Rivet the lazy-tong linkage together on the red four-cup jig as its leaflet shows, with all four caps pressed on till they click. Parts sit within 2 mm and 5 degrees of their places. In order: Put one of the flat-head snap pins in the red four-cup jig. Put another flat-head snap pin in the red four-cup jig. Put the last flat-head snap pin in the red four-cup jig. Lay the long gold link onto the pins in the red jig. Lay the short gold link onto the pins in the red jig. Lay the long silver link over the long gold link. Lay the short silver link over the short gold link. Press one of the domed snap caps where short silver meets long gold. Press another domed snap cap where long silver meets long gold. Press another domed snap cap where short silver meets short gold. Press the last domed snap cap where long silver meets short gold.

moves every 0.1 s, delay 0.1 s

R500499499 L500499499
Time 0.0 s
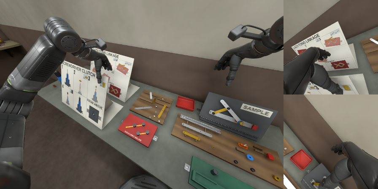C545 R581558339500600500518500598096t515488623i521606624m504606625r487607622l472604602e617554264 L447565355500600500482500402096t515512623i521394624m504394625r487393622l472396602e386558295

Rm500498500
Ri498500500m500481499r500489501l500498501
Ri496500500m500456485r500458494l502476507
Ri495500500m502444462r502436467l506446496
Rm502457456r503448447l507438468
Ri498500500m502481467r502476454l504461454
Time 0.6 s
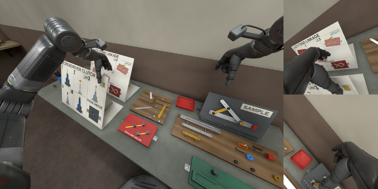C545 R581558339500600500518500598076t515488623i517605624m505554601r488552604l476565606e617554264 L447565355500600500482500402096t515512623i521394624m504394625r487393622l472396602e386558295

Rr501496475l502487462
Rm500499493r500500493l500501484
Ri499499500m500500496r500500496l501500495
R499498499t500506501i499494501r500500498l501500497 L500496498
R498498499500501500500t500511501i500489501 L500493498
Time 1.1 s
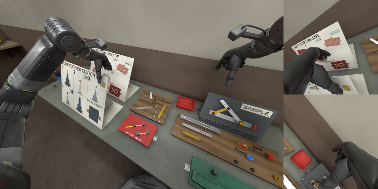C545 R581558339500600500518500598071t515488623i515604624m506544575r490540567l479539561e617554264 L447565355500600500482500402096t515512623i521394624m504394625r487393622l472396602e386558295

R494503498500502500500t500512501i500486499l500500499 L499488497
R490511498500504500500t500511499i500487493 L498482497
R485522498500507499500t500510494i500487486 L498476496
R480531498500510499500t500512486i501488484 L498473495
R476538498500512500500t500511484i501489489 L498472495
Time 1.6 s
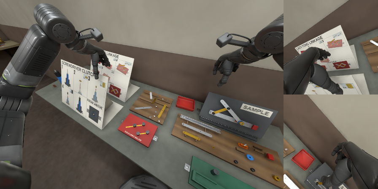C545 R576564339501600500525500597042t515506621i515582615m506544575r490540566l479539560e616556266 L446557354500600500482500402096t515512623i521394624m504394625r487393622l472396602e387555297

R475541498499514500500t501510488i502490496e491512510 L498471495e505483504
R477538498499513500500t501511494i501490500e491506509 L498472495e502479501
R481532497500511499500t501511498i501489500e494500507 L498475495e500478498
R487524497500508499500t501511499i500495500e496498505 L498480496e499481497
R493516497500505500500t501508499i501495499 L499486497e500486498
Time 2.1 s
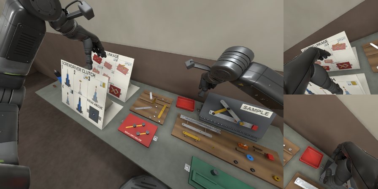C545 R565583338501600499545500589016t517523607i517566608m506544575r490540566l479539560e612560270 L445544352500600500482500402096t515512623i521394624m504394625r487393622l472396602e389546298

R497508499 L500491498e500493499
Rt500499500i500498499 Le501496500
Rt500501498i501492497m500500498r500500499l500500499
Rt500499500i500499500m501500500r500501500l501500500 L500498499
Rt500502499i500498499m501500500
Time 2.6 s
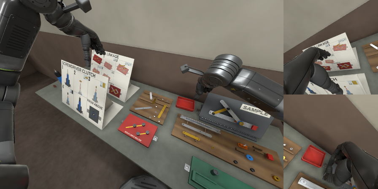C545 R563586338501600499548501588008t517529605i518560606m506544573r490540566l478539559e612561270 L445541352500600500482500402096t515512623i521394624m504394625r487393622l472396602e389542297

Rt501509497i501494497m500500498r500501498l500500498
Rt500502501i500502501m499500500r500500501l500501500
R501498498r500499501l500500501 L501498498
Rm500500502l500500501
L501497498
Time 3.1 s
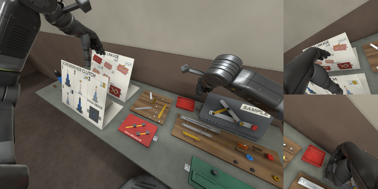C545 R564586338501600499548501588005t517532606i518561607m506544574r490540566l479539560e612561270 L445541352500600500482500402096t515512623i521394624m504394625r487393622l472396602e389542297

hold
hold
hold
B499501502
B496506512
B490514530
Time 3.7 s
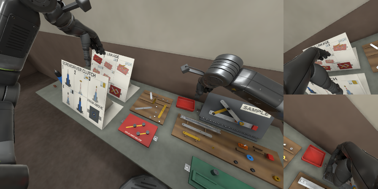C545 R563586338501600499548501588007t517531606i518563608m506544574r490540566l478539560e612561270 L445541352500600500483500402096t515512623i521394624m504394625r487393622l472396602e389542297

B483522548
B479527558
B479526556
B483522546
R505501500 B490513528
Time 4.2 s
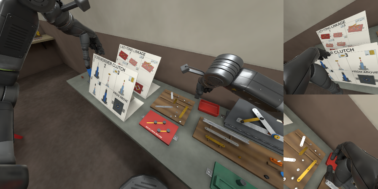C545 R564588339501600499547500588007t517531606i518563608m506544574r490540566l478539560e616563271 L445543352501600500483500401096t515512623i521394624m504394625r487393622l472396602e393545300

hold
hold
hold
hold
R496496498501500499500
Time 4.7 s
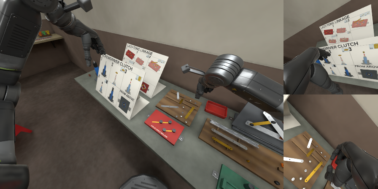C545 R569587333501600498549501587007t517531606i518563608m506544574r490540566l478539560e616562264 L451542348500600499481499402096t515512623i521394624m504394625r487393622l472396602e393543294

L497499497
R500499499
R501500499
hold
hold
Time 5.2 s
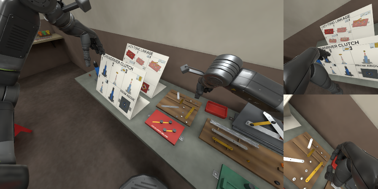C544 R568584336502600499549500587007t517531606i518563608m506544574r490540566l478539560e616558268 L450538352500600500481500402096t515512623i521394624m504394625r487393622l472396602e393540298

R499499498
R497502497
R494510496500499500500
R491520495500498501500
R486531493500498501500
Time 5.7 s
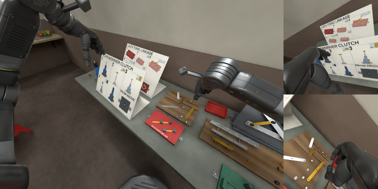C544 R567587335502600499548500588007t517531606i518563608m506544574r490540566l478539560e616559268 L450538352500600500481500402096t515512623i521394624m504394625r487393622l472396602e393540298

R482538491500498501500
R477543490501497500500
R476544490
R478539492
R483532493500499501500
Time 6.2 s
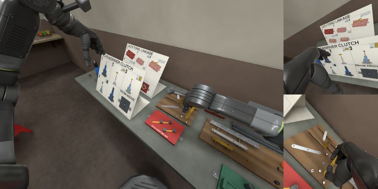C544 R556607331501600500545500589007t517531606i518563608m506544574r490540566l478539560e613569269 L450538352500600500481500402096t515512623i521394624m504394625r487393622l472396602e393540298

R488522495
R493513496
R497505498
hold
hold
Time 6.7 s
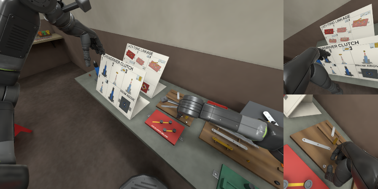C544 R552616330500600500544500590007t517531606i518563608m506544574r490540566l478539560e610574269 L450538352500600500481500402096t515512623i521394624m504394625r487393622l472396602e393540298

hold
R501503499
R501507499
R501513498
R500516498
R500514498
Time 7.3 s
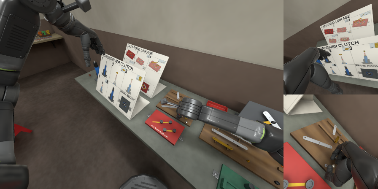C544 R552620330500600500544500590007t517531606i518563608m506544574r490540566l478539560e610576269 L450538352500600500481500402096t515512623i521394624m504394625r487393622l472396602e393540298

R500510498
R500506499
R501504499
R501504499
R501506499
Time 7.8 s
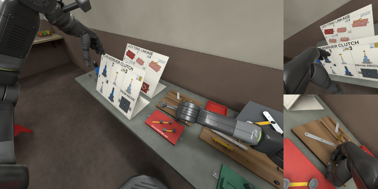C544 R552624330500600500544500590006t517531606i518562607m506544574r490540566l478539560e610578268 L450538352500600500481500402096t515512623i521394624m504394625r487393622l472396602e393540298

Ri499501501
hold
Ri499501502
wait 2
R500502498
R499498498i499502503
R498495498t501499502
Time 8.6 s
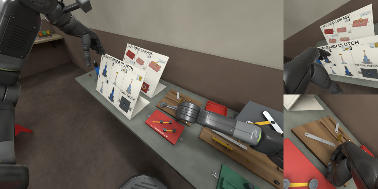C544 R552624330500600501544500590006t517532606i518562607m506544574r490540566l478539560e610578268 L450539352500600500481500402096t515512623i521394624m504394625r487393622l472396602e393540298

R498493498500500500500t500499501
R499494498
Rt500500499i500500499
Ri500499498
Rt500504499i501495498
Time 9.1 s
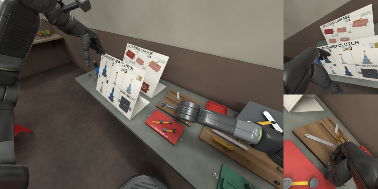C544 R551622329500600500544500590008t518531607i517563609m506544574r490540566l478539560e610577269 L450538352500600500481500402096t515512623i521394624m504394625r487393622l472396602e393540298

R500499499t500505500i501494499
hold
Ri501495500
Ri500495500
Rt500501500i500495500
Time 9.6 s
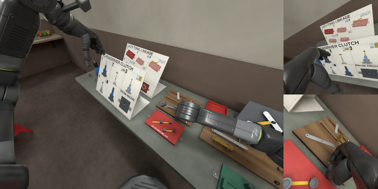C544 R551622329500600500544500590000t518536607i519556608m506544574r490540566l478539560e610577269 L450538352500600500481500402096t515512623i521394624m504394625r487393622l472396602e393540298

Rt500502500i500495500
Rt500503500
Rt500503500
Rt500500499
Rt500502498i501497498m500500499r500501499l501500499
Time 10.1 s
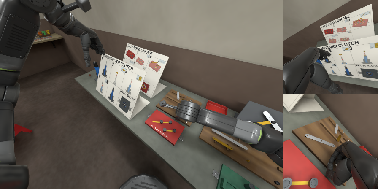C544 R551622329500600500544500590000t518538607i519552608m506544574r490540566l478539560e610577269 L450538352500600500481500402096t515512623i521394624m504394625r487393622l472396602e393540298

Rt500505496i501494496m500500497r500500497l501500497
Rt501506497
Rm500500497r500500497
R501497499i501493496m500500497r500500497l501500498
R501494499m500500497r500500497l501500498
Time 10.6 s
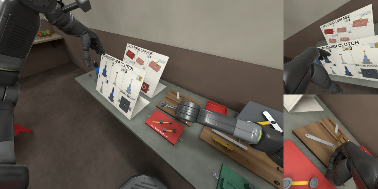C544 R551622329500600500544500590000t517537606i519552608m507544571r490540563l479539557e610577269 L450538352500600500481500402096t515512623i521394624m504394625r487393622l472396602e393540298

R500491499m500500497r500500497l500500498
R498489497t501507497m500500497r500500497l500500498
R493488493
R485489487m500500497r500501497l500501498e494495508
R479490481e491487514
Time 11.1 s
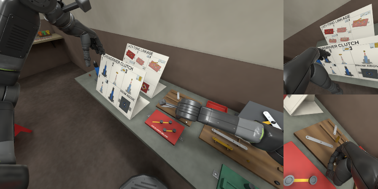C544 R549618327500600500544500590000t518537607i519551608m507544567r490540559l479539554e609576270 L450538352500600500481500402096t515512623i521394624m504394625r487393622l472396602e393540298

R476491478m500500497l500501498e489479517
R478492481e489479516
R485494486m500501498r499501499l500501499e491485512
R492497491e495492507
hold
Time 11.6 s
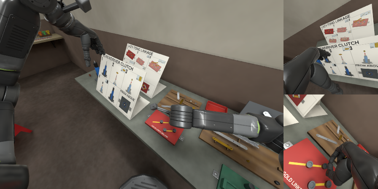C544 R539614319500600500544499590000t518537607i519551608m507544563r490541557l478541551e605568277 L450539352500600500481500402096t515512623i521394624m504394625r487393622l472396602e393540298

R500499499r500502499
hold
hold
R500503500
R501507501e500497501
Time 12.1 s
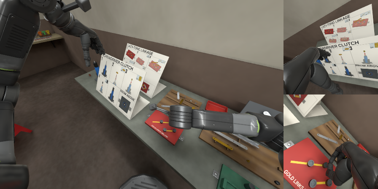C544 R538614319500600500544500590000t518537607i519551608m507545563r490543556l478541551e604567277 L450538352500600500481500402096t515512623i521394624m504394625r487393622l472396602e393540298

R501508500e500493501
R501505500e500493501
R500504499e500497501
R500503499t500506497i501495496
R501501500t500504498i501496497
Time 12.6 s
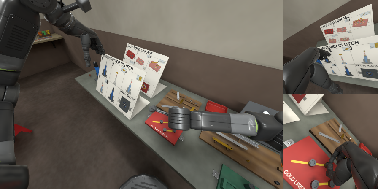C544 R538618319500600500544500590000t518537607i519551608m507545563r490543556l478541551e604565278 L450539352500600500481500402096t515512623i521394624m504394625r487393622l472396602e393540298

Rt500503498i501497498m500500502r500500501l500500501
R501500500t500504498i501496498
R500500500i501496497
R499500499t501506497i501495497m500500499
R500500498r500500499l501500499
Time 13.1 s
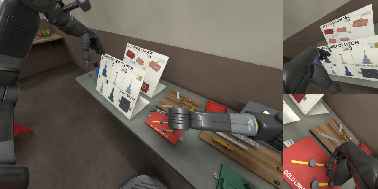C544 R538618319500600500544500590000t517537606i520551608m507545564r490543557l478541552e604565278 L450538352500600500481500402096t515512623i521394624m504394625r487393622l472396602e393540298

Rt501507496i501494496
R502500498
hold
R502500499
R501499501
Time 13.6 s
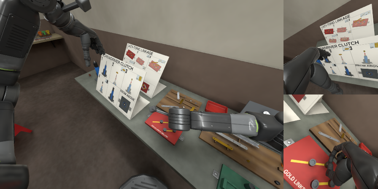C544 R538618319500600500544500590000t518537606i521551608m507545563r490543556l479541551e604565278 L450538352500600500481500402096t515512623i521394624m504394625r487393622l472396602e393540298

hold
R500499500
Rt501505498i499495497
R500500499t500502499i499498499
Rt500499500i500501500
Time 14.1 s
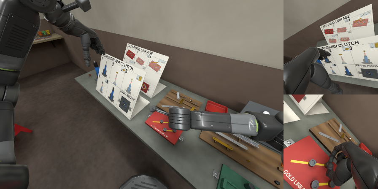C544 R538618319500600500544500590000t517537606i520551608m507545563r490543556l479541551e604565278 L450538352500600500481500402096t515512623i521394624m504394625r487393622l472396602e393540298

Rt500499500
Rt500498500i501502500
Rt500496500i500506500m500500502r500499501l500499501
Rt500492501i499511500m500499506r500499504l501498503
Rt500495501i498509500l500498505
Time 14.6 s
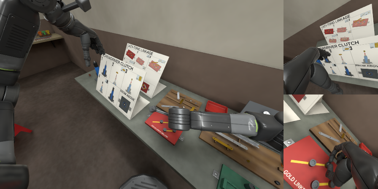C544 R538618319500600500544500590001t517534606i521555608m507545564r490542557l478541552e604565278 L450538352500600500481500402096t515512623i521394624m504394625r487393622l472396602e393540298

Rt500498500i498506500m499500506r500499507
Ri498502500m499500506
R500498499r500499505l500500502
R501494499i499500500
R501489499l501500502
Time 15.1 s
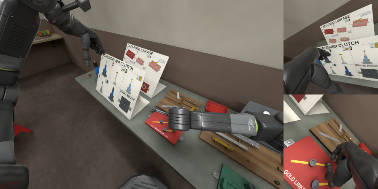C544 R538618319500600500544500590007t517531606i518563608m506544573r490540565l478539557e604565278 L450538352500600500481500402096t515512623i521394624m504394625r487393622l472396602e393540298

R501486499
R500487499l500500502
R500491499
Rl500500501
hold
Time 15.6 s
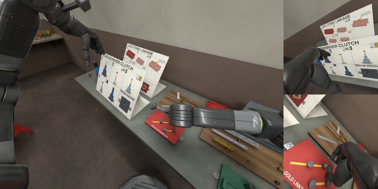C544 R538613319500600500544500590007t517531606i518563608m506544574r490540566l478539559e604563278 L450538352500600500481500402096t515512623i521394624m504394625r487393622l472396602e393540298

hold
R503497501500499500500
R507494504500498500500
R516495510500496500500
R525499516500493501500
R536502523500490500500
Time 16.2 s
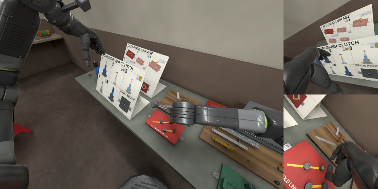C544 R541611321500600500542500591007t517531606i518563608m506544574r490540566l479539559e607561276 L450538352500600500481500402096t515512623i521394624m504394625r487393622l472396602e393540298

R541503527500487500500
R539503526501487500500
R533503521501490501500
R522503514501493500500
R513502508501496500500
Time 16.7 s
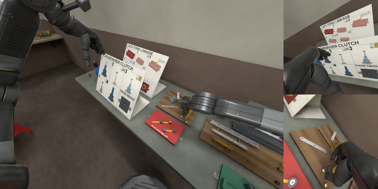C544 R559613333500600500523500597007t517531606i518563608m506544574r490540566l479539559e619559264 L450538352500600500481500402096t515512623i521394624m504394625r487393622l472396602e393540298

R506501503
hold
R500499499500500500500
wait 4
R499499499
hold
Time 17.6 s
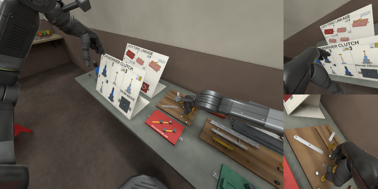C544 R562614336500600500520500598007t517531606i518563608m506544574r490540566l479539559e620559262 L450538352500600500481500402096t515512623i521394624m504394625r487393622l472396602e393540298

hold
hold
R500504499
R499509499
R499512500
R499512500
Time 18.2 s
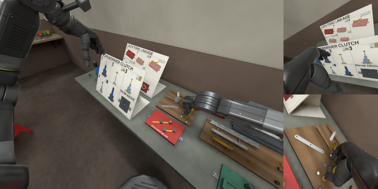C544 R562616336500600500520500598007t517531606i518563608m506544574r490540566l479539559e620560263 L450538352500600500481500402096t515512623i521394624m504394625r487393622l472396602e393540298

R500510499
R500507499
R500504499
R500504499
hold
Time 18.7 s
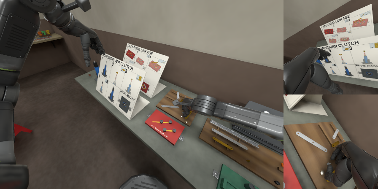C544 R562621336500600500520500598007t517531606i518563608m506544574r490540566l479539559e619562263 L450538352500600500481500402096t515512623i521394624m504394625r487393622l472396602e393540298

hold
hold
Rt500505500i500495500
hold
Ri500495500
Ri500495500
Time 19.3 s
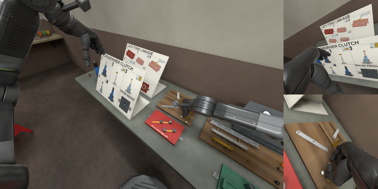C544 R562622336500600500520500598003t517534606i518560608m506544574r490540566l479539559e619563263 L450538352500600500481500402096t515512623i521394624m504394625r487393622l472396602e393540298

Ri501495500
Rt500501500i501495500
Rt500502500i501495499
Rt500503500
Rt500503500
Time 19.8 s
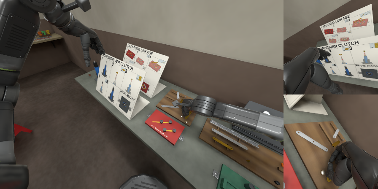C544 R562622336500600500520500598000t517537606i519553608m506544574r490540566l479539559e619563263 L450538352500600500481500402096t515512623i521394624m504394625r487393622l472396602e393540298

Rt500501500
Rt500501499i500498499
Rt501503497i501495497m500500498r500500498l500500498
Rt501505496i501494496m500500497r500500497l501500497
hold
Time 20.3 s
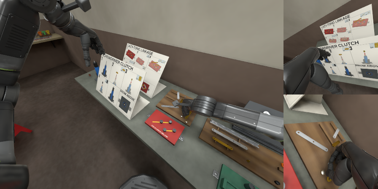C544 R562622336500600500520500598000t517538606i519552608m506544573r490540565l479539559e619563263 L450538352500600500481500402096t515512623i521394624m504394625r487393622l472396602e393540298

Rt501506497i501494497m500500497r500500497l501501497
Rm500500497r500500497
Rm500500497l500500498
Ri500495497m500500497r500500497l500500498
Rm500500497l500500498
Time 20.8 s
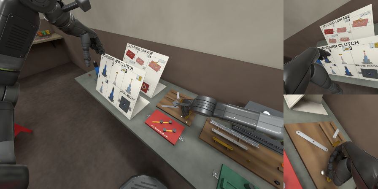C544 R562622336500600500520500598000t518537606i520551608m506544568r490540561l479540555e619563263 L450538352500600500481500402096t515512623i521394624m504394625r487393622l472396602e393540298

Rm500500497r500501497l500501498
R500496499t500505498i501496497m500500497l500501498
R500493499t500503499i501497498m500501498l500501499
R499488499m500501500r499501500
R495487497m500500502r499501501l500500501
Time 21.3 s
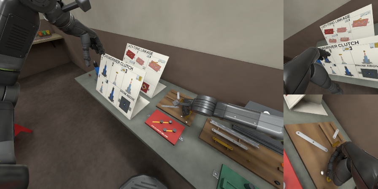C544 R561621336500600500520500598000t517537606i519552608m506544564r491541557l479541552e619562263 L450538352500600500481500402096t515512623i521394624m504394625r487393622l472396602e393540298

R485488492l500500502
R474491487
R463492483
R455492480
R451492478
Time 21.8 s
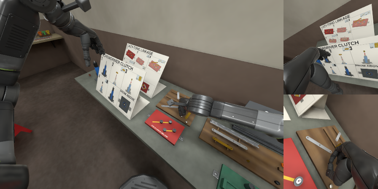C544 R552616332500600500520500598000t517537606i520552608m506544566r490542559l478541554e616561267 L450538352500600500481500402096t515512623i521394624m504394625r487393622l472396602e393540298

R452494477
R457496479t500504498l501500500
R466499483i500496497m500500499r500500499l501500499
R477500488t500505498m500501498r500501498l500500498
R486501492i501495497
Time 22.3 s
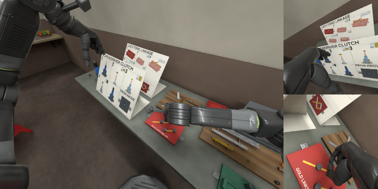C544 R530614322500600500520500598000t517537606i519552608m506544566r490542559l479541553e603563279 L450538352500600500481500402096t515512623i521394624m504394625r487393622l472396602e393540298

R494500496m500501498r500501498l500501499
R499500498l500501499
hold
hold
hold
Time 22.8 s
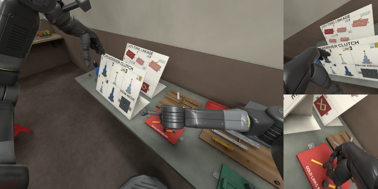C544 R526614320500600500520500598000t517538606i520552608m506545563r490543556l478542551e599564282 L450538352500600500481500402096t515512623i521394624m504394625r487393622l472396602e393540298

hold
Rt501506497i500494496
R501499499
Ri501494496
hold
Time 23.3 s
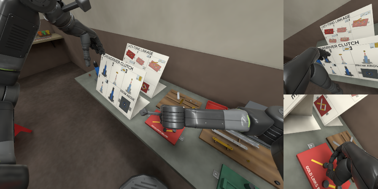C544 R526614320500600500520500598000t517538607i519552608m506545563r490543556l478542551e599564282 L450538352500600500481500402096t515512623i521394624m504394625r487393622l472396602e393540298

R501499499
hold
R501501499
R500505500
R500507500
R500507500
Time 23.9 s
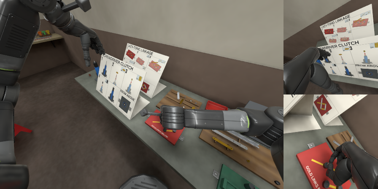C544 R526616320500600500520500598000t517538607i519552608m506545563r490543556l478542551e599564281 L450538352500600500481500402096t515512623i521394624m504394625r487393622l472396602e393540298

R501505499
R501504499
R501502500
hold
Ri501495497
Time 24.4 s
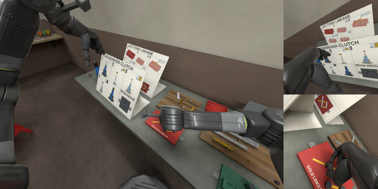C544 R526618320500600500520500598000t517537607i519552608m506545563r490543556l478542551e599566281 L450538352500600500481500402096t515512623i521394624m504394625r487393622l472396602e393540298

R500499500t501505497
R499499500t501506497
R499499499i501494497
R500499498t501507496i501494496
R501499498
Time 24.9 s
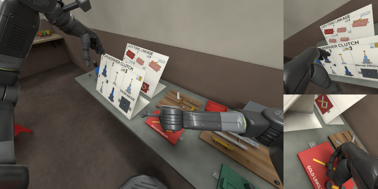C544 R525618320500600500520500598000t517537606i519552608m506545563r490543556l478542551e599566282 L450538352500600500481500402096t515512623i521394624m504394625r487393622l472396602e393540298

R502499498t501505497i501495497
R503499499t500504498i500497498m500500501r500500501l501499501
R502499500i501497498m500499502r500499502l501499502
R501499501m500499503
Rr500499502
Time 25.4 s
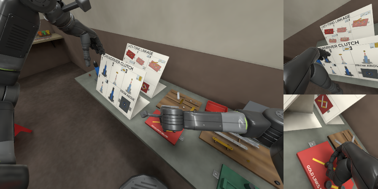C544 R526618320500600500520500598000t517537606i519552608m506544564r490542558l478541552e599566281 L450538352500600500481500402096t515512623i521394624m504394625r487393622l472396602e393540298

R500499499
Rt500502499i500498499
Rt501500500i499500500m500500499r500500499
Rt500499500i500501500
Rt500498500i500502500
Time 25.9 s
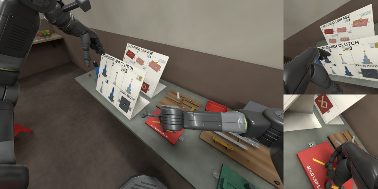C544 R526618320500600500520500598000t517537606i519552608m506544565r490542559l478541553e599566281 L450538352500600500481500402096t515512623i521394624m504394625r487393622l472396602e393540298

Rt500497500i500503500
Rt500494501i499508500m500500502r500500502l500499501
Rt500494500i499509500m500499505r500499504l501498503
Rt500497500m500500506r500499504
Rm500500506r500500504l501498503
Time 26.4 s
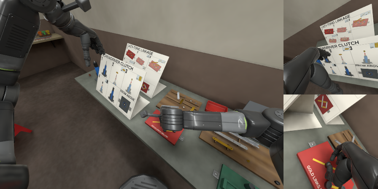C544 R526618320500600500520500598006t517531607i518560608m506543568r490541561l479539555e599566281 L450538352500600500481500402096t515512623i521394624m504394625r487393622l472396602e393540298

Rm500500504r500501503l500500502
R500496499m500500503r500500502l500500502
R500492499r500500502
R501487499l500500502
R501486499r500499501
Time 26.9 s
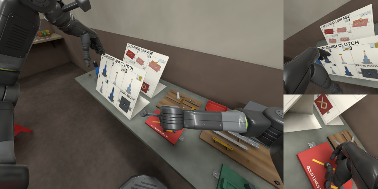C544 R526616320500600500520500598007t517531606i518562608m506543574r490541565l479539558e599565281 L450538352500600500481500402096t515512623i521394624m504394625r487393622l472396602e393540298

R501489499r500499501
hold
hold
hold
R502494501
R505490504500499500500
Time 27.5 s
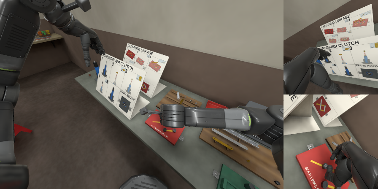C544 R526613320500600500520500598007t517531606i518562608m506544574r490540566l479539559e599563282 L450538352500600500481500402096t515512623i521394624m504394625r487393622l472396602e393540298

R514489514501498500500
R524492524501497500500
R534496534500495500500
R540498540500493500500
R543500543500491501500
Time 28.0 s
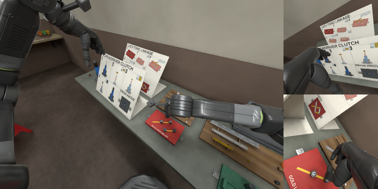C544 R534610329500600500515500599007t517531606i518562608m506544574r490540566l479539559e606560278 L450538352500600500481500402096t515512623i521394624m504394625r487393622l472396602e393540298

R544501542500491501500
R545503541501491500500
R545504541501492500500
R545504540501494500500
R545504539501495500500
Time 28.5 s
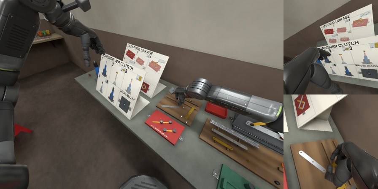C544 R556611351500600500500500600007t517531606i518562608m506544574r490540566l479539559e613558271 L450538352500600500481500402096t515512623i521394624m504394625r487393622l472396602e393540297

R540505534501496500500
R533505528500497500500
R522504519
R514503510501499500500
R506502504
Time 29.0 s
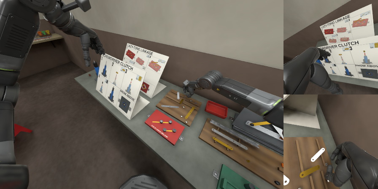C544 R574614367500600499494501600007t517531606i518562608m506544574r490540566l479539559e611559272 L450538352500600500481500402096t515512623i521394624m504394625r487393622l472396602e393540297

hold
hold
hold
hold
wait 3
R499503499
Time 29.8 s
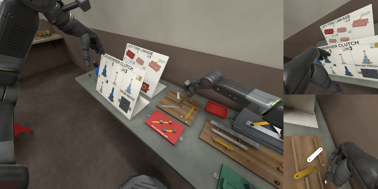C544 R576614369500600500493500600007t517531606i518562608m506544574r490540566l479539559e611560273 L450538352500600500481500402096t515512623i521394624m504394625r487393622l472396602e393540297

R499508499
R498512499
R499512500
R499510500
R500506499
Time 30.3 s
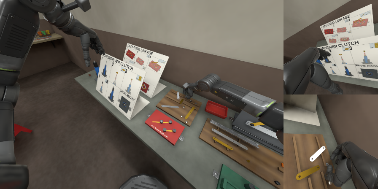C544 R575619369500600500493500600007t517531606i518562608m506544574r490540566l479539559e610562273 L450538352500600500481500402096t515512623i521394624m504394625r487393622l472396602e393540297

R501504499
R501504499
hold
hold
R500499499
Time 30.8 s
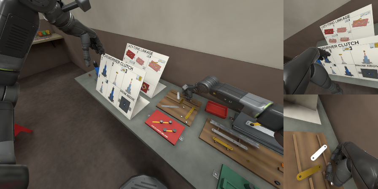C544 R575622369500600500493500600007t517531606i518562608m506544574r490540566l479539559e610563273 L450538352500600500481500402096t515512623i521394624m504394625r487393622l472396602e393540297

Rt500505500i500495500
hold
Rt501500500i500495500
Ri501495500
Rt501498499i501495500
Ri501495500
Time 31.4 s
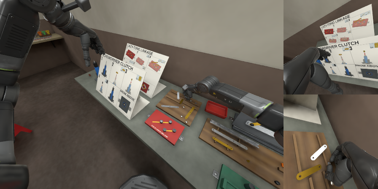C544 R575622369500600500493500600003t518532607i519556608m506544574r490540566l479539559e610563273 L450538352500600500481500402096t515512623i521394624m504394625r487393622l472396602e393540297

Rt500501499i500499499
Rt500504499i500498498m500500499r500500499l500501499
Rt500507498i500497497m500500497r500500497l501500497
Rt501507497i501496497l501501497
Rt501507497i501496498m500500497r500500497
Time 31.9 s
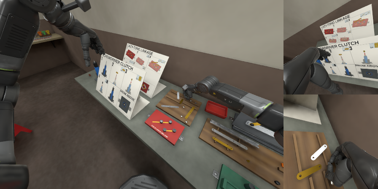C544 R575622369500600500493500600000t517535606i519551606m506544572r490540564l479539558e610563273 L450538352500600500481500402096t515512623i521394624m504394625r487393622l472396602e393540297

Ri500497499m500500497r500500497l501500498
Rt500503499i500498500m500500497l500500498
Rm500500497r500500497l500500498
Rt501504499i501497499m500500497r500500497l500500498
Ri501496499m500500497l500501498
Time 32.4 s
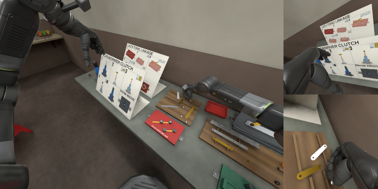C544 R575622369500600500493500600000t517537605i519551607m506544567r490540560l479540554e610563273 L450538352500600500481500402096t515512623i521394624m504394625r487393622l472396602e393540297

Ri501496498m500500497r500501498l500501498
Rt500504498i500495497m500500497
R500497498t500505498m500501498r500501498l500501498
R500493498i501494497r499501499
R500487498m500501499r499501499l500501499
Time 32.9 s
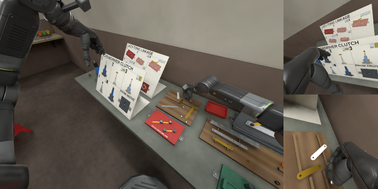C544 R575621369500600500493500600000t517537606i519551607m506544563r491541557l479541551e610563273 L450538352500600500481500402096t515512623i521394624m504394625r487393622l472396602e393540297

R498482496500498500500t501506497r499501499
R492481487500495500500
R486483476500491500500
R480488464500487501500t501505498i499496498r500501500
R476491457500484501500t501506497i499496497
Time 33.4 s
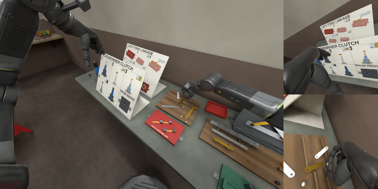C544 R571614362500600500485500599000t517536607i522550607m506545562r490542556l478542551e613560270 L450538351500600500481500402096t515512623i521394624m504394625r487393622l472396602e393540297

R474494452500482500500t501507497i499495497
R474495451499482500500t501507496i500495496
R474495451499483500500t502508496i501494496
R474496451499483500500e512496483
R473498451499482500500e510496485
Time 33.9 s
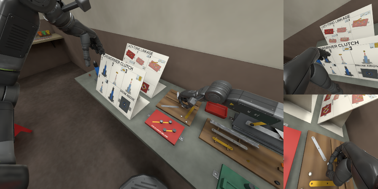C544 R558611339500600501456500590000t517536607i519550607m506545562r490542556l478542551e622559260 L450538352500600500481500402096t515512623i521394624m504394625r487393622l472396602e393540298

R472499451499481500500e508497488
R472502451499482501500
R475503454499484501500
R478504460500486501500
R482505467500489500500
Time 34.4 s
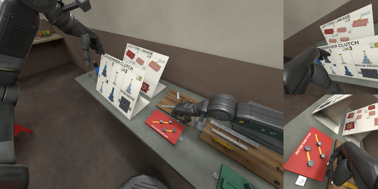C544 R545612315500600500432500573000t517536607i520549607m506545562r490542556l478542551e626558253 L450538352500600500481500402096t515512623i521394624m504394625r487393622l472396602e393540298

R487505478499493500500
R492504486499496500500
hold
R499501497500499501500
hold
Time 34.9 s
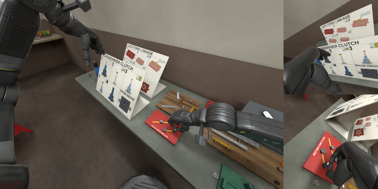C544 R540614307500600500425500566000t517536607i520549607m506545562r490542556l478542551e626560252 L450538352500600500481500402096t515512623i521394624m504394625r487393622l472396602e393540298

hold
Ri501495497r500501499
R500501500
R499505501
R498507501
R499506501
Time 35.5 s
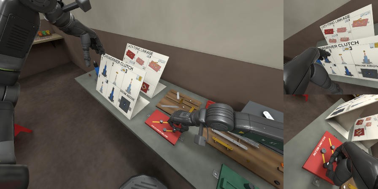C544 R540616307499600500425500566000t517536607i520549607m506545562r490543556l478542551e626561252 L450538352500600500481500402096t515512623i521394624m504394625r487393622l472396602e393540298

R500505500
R500504500
R500503500
hold
R500501500500500499500
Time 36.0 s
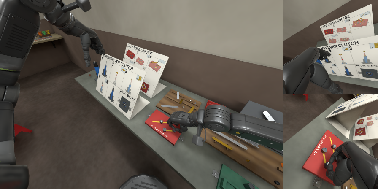C544 R540618308499600500425500566000t517536607i520549606m506545562r490543556l478542551e626562253 L450538352500600500481500402096t515512623i521394624m504394625r487393622l472396602e393540298

R499501500
R499501499
R499501498
R500501497
hold
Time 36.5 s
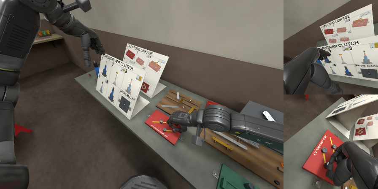C544 R539618308500600500425500566000t517536607i520549606m506545562r490543556l478542551e626562254 L450538352500600500481500402096t515512623i521394624m504394625r487393622l472396602e393540298

R501501498i501496499
R502501499
R502500500
R501500501
R499499501
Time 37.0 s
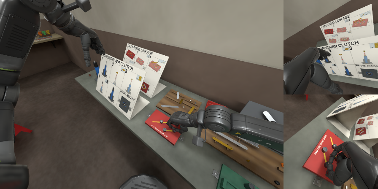C544 R540618308500600500425500566000t518536607i521549606m506545562r490543556l478542551e626562253 L450538352500600500481500402096t515512623i521394624m504394625r487393622l472396602e393540298

Rt501509495
R499500499t500505497i499498499
R499500499t501500500i500500499
Rt500499500i500501500
Rt500498500i501502501
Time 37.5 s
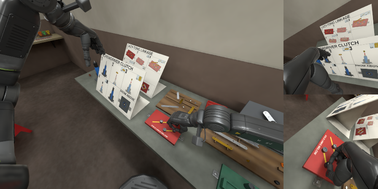C544 R540618308500600500425500566000t518536607i520549606m506545562r490543556l478542551e626562253 L450538352500600500481500402096t515512623i521394624m504394625r487393622l472396602e393540298

Rt500496500i500506501m500499502r500499501l500499501
Rt500496500i500506501
Rt500493500i499511501m500499506r500499502
Rt500497500i498509501m500499507r500498506l501499505
Rt500500499m500499507r500499504l501499504
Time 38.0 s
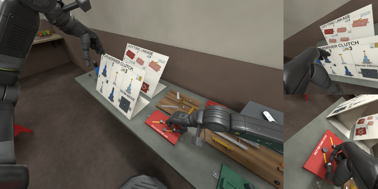C544 R539618308500600500425500566006t518530607i520558608m506544566r490542557l478541552e626562253 L450538352500600500481500402096t515512623i521394624m504394625r487393622l472396602e393540298

Rm500500505
R500496499i499501500m500501504r500500502l501498503
R500491499
R501488499r500500502
R501487499r500500502l500500501
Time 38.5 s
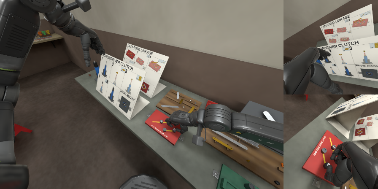C544 R539616308500600500425500566007t518531606i518563608m506544574r490541563l479538558e626562253 L450538352500600500481500402096t515512623i521394624m504394625r487393622l472396602e393540298

R500489499r500500502
Rr500500502l500501501
Rr500500502
R500499499l500501501
hold
hold
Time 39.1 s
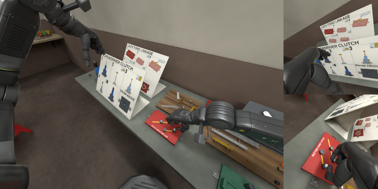C544 R540613308500600500425500566007t518531606i518563608m506544574r490541566l479539559e626560253 L450538352500600500481500402096t515512623i521394624m504394625r487393622l472396602e393540298

R501502499
R501505498
R501507497
R501507498
R501506499
R500505499
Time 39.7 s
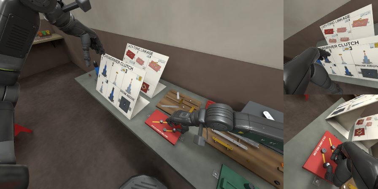C544 R540616307500600500425500566007t518531606i518563608m506544574r490541566l479539559e626561253 L450538352500600500481500402096t515512623i521394624m504394625r487393622l472396602e393540298

R500504499
R500503499
hold
R500500499
Rt500503500i500497500
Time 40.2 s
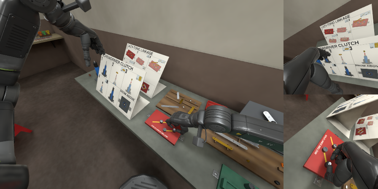C544 R540618307500600500425500566007t518531606i518563608m506544574r490541566l479539559e626562253 L450538352500600500481500402096t515512623i521394624m504394625r487393622l472396602e393540298

Rt500505500i500495500
Ri501495500
Ri501495500
Ri501495500
Rt500501500i500495500
Rt500502500i500495499
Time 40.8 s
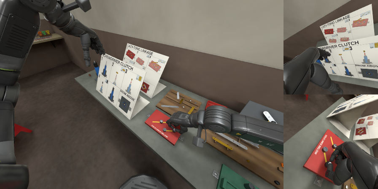C544 R540618307500600500425500566000t518536606i519556608m506544574r490541566l479539559e626562253 L450538352500600500481500402096t515512623i521394624m504394625r487393622l472396602e393540298

Rt500503500
Rt500503500
Rt500499500
Rt500501498i500497498m500500499r500500499l500500499
Rt500502498i501496498m500500497r500500497l500500498
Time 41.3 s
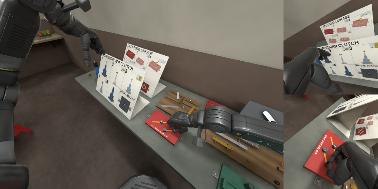C544 R540618307500600500425500566000t518538607i519552608m507544574r490541566l479539559e626562253 L450538352500600500481500402096t515512623i521394624m504394625r487393622l472396602e393540298

Rt501504498i501496498l501500497
Ri501496498m500500497r500500497
R500498499t501506498i501495498m500500497r500500497l501501498
R500497499i501494497m500500497r500500497l500500498e500496501
R500496499t501507497m500500497r500500497l500500498e500495501
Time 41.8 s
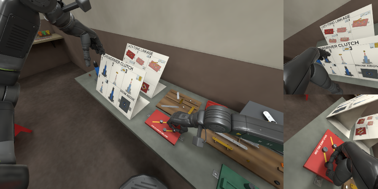C544 R540618307500600500425500566000t518537606i520551608m507544570r490541562l479539556e626562253 L450538352500600500481500402096t515512623i521394624m504394625r487393622l472396602e393540298

Ri501493496m500500497r500500497l500500498
hold
Rt500507496m500500497r500501497l500501498
hold
Rt501506497i498495496m500500497l500501498
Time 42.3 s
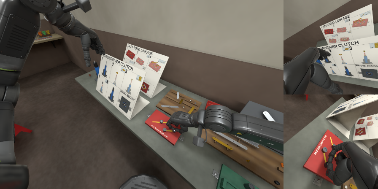C544 R540617307500600500425500566000t518538607i522551608m507544566r490541559l479540553e626561253 L450538352500600500481500402096t515512623i521394624m504394625r487393622l472396602e393540298

R500500499t501505498m500501498r499501499
R500501498l500501499
R500502498r499501499
R500502499i500495497
hold
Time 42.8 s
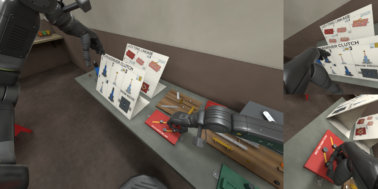C544 R540618307500600500425500566000t517538607i520551608m507545563r490542557l478541551e626561253 L450538352500600500481500402096t515512623i521394624m504394625r487393622l472396602e393540298

R501501500t502506497r500501500
R500501500t502507496i501494496
R499501499
hold
R499500497r500500499
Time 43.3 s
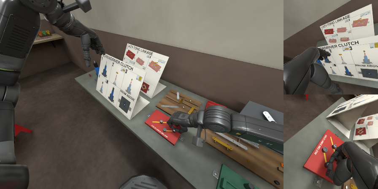C544 R540618307500600500425500566000t518538606i519551608m507545563r490543556l478542551e626562253 L450538352500600500481500402096t515512623i521394624m504394625r487393622l472396602e393540298

R500500497
R501500497
R502500498
R502500499
R501500500
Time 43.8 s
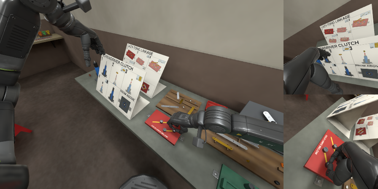C544 R540618307500600500425500566000t518538607i519551608m507545563r490543556l478542551e626562253 L450539352500600500481500402096t515512623i521394624m504394625r487393622l472396602e393540298

R501500501
R500500500
R500500499t501506497i501495497
Rt500502499i500498499
Rt500499500i500501500
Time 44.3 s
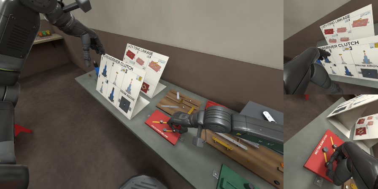C544 R540618307500600500425500566000t518538607i519551608m507545563r490543556l478542551e626562253 L450538352500600500481500402096t515512623i521394624m504394625r487393622l472396602e393540298

Rt500498500
R500500499t500497500i500502500
Rt500497500i499503500
Rt500494500i499508500m500500502r500499501l500499501
Rt500494501i499509500r500499502l500500503
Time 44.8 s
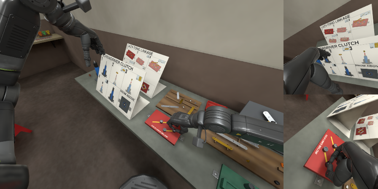C544 R540618307500600500425500566000t518535606i519553608m507545563r490543556l478542551e626562253 L450538352500600500481500402096t515512623i521394624m504394625r487393622l472396602e393540298

Rt500497500m500498507r500498506l500499503
Rm500498508r500499504l501499506
R500498499m500499508r500498504l501498505
R500494499t500501500i500501500r500498503l500500503
R500489499r500499503l500500502
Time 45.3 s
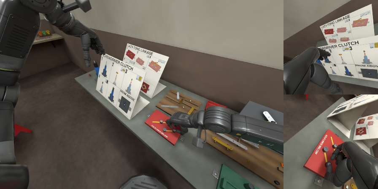C544 R540618307500600500425500566007t518531606i518562608m507543572r490540561l478540557e626562253 L450538352500600500481500402096t515512623i521394624m504394625r487393622l472396602e393540298

R500486499
R500487499m500500501r500500502
R500491499r500501502
Rl501499501
hold
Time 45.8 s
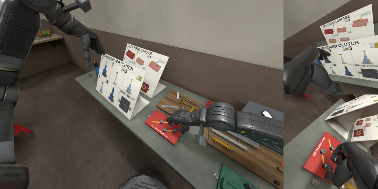C544 R540613307500600500425500566007t518531607i518563608m507543574r490539565l478540559e626560253 L450538352500600500481500402096t515512623i521394624m504394625r487393622l472396602e393540298

hold
R501495500500501500500
R502492501500503500500
R504489503501507501500
R506490505501511500500
R508491507500515500500
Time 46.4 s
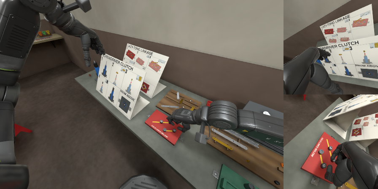C544 R541611308500600500428500569007t518531607i518563608m507543574r490540566l479539560e627559252 L450538352500600500481500402096t515512623i521394624m504394625r487393622l472396602e393540298

R510494508500518500500
R511496509500519500500
R510497509500519500500
R510497509500519500500
R510498509500520500500
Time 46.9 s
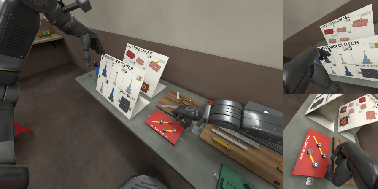C544 R545608312500600500452500588007t518531607i518563608m507543574r490540566l479539560e627558252 L450538352500600500481500402096t515512623i521394624m504394625r487393622l472396602e393540298

R510498509501520499500
R509498509501520499500e495500509
R509498508500520500500e495498509
R509499508500520500500
R509499507500519500500
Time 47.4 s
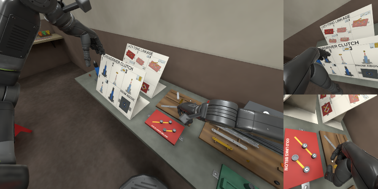C544 R550608317500600500485500599007t518531607i518563608m507543574r490540566l479539560e625559256 L450538352500600500481500402096t515512623i521394624m504394625r487393622l472396602e393540298

R509499507500519499500
R509499507500520499500
R509499507500520500500
R509499507500519500500
R509498507500520500500
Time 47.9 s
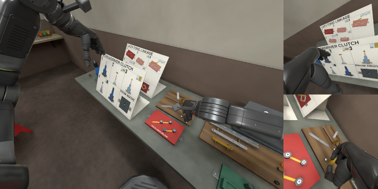C544 R555608321500600500520500598007t518531607i518563608m507543574r490540566l479539560e621560261 L450539352500600500481500402096t515512623i521394624m504394625r487393622l472396602e393540298

R509498507500520499500
R509499507500520499500
R509500508500519500500
R509500508500519500500
R510500508500520500500
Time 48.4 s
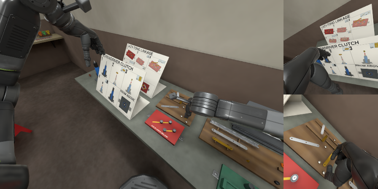C544 R559608325500600500552500585007t518531607i518563608m507543574r490540566l479539560e617561267 L450539352500600500481500402096t515512623i521394624m504394625r487393622l472396602e393540298

R510500508500520499500e490495512
R511500509500520499500e490486513
R511500510501519499500e490479513
R512501511500519500500e490479512
R513500512500520500500e489484511
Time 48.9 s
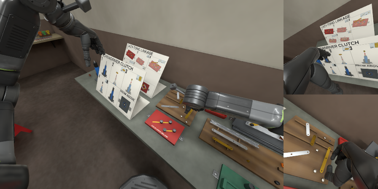C544 R565608330501600500578500562007t518531607i518563608m507543574r490540566l479539560e612556272 L450539352500600500481500402096t515512623i521394624m504394625r487393622l472396602e393540298

R514501512500520500500e488486511
R514502512500520500500e488484510
R515502513500520500500e488485510
R516501514500519500500e487492510
R516503514500519500500e487495510
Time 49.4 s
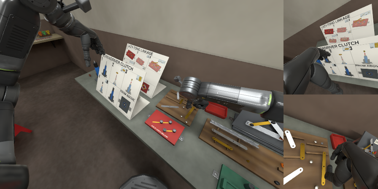C544 R572609337500600500595500531007t518531607i518563608m507543574r490540566l479539560e606548278 L450539352500600500481500402096t515512623i521394624m504394625r487393622l472396602e393540298

R516502515501519500500e486495510
R518503516501520500500
R518503516500520500500
R518504516500520500500
R518503516500519500500
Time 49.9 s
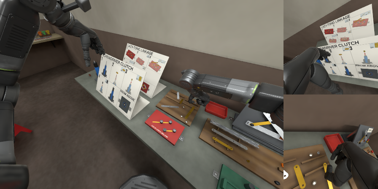C544 R580611345500600500600500497007t518531607i518563608m507543574r490540566l479539560e599548283 L450538352500600500481500402096t515512623i521394624m504394625r487393622l472396602e393540297

R516504514501516500500
R513505510501513499500
R509504507501510499500
R507503504500506500500
R503502501500503500500
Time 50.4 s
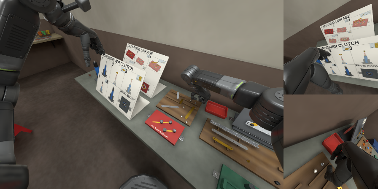C544 R587614352500600500595500470007t518531607i518563608m507543574r490540566l479539560e591551287 L450538352500600500481500402096t515512623i521394624m504394625r487393622l472396602e393540297

R502500500
hold
hold
hold
R500504499
R500509500
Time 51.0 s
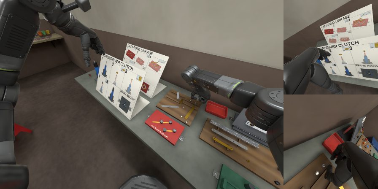C544 R588614353500600500595500467007t518531607i518563608m507543574r490540566l479539560e590552288 L450538352500600500481500402096t515512623i521394624m504394625r487393622l472396602e393540297

R500513501
R500512501
R500510500
R500506499
R500504499
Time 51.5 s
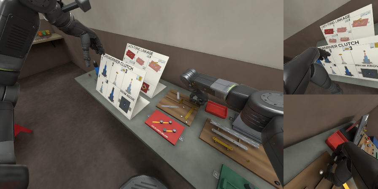C544 R588620353500600500595499467007t518531607i518563608m507543574r490540566l479539560e588555288 L450538352500600500481500402096t515512623i521394624m504394625r487393622l472396602e393540297

R500504499
hold
hold
hold
Rt499505500i500495500
hold
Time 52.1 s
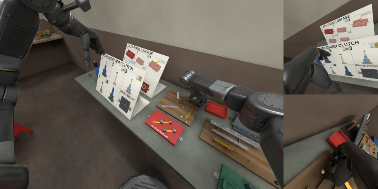C544 R588622353500600500595500468007t518531607i518563608m507543574r490540566l479539560e588556289 L450538352500600500481500402096t515512623i521394624m504394625r487393622l472396602e393540297

Rt500504500
Ri500495500
Ri501495500
Rt500501500i501495500
Rt500502500i501495500
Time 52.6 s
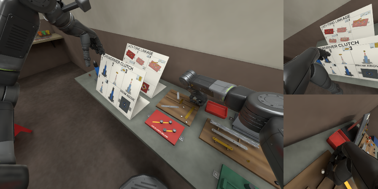C544 R588622353500600500595500468000t518536607i519556608m507543574r490540566l479539560e588556289 L450538352500600500481500402096t515512623i521394624m504394625r487393622l472396602e393540297

Rt500503500
Rt500504500
Rt500500499i500499499
Rt500502498i500496498m500500499r500500499l500500499
Rt501505496i501494496m500500497r500500497l500500497
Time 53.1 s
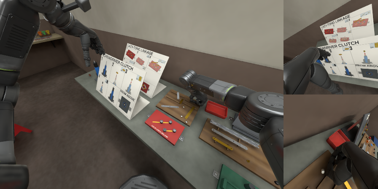C544 R588622353500600500595500468000t518538607i519552609m507543574r490540566l479539560e588556289 L450538352500600500481500402096t515512623i521394624m504394625r487393622l472396602e393540297

Ri501494496l501500497
Rt501507496i501494496m500500497r500500497
Rm500500497r500500497l501501497
Rm500500497
Rm500500497r500500497
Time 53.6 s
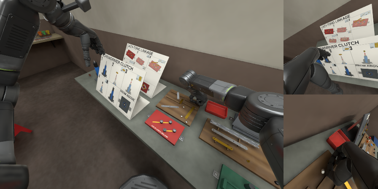C544 R588622353500600500595500468000t518537606i519552608m507543570r490540562l479539556e588556289 L450538352500600500481500402096t515512623i521394624m504394625r487393622l472396602e393540297

Rm500500497r500500497l500500498
R501496498
R500492498m500500497r500501497l500500498
R499487497
R495484495
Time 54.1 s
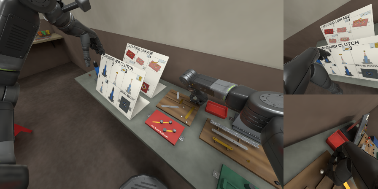C544 R588620353500600500595500468000t518537606i519552608m507544566r490540558l479540553e588555288 L450538351500600500481500402096t515512623i521394624m504394625r487393622l472396602e393540297

R487485488m500501498r500501499l500501499
R476488480e505484498
R465492473e501476499
R459493468i501493496r499501499l500501499e495471501
R455495464e491471501
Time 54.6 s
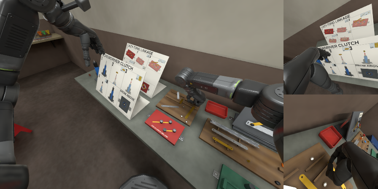C544 R576614345501600501595500468000t518537606i519552608m507545563r490541557l478541551e591548287 L450538351500600500481500402096t515512623i521394624m504394625r487393622l472396602e393540297

R455495463e486473503
R454495463e483478504
R455495464e484486504
R455496464
R455498464
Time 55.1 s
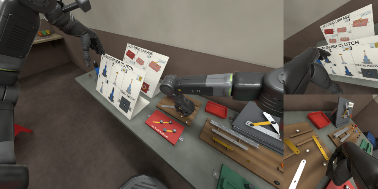C544 R554613327501600501595499468000t518537607i519551608m507545563r490542556l478542551e585536289 L450539352500600500481500402096t515512623i521394624m504394625r487393622l472396602e393540297

R455499464
R457501465
R462502468
R470502474
R480503481
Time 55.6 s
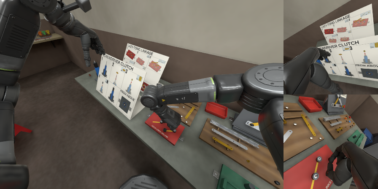C544 R532613310501600500595499468000t518537607i519551608m507545563r490542556l478542551e575537292 L450539352500600500481500402096t515512623i521394624m504394625r487393622l472396602e393540298

R489503489
R496502494
hold
hold
hold
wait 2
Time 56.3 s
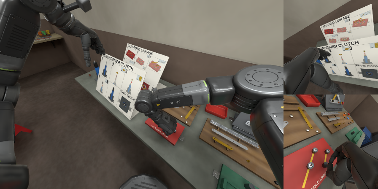C544 R528614306500600500595500468000t518537607i519551608m507545563r490542556l478542551e571538293 L450538352500600500481500402096t515512623i521394624m504394625r487393622l472396602e393540298

R501499500
hold
hold
R501499499
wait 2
R502503499
R503507499
R503508499
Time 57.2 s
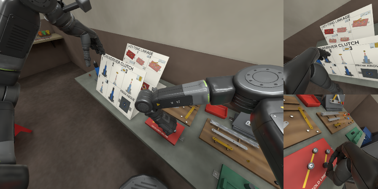C544 R528615307500600500595500468000t518537607i519551608m507545563r490542556l478542551e571538294 L450538352500600500481500402096t515512623i521394624m504394625r487393622l472396602e393540298

R502506499
R501504499
R500503499
R500501500
R501500501
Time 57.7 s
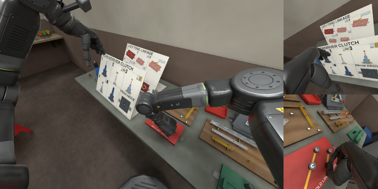C544 R529618307500600500595500468000t518537607i519551608m507545563r490542556l478542551e571540294 L450538352500600500481500402096t515512623i521394624m504394625r487393622l472396602e393540298

hold
R500499499t500507497i502493495r500501500
hold
R500500497
Rt501506497i497496498
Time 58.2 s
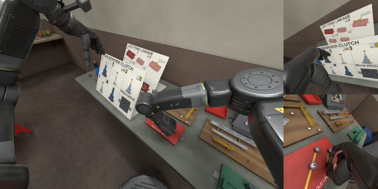C544 R529618307500600500595500468000t517539606i523549607m507545563r490543556l478542551e571540294 L450539352500600500481500402096t515512623i521394624m504394625r487393622l472396602e393540298

R502499497t502505498
R503498499
R502499500t502504498
R501500501t502504498m499500501r500500501l501500501
Rt502503499i501497499r500500502l501499502
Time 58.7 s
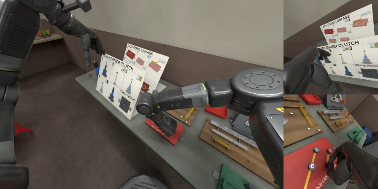C544 R529618307500600500595500468000t516539606i519549607m507545563r490543556l478542551e571540294 L450538352500600500481500402096t515512623i521394624m504394625r487393622l472396602e393540298

R500499499m500500502r500499502
Rm500500502
R500499498t501501499i499501499m500499504r500500502l500500502
Rt501496500i499508500m500500506r500500502l500500502
Rt501492501i498512500m500500506r500499506l500499505
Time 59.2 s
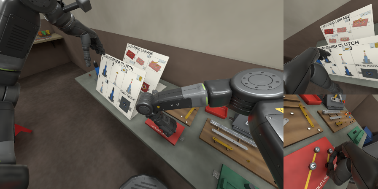C544 R529618307500600500595500468000t516539606i520550608m506544566r490542558l479541553e571540294 L450539352500600500481500402096t515512623i521394624m504394625r487393622l472396602e393540298

Rt501493500i498511500m500500502
Rm500500502r500499504l500500503
Rm500500502r500499503l500500502
Rr500500502
Rm500500502r500500501
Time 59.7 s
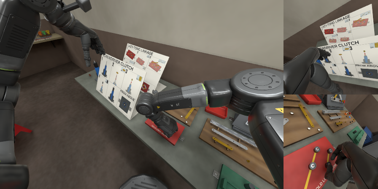C544 R529618307500600500595500468007t518532606i518563607m506544573r490540566l478540559e571540294 L450538352500600500481500402096t515512623i521394624m504394625r487393622l472396602e393540298

R501496499l501499501
R501492499
R501485499m500500501
R500482499
R500483499
R501488499
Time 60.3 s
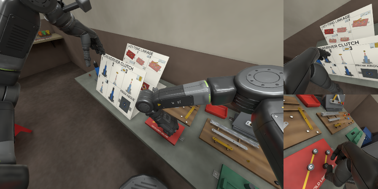C544 R529614307500600500595500468007t518532606i518563607m506544574r490540566l479539560e571538293 L450538352500600500481500402096t515512623i521394624m504394625r487393622l472396602e393540298

hold
R501498499
hold
hold
R500504499
R500509499
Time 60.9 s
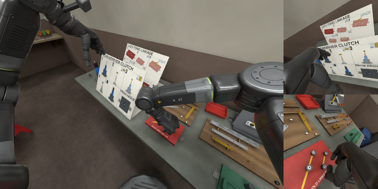C544 R529611307500600500595500468007t518532606i518563607m507544574r490540566l479539560e572536293 L450539352500600500481500402096t515512623i521394624m504394625r487393622l472396602e393540298

R499513499
R499513499
R500510498e497503501
R500507498
R501504499
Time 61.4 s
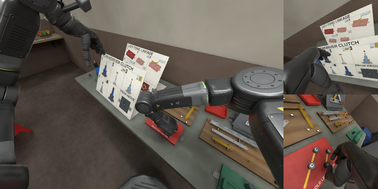C544 R528617307500600500595500467007t518532606i518563607m507544574r490540566l479539560e570539294 L450539352500600500481500402096t515512623i521394624m504394625r487393622l472396602e393540298

R500504499
R501502499
hold
hold
Rt500502500i500498500
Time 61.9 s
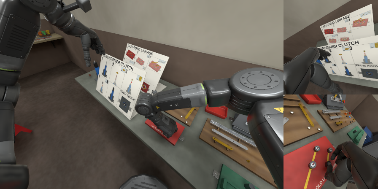C544 R528619306500600500595500468006t518532606i518563607m507544574r490540566l479539560e570540294 L450539352500600500481500402096t515512623i521394624m504394625r487393622l472396602e393540298

Rt500505500i501495500
hold
Ri501495500
Ri500495500
Ri500495500
Rt500501500i500495500
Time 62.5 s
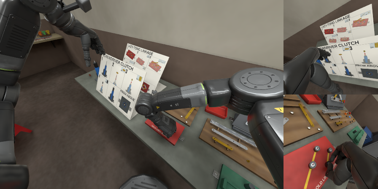C544 R528619306500600500595500468000t518537606i519556608m507544574r490540566l479539560e570540294 L450539352500600500481500402096t515512623i521394624m504394625r487393622l472396602e393540298

Rt500502500
Rt500503500i500497500
Rt500504500
Rt500500499i500499499
Rt501502498i501497498m500500499r500500499l500500499
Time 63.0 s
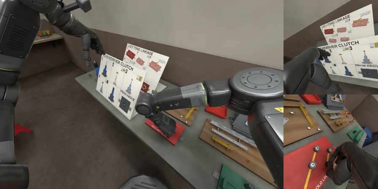C544 R528618307500600500595500468000t517538607i519553609m507544574r490540566l479539560e570540294 L450539352500600500481500402096t515512623i521394624m504394625r487393622l472396602e393540298

Rt500504497i501494496m500500497r500500497l500500497
Rt501505497l501500497
Rt500506497i501494496m500500497r500500497
Rt501506497m500500497r500500497l501501497
Rt501505498i501495497m500500497
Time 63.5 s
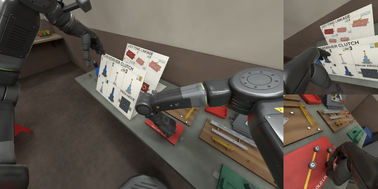C544 R528618306500600500595500468000t517538606i519552608m507544571r490540563l479539557e570540294 L450539352500600500481500402096t515512623i521394624m504394625r487393622l472396602e393540298

Rt501503498i501496498m500500497r500500497
Rt500502499i500497499m500500497l500500498
R500497499m500500497r500501498l500501499
R500496499m500500499
Ri501497498
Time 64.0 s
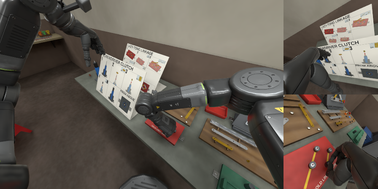C544 R528618306500600500595500468000t517538606i519552608m507544566r490541559l479540553e570540294 L450539352500600500481500402096t515512623i521394624m504394625r487393622l472396602e393540298

R501498499
hold
hold
R501501499500499501500
R501502499
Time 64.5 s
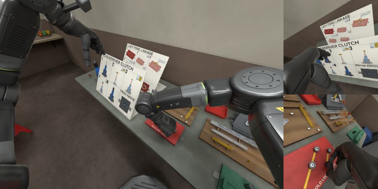C544 R528618307500600500595500468000t517538606i520552608m507544566r490541559l479541553e570539294 L450539352500600500481500402096t515512623i521394624m504394625r487393622l472396602e393540298

R502502500
Rt501503499r499501500
R500500501t501504498i500497498
R499500500t501505498i500496498m500500499r500501499l500500499
R499500499i501495497m500501498r500501498
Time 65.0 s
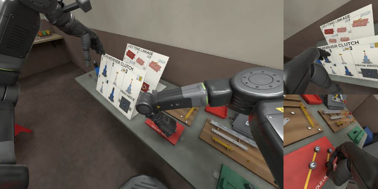C544 R528618307500600500595500468000t517538606i519552608m507544566r490542559l479541553e571540294 L450539352500600500481500402096t515512623i521394624m504394625r487393622l472396602e393540298

R500500497t502506497l500501498
R501500497i501494496m500501498r500501498
R502500497t501506497m500500498
R502499499
R502499500
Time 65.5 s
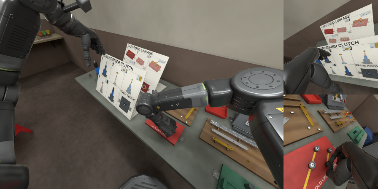C544 R528618306500600500595500468000t518538606i519552608m507545563r490543556l478542551e571540294 L450539352500600500481500402096t515512623i521394624m504394625r487393622l472396602e393540298

R501499501
R501499501
R500499500
R500499499t501505498i501495498
R500499498t500502499i500498499
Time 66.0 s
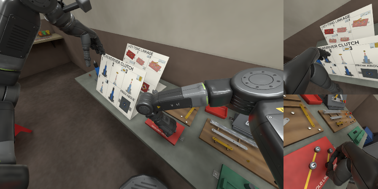C544 R528618307500600500595500468000t518538606i519552608m507545563r490543556l478542551e571540294 L450539352500600500481500402096t515512623i521394624m504394625r487393622l472396602e393540298

Rt500499500i500501500
Rt500498500i500502500
Rt500497500i500503500
Rt500495500i499507500m500499503r500499502l500499501
Rt500493501i499509500m500499506r500498504l500500503
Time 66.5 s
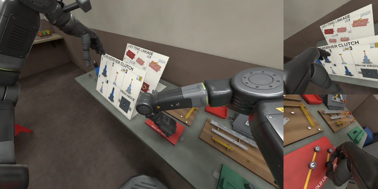C544 R528618307500600500595500468000t518536606i519554608m507545563r490543556l478542551e571540294 L450539352500600500481500402096t515512623i521394624m504394625r487393622l472396602e393540298

Rt500496500r500499503l501498505
Rm499500506r500499507l500499503
Rm499500506r500499505l501497504
Rr500499505
R501496499l501499503
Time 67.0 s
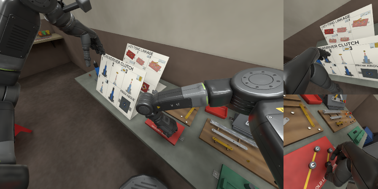C544 R528618307500600500595500468007t517531606i518563608m506543572r490540564l479539557e571540294 L450539352500600500481500402096t515512623i521394624m504394625r487393622l472396602e393540298

R501492499
R500485499
R500482499l500500501
R501483499
R501488499
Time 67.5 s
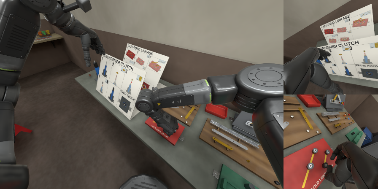C544 R528613307500600500595500468007t517531606i518563608m506543574r490540566l479539559e571537293 L450539352500600500481500402096t515512623i521394624m504394625r487393622l472396602e393540298

R501494499
hold
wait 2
Rt500499501i499501502m500500501
Rt501494509i499510511m500501511
Rt501477517i499524517m499509532
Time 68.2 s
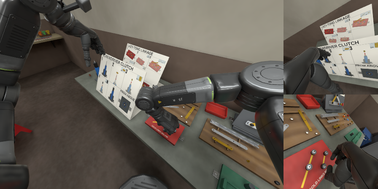C544 R528611307500600500595500468008t517531607i518564609m506543574r490540566l479539560e572535293 L450539352500600500481500402096t515512623i521394624m504394625r487393622l472396602e393540298

Rt500468517i502535514m498537548
Rt498467509i504529506m500560539
Rt498478501i503517499m500546521
Rt497488498i505507498m502529502
Rm501512499
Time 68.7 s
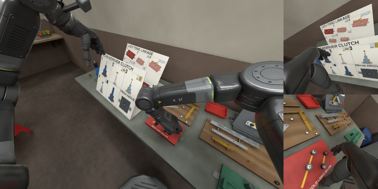C544 R528611307500600500595500468093t516492624i520602625m505597626r490540566l479539560e572535293 L450539352500600500481500402096t515512623i521394624m504394625r487393622l472396602e393540298

Rt499497499m501508499
hold
R501497500t500506501i501496500m500492500
R503494501501501500500t500511501i500491500m500488500e498492499
R509492504501503500500t500512501i500491500m500488500e501483496
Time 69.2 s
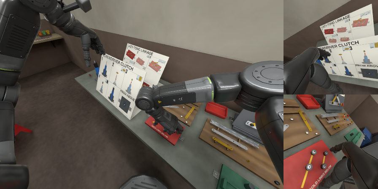C544 R528610307500600500595500468094t515491624i524599626m506602625r490540566l479539560e572535293 L450539352500600500481500402096t515512623i521394624m504394625r487393622l472396602e393540298

R517493509501506499500t500513500m500488500e506485495
R528495516501509499500t500512500i500494499m500488500e513492495
R536499521502511499500t500513500i500491499m500488500e520500495
R542500525503514499500t500513500i500490500m500488500
R544500526503515499500t500511500i500489500m500488500
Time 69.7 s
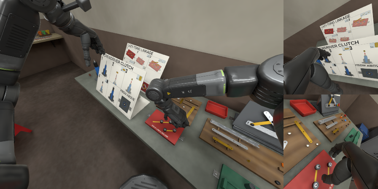C544 R541608314501600502589500455058t515511624i523585625m506583625r490540566l479539560e577530290 L450538352500600500481500402096t515512623i521394624m504394625r487393622l472396602e394540298

R545501525502516499500t500510500i500488500m500488500
R544501524502515498500t500509500i500488500m500488500
R540503522502514498500t500509500i500488500m500488500
R533504519502511498500t500509500i500488500m500495500
R525504514502507499500t500509500i500494500m500495500
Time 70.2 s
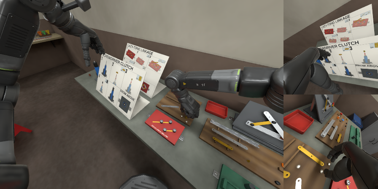C544 R562609327504600505575500433026t515525624i523568626m506564626r490540566l479539560e586533288 L450538352500600500481500402096t515512623i521394624m504394625r487393622l472396602e393540297

R516503508501504500500t500504500i500495500
R508502504501502500500i500499500m500499500
R503501501t500503499i500495499m500497499l500501499
Rt500502500i500499500m500499500l500501500
Rt500503499i500498499m500498499
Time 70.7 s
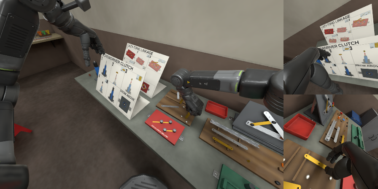C544 R568611331505600506571500429013t515532624i523560625m506561625r490540566l479539559e588535287 L450538351500600500481500402096t515512623i521394624m504394625r487393622l472396602e393540297

Rt500500501i500501500m500501500l500500501
Rt500499500
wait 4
R501504499
R501509499
R501512499
R501512500
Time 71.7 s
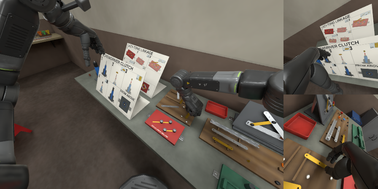C544 R568613331505600506571500430013t515532624i523561625m506561625r490540566l479539560e588536288 L450538351500600500481500402096t515512623i521394624m504394625r487393622l472396602e393540297

R501509500
R501507499
R501504499
R501504499
R501502499
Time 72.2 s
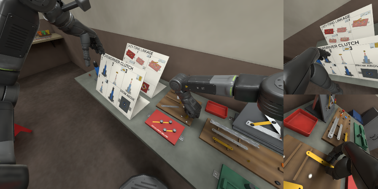C544 R568618331505600506571500430013t515532624i523561625m506561625r490540566l479539560e587539288 L450538351500600500481500402096t515512623i521394624m504394625r487393622l472396602e393540297

hold
hold
Rt500505500i500496500m500496500
hold
Ri500496500m500496500
Rt500499500i501500500m500495500
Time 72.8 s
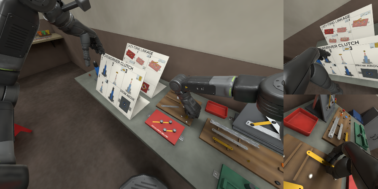C544 R568618331505600506571500430008t515535624i523558625m506559625r490540566l479539560e587540288 L450538351500600500481500402096t515512623i521394624m504394625r487393622l472396602e393540297

Rt500504498i500498499m500499499l500500499
Rt500508498i499497499m500498499r500500498l500500498
Rr500500497
Rm500498499l501500497
Ri500498499r500500497
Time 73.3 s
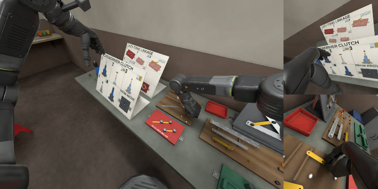C544 R568618331505600506571500430001t515540623i523556625m506556625r490540564l478539558e587540288 L450538351500600500481500402096t515512623i521394624m504394625r487393622l472396602e393540297

Rl501501498
Rt501504498m500498499r500501498l500501498
Rt501505498i500499500r500501498
R501498499t501506498i500498500m500497499r500501498l500500498
R501496499t501507498r499501497l500500498
R501493499t501508497i499497499m500496498
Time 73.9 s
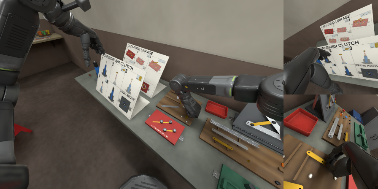C544 R568618331505600506571500430000t515541623i523554624m506556625r491541560l479540555e587540288 L450538352500600500481500402096t515512623i521394624m504394625r487393622l472396602e393540297

R500491499r499501498l500501498
R500491499r500501498
R500492499l500501498
R501495499r500501498
R501497499
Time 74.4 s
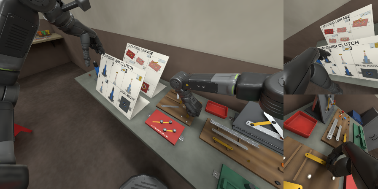C544 R568615331506600506571500430000t515542623i523553624m506557625r490542557l478541552e587538288 L450538351500600500481500402096t515512623i521394624m504394625r487393622l472396602e393540297

hold
hold
R500495498500499500500
R499491498500497500500
R498488498500494500500
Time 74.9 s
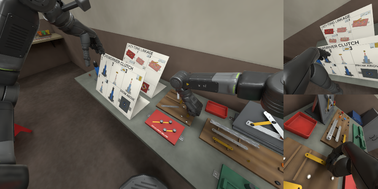C544 R568613331505600506572500430000t515542623i523553624m506557625r490543556l478542551e588537288 L450538351500600500481500402096t515512623i521394624m504394625r487393622l472396602e393540297

R496489498500490500500
R495490497500485500500
R493492496500482499500m500497499e498488498
R493494496500480499500i500497499e498488498
R494496497500484500500t500497502i501499501m500499502r500497510l501497509
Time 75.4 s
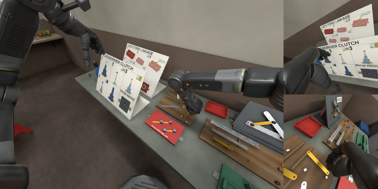C544 R565609330505600507586499449000t515544622i523553624m506553623r490543556l478542551e588532286 L450538351500600500481500402096t515512623i521394624m504394625r487393622l472396602e393540297

R497498498500491500500t500497503m500498502
Rt500498502i500498501
Rt500501501m500499500
Rt500500499i500501500
Rt499492501i501511502m499497497
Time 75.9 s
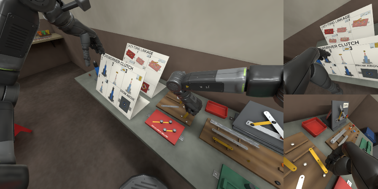C544 R564608330504600507591499459000t515541625i523552626m506552625r490540566l479539560e588530286 L450538351500600500481500402096t515512623i521394624m504394625r487393622l472396602e393540297

Rt500480503i500527504m499488481
Rt500460502i495541501m499487462
Rt501459499i491541496m501494459
Rt500467496i492525495m501503469
Rt500481496i495514496
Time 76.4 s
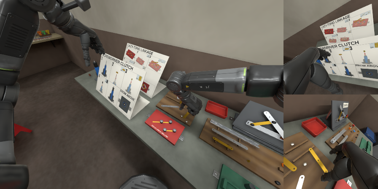C544 R564608330504600507591499459052t515501626i518597626m506540584r490540566l479539560e588530286 L450538351500600500481500402096t515512623i521394624m504394625r487393622l472396602e393540297

hold
Rm500501498
hold
R501498499t500508501i500497501
R501497499500501500500t500511501i500491501
R502496500500503500500t500513501i500489502
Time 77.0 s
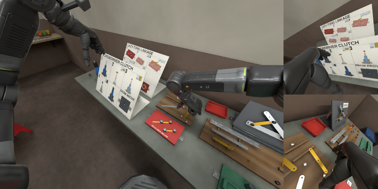C544 R564608330504600507591499459067t515492624i515604624m506544574r490540566l479539560e588530286 L450538351500600500481500402096t515512623i521394624m504394625r487393622l472396602e393540297

R504498502500506501500t500510498i500488500
R505500503500509501500t500511492i500488492
R506503503500513500500t501513483i500489488
R506504504500515500500t501510484i501489483
R506504504500516500500t500509489i501490489
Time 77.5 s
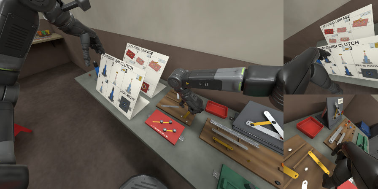C544 R566608331505600506584499445036t517512614i515583616m506544574r490540566l479539560e587531287 L450538351500600500481500402096t515512623i521394624m504394625r487393622l472396602e393540297

R506504504500516500500t500511496i501489494
R507506503500514500500t501511499i501490499
R506506503501510501500t501511500i501489500
R505506502501507500500i501495500
R503504502500504500500t500501500i500499499
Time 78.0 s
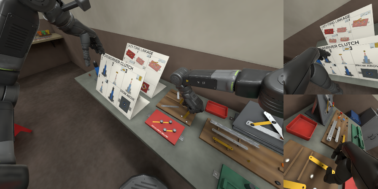C544 R568611334506600505569500427013t517527607i517567608m506544574r490540566l479539560e586536288 L450538351500600500481500402096t515512623i521394624m504394625r487393622l472396602e393540297

Rt500496499i501497498m500500499l500501499
Rt500496500i500498500m500500501l500501500
Rt500501500i500500501m500500501
Rt500502499i500499500m500500499l501500500
Rt500502500i500499500m500501500
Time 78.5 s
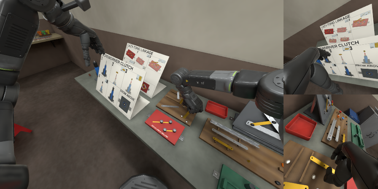C544 R569612334506600505567499426012t517527607i518565608m506543575r490540566l479539560e585538289 L450538351500600500481500402096t515512623i521394624m504394625r487393622l472396602e393540297

Ri500498499m500500499
Ri500500501m500500501
Rt500501500i500499500
Rt501504499i501496499m500500499r500501499l500500499
Rt500502500i500500499m500500501r500500501l500500501
Ri499501500
Ri499502501m500500501r500500501l500500501
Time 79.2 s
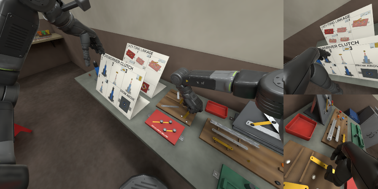C544 R569612334506600505567500426007t517531606i518563607m506543574r490540566l479539559e585538289 L450538351500600500481500402096t515512623i521394624m504394625r487393622l472396602e393540297

Rt500499500
R501502499
R502506499
R502512500
R502517500
R502516500501500500500
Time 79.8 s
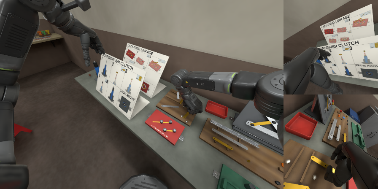C544 R569615334506600505567500426009t517530606i518564608m506543575r490540566l479539560e585539289 L450538351500600500481500402096t515512623i521394624m504394625r487393622l472396602e393540297

R502512499
R501506500
R501505499
R500504499
R501504498
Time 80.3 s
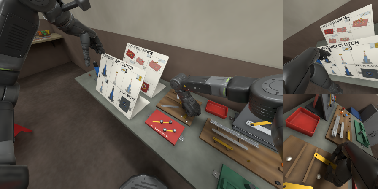C544 R570621335506600506567500426009t517530606i518564608m506543575r490540566l479539560e585543290 L450538351500600500481500402096t515512623i521394624m504394625r487393622l472396602e393540297

R501502499
hold
R500499499
Rt500501500i500499500
Rt500505500i501495500
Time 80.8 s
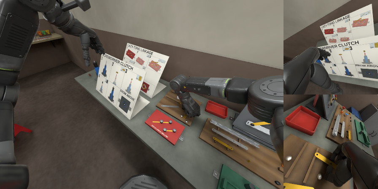C544 R570622335506600505567500426009t517530606i518564608m506543575r490540566l479539560e584544290 L450538351500600500481500402096t515512623i521394624m504394625r487393622l472396602e393540297

hold
Ri500495500
Rt500502500i500495500
Ri500495500
Rt500499499i500498498m500500499l500500499
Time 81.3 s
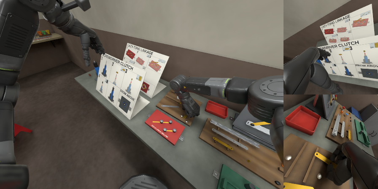C544 R570622335506600505567500426002t517534606i518559608m506543574r490540566l479539560e584544290 L450538351500600500481500402096t515512623i521394624m504394625r487393622l472396602e393540297

Rt501501498i501497497m500500497r500500497l500500497
hold
Rt501505498i501496499m500500497r500500497
Rm500500497r500500497l501501498
Rm500500497r500500497l501501498
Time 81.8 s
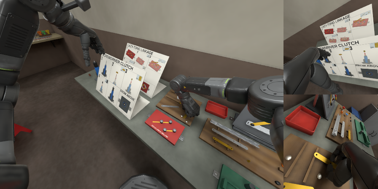C544 R570622335506600505567500426002t518534606i519557607m506543571r490540563l479539557e584544290 L450538351500600500481500402096t515512623i521394624m504394625r487393622l472396602e393540297

Rt500504498m500500497l500501498
hold
R501499499m500501498r500501499l500500498
R501497499
R501494499
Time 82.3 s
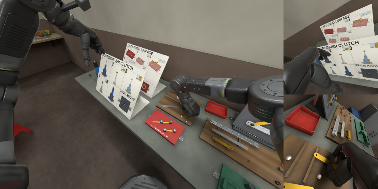C544 R570622335506600506567500426002t518534606i519557608m506544567r490540560l478540554e585544290 L450538351500600500481500402096t515512623i521394624m504394625r487393622l472396602e393540297

R500492499
R500491499
R501491499
R501492499t501505498m500500499r500501498
Rt501506497i501494497m500500498l500501499
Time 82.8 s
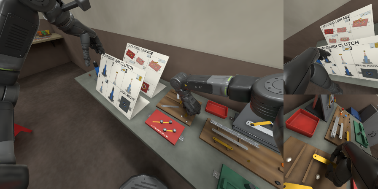C544 R570619335506600506567500426002t517534606i519557608m506544567r490541560l479540553e585542290 L450538351500600500481500402096t515512623i521394624m504394625r487393622l472396602e393540297

hold
Rm500500498r500501498l500501498
hold
hold
R500496499500499500500
R500492498500498500500
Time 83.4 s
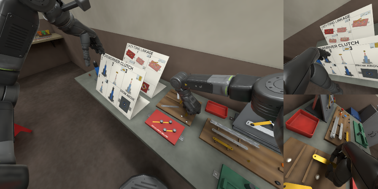C544 R570618335506600505567500426002t517534607i519557608m506544564r490543557l478541551e585541289 L450538351500600500481500402096t515512623i521394624m504394625r487393622l472396602e393540297

R498489498500494500500m500501499r499501499
R496488497500490501500
R493490496500486501500
R492491496500483500500
R491494496500481500500
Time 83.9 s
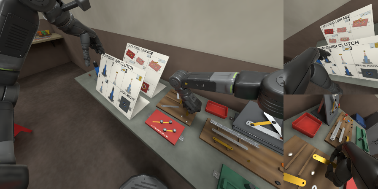C544 R567614334504600506578500437002t517534607i519557608m506545563r490543556l478542551e586537288 L450538351500600500481500402096t515512623i521394624m504394625r487393622l472396602e393540297

R491495496500480500500e499488498
R491496495500480500500
R490497495500480500500
R490497495500480500500
R490497495500480500500
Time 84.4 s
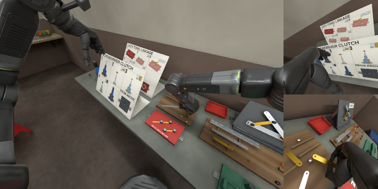C544 R562612332502600507595500468002t517534607i519557608m506545563r490543556l478542551e586532287 L450538351500600500481500402096t515512623i521394624m504394625r487393622l472396602e393540297

R490497495501480500500
R490498495500480500500
R490498495500480500500
R489497495500480500500
R488497495500480501500
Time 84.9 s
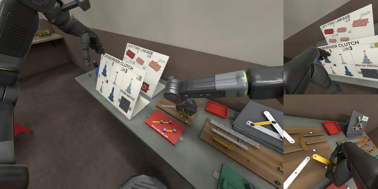C544 R556611330500600508600500503002t517534607i519557608m506545563r490543556l478542551e588528286 L450538351500600500481500402096t515512623i521394624m504394625r487393622l472396602e393540297

R488498495500480501500
R488498494500480500500
R488498494501480500500
R488498494501480500500
R488499494500480501500
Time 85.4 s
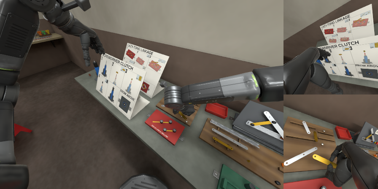C544 R550610328497600508593500538002t517534607i519557608m506545563r490543556l478542551e589525284 L450538351500600500481500402096t515512623i521394624m504394625r487393622l472396602e393540297

R487499494500479501500e502494497
R486500494500480500500
R485500493500480500500
R485501493500480501500
R485501493500480501500
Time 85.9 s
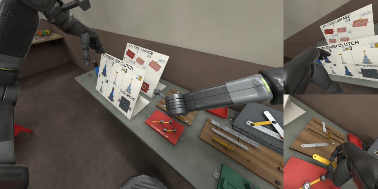C544 R542611325494600505573500568002t517534607i519557608m506545563r490543556l478542551e590523282 L450538351500600500481500402096t515512623i521394624m504394625r487393622l472396602e393540297

R484502493500480500500t502507496i500495498
R483502493500480500500
R483502493500480501500
R483503493501480501500
R483504493501480501500
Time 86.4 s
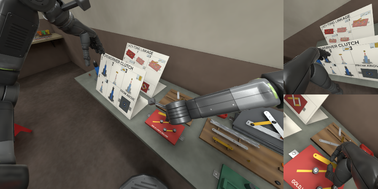C544 R533612322492600503545501589002t518534607i518557608m506545563r490543556l478542551e592523282 L450538351500600500481500402096t515512623i521394624m504394625r487393622l472396602e393540297

R484504494500482500500
R487504495500485500500e498500501
R490504495500488501500
R494504496500492501500
R497503498
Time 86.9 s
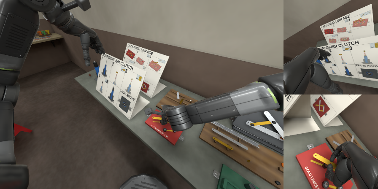C544 R526615320491600501519501598002t518534607i518557608m506545563r490543556l478542551e591524282 L450538351500600500481500402096t515512623i521394624m504394625r487393622l472396602e393540297

hold
hold
hold
R501499499501498500500
R501500499501497500500
R501501499500496500500
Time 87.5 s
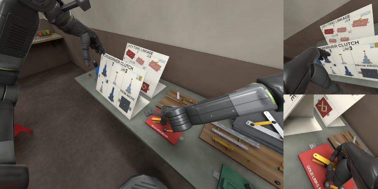C544 R526616320491600501516500599002t518534607i518557608m506545563r490543556l478542551e592525283 L450538351500600500481500402096t515512623i521394624m504394625r487393622l472396602e393540297

R500502499500496500500
R500502499500497500500
R501503499
hold
hold
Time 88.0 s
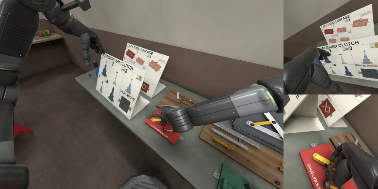C544 R526617320492600501511500599002t518534607i518557608m506545563r490543556l478542551e592526282 L450538351500600500481500402096t515512623i521394624m504394625r487393622l472396602e393540297

R500499499
R499499499
hold
R500499498
R501499497
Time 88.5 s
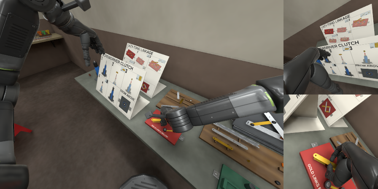C544 R525617320491600501511500599002t518534607i518557608m506545563r490543556l478542551e592526283 L450538352500600500481500402096t515512623i521394624m504394625r487393622l472396602e393540298

R502499498
hold
R502499500
hold
R501498500
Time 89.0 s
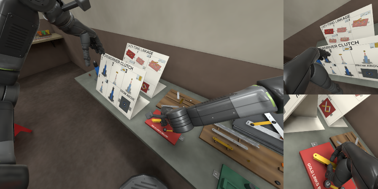C544 R526617319491600501511500599002t518534607i518557608m506545563r490543556l478542551e593526282 L450538352500600500481500402096t515512623i521394624m504394625r487393622l472396602e393540298

R500498500
R500499499
R500501498
R500503498
R500503499
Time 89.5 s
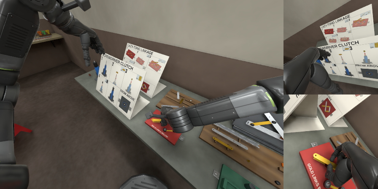C544 R526618319491600501511500599002t518534607i518557608m506545563r490543556l478542551e593526283 L450538351500600500481500402096t515512623i521394624m504394625r487393622l472396602e393540298

R501503499
hold
R501500499
hold
hold
Rt500503499i500497499
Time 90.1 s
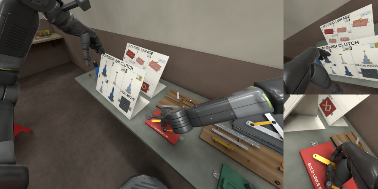C544 R526619320492600501511500599002t518534607i518557608m506545563r490543556l478542551e592527283 L450538352500600500481500402096t515512623i521394624m504394625r487393622l472396602e393540298

Rt499500500i500499500
Rt500499500i500501500
Rt500498500i500502500
Rt501497501i500503500
Rt500496500i499506500m500499502r500499501l500499501
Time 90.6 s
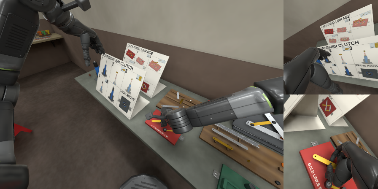C544 R526619320491600501511500599004t518532607i518558608m506545563r490543556l478542551e592527283 L450538352500600500481500402096t515512623i521394624m504394625r487393622l472396602e393540298

Ri499506500m500499505r500500503l500499504
Rt499499499i499504499m500500506r500499504l500499503
Rm500500506r501497505l501499506
Rm500500505r500498505l501499504
R501498499m500499505r500499504l501499504
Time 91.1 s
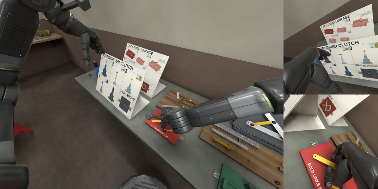C544 R526619320491600501511500599010t517529606i518564608m506545570r490541561l478540556e592527283 L450538351500600500481500402096t515512623i521394624m504394625r487393622l472396602e393540298

R501495499m500500502r500501503
R500492499m500500502r500500502
R500490499m500500501r500500502l500500501
R501490499
R501489499
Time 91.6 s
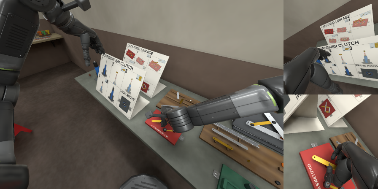C544 R525616319491600501511500599010t517529606i518564608m506544574r490541566l479539559e593526282 L450538351500600500481500402096t515512623i521394624m504394625r487393622l472396602e393540298

R501491499
hold
hold
hold
R502499499500500498500
R505499499500499496500
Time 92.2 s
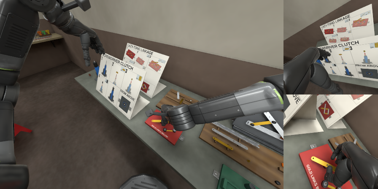C544 R526614319491600501511500599010t517529606i518564608m506544574r490541566l478539560e593524281 L450538352500600500481500402096t515512623i521394624m504394625r487393622l472396602e393540298

R510500499500499493500
R514501498499499491500e492490500
R516502497499500489500
R515502498499500488500
R512503498499500490500
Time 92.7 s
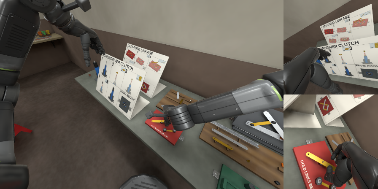C544 R531615319504600500510500600010t517529606i518564608m506544574r490541566l478539560e590520281 L450538352500600500481500402096t515512623i521394624m504394625r487393622l472396602e393540297

R508502499499499494500
R505503498500500497500
R503504498
R501504498
R500504499e505508502
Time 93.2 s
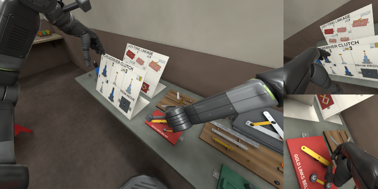C544 R535617319514599499510500600010t517529606i518564608m506544574r490541566l478539560e587520283 L450538352500600500481500402096t515512623i521394624m504394625r487393622l472396602e393540298

Re504509502
hold
hold
Rt500503500i500497500
Rt500505500i500495500
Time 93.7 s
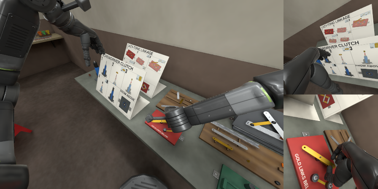C544 R535618319514599499510500600010t517529606i518564608m506544574r490541566l478539560e588522283 L450538351500600500481500402096t515512623i521394624m504394625r487393622l472396602e393540297

hold
Ri500495500
Ri500495500
Rt500501500i500495500
Rt500502500i501495500
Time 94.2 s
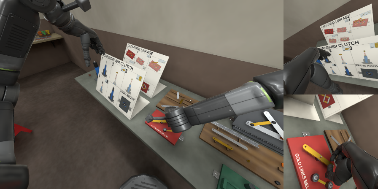C544 R535618319514599499510500600001t517534606i518558608m506544574r490541566l478539560e588522283 L450538352500600500481500402096t515512623i521394624m504394625r487393622l472396602e393540297

Rt500503500i501495500
Rt500503500
Rt500503500
Rt500504500
Rt500504500
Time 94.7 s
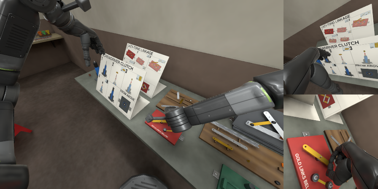C544 R535618319514599499510500600000t517538607i519552608m506544574r490541566l478539560e588522283 L450538352500600500481500402096t515512623i521394624m504394625r487393622l472396602e393540298

Rt500505500
Rt500502498i500497498
Ri500496498m500500498r500500498l501500498
Rt501501498m500500497r500500497l501500497
R501497499t501501499i501498499r500500498l501500498
R501494499t501497501i500505500m500499500l501500500
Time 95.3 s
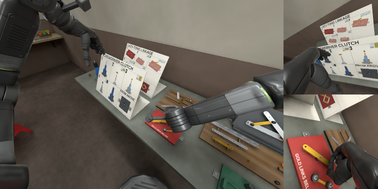C544 R535618319514599499510500600000t517540606i519551608m507544572r490541564l479539557e588522283 L450538352500600500481500402096t515512623i521394624m504394625r487393622l472396602e393540298

R501489500t500492501i499511500m500500502r500500502l500500502
R502485500t500491500i498512500m500500503
R507484502500503501500r500500502
R515487506500507501500l500500501
R524491511500512502500
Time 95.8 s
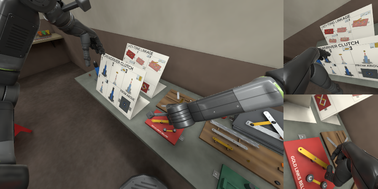C544 R537612320514599498512500599008t518531606i518563608m507544574r490540566l479539559e590519281 L450538352500600500481500402096t515512623i521394624m504394625r487393622l472396602e393540298

R531493516501516503500t500499500
R535494518501518504500e524511490
R538495519501519504500e525515490
R539497518502519504500
R539499518502519504500
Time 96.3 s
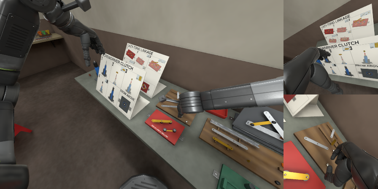C544 R553609328507600496540501592009t518530606i518564608m507544574r490540566l479539560e600521276 L450538352500600500481500402096t515512623i521394624m504394625r487393622l472396602e393540298

R537500516502518503500
R533500514502516503500e515516494
R525501510502512502500e513517495
R518503506501508501500e509512497
R509500504e503505499
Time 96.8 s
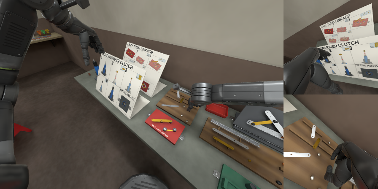C545 R568609335501600498563501578009t518530606i518564608m507544574r490540566l479539560e608527271 L450537351500600500481500402096t515512623i521394624m504394625r487393622l472396602e393539297

Re501505501
hold
hold
hold
B500501500
B503508496
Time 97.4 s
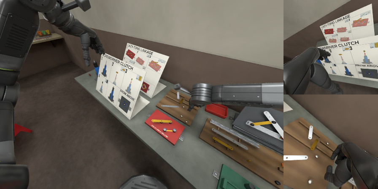C544 R570610336501600499565501576009t518530606i518564608m507544574r490540566l479539560e609529271 L450538352500600500481500402096t515512623i521394624m504394625r487393622l472396602e393540297

B508520490
B514535483
B519547479
B522555475
B523557474
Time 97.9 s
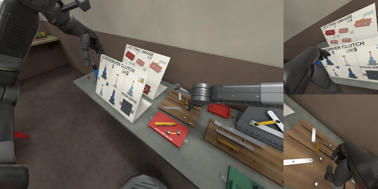C545 R563615333501600499566501575009t518530606i518564608m507544574r490540566l479539560e600534268 L443542350500600500480500402096t515512623i521394624m504394625r487393622l472396602e385544297

R501499499 B522553475
B519546478
B514535483
B508521490
hold
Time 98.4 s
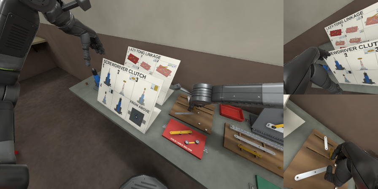C545 R564613334501600498564500576009t518530606i518564608m507544574r490540566l479539560e604532269 L444541350500600499481500402096t515512623i521394624m504394625r487393622l472396602e387542295

hold
hold
hold
hold
hold
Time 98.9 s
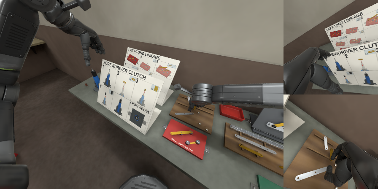C544 R564613335501600499564501577009t518530606i518564608m507544574r490540566l479539560e603532270 L444541349500600500482500402096t515512623i521394624m504394625r487393622l472396602e386543295

hold
hold
R501495499500501500500
R502491499500503500500
R503488501500507500500
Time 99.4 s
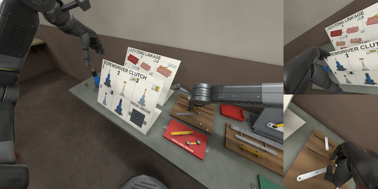C545 R569613336501600498566501575009t518530606i518564608m507544574r490540566l479539560e607532270 L450541352500600500480500402096t515512623i521394624m504394625r487393622l472396602e392543299

R504489501500511500500
R506491502500515500500
R507493502500518500500
R509495503499520500500
R509495503499520500500
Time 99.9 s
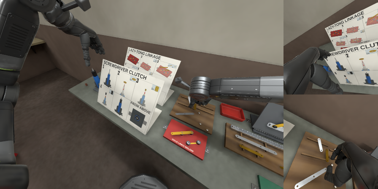C545 R572609337500600498580501560009t518530606i518564608m507544574r490540566l479539560e605531272 L450541352500600500480500402096t515512623i521394624m504394625r487393622l472396602e392543299

R509496504499520499500
R509497504499520499500
R510500504499521499500
R510501504499520500500
R509502505499520500500
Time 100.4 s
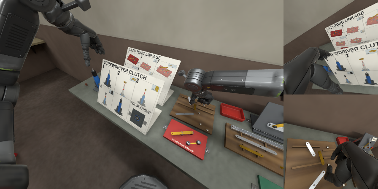C545 R576608339500600496596501528009t518530606i518564608m507544574r490540566l479539560e600532277 L450541352500600500480500402096t515512623i521394624m504394625r487393622l472396602e392543299

R508504505499520500500
R507506505499520500500
R507507504499520500500
R507507504499520500500
R507508504499520500500
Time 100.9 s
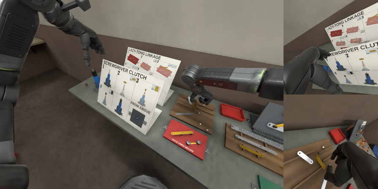C545 R580611342498600495600501492009t518530606i518564608m507544574r490540566l479539560e594537282 L450541352500600500480500402096t515512623i521394624m504394625r487393622l472396602e392543299

R506508505499520500500
R506509505499519500500
R505509504498517500500
R504509503498514500500
R503508501499510500500
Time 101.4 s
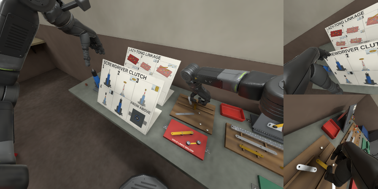C545 R583615344496600493591501459009t518530606i518564608m507544574r490540566l479539560e587545287 L450541352500600500480500402096t515512623i521394624m504394625r487393622l472396602e392543299

R502506500500506500500
R502502500500503500500
R501500499
hold
hold
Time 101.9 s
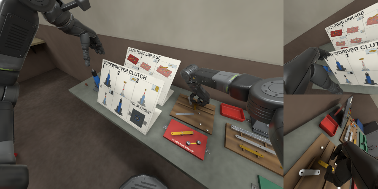C545 R583618345495600492586500450009t518530606i518564608m507544574r490540566l479539560e584548289 L449541352500600500480500402096t515512623i521394624m504394625r487393622l472396602e392543299

L501499499
R500502499
R500506499498500501500
R500510499496500502500
R500512498496500502500
R500511498497500502500
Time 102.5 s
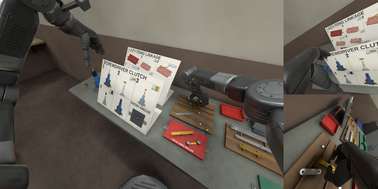C545 R583621345494599489586500450009t518530606i518564608m507544574r490540566l479539560e582551290 L450542352500600500480500402096t515512623i521394624m504394625r487393622l472396602e392543299

R500508498
R501505499
R501505499
R501504499
hold
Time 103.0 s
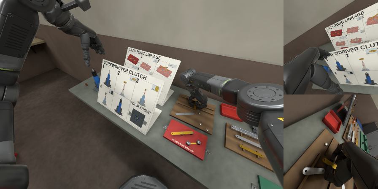C545 R583625345492599486586500450009t518530606i518564608m507544574r490540566l479539560e580554290 L450541352500600500480500402096t515512623i521394624m504394625r487393622l472396602e392543299

hold
Rt500503500i500497500
Rt500505500i501495500
hold
Ri501495500
Rt500502500i500495500
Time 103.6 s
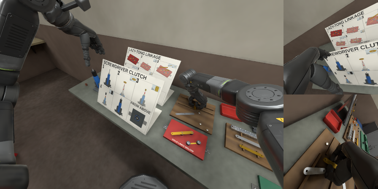C545 R583626345492599486586500450003t518534606i518560608m507544574r490540566l479539560e580554290 L450542352500600500480500402096t515512623i521394624m504394625r487393622l472396602e392543299

Rt500497499i500499499
Rt500500499i500498498m500500499r500500499l500500499
Rt501502498i501498498m500500497r500500497l500500497
Rt501504499i501496499l501500497
Ri501495498m500500497r500500497
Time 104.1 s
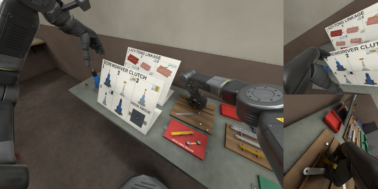C545 R583626345492599486586500450002t518533606i519558607m507544572r490540564l478539558e580554290 L450542352500600500480500402096t515512623i521394624m504394625r487393622l472396602e392543299

Rt500504499m500500497r500500497l501501498
Rt500504498m500500497l501500498
Rm500500497r500500497l500500498
Rm500500497r500500497l500500498
R500498498
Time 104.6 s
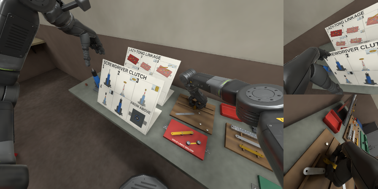C545 R583626345492599486586500450002t518534606i519558608m507544568r490540560l479539555e580554291 L450542352500600500480500402096t515512623i521394624m504394625r487393622l472396602e392543299

R500496498i501494497m500500497r500501498l500501498
R500494499
R501492499
R501491499m500501499r499501499l500501499
R501491498
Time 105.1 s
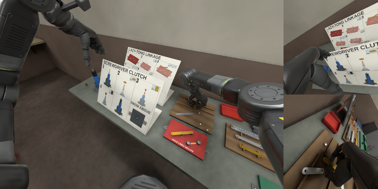C545 R583623345492599486586500450002t518534606i519557608m507544565r490541558l479540552e581553290 L450542352500600500480500402096t515512623i521394624m504394625r487393622l472396602e392543299

R500493498
hold
hold
hold
R501494499500499500500
R501488499500497500500
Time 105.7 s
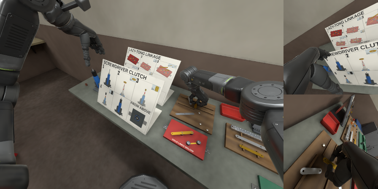C545 R583621345492599486586500450002t518534606i519557608m507545564r490542557l478541552e581552290 L450542352500600500480500402096t515512623i521394624m504394625r487393622l472396602e392543299

R500483498501493500500
R499482496501489500500
R499480495501485500500e512478493
R499481494501483500500
R498482494502481501500
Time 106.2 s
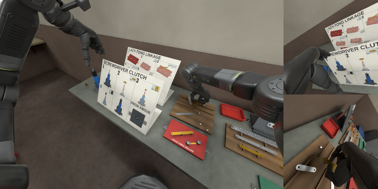C545 R583614344494599486593500463002t518534606i519557608m507545564r490542557l478541552e586544288 L450542352500600500480500402096t515512623i521394624m504394625r487393622l472396602e392543299

R496482493502480501500
R495481493502480501500
R494481492502480501500
R493481491502480501500
R492480491502480501500
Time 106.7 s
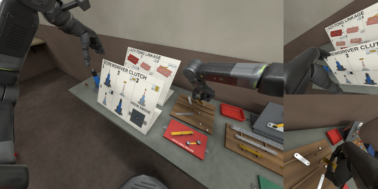C545 R580605341498599488600502497002t518534606i519557608m507545564r490542557l478541552e594534281 L449541352500600500480500402096t515512623i521394624m504394625r487393622l472396602e392543299

R491480491502480501500
R491481491503481502500
R490483491503481502500
R488484490503480502500
R482483487503480501500
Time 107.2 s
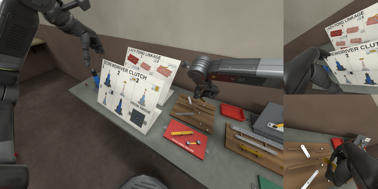C545 R576596337499600493595503531002t518534606i519557608m507545564r490542557l478541552e601527274 L450541352500600500480500402096t515512623i521394624m504394625r487393622l472396602e392543299

R478479483503480501500
R472475480503480501500e505483486
R471473478502481500500
R472475479502483500500
R478480482502486500500
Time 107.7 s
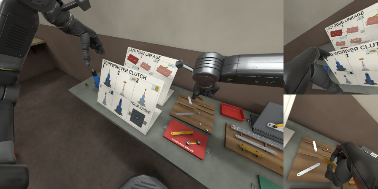C545 R563585329500600497578502563002t518534606i519557608m507545564r490542557l478541552e605519266 L450541352500600500480500402096t515512623i521394624m504394625r487393622l472396602e392543299

R485488487501490501500
R491494492500494501500
hold
hold
R500499499500500500500
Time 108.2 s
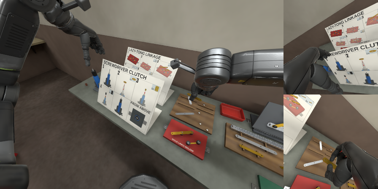C545 R556580324500600499567501574002t518534606i519557608m507545564r490542557l478541552e605516264 L450541353500600500480500402096t515512623i521394624m504394625r487393622l472396602e392543299

hold
hold
B498497503
B493489510
B487476520
B480464530
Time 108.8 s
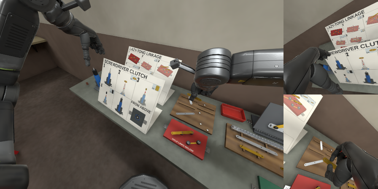C545 R556580323500600499567501575002t518534606i519557608m507545564r490542557l478541552e606516263 L449542351501600499481499402096t515512623i521394624m504394625r487393622l472396602e393543298

B475454538
B471447543
B470443547
B470444546
B472449543
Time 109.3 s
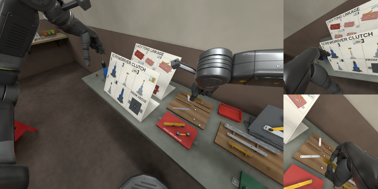C544 R561580326500600499564501577002t518534606i519557608m507545564r490542557l478541552e611517269 L454541350500600500484500401096t515512623i521394624m504394625r487393622l472396602e397543300

Rt499504499r500501499 B476456537
B481465530
B487477520
B494490509
hold
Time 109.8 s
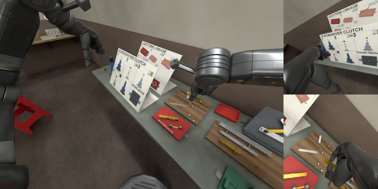C545 R557578319500600499566501575003t518533607i519557608m507545564r490543557l478541552e605515260 L450539345500600500481500402096t515512623i521394624m504394625r487393622l472396602e392542293

hold
hold
hold
hold
hold
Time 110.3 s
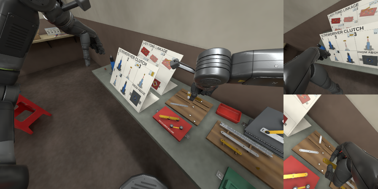C545 R557578318500600499566501575003t518533607i519557608m507545564r490543557l478541552e607515258 L450540345500600500481500402096t515512623i521394624m504394625r487393622l472396602e393541291

hold
hold
hold
hold
R500497498500499500500
R499497498500498500500
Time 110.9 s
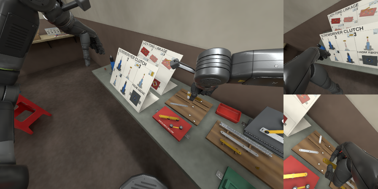C545 R557578318500600499566501575003t518533607i519557608m507545564r490543557l478541552e607515259 L450540346500600500481500402096t515512623i521394624m504394625r487393622l472396602e393541292

R497504496501495500500
R495515494501492500500
R493528491500489500500
R490538488500486500500
R485544484500483500500
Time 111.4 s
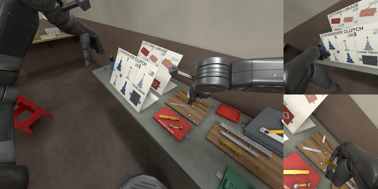C545 R554583317500600500558500581003t518533607i519557608m507545564r490543557l478541552e608517259 L450540346500600500481500402096t515512623i521394624m504394625r487393622l472396602e393541292

R481545482500482500500
R481544483500482499500e498520513
R482544484500482499500t500505497e496520513 Le500500500
R485538486500484500500
R490530489500488501500
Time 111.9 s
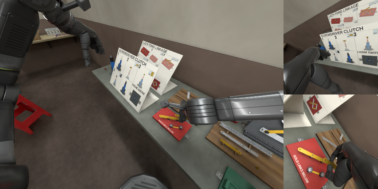C545 R546607309502600499530500595003t518533607i519557608m507545564r490543557l478541552e608528265 L450540346500600500481500402096t515512623i521394624m504394625r487393622l472396602e393541292

R495521492500492501500
R498513495501495500500
R499506497
hold
hold
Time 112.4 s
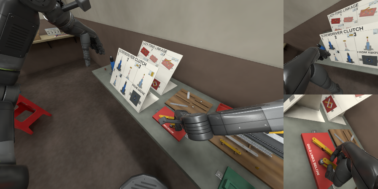C545 R542617306502600500517500599003t518533607i519557608m507545564r490543557l478541552e608535267 L450540346500600500481500402096t515512623i521394624m504394625r487393622l472396602e393541292

hold
R501501499500501501500
R502503499499502501500
R502504499
R501503499500501500500
R501501500
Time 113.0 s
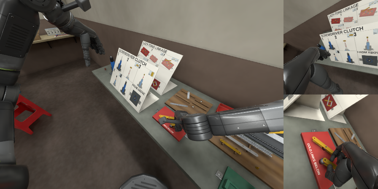C545 R543618306501600499519501598003t518533607i519557608m507545564r490543557l478541552e608536268 L450540346500600500481500402096t515512623i521394624m504394625r487393622l472396602e393541292

hold
R500499500
R499499499
hold
R500499498
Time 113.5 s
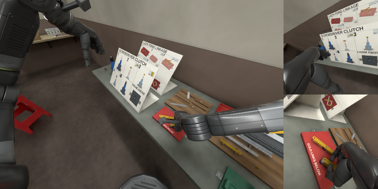C545 R543619306501600499519500598003t518533607i519557608m507545564r490543557l478541552e608536268 L450540346500600500481500402096t515512623i521394624m504394625r487393622l472396602e393541292

R501499497
hold
R502499499
R502499500
hold
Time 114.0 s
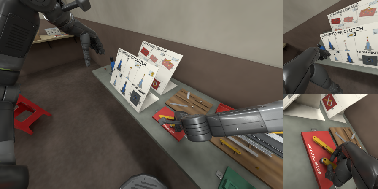C545 R543619305501600499519500598003t518533607i519557608m507545564r490543557l478541552e608536268 L450540346500600500481500402096t515512623i521394624m504394625r487393622l472396602e393541292

R500499500
hold
hold
R500501499
R500502499
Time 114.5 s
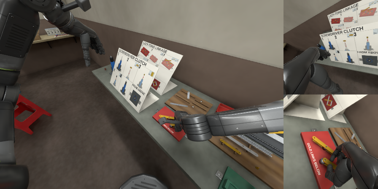C545 R543619306501600499519500598003t518533607i519557608m507545564r490543557l478541552e608536268 L450540346500600500481500402096t515512623i521394624m504394625r487393622l472396602e393541292

R500503499
R501503499
R501502498
hold
hold
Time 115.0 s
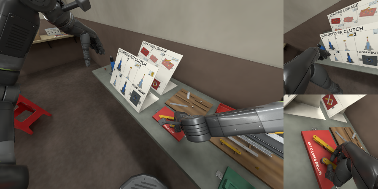C545 R543621306501600499519501598003t518533607i519557608m507545564r490543557l478541552e608537268 L450540346500600500481500402096t515512623i521394624m504394625r487393622l472396602e393541292

hold
hold
hold
Rt499503499i500498499
Rt499500500i500499500
Rt500499500i500501500
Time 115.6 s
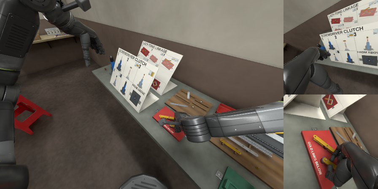C545 R543621306501600499519500598003t517533607i519557608m507545564r490543557l478541552e608537268 L450540346500600500481500402096t515512623i521394624m504394625r487393622l472396602e393541292

Rt500498500i500502500
Rt501497500i500503500
Rt500496500i499506500m500500502r500499501l500499501
Rt500498500m500499505r500499504l501498503
Rm500500506l501498506
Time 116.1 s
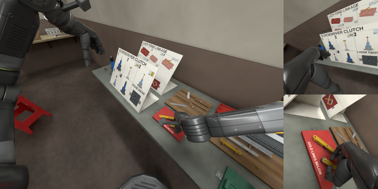C545 R543621306501600499519500598009t518530607i518562608m507545565r490542557l478541552e608537268 L450540346500600500481500402096t515512623i521394624m504394625r487393622l472396602e393541292

Rm500500506r500499503
Rm500499505r500498504
R500498499l500500502
R500496499m499499503r500499503l500500502
R500493499r500500502
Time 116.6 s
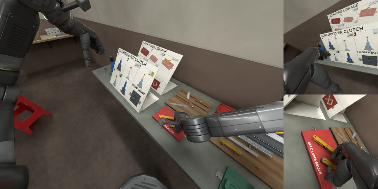C545 R543620306501600499519500598009t517529607i518564608m507543573r490539563l479539558e608537268 L450540346500600500481500402096t515512623i521394624m504394625r487393622l472396602e393541292

R501490499
R501489499r500501502
R501488500
R500491499
R500495499
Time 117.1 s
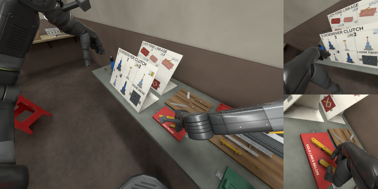C545 R543616306501600499519500598009t517529607i518564608m506543574r490540566l478539559e608535267 L450540346500600500481500402096t515512623i521394624m504394625r487393622l472396602e393541292

hold
hold
R500496502
R499493505500501500500
R498490512500503500500
R497489516500503500500e490491505
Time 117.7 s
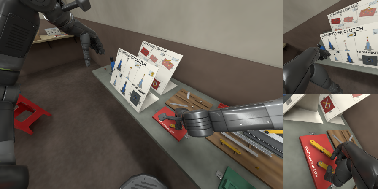C545 R542614307501600499520501598009t517529607i518564608m506543574r490540566l479539559e608533267 L450540346500600500481500402096t515512623i521394624m504394625r487393622l472396602e393541292

R497491515500503500500
R498494510
R499496505501501500500
hold
hold
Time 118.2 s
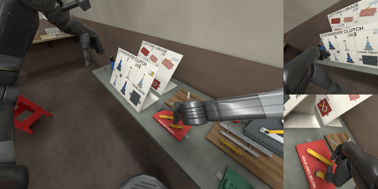C545 R541610313501600499524500597009t517529607i518564608m506543574r490540566l479539559e605530269 L450540346500600500481500402096t515512623i521394624m504394625r487393622l472396602e393541292

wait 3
Rt500498504i499504506m500500504
Rt500487514i498517515m499504521
Rt502471517i503531516m499525542
R501499499t500466513i505532510m499549545
Rt498471504i504522502m501558530
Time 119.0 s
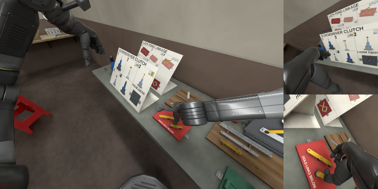C545 R541611313501600500524500597032t518517620i517582623m505546596r490540566l479539559e605530269 L450540346500600500481500402096t515512623i521394624m504394625r487393622l472396602e393541292

Rt497484499i504511499
Rm501521500
Rt499498499i503502499m501507499
Rt499502501i501497501m500498500
R503497501t499508501i501492501m500491500
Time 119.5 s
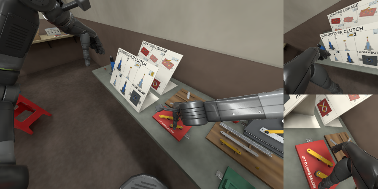C545 R541611313501600500524500597096t516488623i523604625m506605625r490540566l479539559e605530269 L450540346500600500481500402096t515512623i521394624m504394625r487393622l472396602e393541292

R505495505t500514501i500490500m500488500
R512495513500501500500m500489500
R518497522t500509500m500488500
R525500531500501501500i500495499m500488500
R529502537500502501500t500502498i500489500m500488500
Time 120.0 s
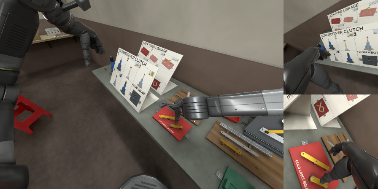C545 R545609318501600500525500597073t515504626i523592626m506591626r490540566l479539559e607530267 L450540346500600500481500402096t515512623i521394624m504394625r487393622l472396602e393541292

R531503540t500507500i500489500m500488500
R530504539501501500500t500512500i500489500m500488500
R527504534t500512500i500489500m500488500e501506501
R522503527t500510500i500488500m500487500e499504502
R514501519t500510500i500487500m500489500e499503502
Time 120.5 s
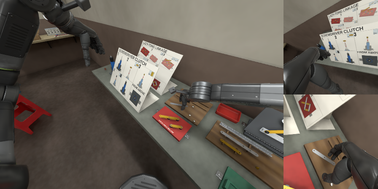C545 R560612338500600499526501596045t515514625i523577626m506572626r490540566l479539559e610534265 L450540346500600500481500402096t515512623i521394624m504394625r487393622l472396602e393541292

R508502511t500510500i500488500m500494500e499503502
R504501504t500511500i500494500m500497500
hold
Rt500503499i500496499m500497499r500500499
Rt500501500i500498500m500499500r500499500
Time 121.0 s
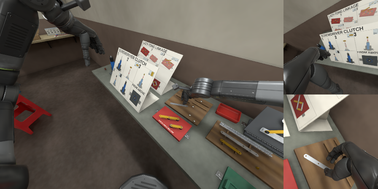C545 R564612343500600500526500596019t515528625i523563626m506562626r490540566l479539559e609534266 L450540345500600500481500402096t515512623i521394624m504394625r487393622l472396602e393541291

Rt500501500r500499500
Rt500506499i500499499m500498499r500500499l500500499
Rt500502500i500500499m500501500r500501500l501500500
Rt500502500i500501500
Ri500501501r500500501l500500501
hold
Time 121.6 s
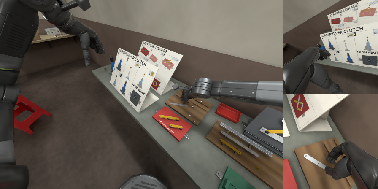C545 R564612343500600500527500596014t515532624i524561625m506561625r490540566l479539559e609535266 L450540345500600500481500402096t515512623i521394624m504394625r487393622l472396602e393541292

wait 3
R501504499
R500510499
R500514499
R500513499
R501510500
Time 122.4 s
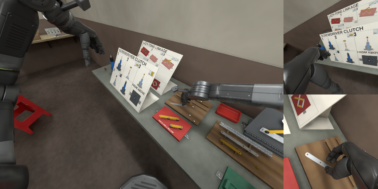C545 R564617343500600500526500596013t515532624i523561626m506561625r490540566l478539560e609537267 L450540346500600500481500402096t515512623i521394624m504394625r487393622l472396602e393541292

R500507499
R500504499
R500504499
hold
R501501499500501501500
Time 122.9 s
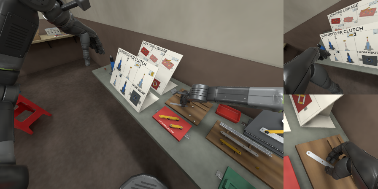C545 R564620343501600500526500596014t515532624i523560625m506561625r490540566l478539560e609539268 L450539345500600500481500402096t515512623i521394624m504394625r487393622l472396602e393541292

Rt500501500
Rt500505500i500495500m500495500
hold
Rt500506500i500494500m500495500
Rt500506500i500494500m500494500
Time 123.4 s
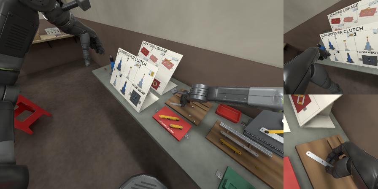C545 R564620344500600500527500596007t515534625i523556626m506557626r490540566l478539560e609539268 L450540346500600500481500402096t515512623i521394624m504394625r487393622l472396602e393541292

Rt500506500i500495500m500495500
R501502499t500507499m500495499
Ri500496499
Rt501509497i499495498m500496498r500500498l501500498
Rt501514495i498494498m500494497r500500497
Ri498494497m500493496l501501497
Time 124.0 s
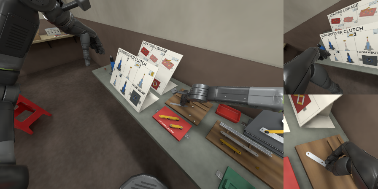C545 R564620344500600500527500596000t515539625i524550625m506553626r490540566l478539559e609539268 L450540346500600500481500402096t515512623i521394624m504394625r487393622l472396602e393541292

Rt501514495r500500497
Rr500500497l501500497
R500500498i499495498r500500497l500500498
R500498498
R501495499r500500497l500500498
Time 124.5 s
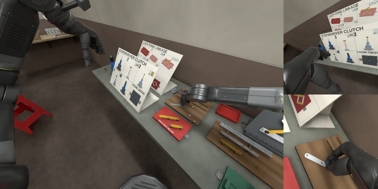C545 R564620344500600500527500596000t515539625i523549625m507553626r490540561l479540555e609539268 L450540346500600500481500402096t515512623i521394624m504394625r487393622l472396602e393541292

R501492499
R500490499
R500491499r500501498l500501498
R500493499
hold
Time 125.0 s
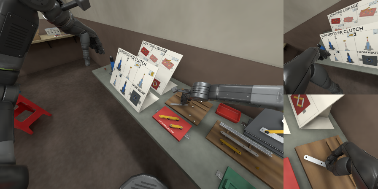C545 R564617343500600500527500596000t514540625i523548624m507554626r490540558l479540553e609537267 L450539345500600500481500402096t515512623i521394624m504394625r487393622l472396602e393541292

Rr500501499l500501499
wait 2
R500495498r499501499
R499490497500502500500
R497486495501506500500
R493486491501510500500
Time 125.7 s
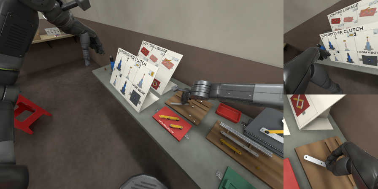C545 R564615343500600500528500596000t514540625i523548624m507554626r490542556l478542551e609536266 L450540345500600500481500402096t515512623i521394624m504394625r487393622l472396602e393541291

R490488488500515501500
R488491486500518501500
R488494484500520501500e484493511
R487495483500520500500
R487495484500520500500
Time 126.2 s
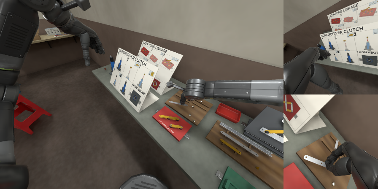C545 R559610337499600501552500585000t514540625i523548624m507554626r490542556l478542551e605533269 L450540346500600500481500402096t515512623i521394624m504394625r487393622l472396602e393541292

R487495483500520501500
R487495483501520501500
R488496484501520501500
R488497484500520500500
R488497485500520500500
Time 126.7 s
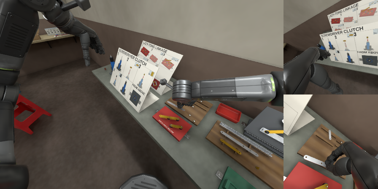C545 R552608329498600503579500562000t514540625i523548624m507554626r490542556l478542551e597531275 L450540345500600500481500402096t515512623i521394624m504394625r487393622l472396602e393541292

R489498485501520500500
R489500485501520501500
R489501484501520501500
R488503484501520500500e482502509
R486504483501520500500e476496509
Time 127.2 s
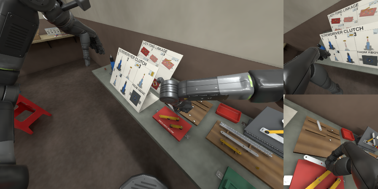C545 R546608322499600505595500530000t514540625i523548624m507554626r490542556l478542551e589533280 L450540345500600500481500402096t515512623i521394624m504394625r487393622l472396602e393541292

R486505483501520500500e476495508
R487505484500517500500e481501507
R489506486500514500500e486505506
R492506490500510500500e490507505
R496505493500506500500
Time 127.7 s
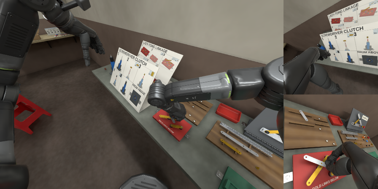C545 R539611314501600506600499499000t514540625i523548624m507554626r490542556l478542551e579532284 L450540345500600500481500402096t515512623i521394624m504394625r487393622l472396602e393541292

R498503496500503501500
hold
hold
hold
R501501500
R502503500
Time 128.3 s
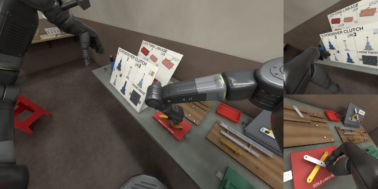C545 R538612313501600507600500493000t514540625i523548624m507554626r490542556l478542551e577534284 L450539345500600500481500402096t515512623i521394624m504394625r487393622l472396602e393541292

R502503500
R501502500501500500500
hold
R501500499
R501499499
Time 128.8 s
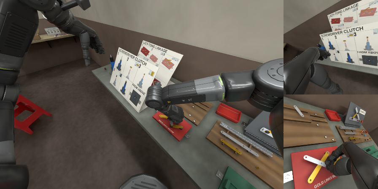C545 R538614313501600507600500493000t514540625i523548624m507554626r490542556l478542551e577535285 L450539345500600500481500402096t515512623i521394624m504394625r487393622l472396602e393541292

R500499499
hold
R500499498
hold
R501499498
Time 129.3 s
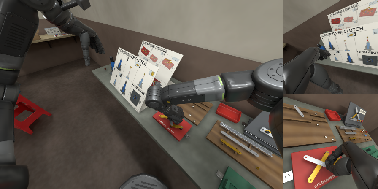C545 R538614313501600507600500493000t514540625i523548624m507554626r490542556l478542551e577535285 L450539345500600500481500402096t515512623i521394624m504394625r487393622l472396602e393541292

R502499499
hold
R502499500
R501499500
hold
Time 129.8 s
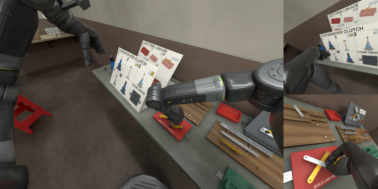C545 R538614313501600507600500493000t514540625i523548624m507554626r490542556l478542551e577535285 L450539345500600500481500402096t515512623i521394624m504394625r487393622l472396602e393541292

R500499499
R500500498
R500501498
R500502499
R501502499
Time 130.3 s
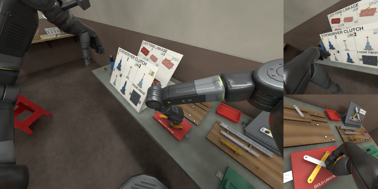C545 R538614313501600507600500493000t514540625i523548624m507554626r490542556l478542551e577535285 L450539345500600500481500402096t515512623i521394624m504394625r487393622l472396602e393541292

R501501499
hold
hold
Rt502512496i499498499m499494497r500501500
Rt501504498i500504500m499499498r500499504l501499503
Rt501496499i501511501m499505499r500498508l501498507
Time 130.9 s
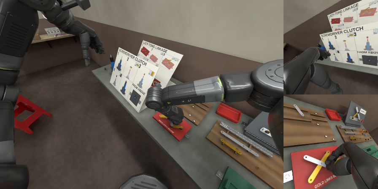C545 R538615313501600507600500493000t514540625i523548625m507554626r490542556l478542551e577535285 L450539345500600500481500402096t515512623i521394624m504394625r487393622l472396602e393541292

Rt501493500m499507500l500499505
Rt501492500i500509501m500507500l500499503
Rm500504500r500500502l500500502
Rt500498500m500501500r500500502
Ri500501500
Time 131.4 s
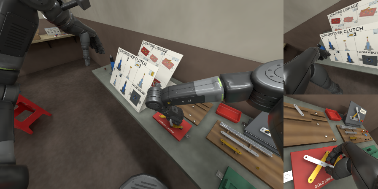C545 R538615313501600507600500493013t515532624i523560626m507561625r490540565l478540558e577536285 L450539345500600500481500402096t515512623i521394624m504394625r487393622l472396602e393541292

R501498499l500500501
R501495499r500500501
R500492499
R500490499
R500489499
R501489499
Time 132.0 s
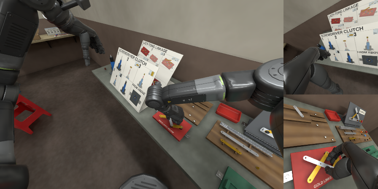C545 R538613313501600507600500493013t515532624i524561625m507561625r490540566l478540559e577534284 L450539345500600500481500402096t515512623i521394624m504394625r487393622l472396602e393541292

R501491499
R501495499
hold
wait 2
Rt500496502i500507502m499497498
Rt499482503i498521503m499486485
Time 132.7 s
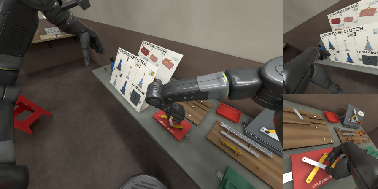C545 R538609313501600507600500493013t515532624i524561625m507561625r490540566l478540559e578532284 L450539345500600500481500402096t515512623i521394624m504394625r487393622l472396602e393541292

Rt500467501i496535501m499482467
Rt500462498i495536497m500488458
Rt501471496i495525495m500496469
Ri495512496m501499484
Rm501499494
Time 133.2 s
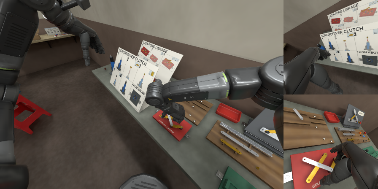C545 R538610313501600507600500493064t515494625i519602625m506543582r490540566l478540559e578532284 L450539345500600500481500402096t515512623i521394624m504394625r487393622l472396602e393541292

Rm501500495
R501498499t500502501i499497501
R502495501t500508501i500491501m500501498
R505492504t500511501i500488501
R513491512501502500500t500513501i500489498
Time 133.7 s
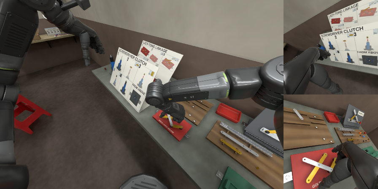C545 R538609313501600507600500493067t515490624i515600625m506543574r490540566l478540559e578532284 L450539345500600500481500402096t515512623i521394624m504394625r487393622l472396602e393541292

R521493521502503499500i500490491
R529498531503504499500i500488484
R533502537504505499500t500501497i501489484
R536505540505508498500t500505493i501490490
R538505540507511498500t500510487i501490497
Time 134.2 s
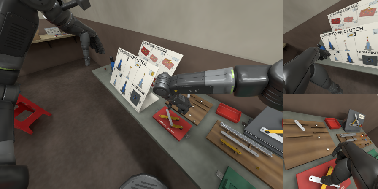C545 R549607326502599510599499487043t516503625i516579611m506544574r490540566l478540559e582532282 L450539345500600500481500402096t515512623i521394624m504394625r487393622l472396602e393541292

R537506540507511497500t500511484i501489500
R538506540507510497500t501510487i501495500
R537506539507508496500t501509493i501495500
R536506538507506496500t501509498i500497500
R531505534506503496500t501511500i500497500
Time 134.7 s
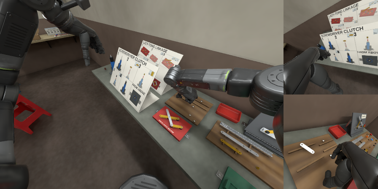C545 R568610347510598520595497470022t517518607i517567608m506544574r490540566l478540559e581539284 L450539345500600500481500402096t515512623i521394624m504394625r487393622l472396602e393541291

R525504528504501497500t500500499i500498499
R517504519503501498500t500501499i501495498m500500498r500500498l501500499
R510504510t500500499i500499500m499500500r501500500l501499501
R504503504502500499500t500503500m500500501r501500500
Rt501504500m500500501r500500501
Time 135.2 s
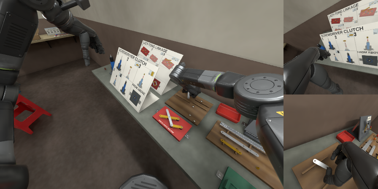C545 R580613360515596524594494466013t517525606i518562607m506544573r490540565l479539559e576546286 L450539345500600500481500402096t515512623i521394624m504394625r487393622l472396602e393541291

Rt500501500i500500499
Rt500503499i500497498m500500498r499500499l500501498
Rt500501500i500499500m499500500r499500500l500501500
Rt500502501i500501501m500500501r500501500
Rm500500501r500500501l500500501
hold
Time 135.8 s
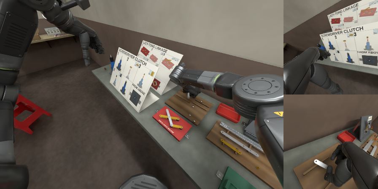C545 R580614360515595526594494466009t517529606i518563608m506543574r490540566l479540560e576546287 L450539345500600500481500402096t515512623i521394624m504394625r487393622l472396602e393541291

hold
R501502500
R502507502499500501500
R503514504498500501500
R504517505498500501500
R504514504
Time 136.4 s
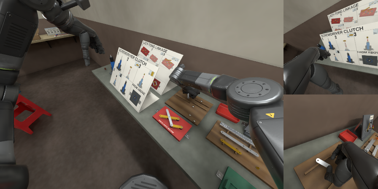C545 R581618362514596524594494466008t517530607i518564608m506543574r490540566l479539560e574549287 L450539345500600500481500402096t515512623i521394624m504394625r487393622l472396602e393541291

R503509502499500500500
R502506500
R501505499
R501504498
R501504498
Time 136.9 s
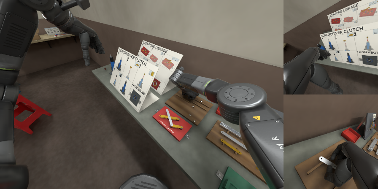C545 R581623363514596522594494466008t517530607i518564608m506543574r490540566l479539560e570554288 L450539345500600500481500402096t515512623i521394624m504394625r487393622l472396602e393541291

hold
hold
R500499499
Rt500505499i500495500
hold
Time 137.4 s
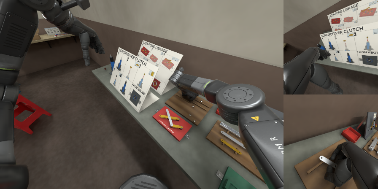C545 R581624363514596522594494466008t517530607i518564608m506543574r490540566l479539560e570555288 L450539345500600500481500402096t515512623i521394624m504394625r487393622l472396602e393541291

hold
Rt500502500i500495500
Ri500495500
Rt500498499i500498499r500500499
Rt501501498i501497498m500500498r500500497l500500498
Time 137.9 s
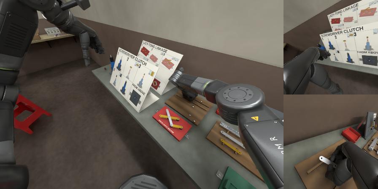C545 R581623363514596522594494466002t517534607i518558609m506543574r490540566l479539560e570555288 L450539345500600500481500402096t515512623i521394624m504394625r487393622l472396602e393541291

Rt501504497i501497497m500500497l501500497
Rm500500497r500500497
Rt501506498i501495498m500500497r500500497l501501497
Rm500500497r500500497
Rm500500497r500500497l500500498
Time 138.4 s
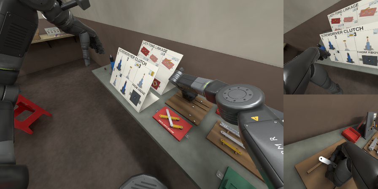C545 R581624363514596522594494466001t518534606i519557607m506543570r490540562l479540556e570555288 L450539345500600500481500402096t515512623i521394624m504394625r487393622l472396602e393541291

Rm500500497r500500497l500500498
hold
R501497499m500500497r500501497l500501498
R501495498
R501493498m500500497l500501498
R501491498
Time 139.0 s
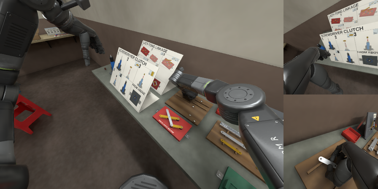C545 R581623363514596522594494466001t518534607i519557607m506543565r490541558l478541553e570554288 L450539345500600500481500402096t515512623i521394624m504394625r487393622l472396602e393541291

R500490499m500501498r500501499l500501498
R500491499
hold
Ri500496499r500501499
R501499499
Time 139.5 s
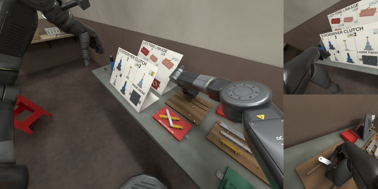C545 R581619363514596522594494466002t518534607i519557607m506544563r490542557l478542551e571552288 L450539345500600500481500402096t515512623i521394624m504394625r487393622l472396602e393541291

hold
hold
R499495497e503502498
R497490493499500501500e506497498
R491489484498500501500e510489498
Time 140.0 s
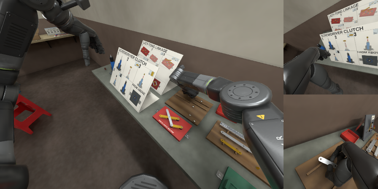C545 R581619363514596522594494466002t518534607i518557608m506544563r490542556l478542551e572552288 L450539345500600500481500402096t515512623i521394624m504394625r487393622l472396602e393541291

R483490475497500502500
R475493465495500502500
R472494458494499503500
R470496452495498503500
R471495450496496504500
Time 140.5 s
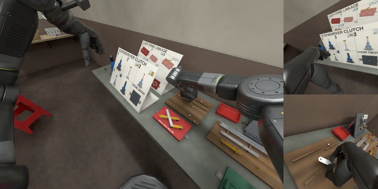C545 R571615350511598517594495467002t518534607i518557608m506544563r490542556l478542551e579545285 L450540345500600500481500402096t515512623i521394624m504394625r487393622l472396602e393541291

R473496449496494503500
R475498448495492503500e510482493
R476502447495489502500e507482494
R478502448495487502500e508487494
R481504454496487503500e507496496
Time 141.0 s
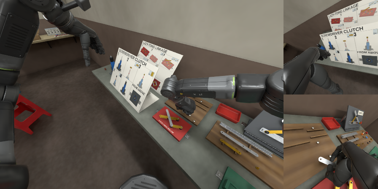C545 R557615324505599511598497479002t518534607i518557608m506544563r490542556l478542551e587537282 L450540345500600500481500402096t515512623i521394624m504394625r487393622l472396602e393541292

R485503462498489503500e505498497
R490504473499492502500e502500499
R494503484499495501500
R498502493
hold
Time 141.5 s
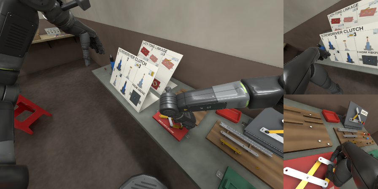C545 R550617308500600509600500497002t518534607i518557608m506544563r490542556l478542551e589535280 L450539345500600500481500402096t515512623i521394624m504394625r487393622l472396602e393541292

hold
hold
R500500499501499500500
R500500499504499500500
R500501499506498500500
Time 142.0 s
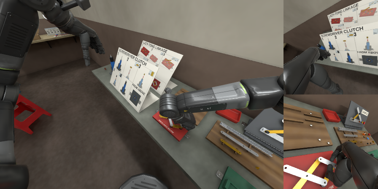C545 R550617307500600509600500498002t518534607i518557608m506544563r490542556l478542551e589536280 L450539345500600500481500402096t515512623i521394624m504394625r487393622l472396602e393541292

R501501499506498500500
R501502499
R501503499t501506496m500501500r499501500
R501502500501500500500
hold
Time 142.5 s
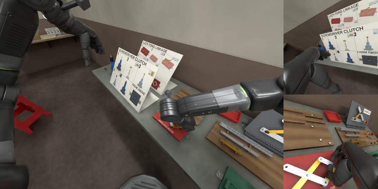C545 R550619307500599515600500500002t518534607i518557608m506545563r490543556l478542551e589536280 L450539345500600500481500402096t515512623i521394624m504394625r487393622l472396602e393541292

hold
R500499499
hold
R500499498
hold
R501499498
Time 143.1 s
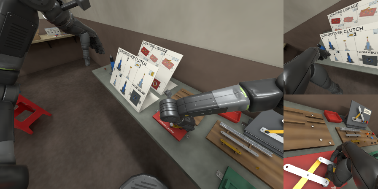C545 R550619308500599516600500500002t518534606i518557608m506545563r489543556l478542551e589536280 L450539345500600500481500402096t515512623i521394624m504394625r487393622l472396602e393541292

R502499499
hold
R502499500
R501499500
hold
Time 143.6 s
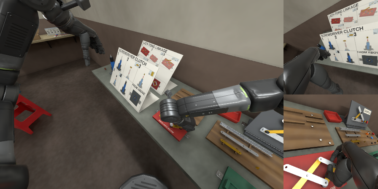C545 R550619307500599516600500500002t518534606i518557608m506545563r489543556l478542551e590536280 L450539345500600500481500402096t515512623i521394624m504394625r487393622l472396602e393541292

R500500499
hold
R500501498
R500502499
R500503499
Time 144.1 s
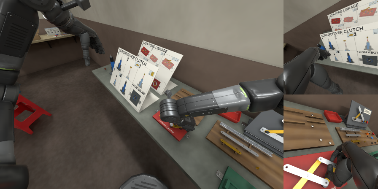C545 R550619308500599516600500500002t518534606i518557608m506545563r489543556l478542551e589536280 L450539345500600500481500402096t515512623i521394624m504394625r487393622l472396602e393541292

R501501499
hold
hold
hold
Rt500503498i500498499
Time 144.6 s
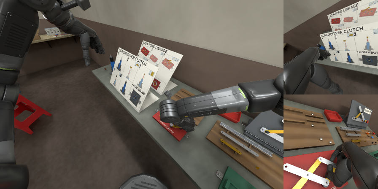C545 R550620307500599516600500500002t518534606i518557608m506545563r489543556l478542551e589537280 L450539345500600500481500402096t515512623i521394624m504394625r487393622l472396602e393541292

Rt499500500i500499500
Rt500499500i500501500
Rt500498500i500502500
Rt501497500i500503500
Rt500495500i499506500m500499502r500499502l500499501
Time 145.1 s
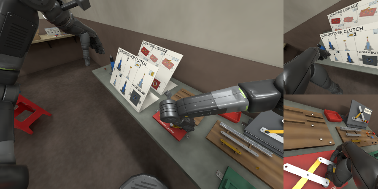C545 R550620308500599516600500500004t517533606i518558608m506545563r489543556l478542551e589537280 L450539345500600500481500402096t515512623i521394624m504394625r487393622l472396602e393541292

Rt500497500m500498506r501497503l500499503
Rt500499500m500498507r500498506l501497504
Ri500501499m500499507r500500504l501498505
Rm500500506r500500503l501499503
R500498499r500500502
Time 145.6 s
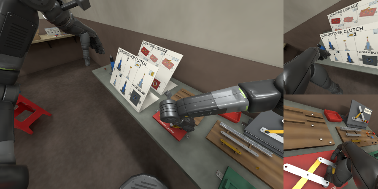C545 R550620308500599516600500500009t518529606i518564608m506543570r490541561l478539555e589537280 L450539345500600500481500402096t515512623i521394624m504394625r487393622l472396602e393541292

R500496499r500500502l500500502
R501493499r500500502
R501490499r500500502
R501489499r500500502l501500502
R500488499
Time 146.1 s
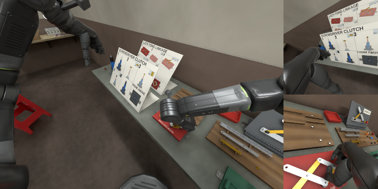C545 R550618307500599516600500500009t518530606i518564608m506543574r490541564l478539558e590536280 L450539345500600500481500402096t515512623i521394624m504394625r487393622l472396602e393541292

R500491499r500499501
R501495499r500499501
hold
R501499499
hold
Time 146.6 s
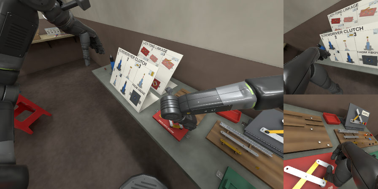C545 R550614307500599516600500500009t518530606i518564608m506543574r490540566l479539559e590534279 L450539345500600500481500402096t515512623i521394624m504394625r487393622l472396602e393541292

hold
R503497501
R506495504499499500500
R514497510497499500500
R521500515495499500500
R529503521494498500500
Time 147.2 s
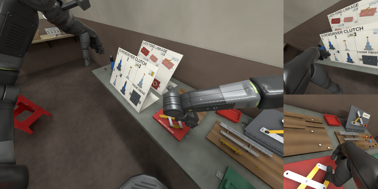C545 R553614310500599513600500501009t518530606i518564608m506543574r490540566l479539559e592533278 L450539345500600500481500402096t515512623i521394624m504394625r487393622l472396602e393541292

R533503525493497500500
R532504524493498500500
R528503520494498500500
R519503513496498500500
R511502508
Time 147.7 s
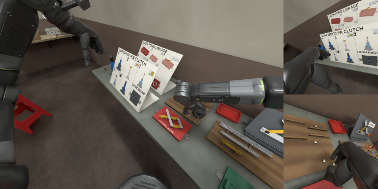C545 R568616321500600501600500505009t518530606i518564608m506543574r490540566l479539559e598535275 L450539345500600500481500402096t515512623i521394624m504394625r487393622l472396602e393541292

R505501503
hold
hold
hold
R500504498
R499509499
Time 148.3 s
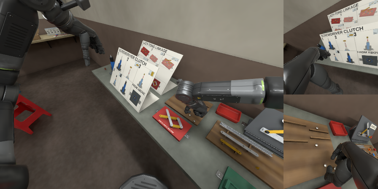C545 R570617323500600500600500505009t518530606i518564608m506543574r490540566l479539559e599536275 L450539345500600500481500402096t515512623i521394624m504394625r487393622l472396602e393541292

R499512499
R500512499
R501510499
R501507499
R501504499
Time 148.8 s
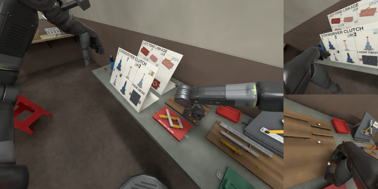C545 R570622323500600500600500505009t518530606i518564608m506543574r490540566l479539559e598539276 L450539345500600500481500402096t515512623i521394624m504394625r487393622l472396602e393541291

R500503499
R500502499
hold
hold
Rt500503500i500497500
Rt500505500i501495500
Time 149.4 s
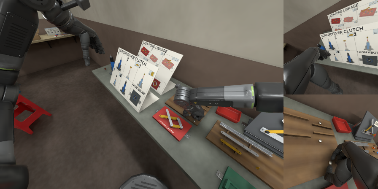C545 R569624323500600500600500505009t518530606i518564608m506543574r490540566l479539559e598540276 L450539345500600500481500402096t515512623i521394624m504394625r487393622l472396602e393541292

hold
Ri501495500
Ri500495500
Rt500501500i500495500
Rt500498500i500499500
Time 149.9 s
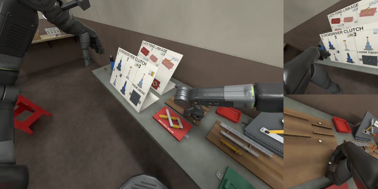C545 R569624323500600500600500505001t518534607i518557608m506543574r490540566l479539559e598540276 L450539345500600500481500402096t515512623i521394624m504394625r487393622l472396602e393541292

Rt500501498i500498498m500500499r500500499l500500499
Rt501503498i501498498m500500497r500500497l500500498
Ri501496498l500500497
Rt500504499m500500497r500500497
Rm500500497r500500497l501501498
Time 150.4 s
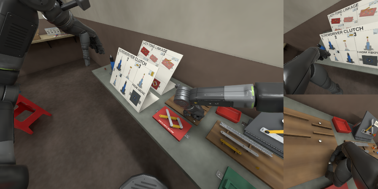C545 R569624323500600500600500505001t518534606i519556607m506543571r490540563l479539557e598540276 L450539345500600500481500402096t515512623i521394624m504394625r487393622l472396602e393541292

Rt500505498i500495498m500500497r500500497l501501498
Rm500500497r500500497l501501498
R501498499
R501495499t501506498m500500497r500501497l500500498
R500492499
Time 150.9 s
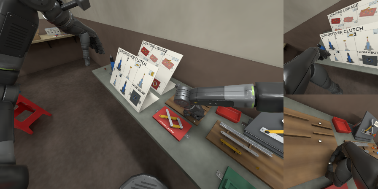C545 R570624323500600500600500505000t517534606i519556608m506543567r490540560l479540554e598540276 L450540345500600500481500402096t515512623i521394624m504394625r487393622l472396602e393541292

R499489498e497491500
R494488496i501494497m500501498r500501498l500501498e495491501
R486489494500500499500
R476490491
R468489488m500501499r499501499l500501499
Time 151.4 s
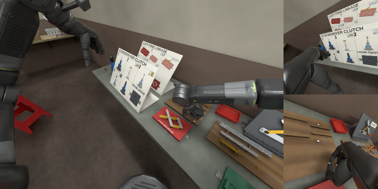C545 R566619321500600500600500505001t518535607i518556608m507544564r490541557l478541551e596537277 L450540346500600500481500402096t515512623i521394624m504394625r487393622l472396602e393541292

R466489486
R468490486
R475493489
R484496493
R492499496
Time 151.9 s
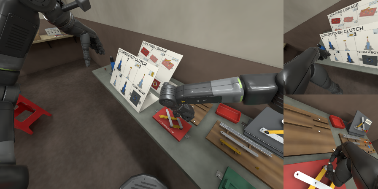C545 R551615316501600500600499505001t518535607i518556608m507545563r490542556l478542551e588535281 L450540346500600500481500402096t515512623i521394624m504394625r487393622l472396602e393541292

R497499498500499501500
R500499499
hold
hold
R501503499
R501506499
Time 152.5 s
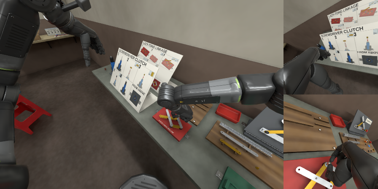C545 R549615315500600500600500506001t518535607i518556608m507545563r490542556l478542551e587535281 L450540346500600500481500402096t515512623i521394624m504394625r487393622l472396602e393541292

R501506499
R501505499
R501504499
R501504499
hold
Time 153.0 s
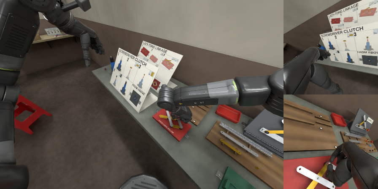C545 R549618315500600500600500506001t518534607i519556608m507545563r490542556l478542551e586537282 L450540346500600500481500402096t515512623i521394624m504394625r487393622l472396602e393541292

hold
hold
R501499498
R501497498
R501498499
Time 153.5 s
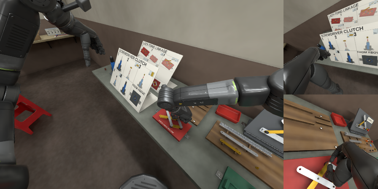C545 R549618316500600500600500506001t518534607i519556608m507545563r490542556l478542551e586537282 L450540346500600500481500402096t515512623i521394624m504394625r487393622l472396602e393542292

R501500500
R501501500
R500502500
hold
hold
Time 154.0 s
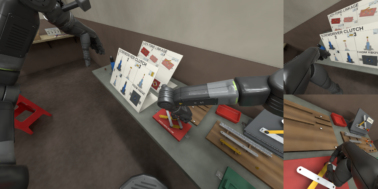C545 R549618316500600500600500506001t518534607i519556608m507545563r490542556l478542551e586537282 L450540346500600500481500402096t515512623i521394624m504394625r487393622l472396602e393541292

hold
R501499498
R501497498
R501498498
R501499497
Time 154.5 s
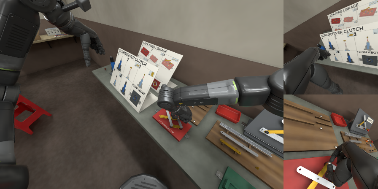C545 R549618316500600500600500506001t518534607i519556608m507545563r490542556l478542551e586537282 L450540346500600500481500402096t515512623i521394624m504394625r487393622l472396602e393541292

R501501497
R501502498
hold
hold
R500499499
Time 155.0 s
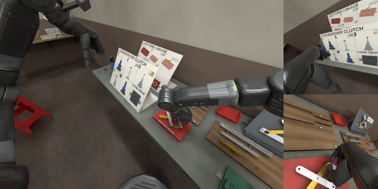C545 R549619315500600500600500506001t518534607i519556608m507545563r490542556l478542551e587537282 L450540346500600500481500402096t515512623i521394624m504394625r487393622l472396602e393541292

hold
hold
hold
R501501499
R500503499
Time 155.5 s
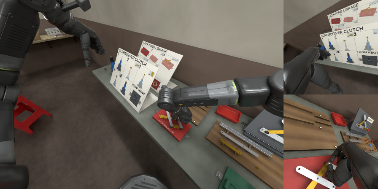C545 R549619315500600500600500506001t518534607i519556608m507545563r490542556l478542551e586537282 L450540346500600500481500402096t515512623i521394624m504394625r487393622l472396602e393541292

R500505499
R500507499
R500508499
R500509499
hold
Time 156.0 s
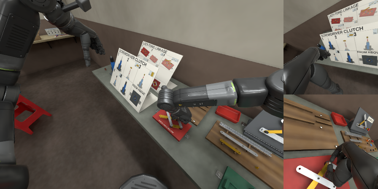C545 R549619316500600501600500506001t518535605i519557607m507545563r490542556l478542551e586538283 L450540346500600500481500402096t515512623i521394624m504394625r487393622l472396602e393542292

hold
hold
hold
R501505498
R501503498
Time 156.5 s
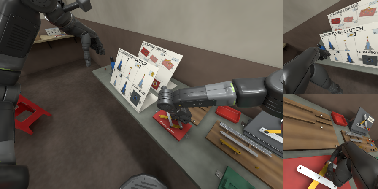C545 R547623321500600501600500508001t517535605i518557608m507545563r490542556l478542551e585541289 L448543350500600500483500402096t515512623i521394624m504394625r487393622l472396602e392544295

R501501498t500504500r500501500
R501500498t500503500i501494498
R501499498t500501500i500498499
Rt500500499i500501500r500499500
Rt500499499i500502499
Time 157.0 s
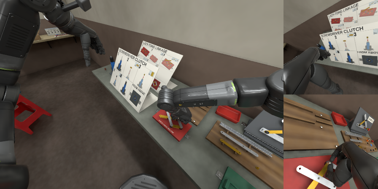C545 R549619315500600500600500506001t517535606i518557608m507545563r490543556l478542551e586538282 L450540346500600500481500402096t515512623i521394624m504394625r487393622l472396602e393541292

R501500499t500497501i500503500
R501500499t500496501i500503500
Rt500495501i499506500m500499502r500500501l500499501
Rt500498500m500499505r500499504
Rt500499500m500498507l500499504
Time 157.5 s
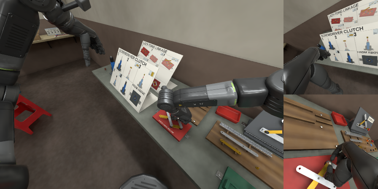C545 R549620315500600500600500506008t517530606i518562608m507545564r490541556l478541551e586538282 L450540346500600500481500402096t515512623i521394624m504394625r487393622l472396602e393541292

Rm500499507r500499507l501497505
Rm500500506l501498506
R501496499r500500504l501499504
R501492499r500500502l500501503
R501489499m500500501r500500502l500500502
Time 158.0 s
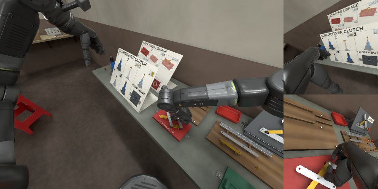C545 R549619315500600500600500506009t517530606i517565608m507544573r490540564l479539558e586538282 L450540346500600500481500402096t515512623i521394624m504394625r487393622l472396602e393541292

R502488499
R508491499
R517495498500501500500
R531499497
R540501496
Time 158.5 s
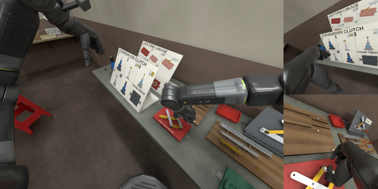C545 R554615315500600500600500505009t517530606i517565608m507543574r490540566l478539559e590535280 L450540346500600500481500402096t515512623i521394624m504394625r487393622l472396602e393541292

R542502495e529497482
R537503495e525497483
R528502497e518498487
R518501498
R508501499
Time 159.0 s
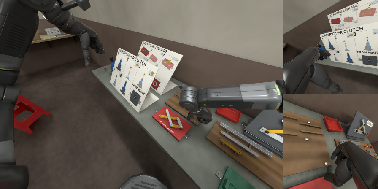C545 R571616313500600500600500505009t517530606i517565608m507543574r490540566l478539559e602534272 L450539345500600500481500402096t515512623i521394624m504394625r487393622l472396602e393541292

hold
hold
hold
R500504499
R500509499
R500512499500499500500
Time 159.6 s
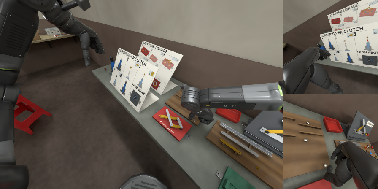C545 R572617313500600500600500505009t517530606i517565608m507543574r490540566l478539559e604534271 L450539345500600500481500402096t515512623i521394624m504394625r487393622l472396602e393541292

R500512499
R500509499
R500507499
R500504499
R501504499
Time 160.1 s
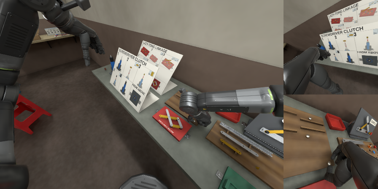C545 R572623313500600500600500506009t517530606i517565608m507543574r490540566l478539559e603537272 L450540345500600500481500402096t515512623i521394624m504394625r487393622l472396602e393541292

R501502499
hold
hold
Rt500504501i501495500
hold
Ri501495500
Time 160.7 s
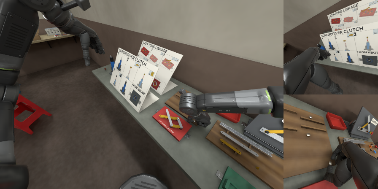C545 R572624313500600500600500506008t517530606i518564608m507543574r490540566l478539559e603538272 L450540345500600500481500402096t515512623i521394624m504394625r487393622l472396602e393541292

Rt500502500i500495500
Rt500502500i500495500
Ri500495500
Rt500499499i500499499
Rt501501498i501498498m500500499r500500499l501500499
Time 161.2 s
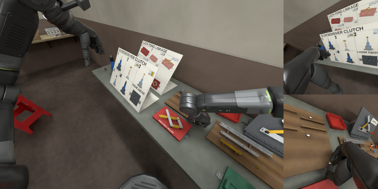C545 R572624313500600500600500506001t517534607i518557609m507543574r490540566l478539559e603538272 L450540345500600500481500402096t515512623i521394624m504394625r487393622l472396602e393541292

Rt501503498i501497498m500500497r500500497l501501497
hold
Rt500504499i500496499m500500497r500500497
Ri500495498m500500497r500500497l500500498
Rt500505498m500500497l500500498
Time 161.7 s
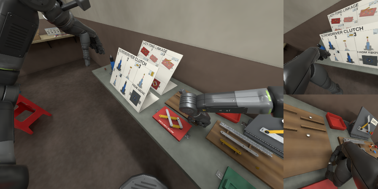C545 R572624313500600500600500506001t518534606i519556608m507543571r490540563l479540557e603538272 L450540346500600500481500402096t515512623i521394624m504394625r487393622l472396602e393541292

Rt500506497i501494497m500500497r500500497l500500498
R500500499m500500497r500501497l501501498
Rm500500497l501501498
R500497499
R500494499m500501497r500501498l500500498
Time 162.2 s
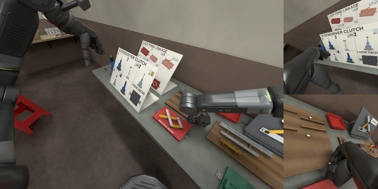C545 R572624313500600500600500506001t518534606i519556608m507544566r490541559l479540553e603538272 L450540346500600500481500402096t515512623i521394624m504394625r487393622l472396602e393541292

R499489499
R496486500500499500500
R487486502500497500500m500501499r499501499l500501499
R476489503500496500500
R464491505500496500500
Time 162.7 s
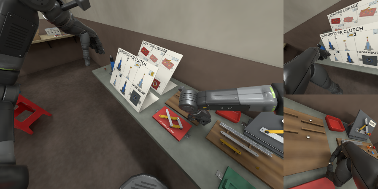C545 R570619313500600500600500508001t517534606i519556608m507545563r490542557l479541551e602536272 L450539345500600500481500402096t515512623i521394624m504394625r487393622l472396602e393541292

R456492506500496500500
R451492505500496500500
R452492505500496500500
R458494504500496501500e466498514
R467496504500497501500
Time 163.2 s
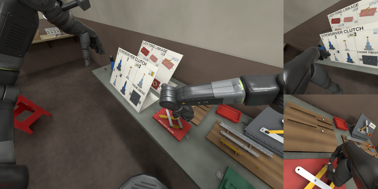C545 R548615316501600500599500515001t517534606i519556608m507545563r490542556l478542551e586535281 L450540345500600500481500402096t515512623i521394624m504394625r487393622l472396602e393541292

R478498503
R486499501500498500500
R494500500
hold
hold
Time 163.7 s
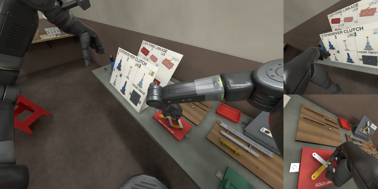C545 R537615318500600499598500519001t517534606i519556608m507545563r490542556l478542551e577535285 L450539345500600500481500402096t515512623i521394624m504394625r487393622l472396602e393541292

hold
R502502498
R502505497
R502506497
R501505499
R501504499
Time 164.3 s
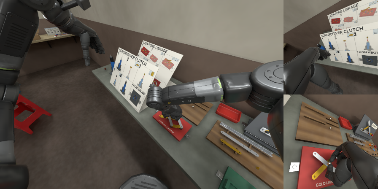C545 R537616317500600499598500519001t517534606i519556608m507545563r490542556l478542551e577536285 L450539345500600500481500402096t515512623i521394624m504394625r487393622l472396602e393541292

R501504499
hold
hold
R500499499
hold
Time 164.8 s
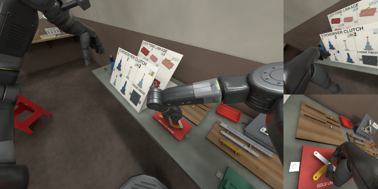C545 R537618318500600499598500519001t517534606i519556608m507545563r490542556l478542551e577537285 L450539345500600500481500402096t515512623i521394624m504394625r487393622l472396602e393541292

hold
hold
R500501499
R500503499t501505498r500501499
R500504498
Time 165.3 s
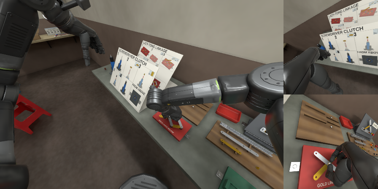C545 R537618318500600500598500519001t517534606i519556608m507545563r490542556l478542551e577537285 L450539345500600500481500402096t515512623i521394624m504394625r487393622l472396602e393541292

R500506498
R500508499
R500509499
hold
R500507498
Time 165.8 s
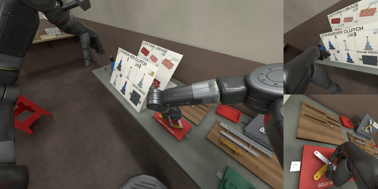C545 R537619318500600500598500519001t517535605i519557607m507545563r490543556l478542551e577538286 L450540346500600500481500402096t515512623i521394624m504394625r487393622l472396602e393541292

hold
hold
hold
hold
hold
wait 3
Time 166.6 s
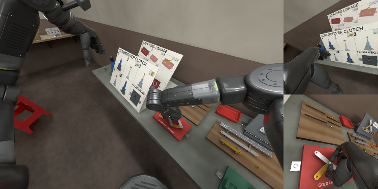C545 R537619318500600500598500519001t517535605i518557608m507545563r490543556l478542551e577538286 L450540346500600500481500402096t515512623i521394624m504394625r487393622l472396602e393541292

R501505498
R501503498
R501501498
R501499498t501503500i501494498
Rt500501500i500498499
Rt500500499i500501499
Rt500499499i500502499
Rt500497501i500503500
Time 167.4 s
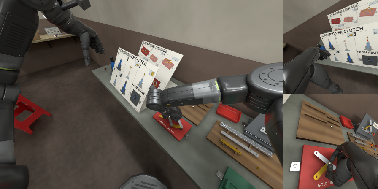C545 R537619318500600500598500519001t518535605i518557608m507545563r490543556l478542551e577538285 L450539345500600500481500402096t515512623i521394624m504394625r487393622l472396602e393541292

Rt500496501i500503500
R501499499t500496500i499504500
Rt500498500i499505500m500499505r500498504l500500503
Rt500499500m500498507r500499504l500499503
Rm500499508r500498507l501498506
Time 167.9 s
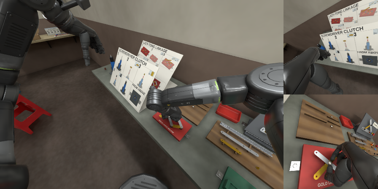C545 R537619317500600499598500519008t517530605i518562607m507545563r490543556l478542551e577538285 L450539345500600500481500402096t515512623i521394624m504394625r487393622l472396602e393541292

Rm499499507r500500504l500499504
R501496499r500500504l500500503
R501492499r500500502l500500502
R501488499t500499501m500500501r500500502
R503485500501501500500
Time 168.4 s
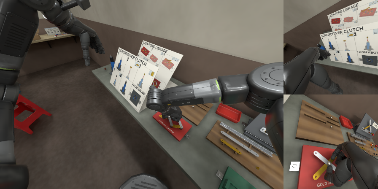C545 R537618317500600499598500519009t518530606i518565608m506543573r490541564l478540557e577537285 L450539345500600500481500402096t515512623i521394624m504394625r487393622l472396602e393541292

R511486502501504500500m500501501r500499501l501500501
R521489504500507500500r500499501
R534493509500512500500
R543497515500515500500r500500501l500499501
R549499521500518500500
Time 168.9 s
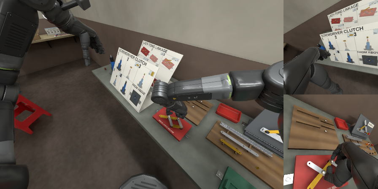C545 R545612320500600500600500509010t518529607i518565608m506544574r490540565l479540559e583534283 L450539345500600500481500402096t515512623i521394624m504394625r487393622l472396602e393541292

R550500526500519500500
R549502527500518500500
R548506526500517500500
R543507522500514500500
R535506518501511500500
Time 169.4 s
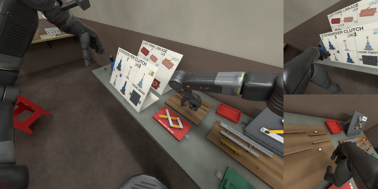C545 R569614332500600499598500478010t518529607i518565608m506544574r490540566l479539560e590538280 L450539345500600500481500402096t515512623i521394624m504394625r487393622l472396602e393541291

R523505512501506499500
R514504507501503499500
R506502502
R502501500
hold
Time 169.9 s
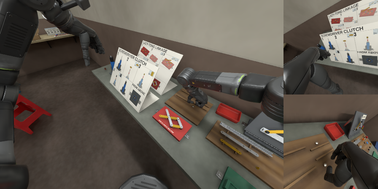C545 R580616338500600500594500467010t518529607i518565608m506544574r490540566l479539560e590542281 L450539345500600500481500402096t515512623i521394624m504394625r487393622l472396602e393541291

hold
hold
R500503499
R500508499500501500500
R500512498
R501512499
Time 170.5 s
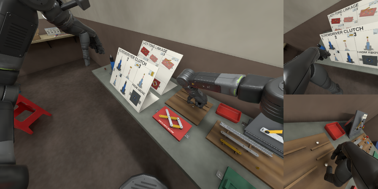C545 R580618338500600500594500467010t518529607i518565608m506544574r490540566l479539560e590543281 L450539345500600500481500402096t515512623i521394624m504394625r487393622l472396602e393541291

R501510499
R501507499
R500505499
R501504499
hold
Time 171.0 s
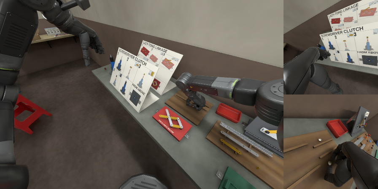C545 R580623338500600500594500466010t518529607i518565608m506544574r490540566l479539560e589546282 L450539345500600500481500402096t515512623i521394624m504394625r487393622l472396602e393541291

hold
Rt500503500i500497500
Rt500505500i501495500
hold
Rt500503500i501495500
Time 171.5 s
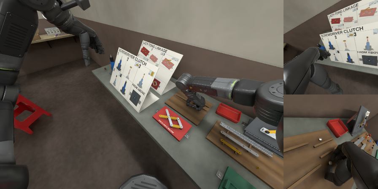C545 R580624338500600500594500467006t518532607i518562608m506544574r490540566l479539560e589547282 L450539345500600500481500402096t515512623i521394624m504394625r487393622l472396602e393541291

Ri500495500
Rt500501500i500495500
Rt500502500i500495500
Rt500500499i500499499
Rt501502498i501497498m500500498r500500498l500501498
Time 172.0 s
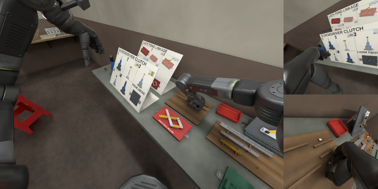C545 R580624339500600500594500467001t517534607i518557609m506544574r490540566l479539560e589547282 L450539345500600500481500402096t515512623i521394624m504394625r487393622l472396602e393541291

Rm500500497r500500497l501500497
Rt501504498i501496498m500500497
Rm500500497r500500497l501500497
Rt500505498i501495498m500500497r500500497
Rt499503499i500497499m500500497l500500498
Rt500502499m500500497r500501498l500501498
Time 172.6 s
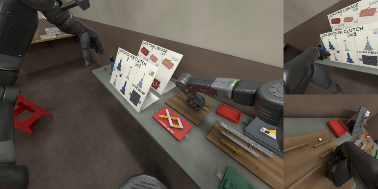C545 R580624339500600500594500467001t518534606i519556608m506544570r490540562l479539556e589547282 L450539345500600500481500402096t515512623i521394624m504394625r487393622l472396602e393541291

hold
R500498498t500502499
R500495498
R500491498
R499488498
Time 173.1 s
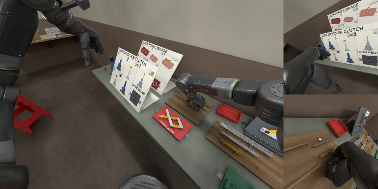C545 R580623338500600500594500467001t518534606i519556608m506544567r490541560l479540554e589546282 L450539345500600500481500402096t515512623i521394624m504394625r487393622l472396602e393541291

R495487492
R489488484
R481491475e504487496
R473492467e504488496
R469492462t500503499m500500501e503490497
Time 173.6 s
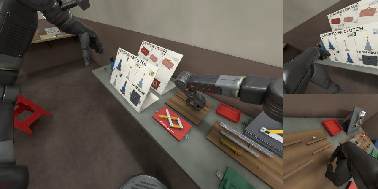C545 R575618333500600500594500467001t518534606i519556608m506544567r490541560l479540554e591542280 L450539345500600500481500402096t515512623i521394624m504394625r487393622l472396602e393541291

R467493459i501496498m501500500r500501499
R466493459t500504499m500500499r500501498
R466494459t500505498i501495497m500501498l500501498e491484501
R469495463m500500497r500501498e486483503
R474496468m500501497r500501498
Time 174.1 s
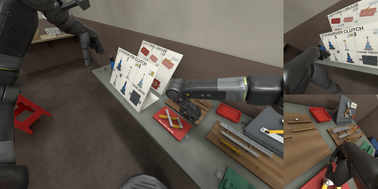C545 R559615313500600500594500467001t518534607i519556608m506544566r490542559l479541553e591536279 L450539345500600500481500402096t515512623i521394624m504394625r487393622l472396602e393541291

R481499476l500501499
R488500485r499501498
R494501491t500503498i501497498r499500499
R497500496t500502499m500499502r500499501l501499501
R500499499500500501500m500499503r500499503l501499502
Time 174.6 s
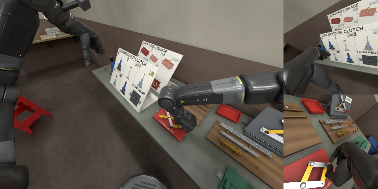C545 R550615303501600500594499467001t518534607i519556608m506545563r490543556l478542551e587534281 L450540346500600500481500402096t515512623i521394624m504394625r487393622l472396602e393541292

Ri500498499m500499503l501499502
R501499499m500500502l500499502
R501500499
R501503498
R501506498
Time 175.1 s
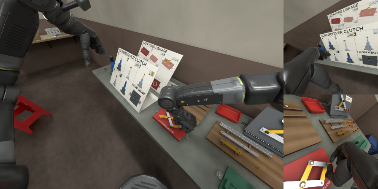C545 R550615303500600500594500467001t518534607i519556608m506544567r490542559l478540554e587534281 L450540346500600500481500402096t515512623i521394624m504394625r487393622l472396602e393541292

R500506498
R500505499
R501503499
R501503499
hold
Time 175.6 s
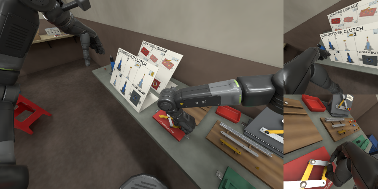C545 R550618302500600500594500467001t518534607i519556608m506544567r490542559l478540554e587536281 L450540346500600500481500402096t515512623i521394624m504394625r487393622l472396602e393541292

Rt500504499i500497499m500500501r500500501
R501501499t500504498i500496498m499500500r500499500
Rt500505498i501495498m500500499r500500499l501501499
Rt500502499i501497499
Rm501500500l501500500
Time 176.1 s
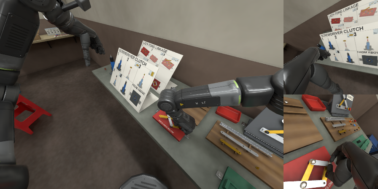C545 R550619302500600500594500467001t518534606i519556608m506544567r490541559l478540554e587536281 L450540346500600500481500402096t515512623i521394624m504394625r487393622l472396602e393541292

R501500499m500500501r500500501
R500502499i500497498
R500504499
R500505499t500503499i500496498
R500507499t501504499r500500499
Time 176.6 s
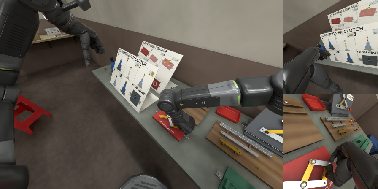C545 R550619303500600500594500467001t517534606i519556608m506544567r490542560l479540554e587536281 L450540346500600500481500402096t515512623i521394624m504394625r487393622l472396602e393541292

R500508499i501495498m500500499l500500499
R500508499i501494498m500500498r500501498l500501498
Rt500504499i501493497m500500497r500501498
Rr500501498l500501498
Rt500504500m500501498r500501498
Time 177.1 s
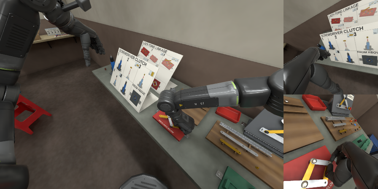C545 R550620303500600501594500467001t518535605i518557608m506544565r490542558l478541552e587537282 L450540346500600500481500402096t515512623i521394624m504394625r487393622l472396602e393541292

hold
hold
hold
hold
hold
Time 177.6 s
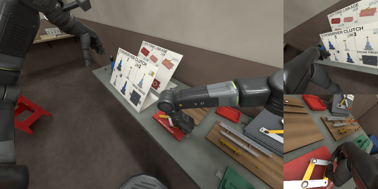C545 R549620303500600501594500467001t518535604i518557608m506545563r490543556l478542551e587537282 L450540346500600500481500402096t515512623i521394624m504394625r487393622l472396602e393541292

hold
hold
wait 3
Rt500503501i501492496m500500499
hold
hold
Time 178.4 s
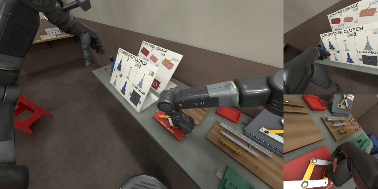C545 R549620303500600501594500467001t518535605i518557608m506545563r490543556l478542551e587537282 L450540346500600500481500402096t515512623i521394624m504394625r487393622l472396602e393541292

hold
R501505498
R501503498
R501501498
R501500498t500503501i501494497
R501500498t500501500i500498499
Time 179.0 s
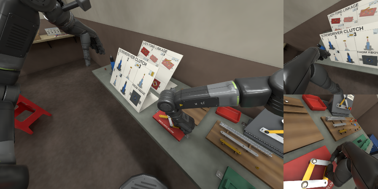C545 R550620303500600500594500467001t518535605i518557608m506545562r490543556l478542551e587537282 L450540346500600500481500402096t515512623i521394624m504394625r487393622l472396602e393541292

Rt500500499i500501500
Rt500499500i500502500
Rt500497501i500503500
Rt500496502i500503500
Rt500495501i499504500
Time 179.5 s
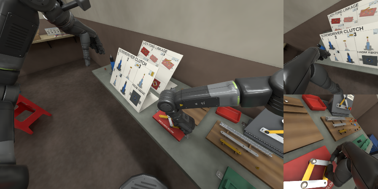C545 R550620302500600500594500467003t518534605i518559608m506545562r490543556l478542551e587537282 L450540346500600500481500402096t515512623i521394624m504394625r487393622l472396602e393541292

Rt500497500i499505500m500499503r500499502l500499501
Rm500498507r500498504l501497503
Rm500498508r500498507l501498505
R501498499m500499507l500499503
R501495499m500500505l500500502
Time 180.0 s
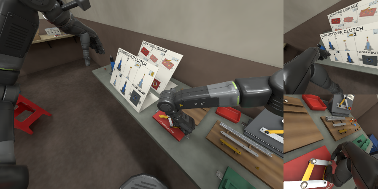C545 R549620302500600500594500467010t518529606i518564608m506543568r490541560l479539554e587537282 L450540346500600500481500402096t515512623i521394624m504394625r487393622l472396602e393541292

R501492499r500500502l500500502
R501488500m500501502r500500502
R503484501
R510484509500503500500r500500502l500500502
R520488517500506499500m500500501r500499501
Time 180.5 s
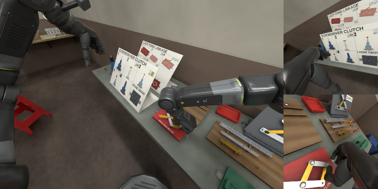C545 R550615303500600500594500467010t518529606i517565608m506543574r490541565l478539557e588534281 L450540346500600500481500402096t515512623i521394624m504394625r487393622l472396602e393541292

R531493528501510499500
R539498535502511500500l501500501
R543501539505511501500e511503495
R544503540507510501500
R544503541507512500500
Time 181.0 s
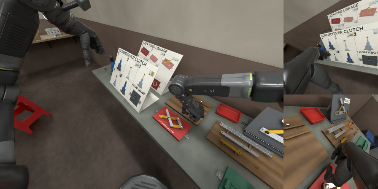C545 R565613317500600502588501452010t518529606i517565608m506543574r490540566l479539559e593535278 L450540346500600500481500402096t515512623i521394624m504394625r487393622l472396602e393541292

R543505540506513500500
R543505541505512499500
R542505540505509499500
R538504535505506499500
R533503528505503499500
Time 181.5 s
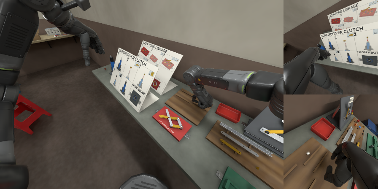C545 R587615339501599511576506436010t518529606i517565608m506543574r490540566l479539559e592541280 L450540345500600500481500402096t515512623i521394624m504394625r487393622l472396602e393541291

R523503518
R513503511
R505502504
R501500501
R500500499501499500500
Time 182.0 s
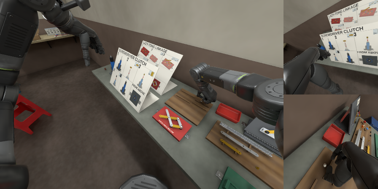C545 R598617348503599515575508434010t518529606i517565608m506543574r490540566l479539559e587547282 L450540345500600500481500402096t515512623i521394624m504394625r487393622l472396602e393541291

hold
R501499499501500500500
hold
hold
R500504500
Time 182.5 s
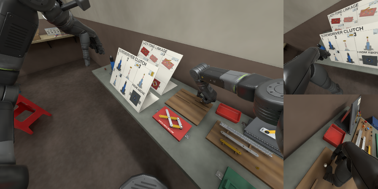C545 R598617348503599516575509434010t518529606i517565608m506543574r490540566l479539559e588546282 L450540345500600500481500402096t515512623i521394624m504394625r487393622l472396602e393541291

R500509501
R500512501
R500512501
R500509500
R500507499
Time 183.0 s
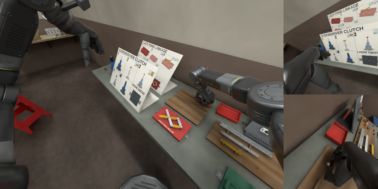C545 R598622349503599516575509434010t518529606i517565608m506543574r490540566l479539559e586550283 L450540345500600500481500402096t515512623i521394624m504394625r487393622l472396602e393541291

R501504499
R501504499
hold
hold
hold
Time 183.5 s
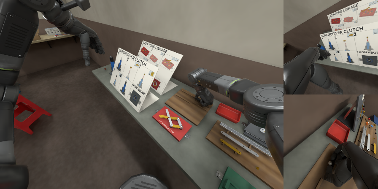C545 R598624349503599516575509434010t518529606i517565608m506543574r490540566l479539559e585552283 L450540345500600500481500402096t515512623i521394624m504394625r487393622l472396602e393541291

Rt500505500i501495500
hold
Ri501495500
Ri500495500
Rt500501500i500495500
Rt500501500i500495500
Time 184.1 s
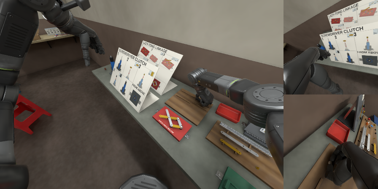C545 R598624349503599516575509434002t518534606i518558608m506543574r490540566l479539559e585552283 L450540345500600500481500402096t515512623i521394624m504394625r487393622l472396602e393541291

Rt500498500i500499499
Rt500501499i500498498m500500499r500500499l500500499
Rt500503498i500497498m500500497r500500497l500500498
Rt500503499l500500497
Rt500503499i500496499m500500497r500500497
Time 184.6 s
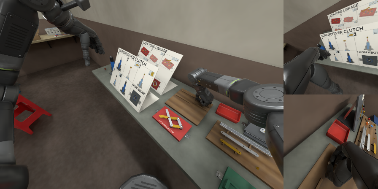C545 R598624349503599516575509434001t518534606i519556607m507543573r490540564l479539558e585552283 L450540345500600500481500402096t515512623i521394624m504394625r487393622l472396602e393541291

Rt500504498i501495498m500500497r500500497l501500498
Rt500505498i501494498m500500497r500500497l501501498
Ri501494497m500500497r500500497l501501498
hold
Rt501506497m500500497r500500497l500500498
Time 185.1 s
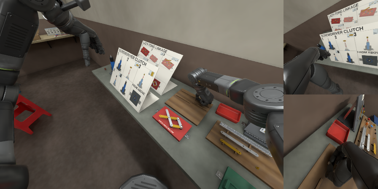C545 R598624349503599516575509434000t517534606i519555608m507544568r490540560l479540555e585552284 L450540345500600500481500402096t515512623i521394624m504394625r487393622l472396602e393541291

R500497499
R500493499m500500497r500501498l500500498
R498487498
R495483495
R485484489m500501498r499501499l500501499
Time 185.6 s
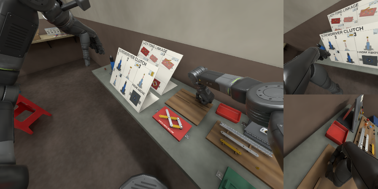C545 R597621349503599516575509435000t517534607i519555608m507544565r491541558l479540552e586550283 L450540345500600500481500402096t515512623i521394624m504394625r487393622l472396602e393541291

R475487482
R464491476500501500500
R458493472r500501499l500501499
R454495469e499487499
R453494467e496486500
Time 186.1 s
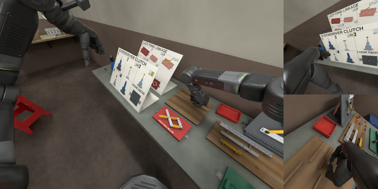C545 R581616339503599517575509434001t517534607i519555608m507545563r490542556l478541551e590542281 L450540345500600500481500402096t515512623i521394624m504394625r487393622l472396602e393541291

R454495466499501500500
R454495465
R455496465
R456497464
R457498464
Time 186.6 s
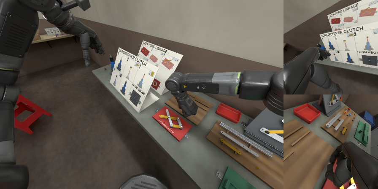C545 R558614322504599516574508433001t518534607i519555608m507545563r490542556l478542551e588537281 L450540345500600500481500402096t515512623i521394624m504394625r487393622l472396602e393541291

R458499464
R464500468500499501500
R471501473
R481502482
R488502489
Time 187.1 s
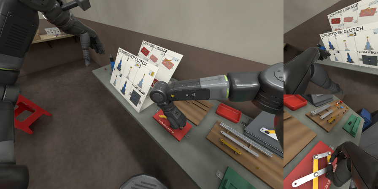C545 R539614307503599517575509434001t518534607i519555608m507545563r490542556l478542551e581536284 L450540345500600500481500402096t515512623i521394624m504394625r487393622l472396602e393541292

R495501495
R499500497
hold
hold
hold
R501502500500499500500
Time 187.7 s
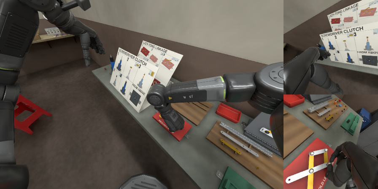C545 R537615305503599516575509434001t518534607i519555608m507545563r490542556l478542551e579537284 L450540345500600500481500402096t515512623i521394624m504394625r487393622l472396602e393541292

R501506500
R501507500
R501505500
R500503499
R500503499
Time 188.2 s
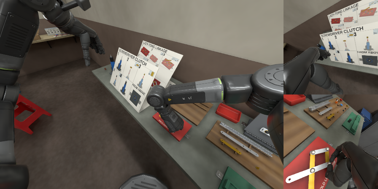C545 R537617305503599516575509435001t518534607i519555608m507545563r490542556l478542551e579538285 L450540345500600500481500402096t515512623i521394624m504394625r487393622l472396602e393541292

hold
R501500499
hold
hold
R501501499
R500503499
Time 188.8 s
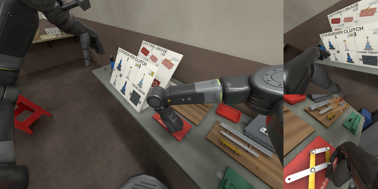C545 R537619305503599516575509435001t518534607i519555608m507545563r490542556l478542551e579539285 L450540345500600500481500402096t515512623i521394624m504394625r487393622l472396602e393541292

R500505499
R500506500
R500507500
R500508500
hold
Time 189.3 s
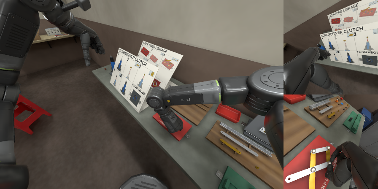C545 R537620306503599517575509435001t518534606i519556607m507545563r490542556l478542551e578540286 L450540346500600500481500402096t515512623i521394624m504394625r487393622l472396602e393541292

R501507499
hold
R501506499
hold
R501505499
R501503499
R501502499
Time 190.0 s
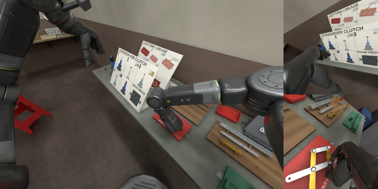C545 R537620306503599517575509435001t518535605i519557607m507545563r490542556l478542551e578540286 L450540346500600500481500402096t515512623i521394624m504394625r487393622l472396602e394541292

R501500499
R501500498t500502499i501497499
R501500498t500500499i500500499
Rt500499500i500501500
R501500499t500498500i500502499
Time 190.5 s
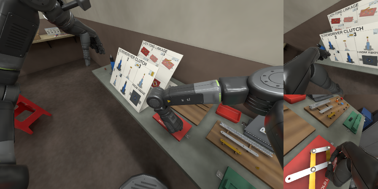C545 R537620305503599516575509435001t518535605i519557608m507545563r490542556l478542551e579540285 L450540346500600500481500402096t515512623i521394624m504394625r487393622l472396602e393541292

Rt500497500i500503500
Rt500496500i499503500
Rt500495501i499506501m500499504r500500503l500499503
Rt499497501m500498507r500499503
Rt500499501m500498507r500498507l501498506
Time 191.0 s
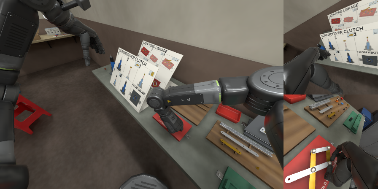C545 R537620305503599516575509435007t518530605i518561607m507544563r490542556l478541551e578540285 L450539345500600500481500402096t515512623i521394624m504394625r487393622l472396602e393541292

Rm500500506l500499503
R501497499m499501505r500500504
R501494499r500501503l500500502e499493499
R500489499t499495501i499505500r500500502
R500484499499500500500t499495500r500500502
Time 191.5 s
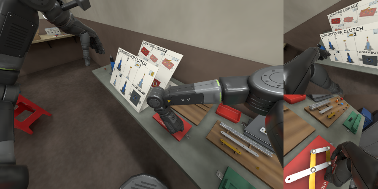C545 R537619305503599516575509435010t518529606i518564608m506543573r490541564l478540556e578539285 L450540345500600500481500402096t515512623i521394624m504394625r487393622l472396602e393541292

R498475499497500501500t499496500l500500502
R494463499494500501500
R491457499492500501500
R491456499491499501500l501499501e489477497
R493464499492499502500e488473495
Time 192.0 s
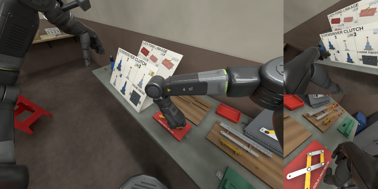C545 R535605305502600509575505434017t517524606i517569608m506543574r490541566l478540559e577532284 L450540346500600500481500402096t515512623i521394624m504394625r487393622l472396602e393541292

R495475499494499501500e488478496
R497486499e490488498
R500495498498500500500e497498500
Re498499500
hold
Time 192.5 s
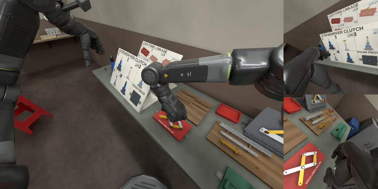C545 R532594305500600500576500435017t517524606i517569608m506543574r490540566l479539560e573523282 L450540346500600500481500402096t515512623i521394624m504394625r487393622l472396602e393541292

hold
hold
hold
hold
hold
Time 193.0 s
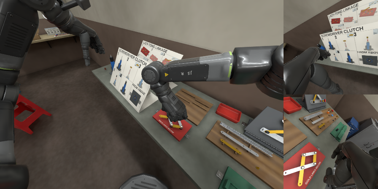C545 R532593304500600500576500435017t517524606i517569608m506543574r490540566l479539560e573523282 L450539345500600500481500402096t515512623i521394624m504394625r487393622l472396602e393541292

hold
hold
hold
hold
hold
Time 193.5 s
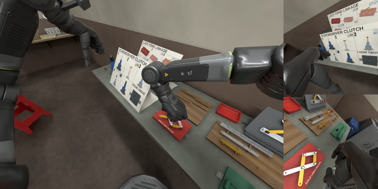C545 R532593304500600500576500435017t517524606i517569608m506543574r490540566l479539560e573523282 L450539345500600500481500402096t515512623i521394624m504394625r487393622l472396602e393541292

hold
hold
hold
hold
hold
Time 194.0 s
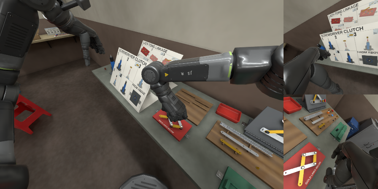C545 R532593304500600500576500435017t517524606i517569608m506543574r490540566l479539560e573523282 L450539345500600500481500402096t515512623i521394624m504394625r487393622l472396602e393541292

done
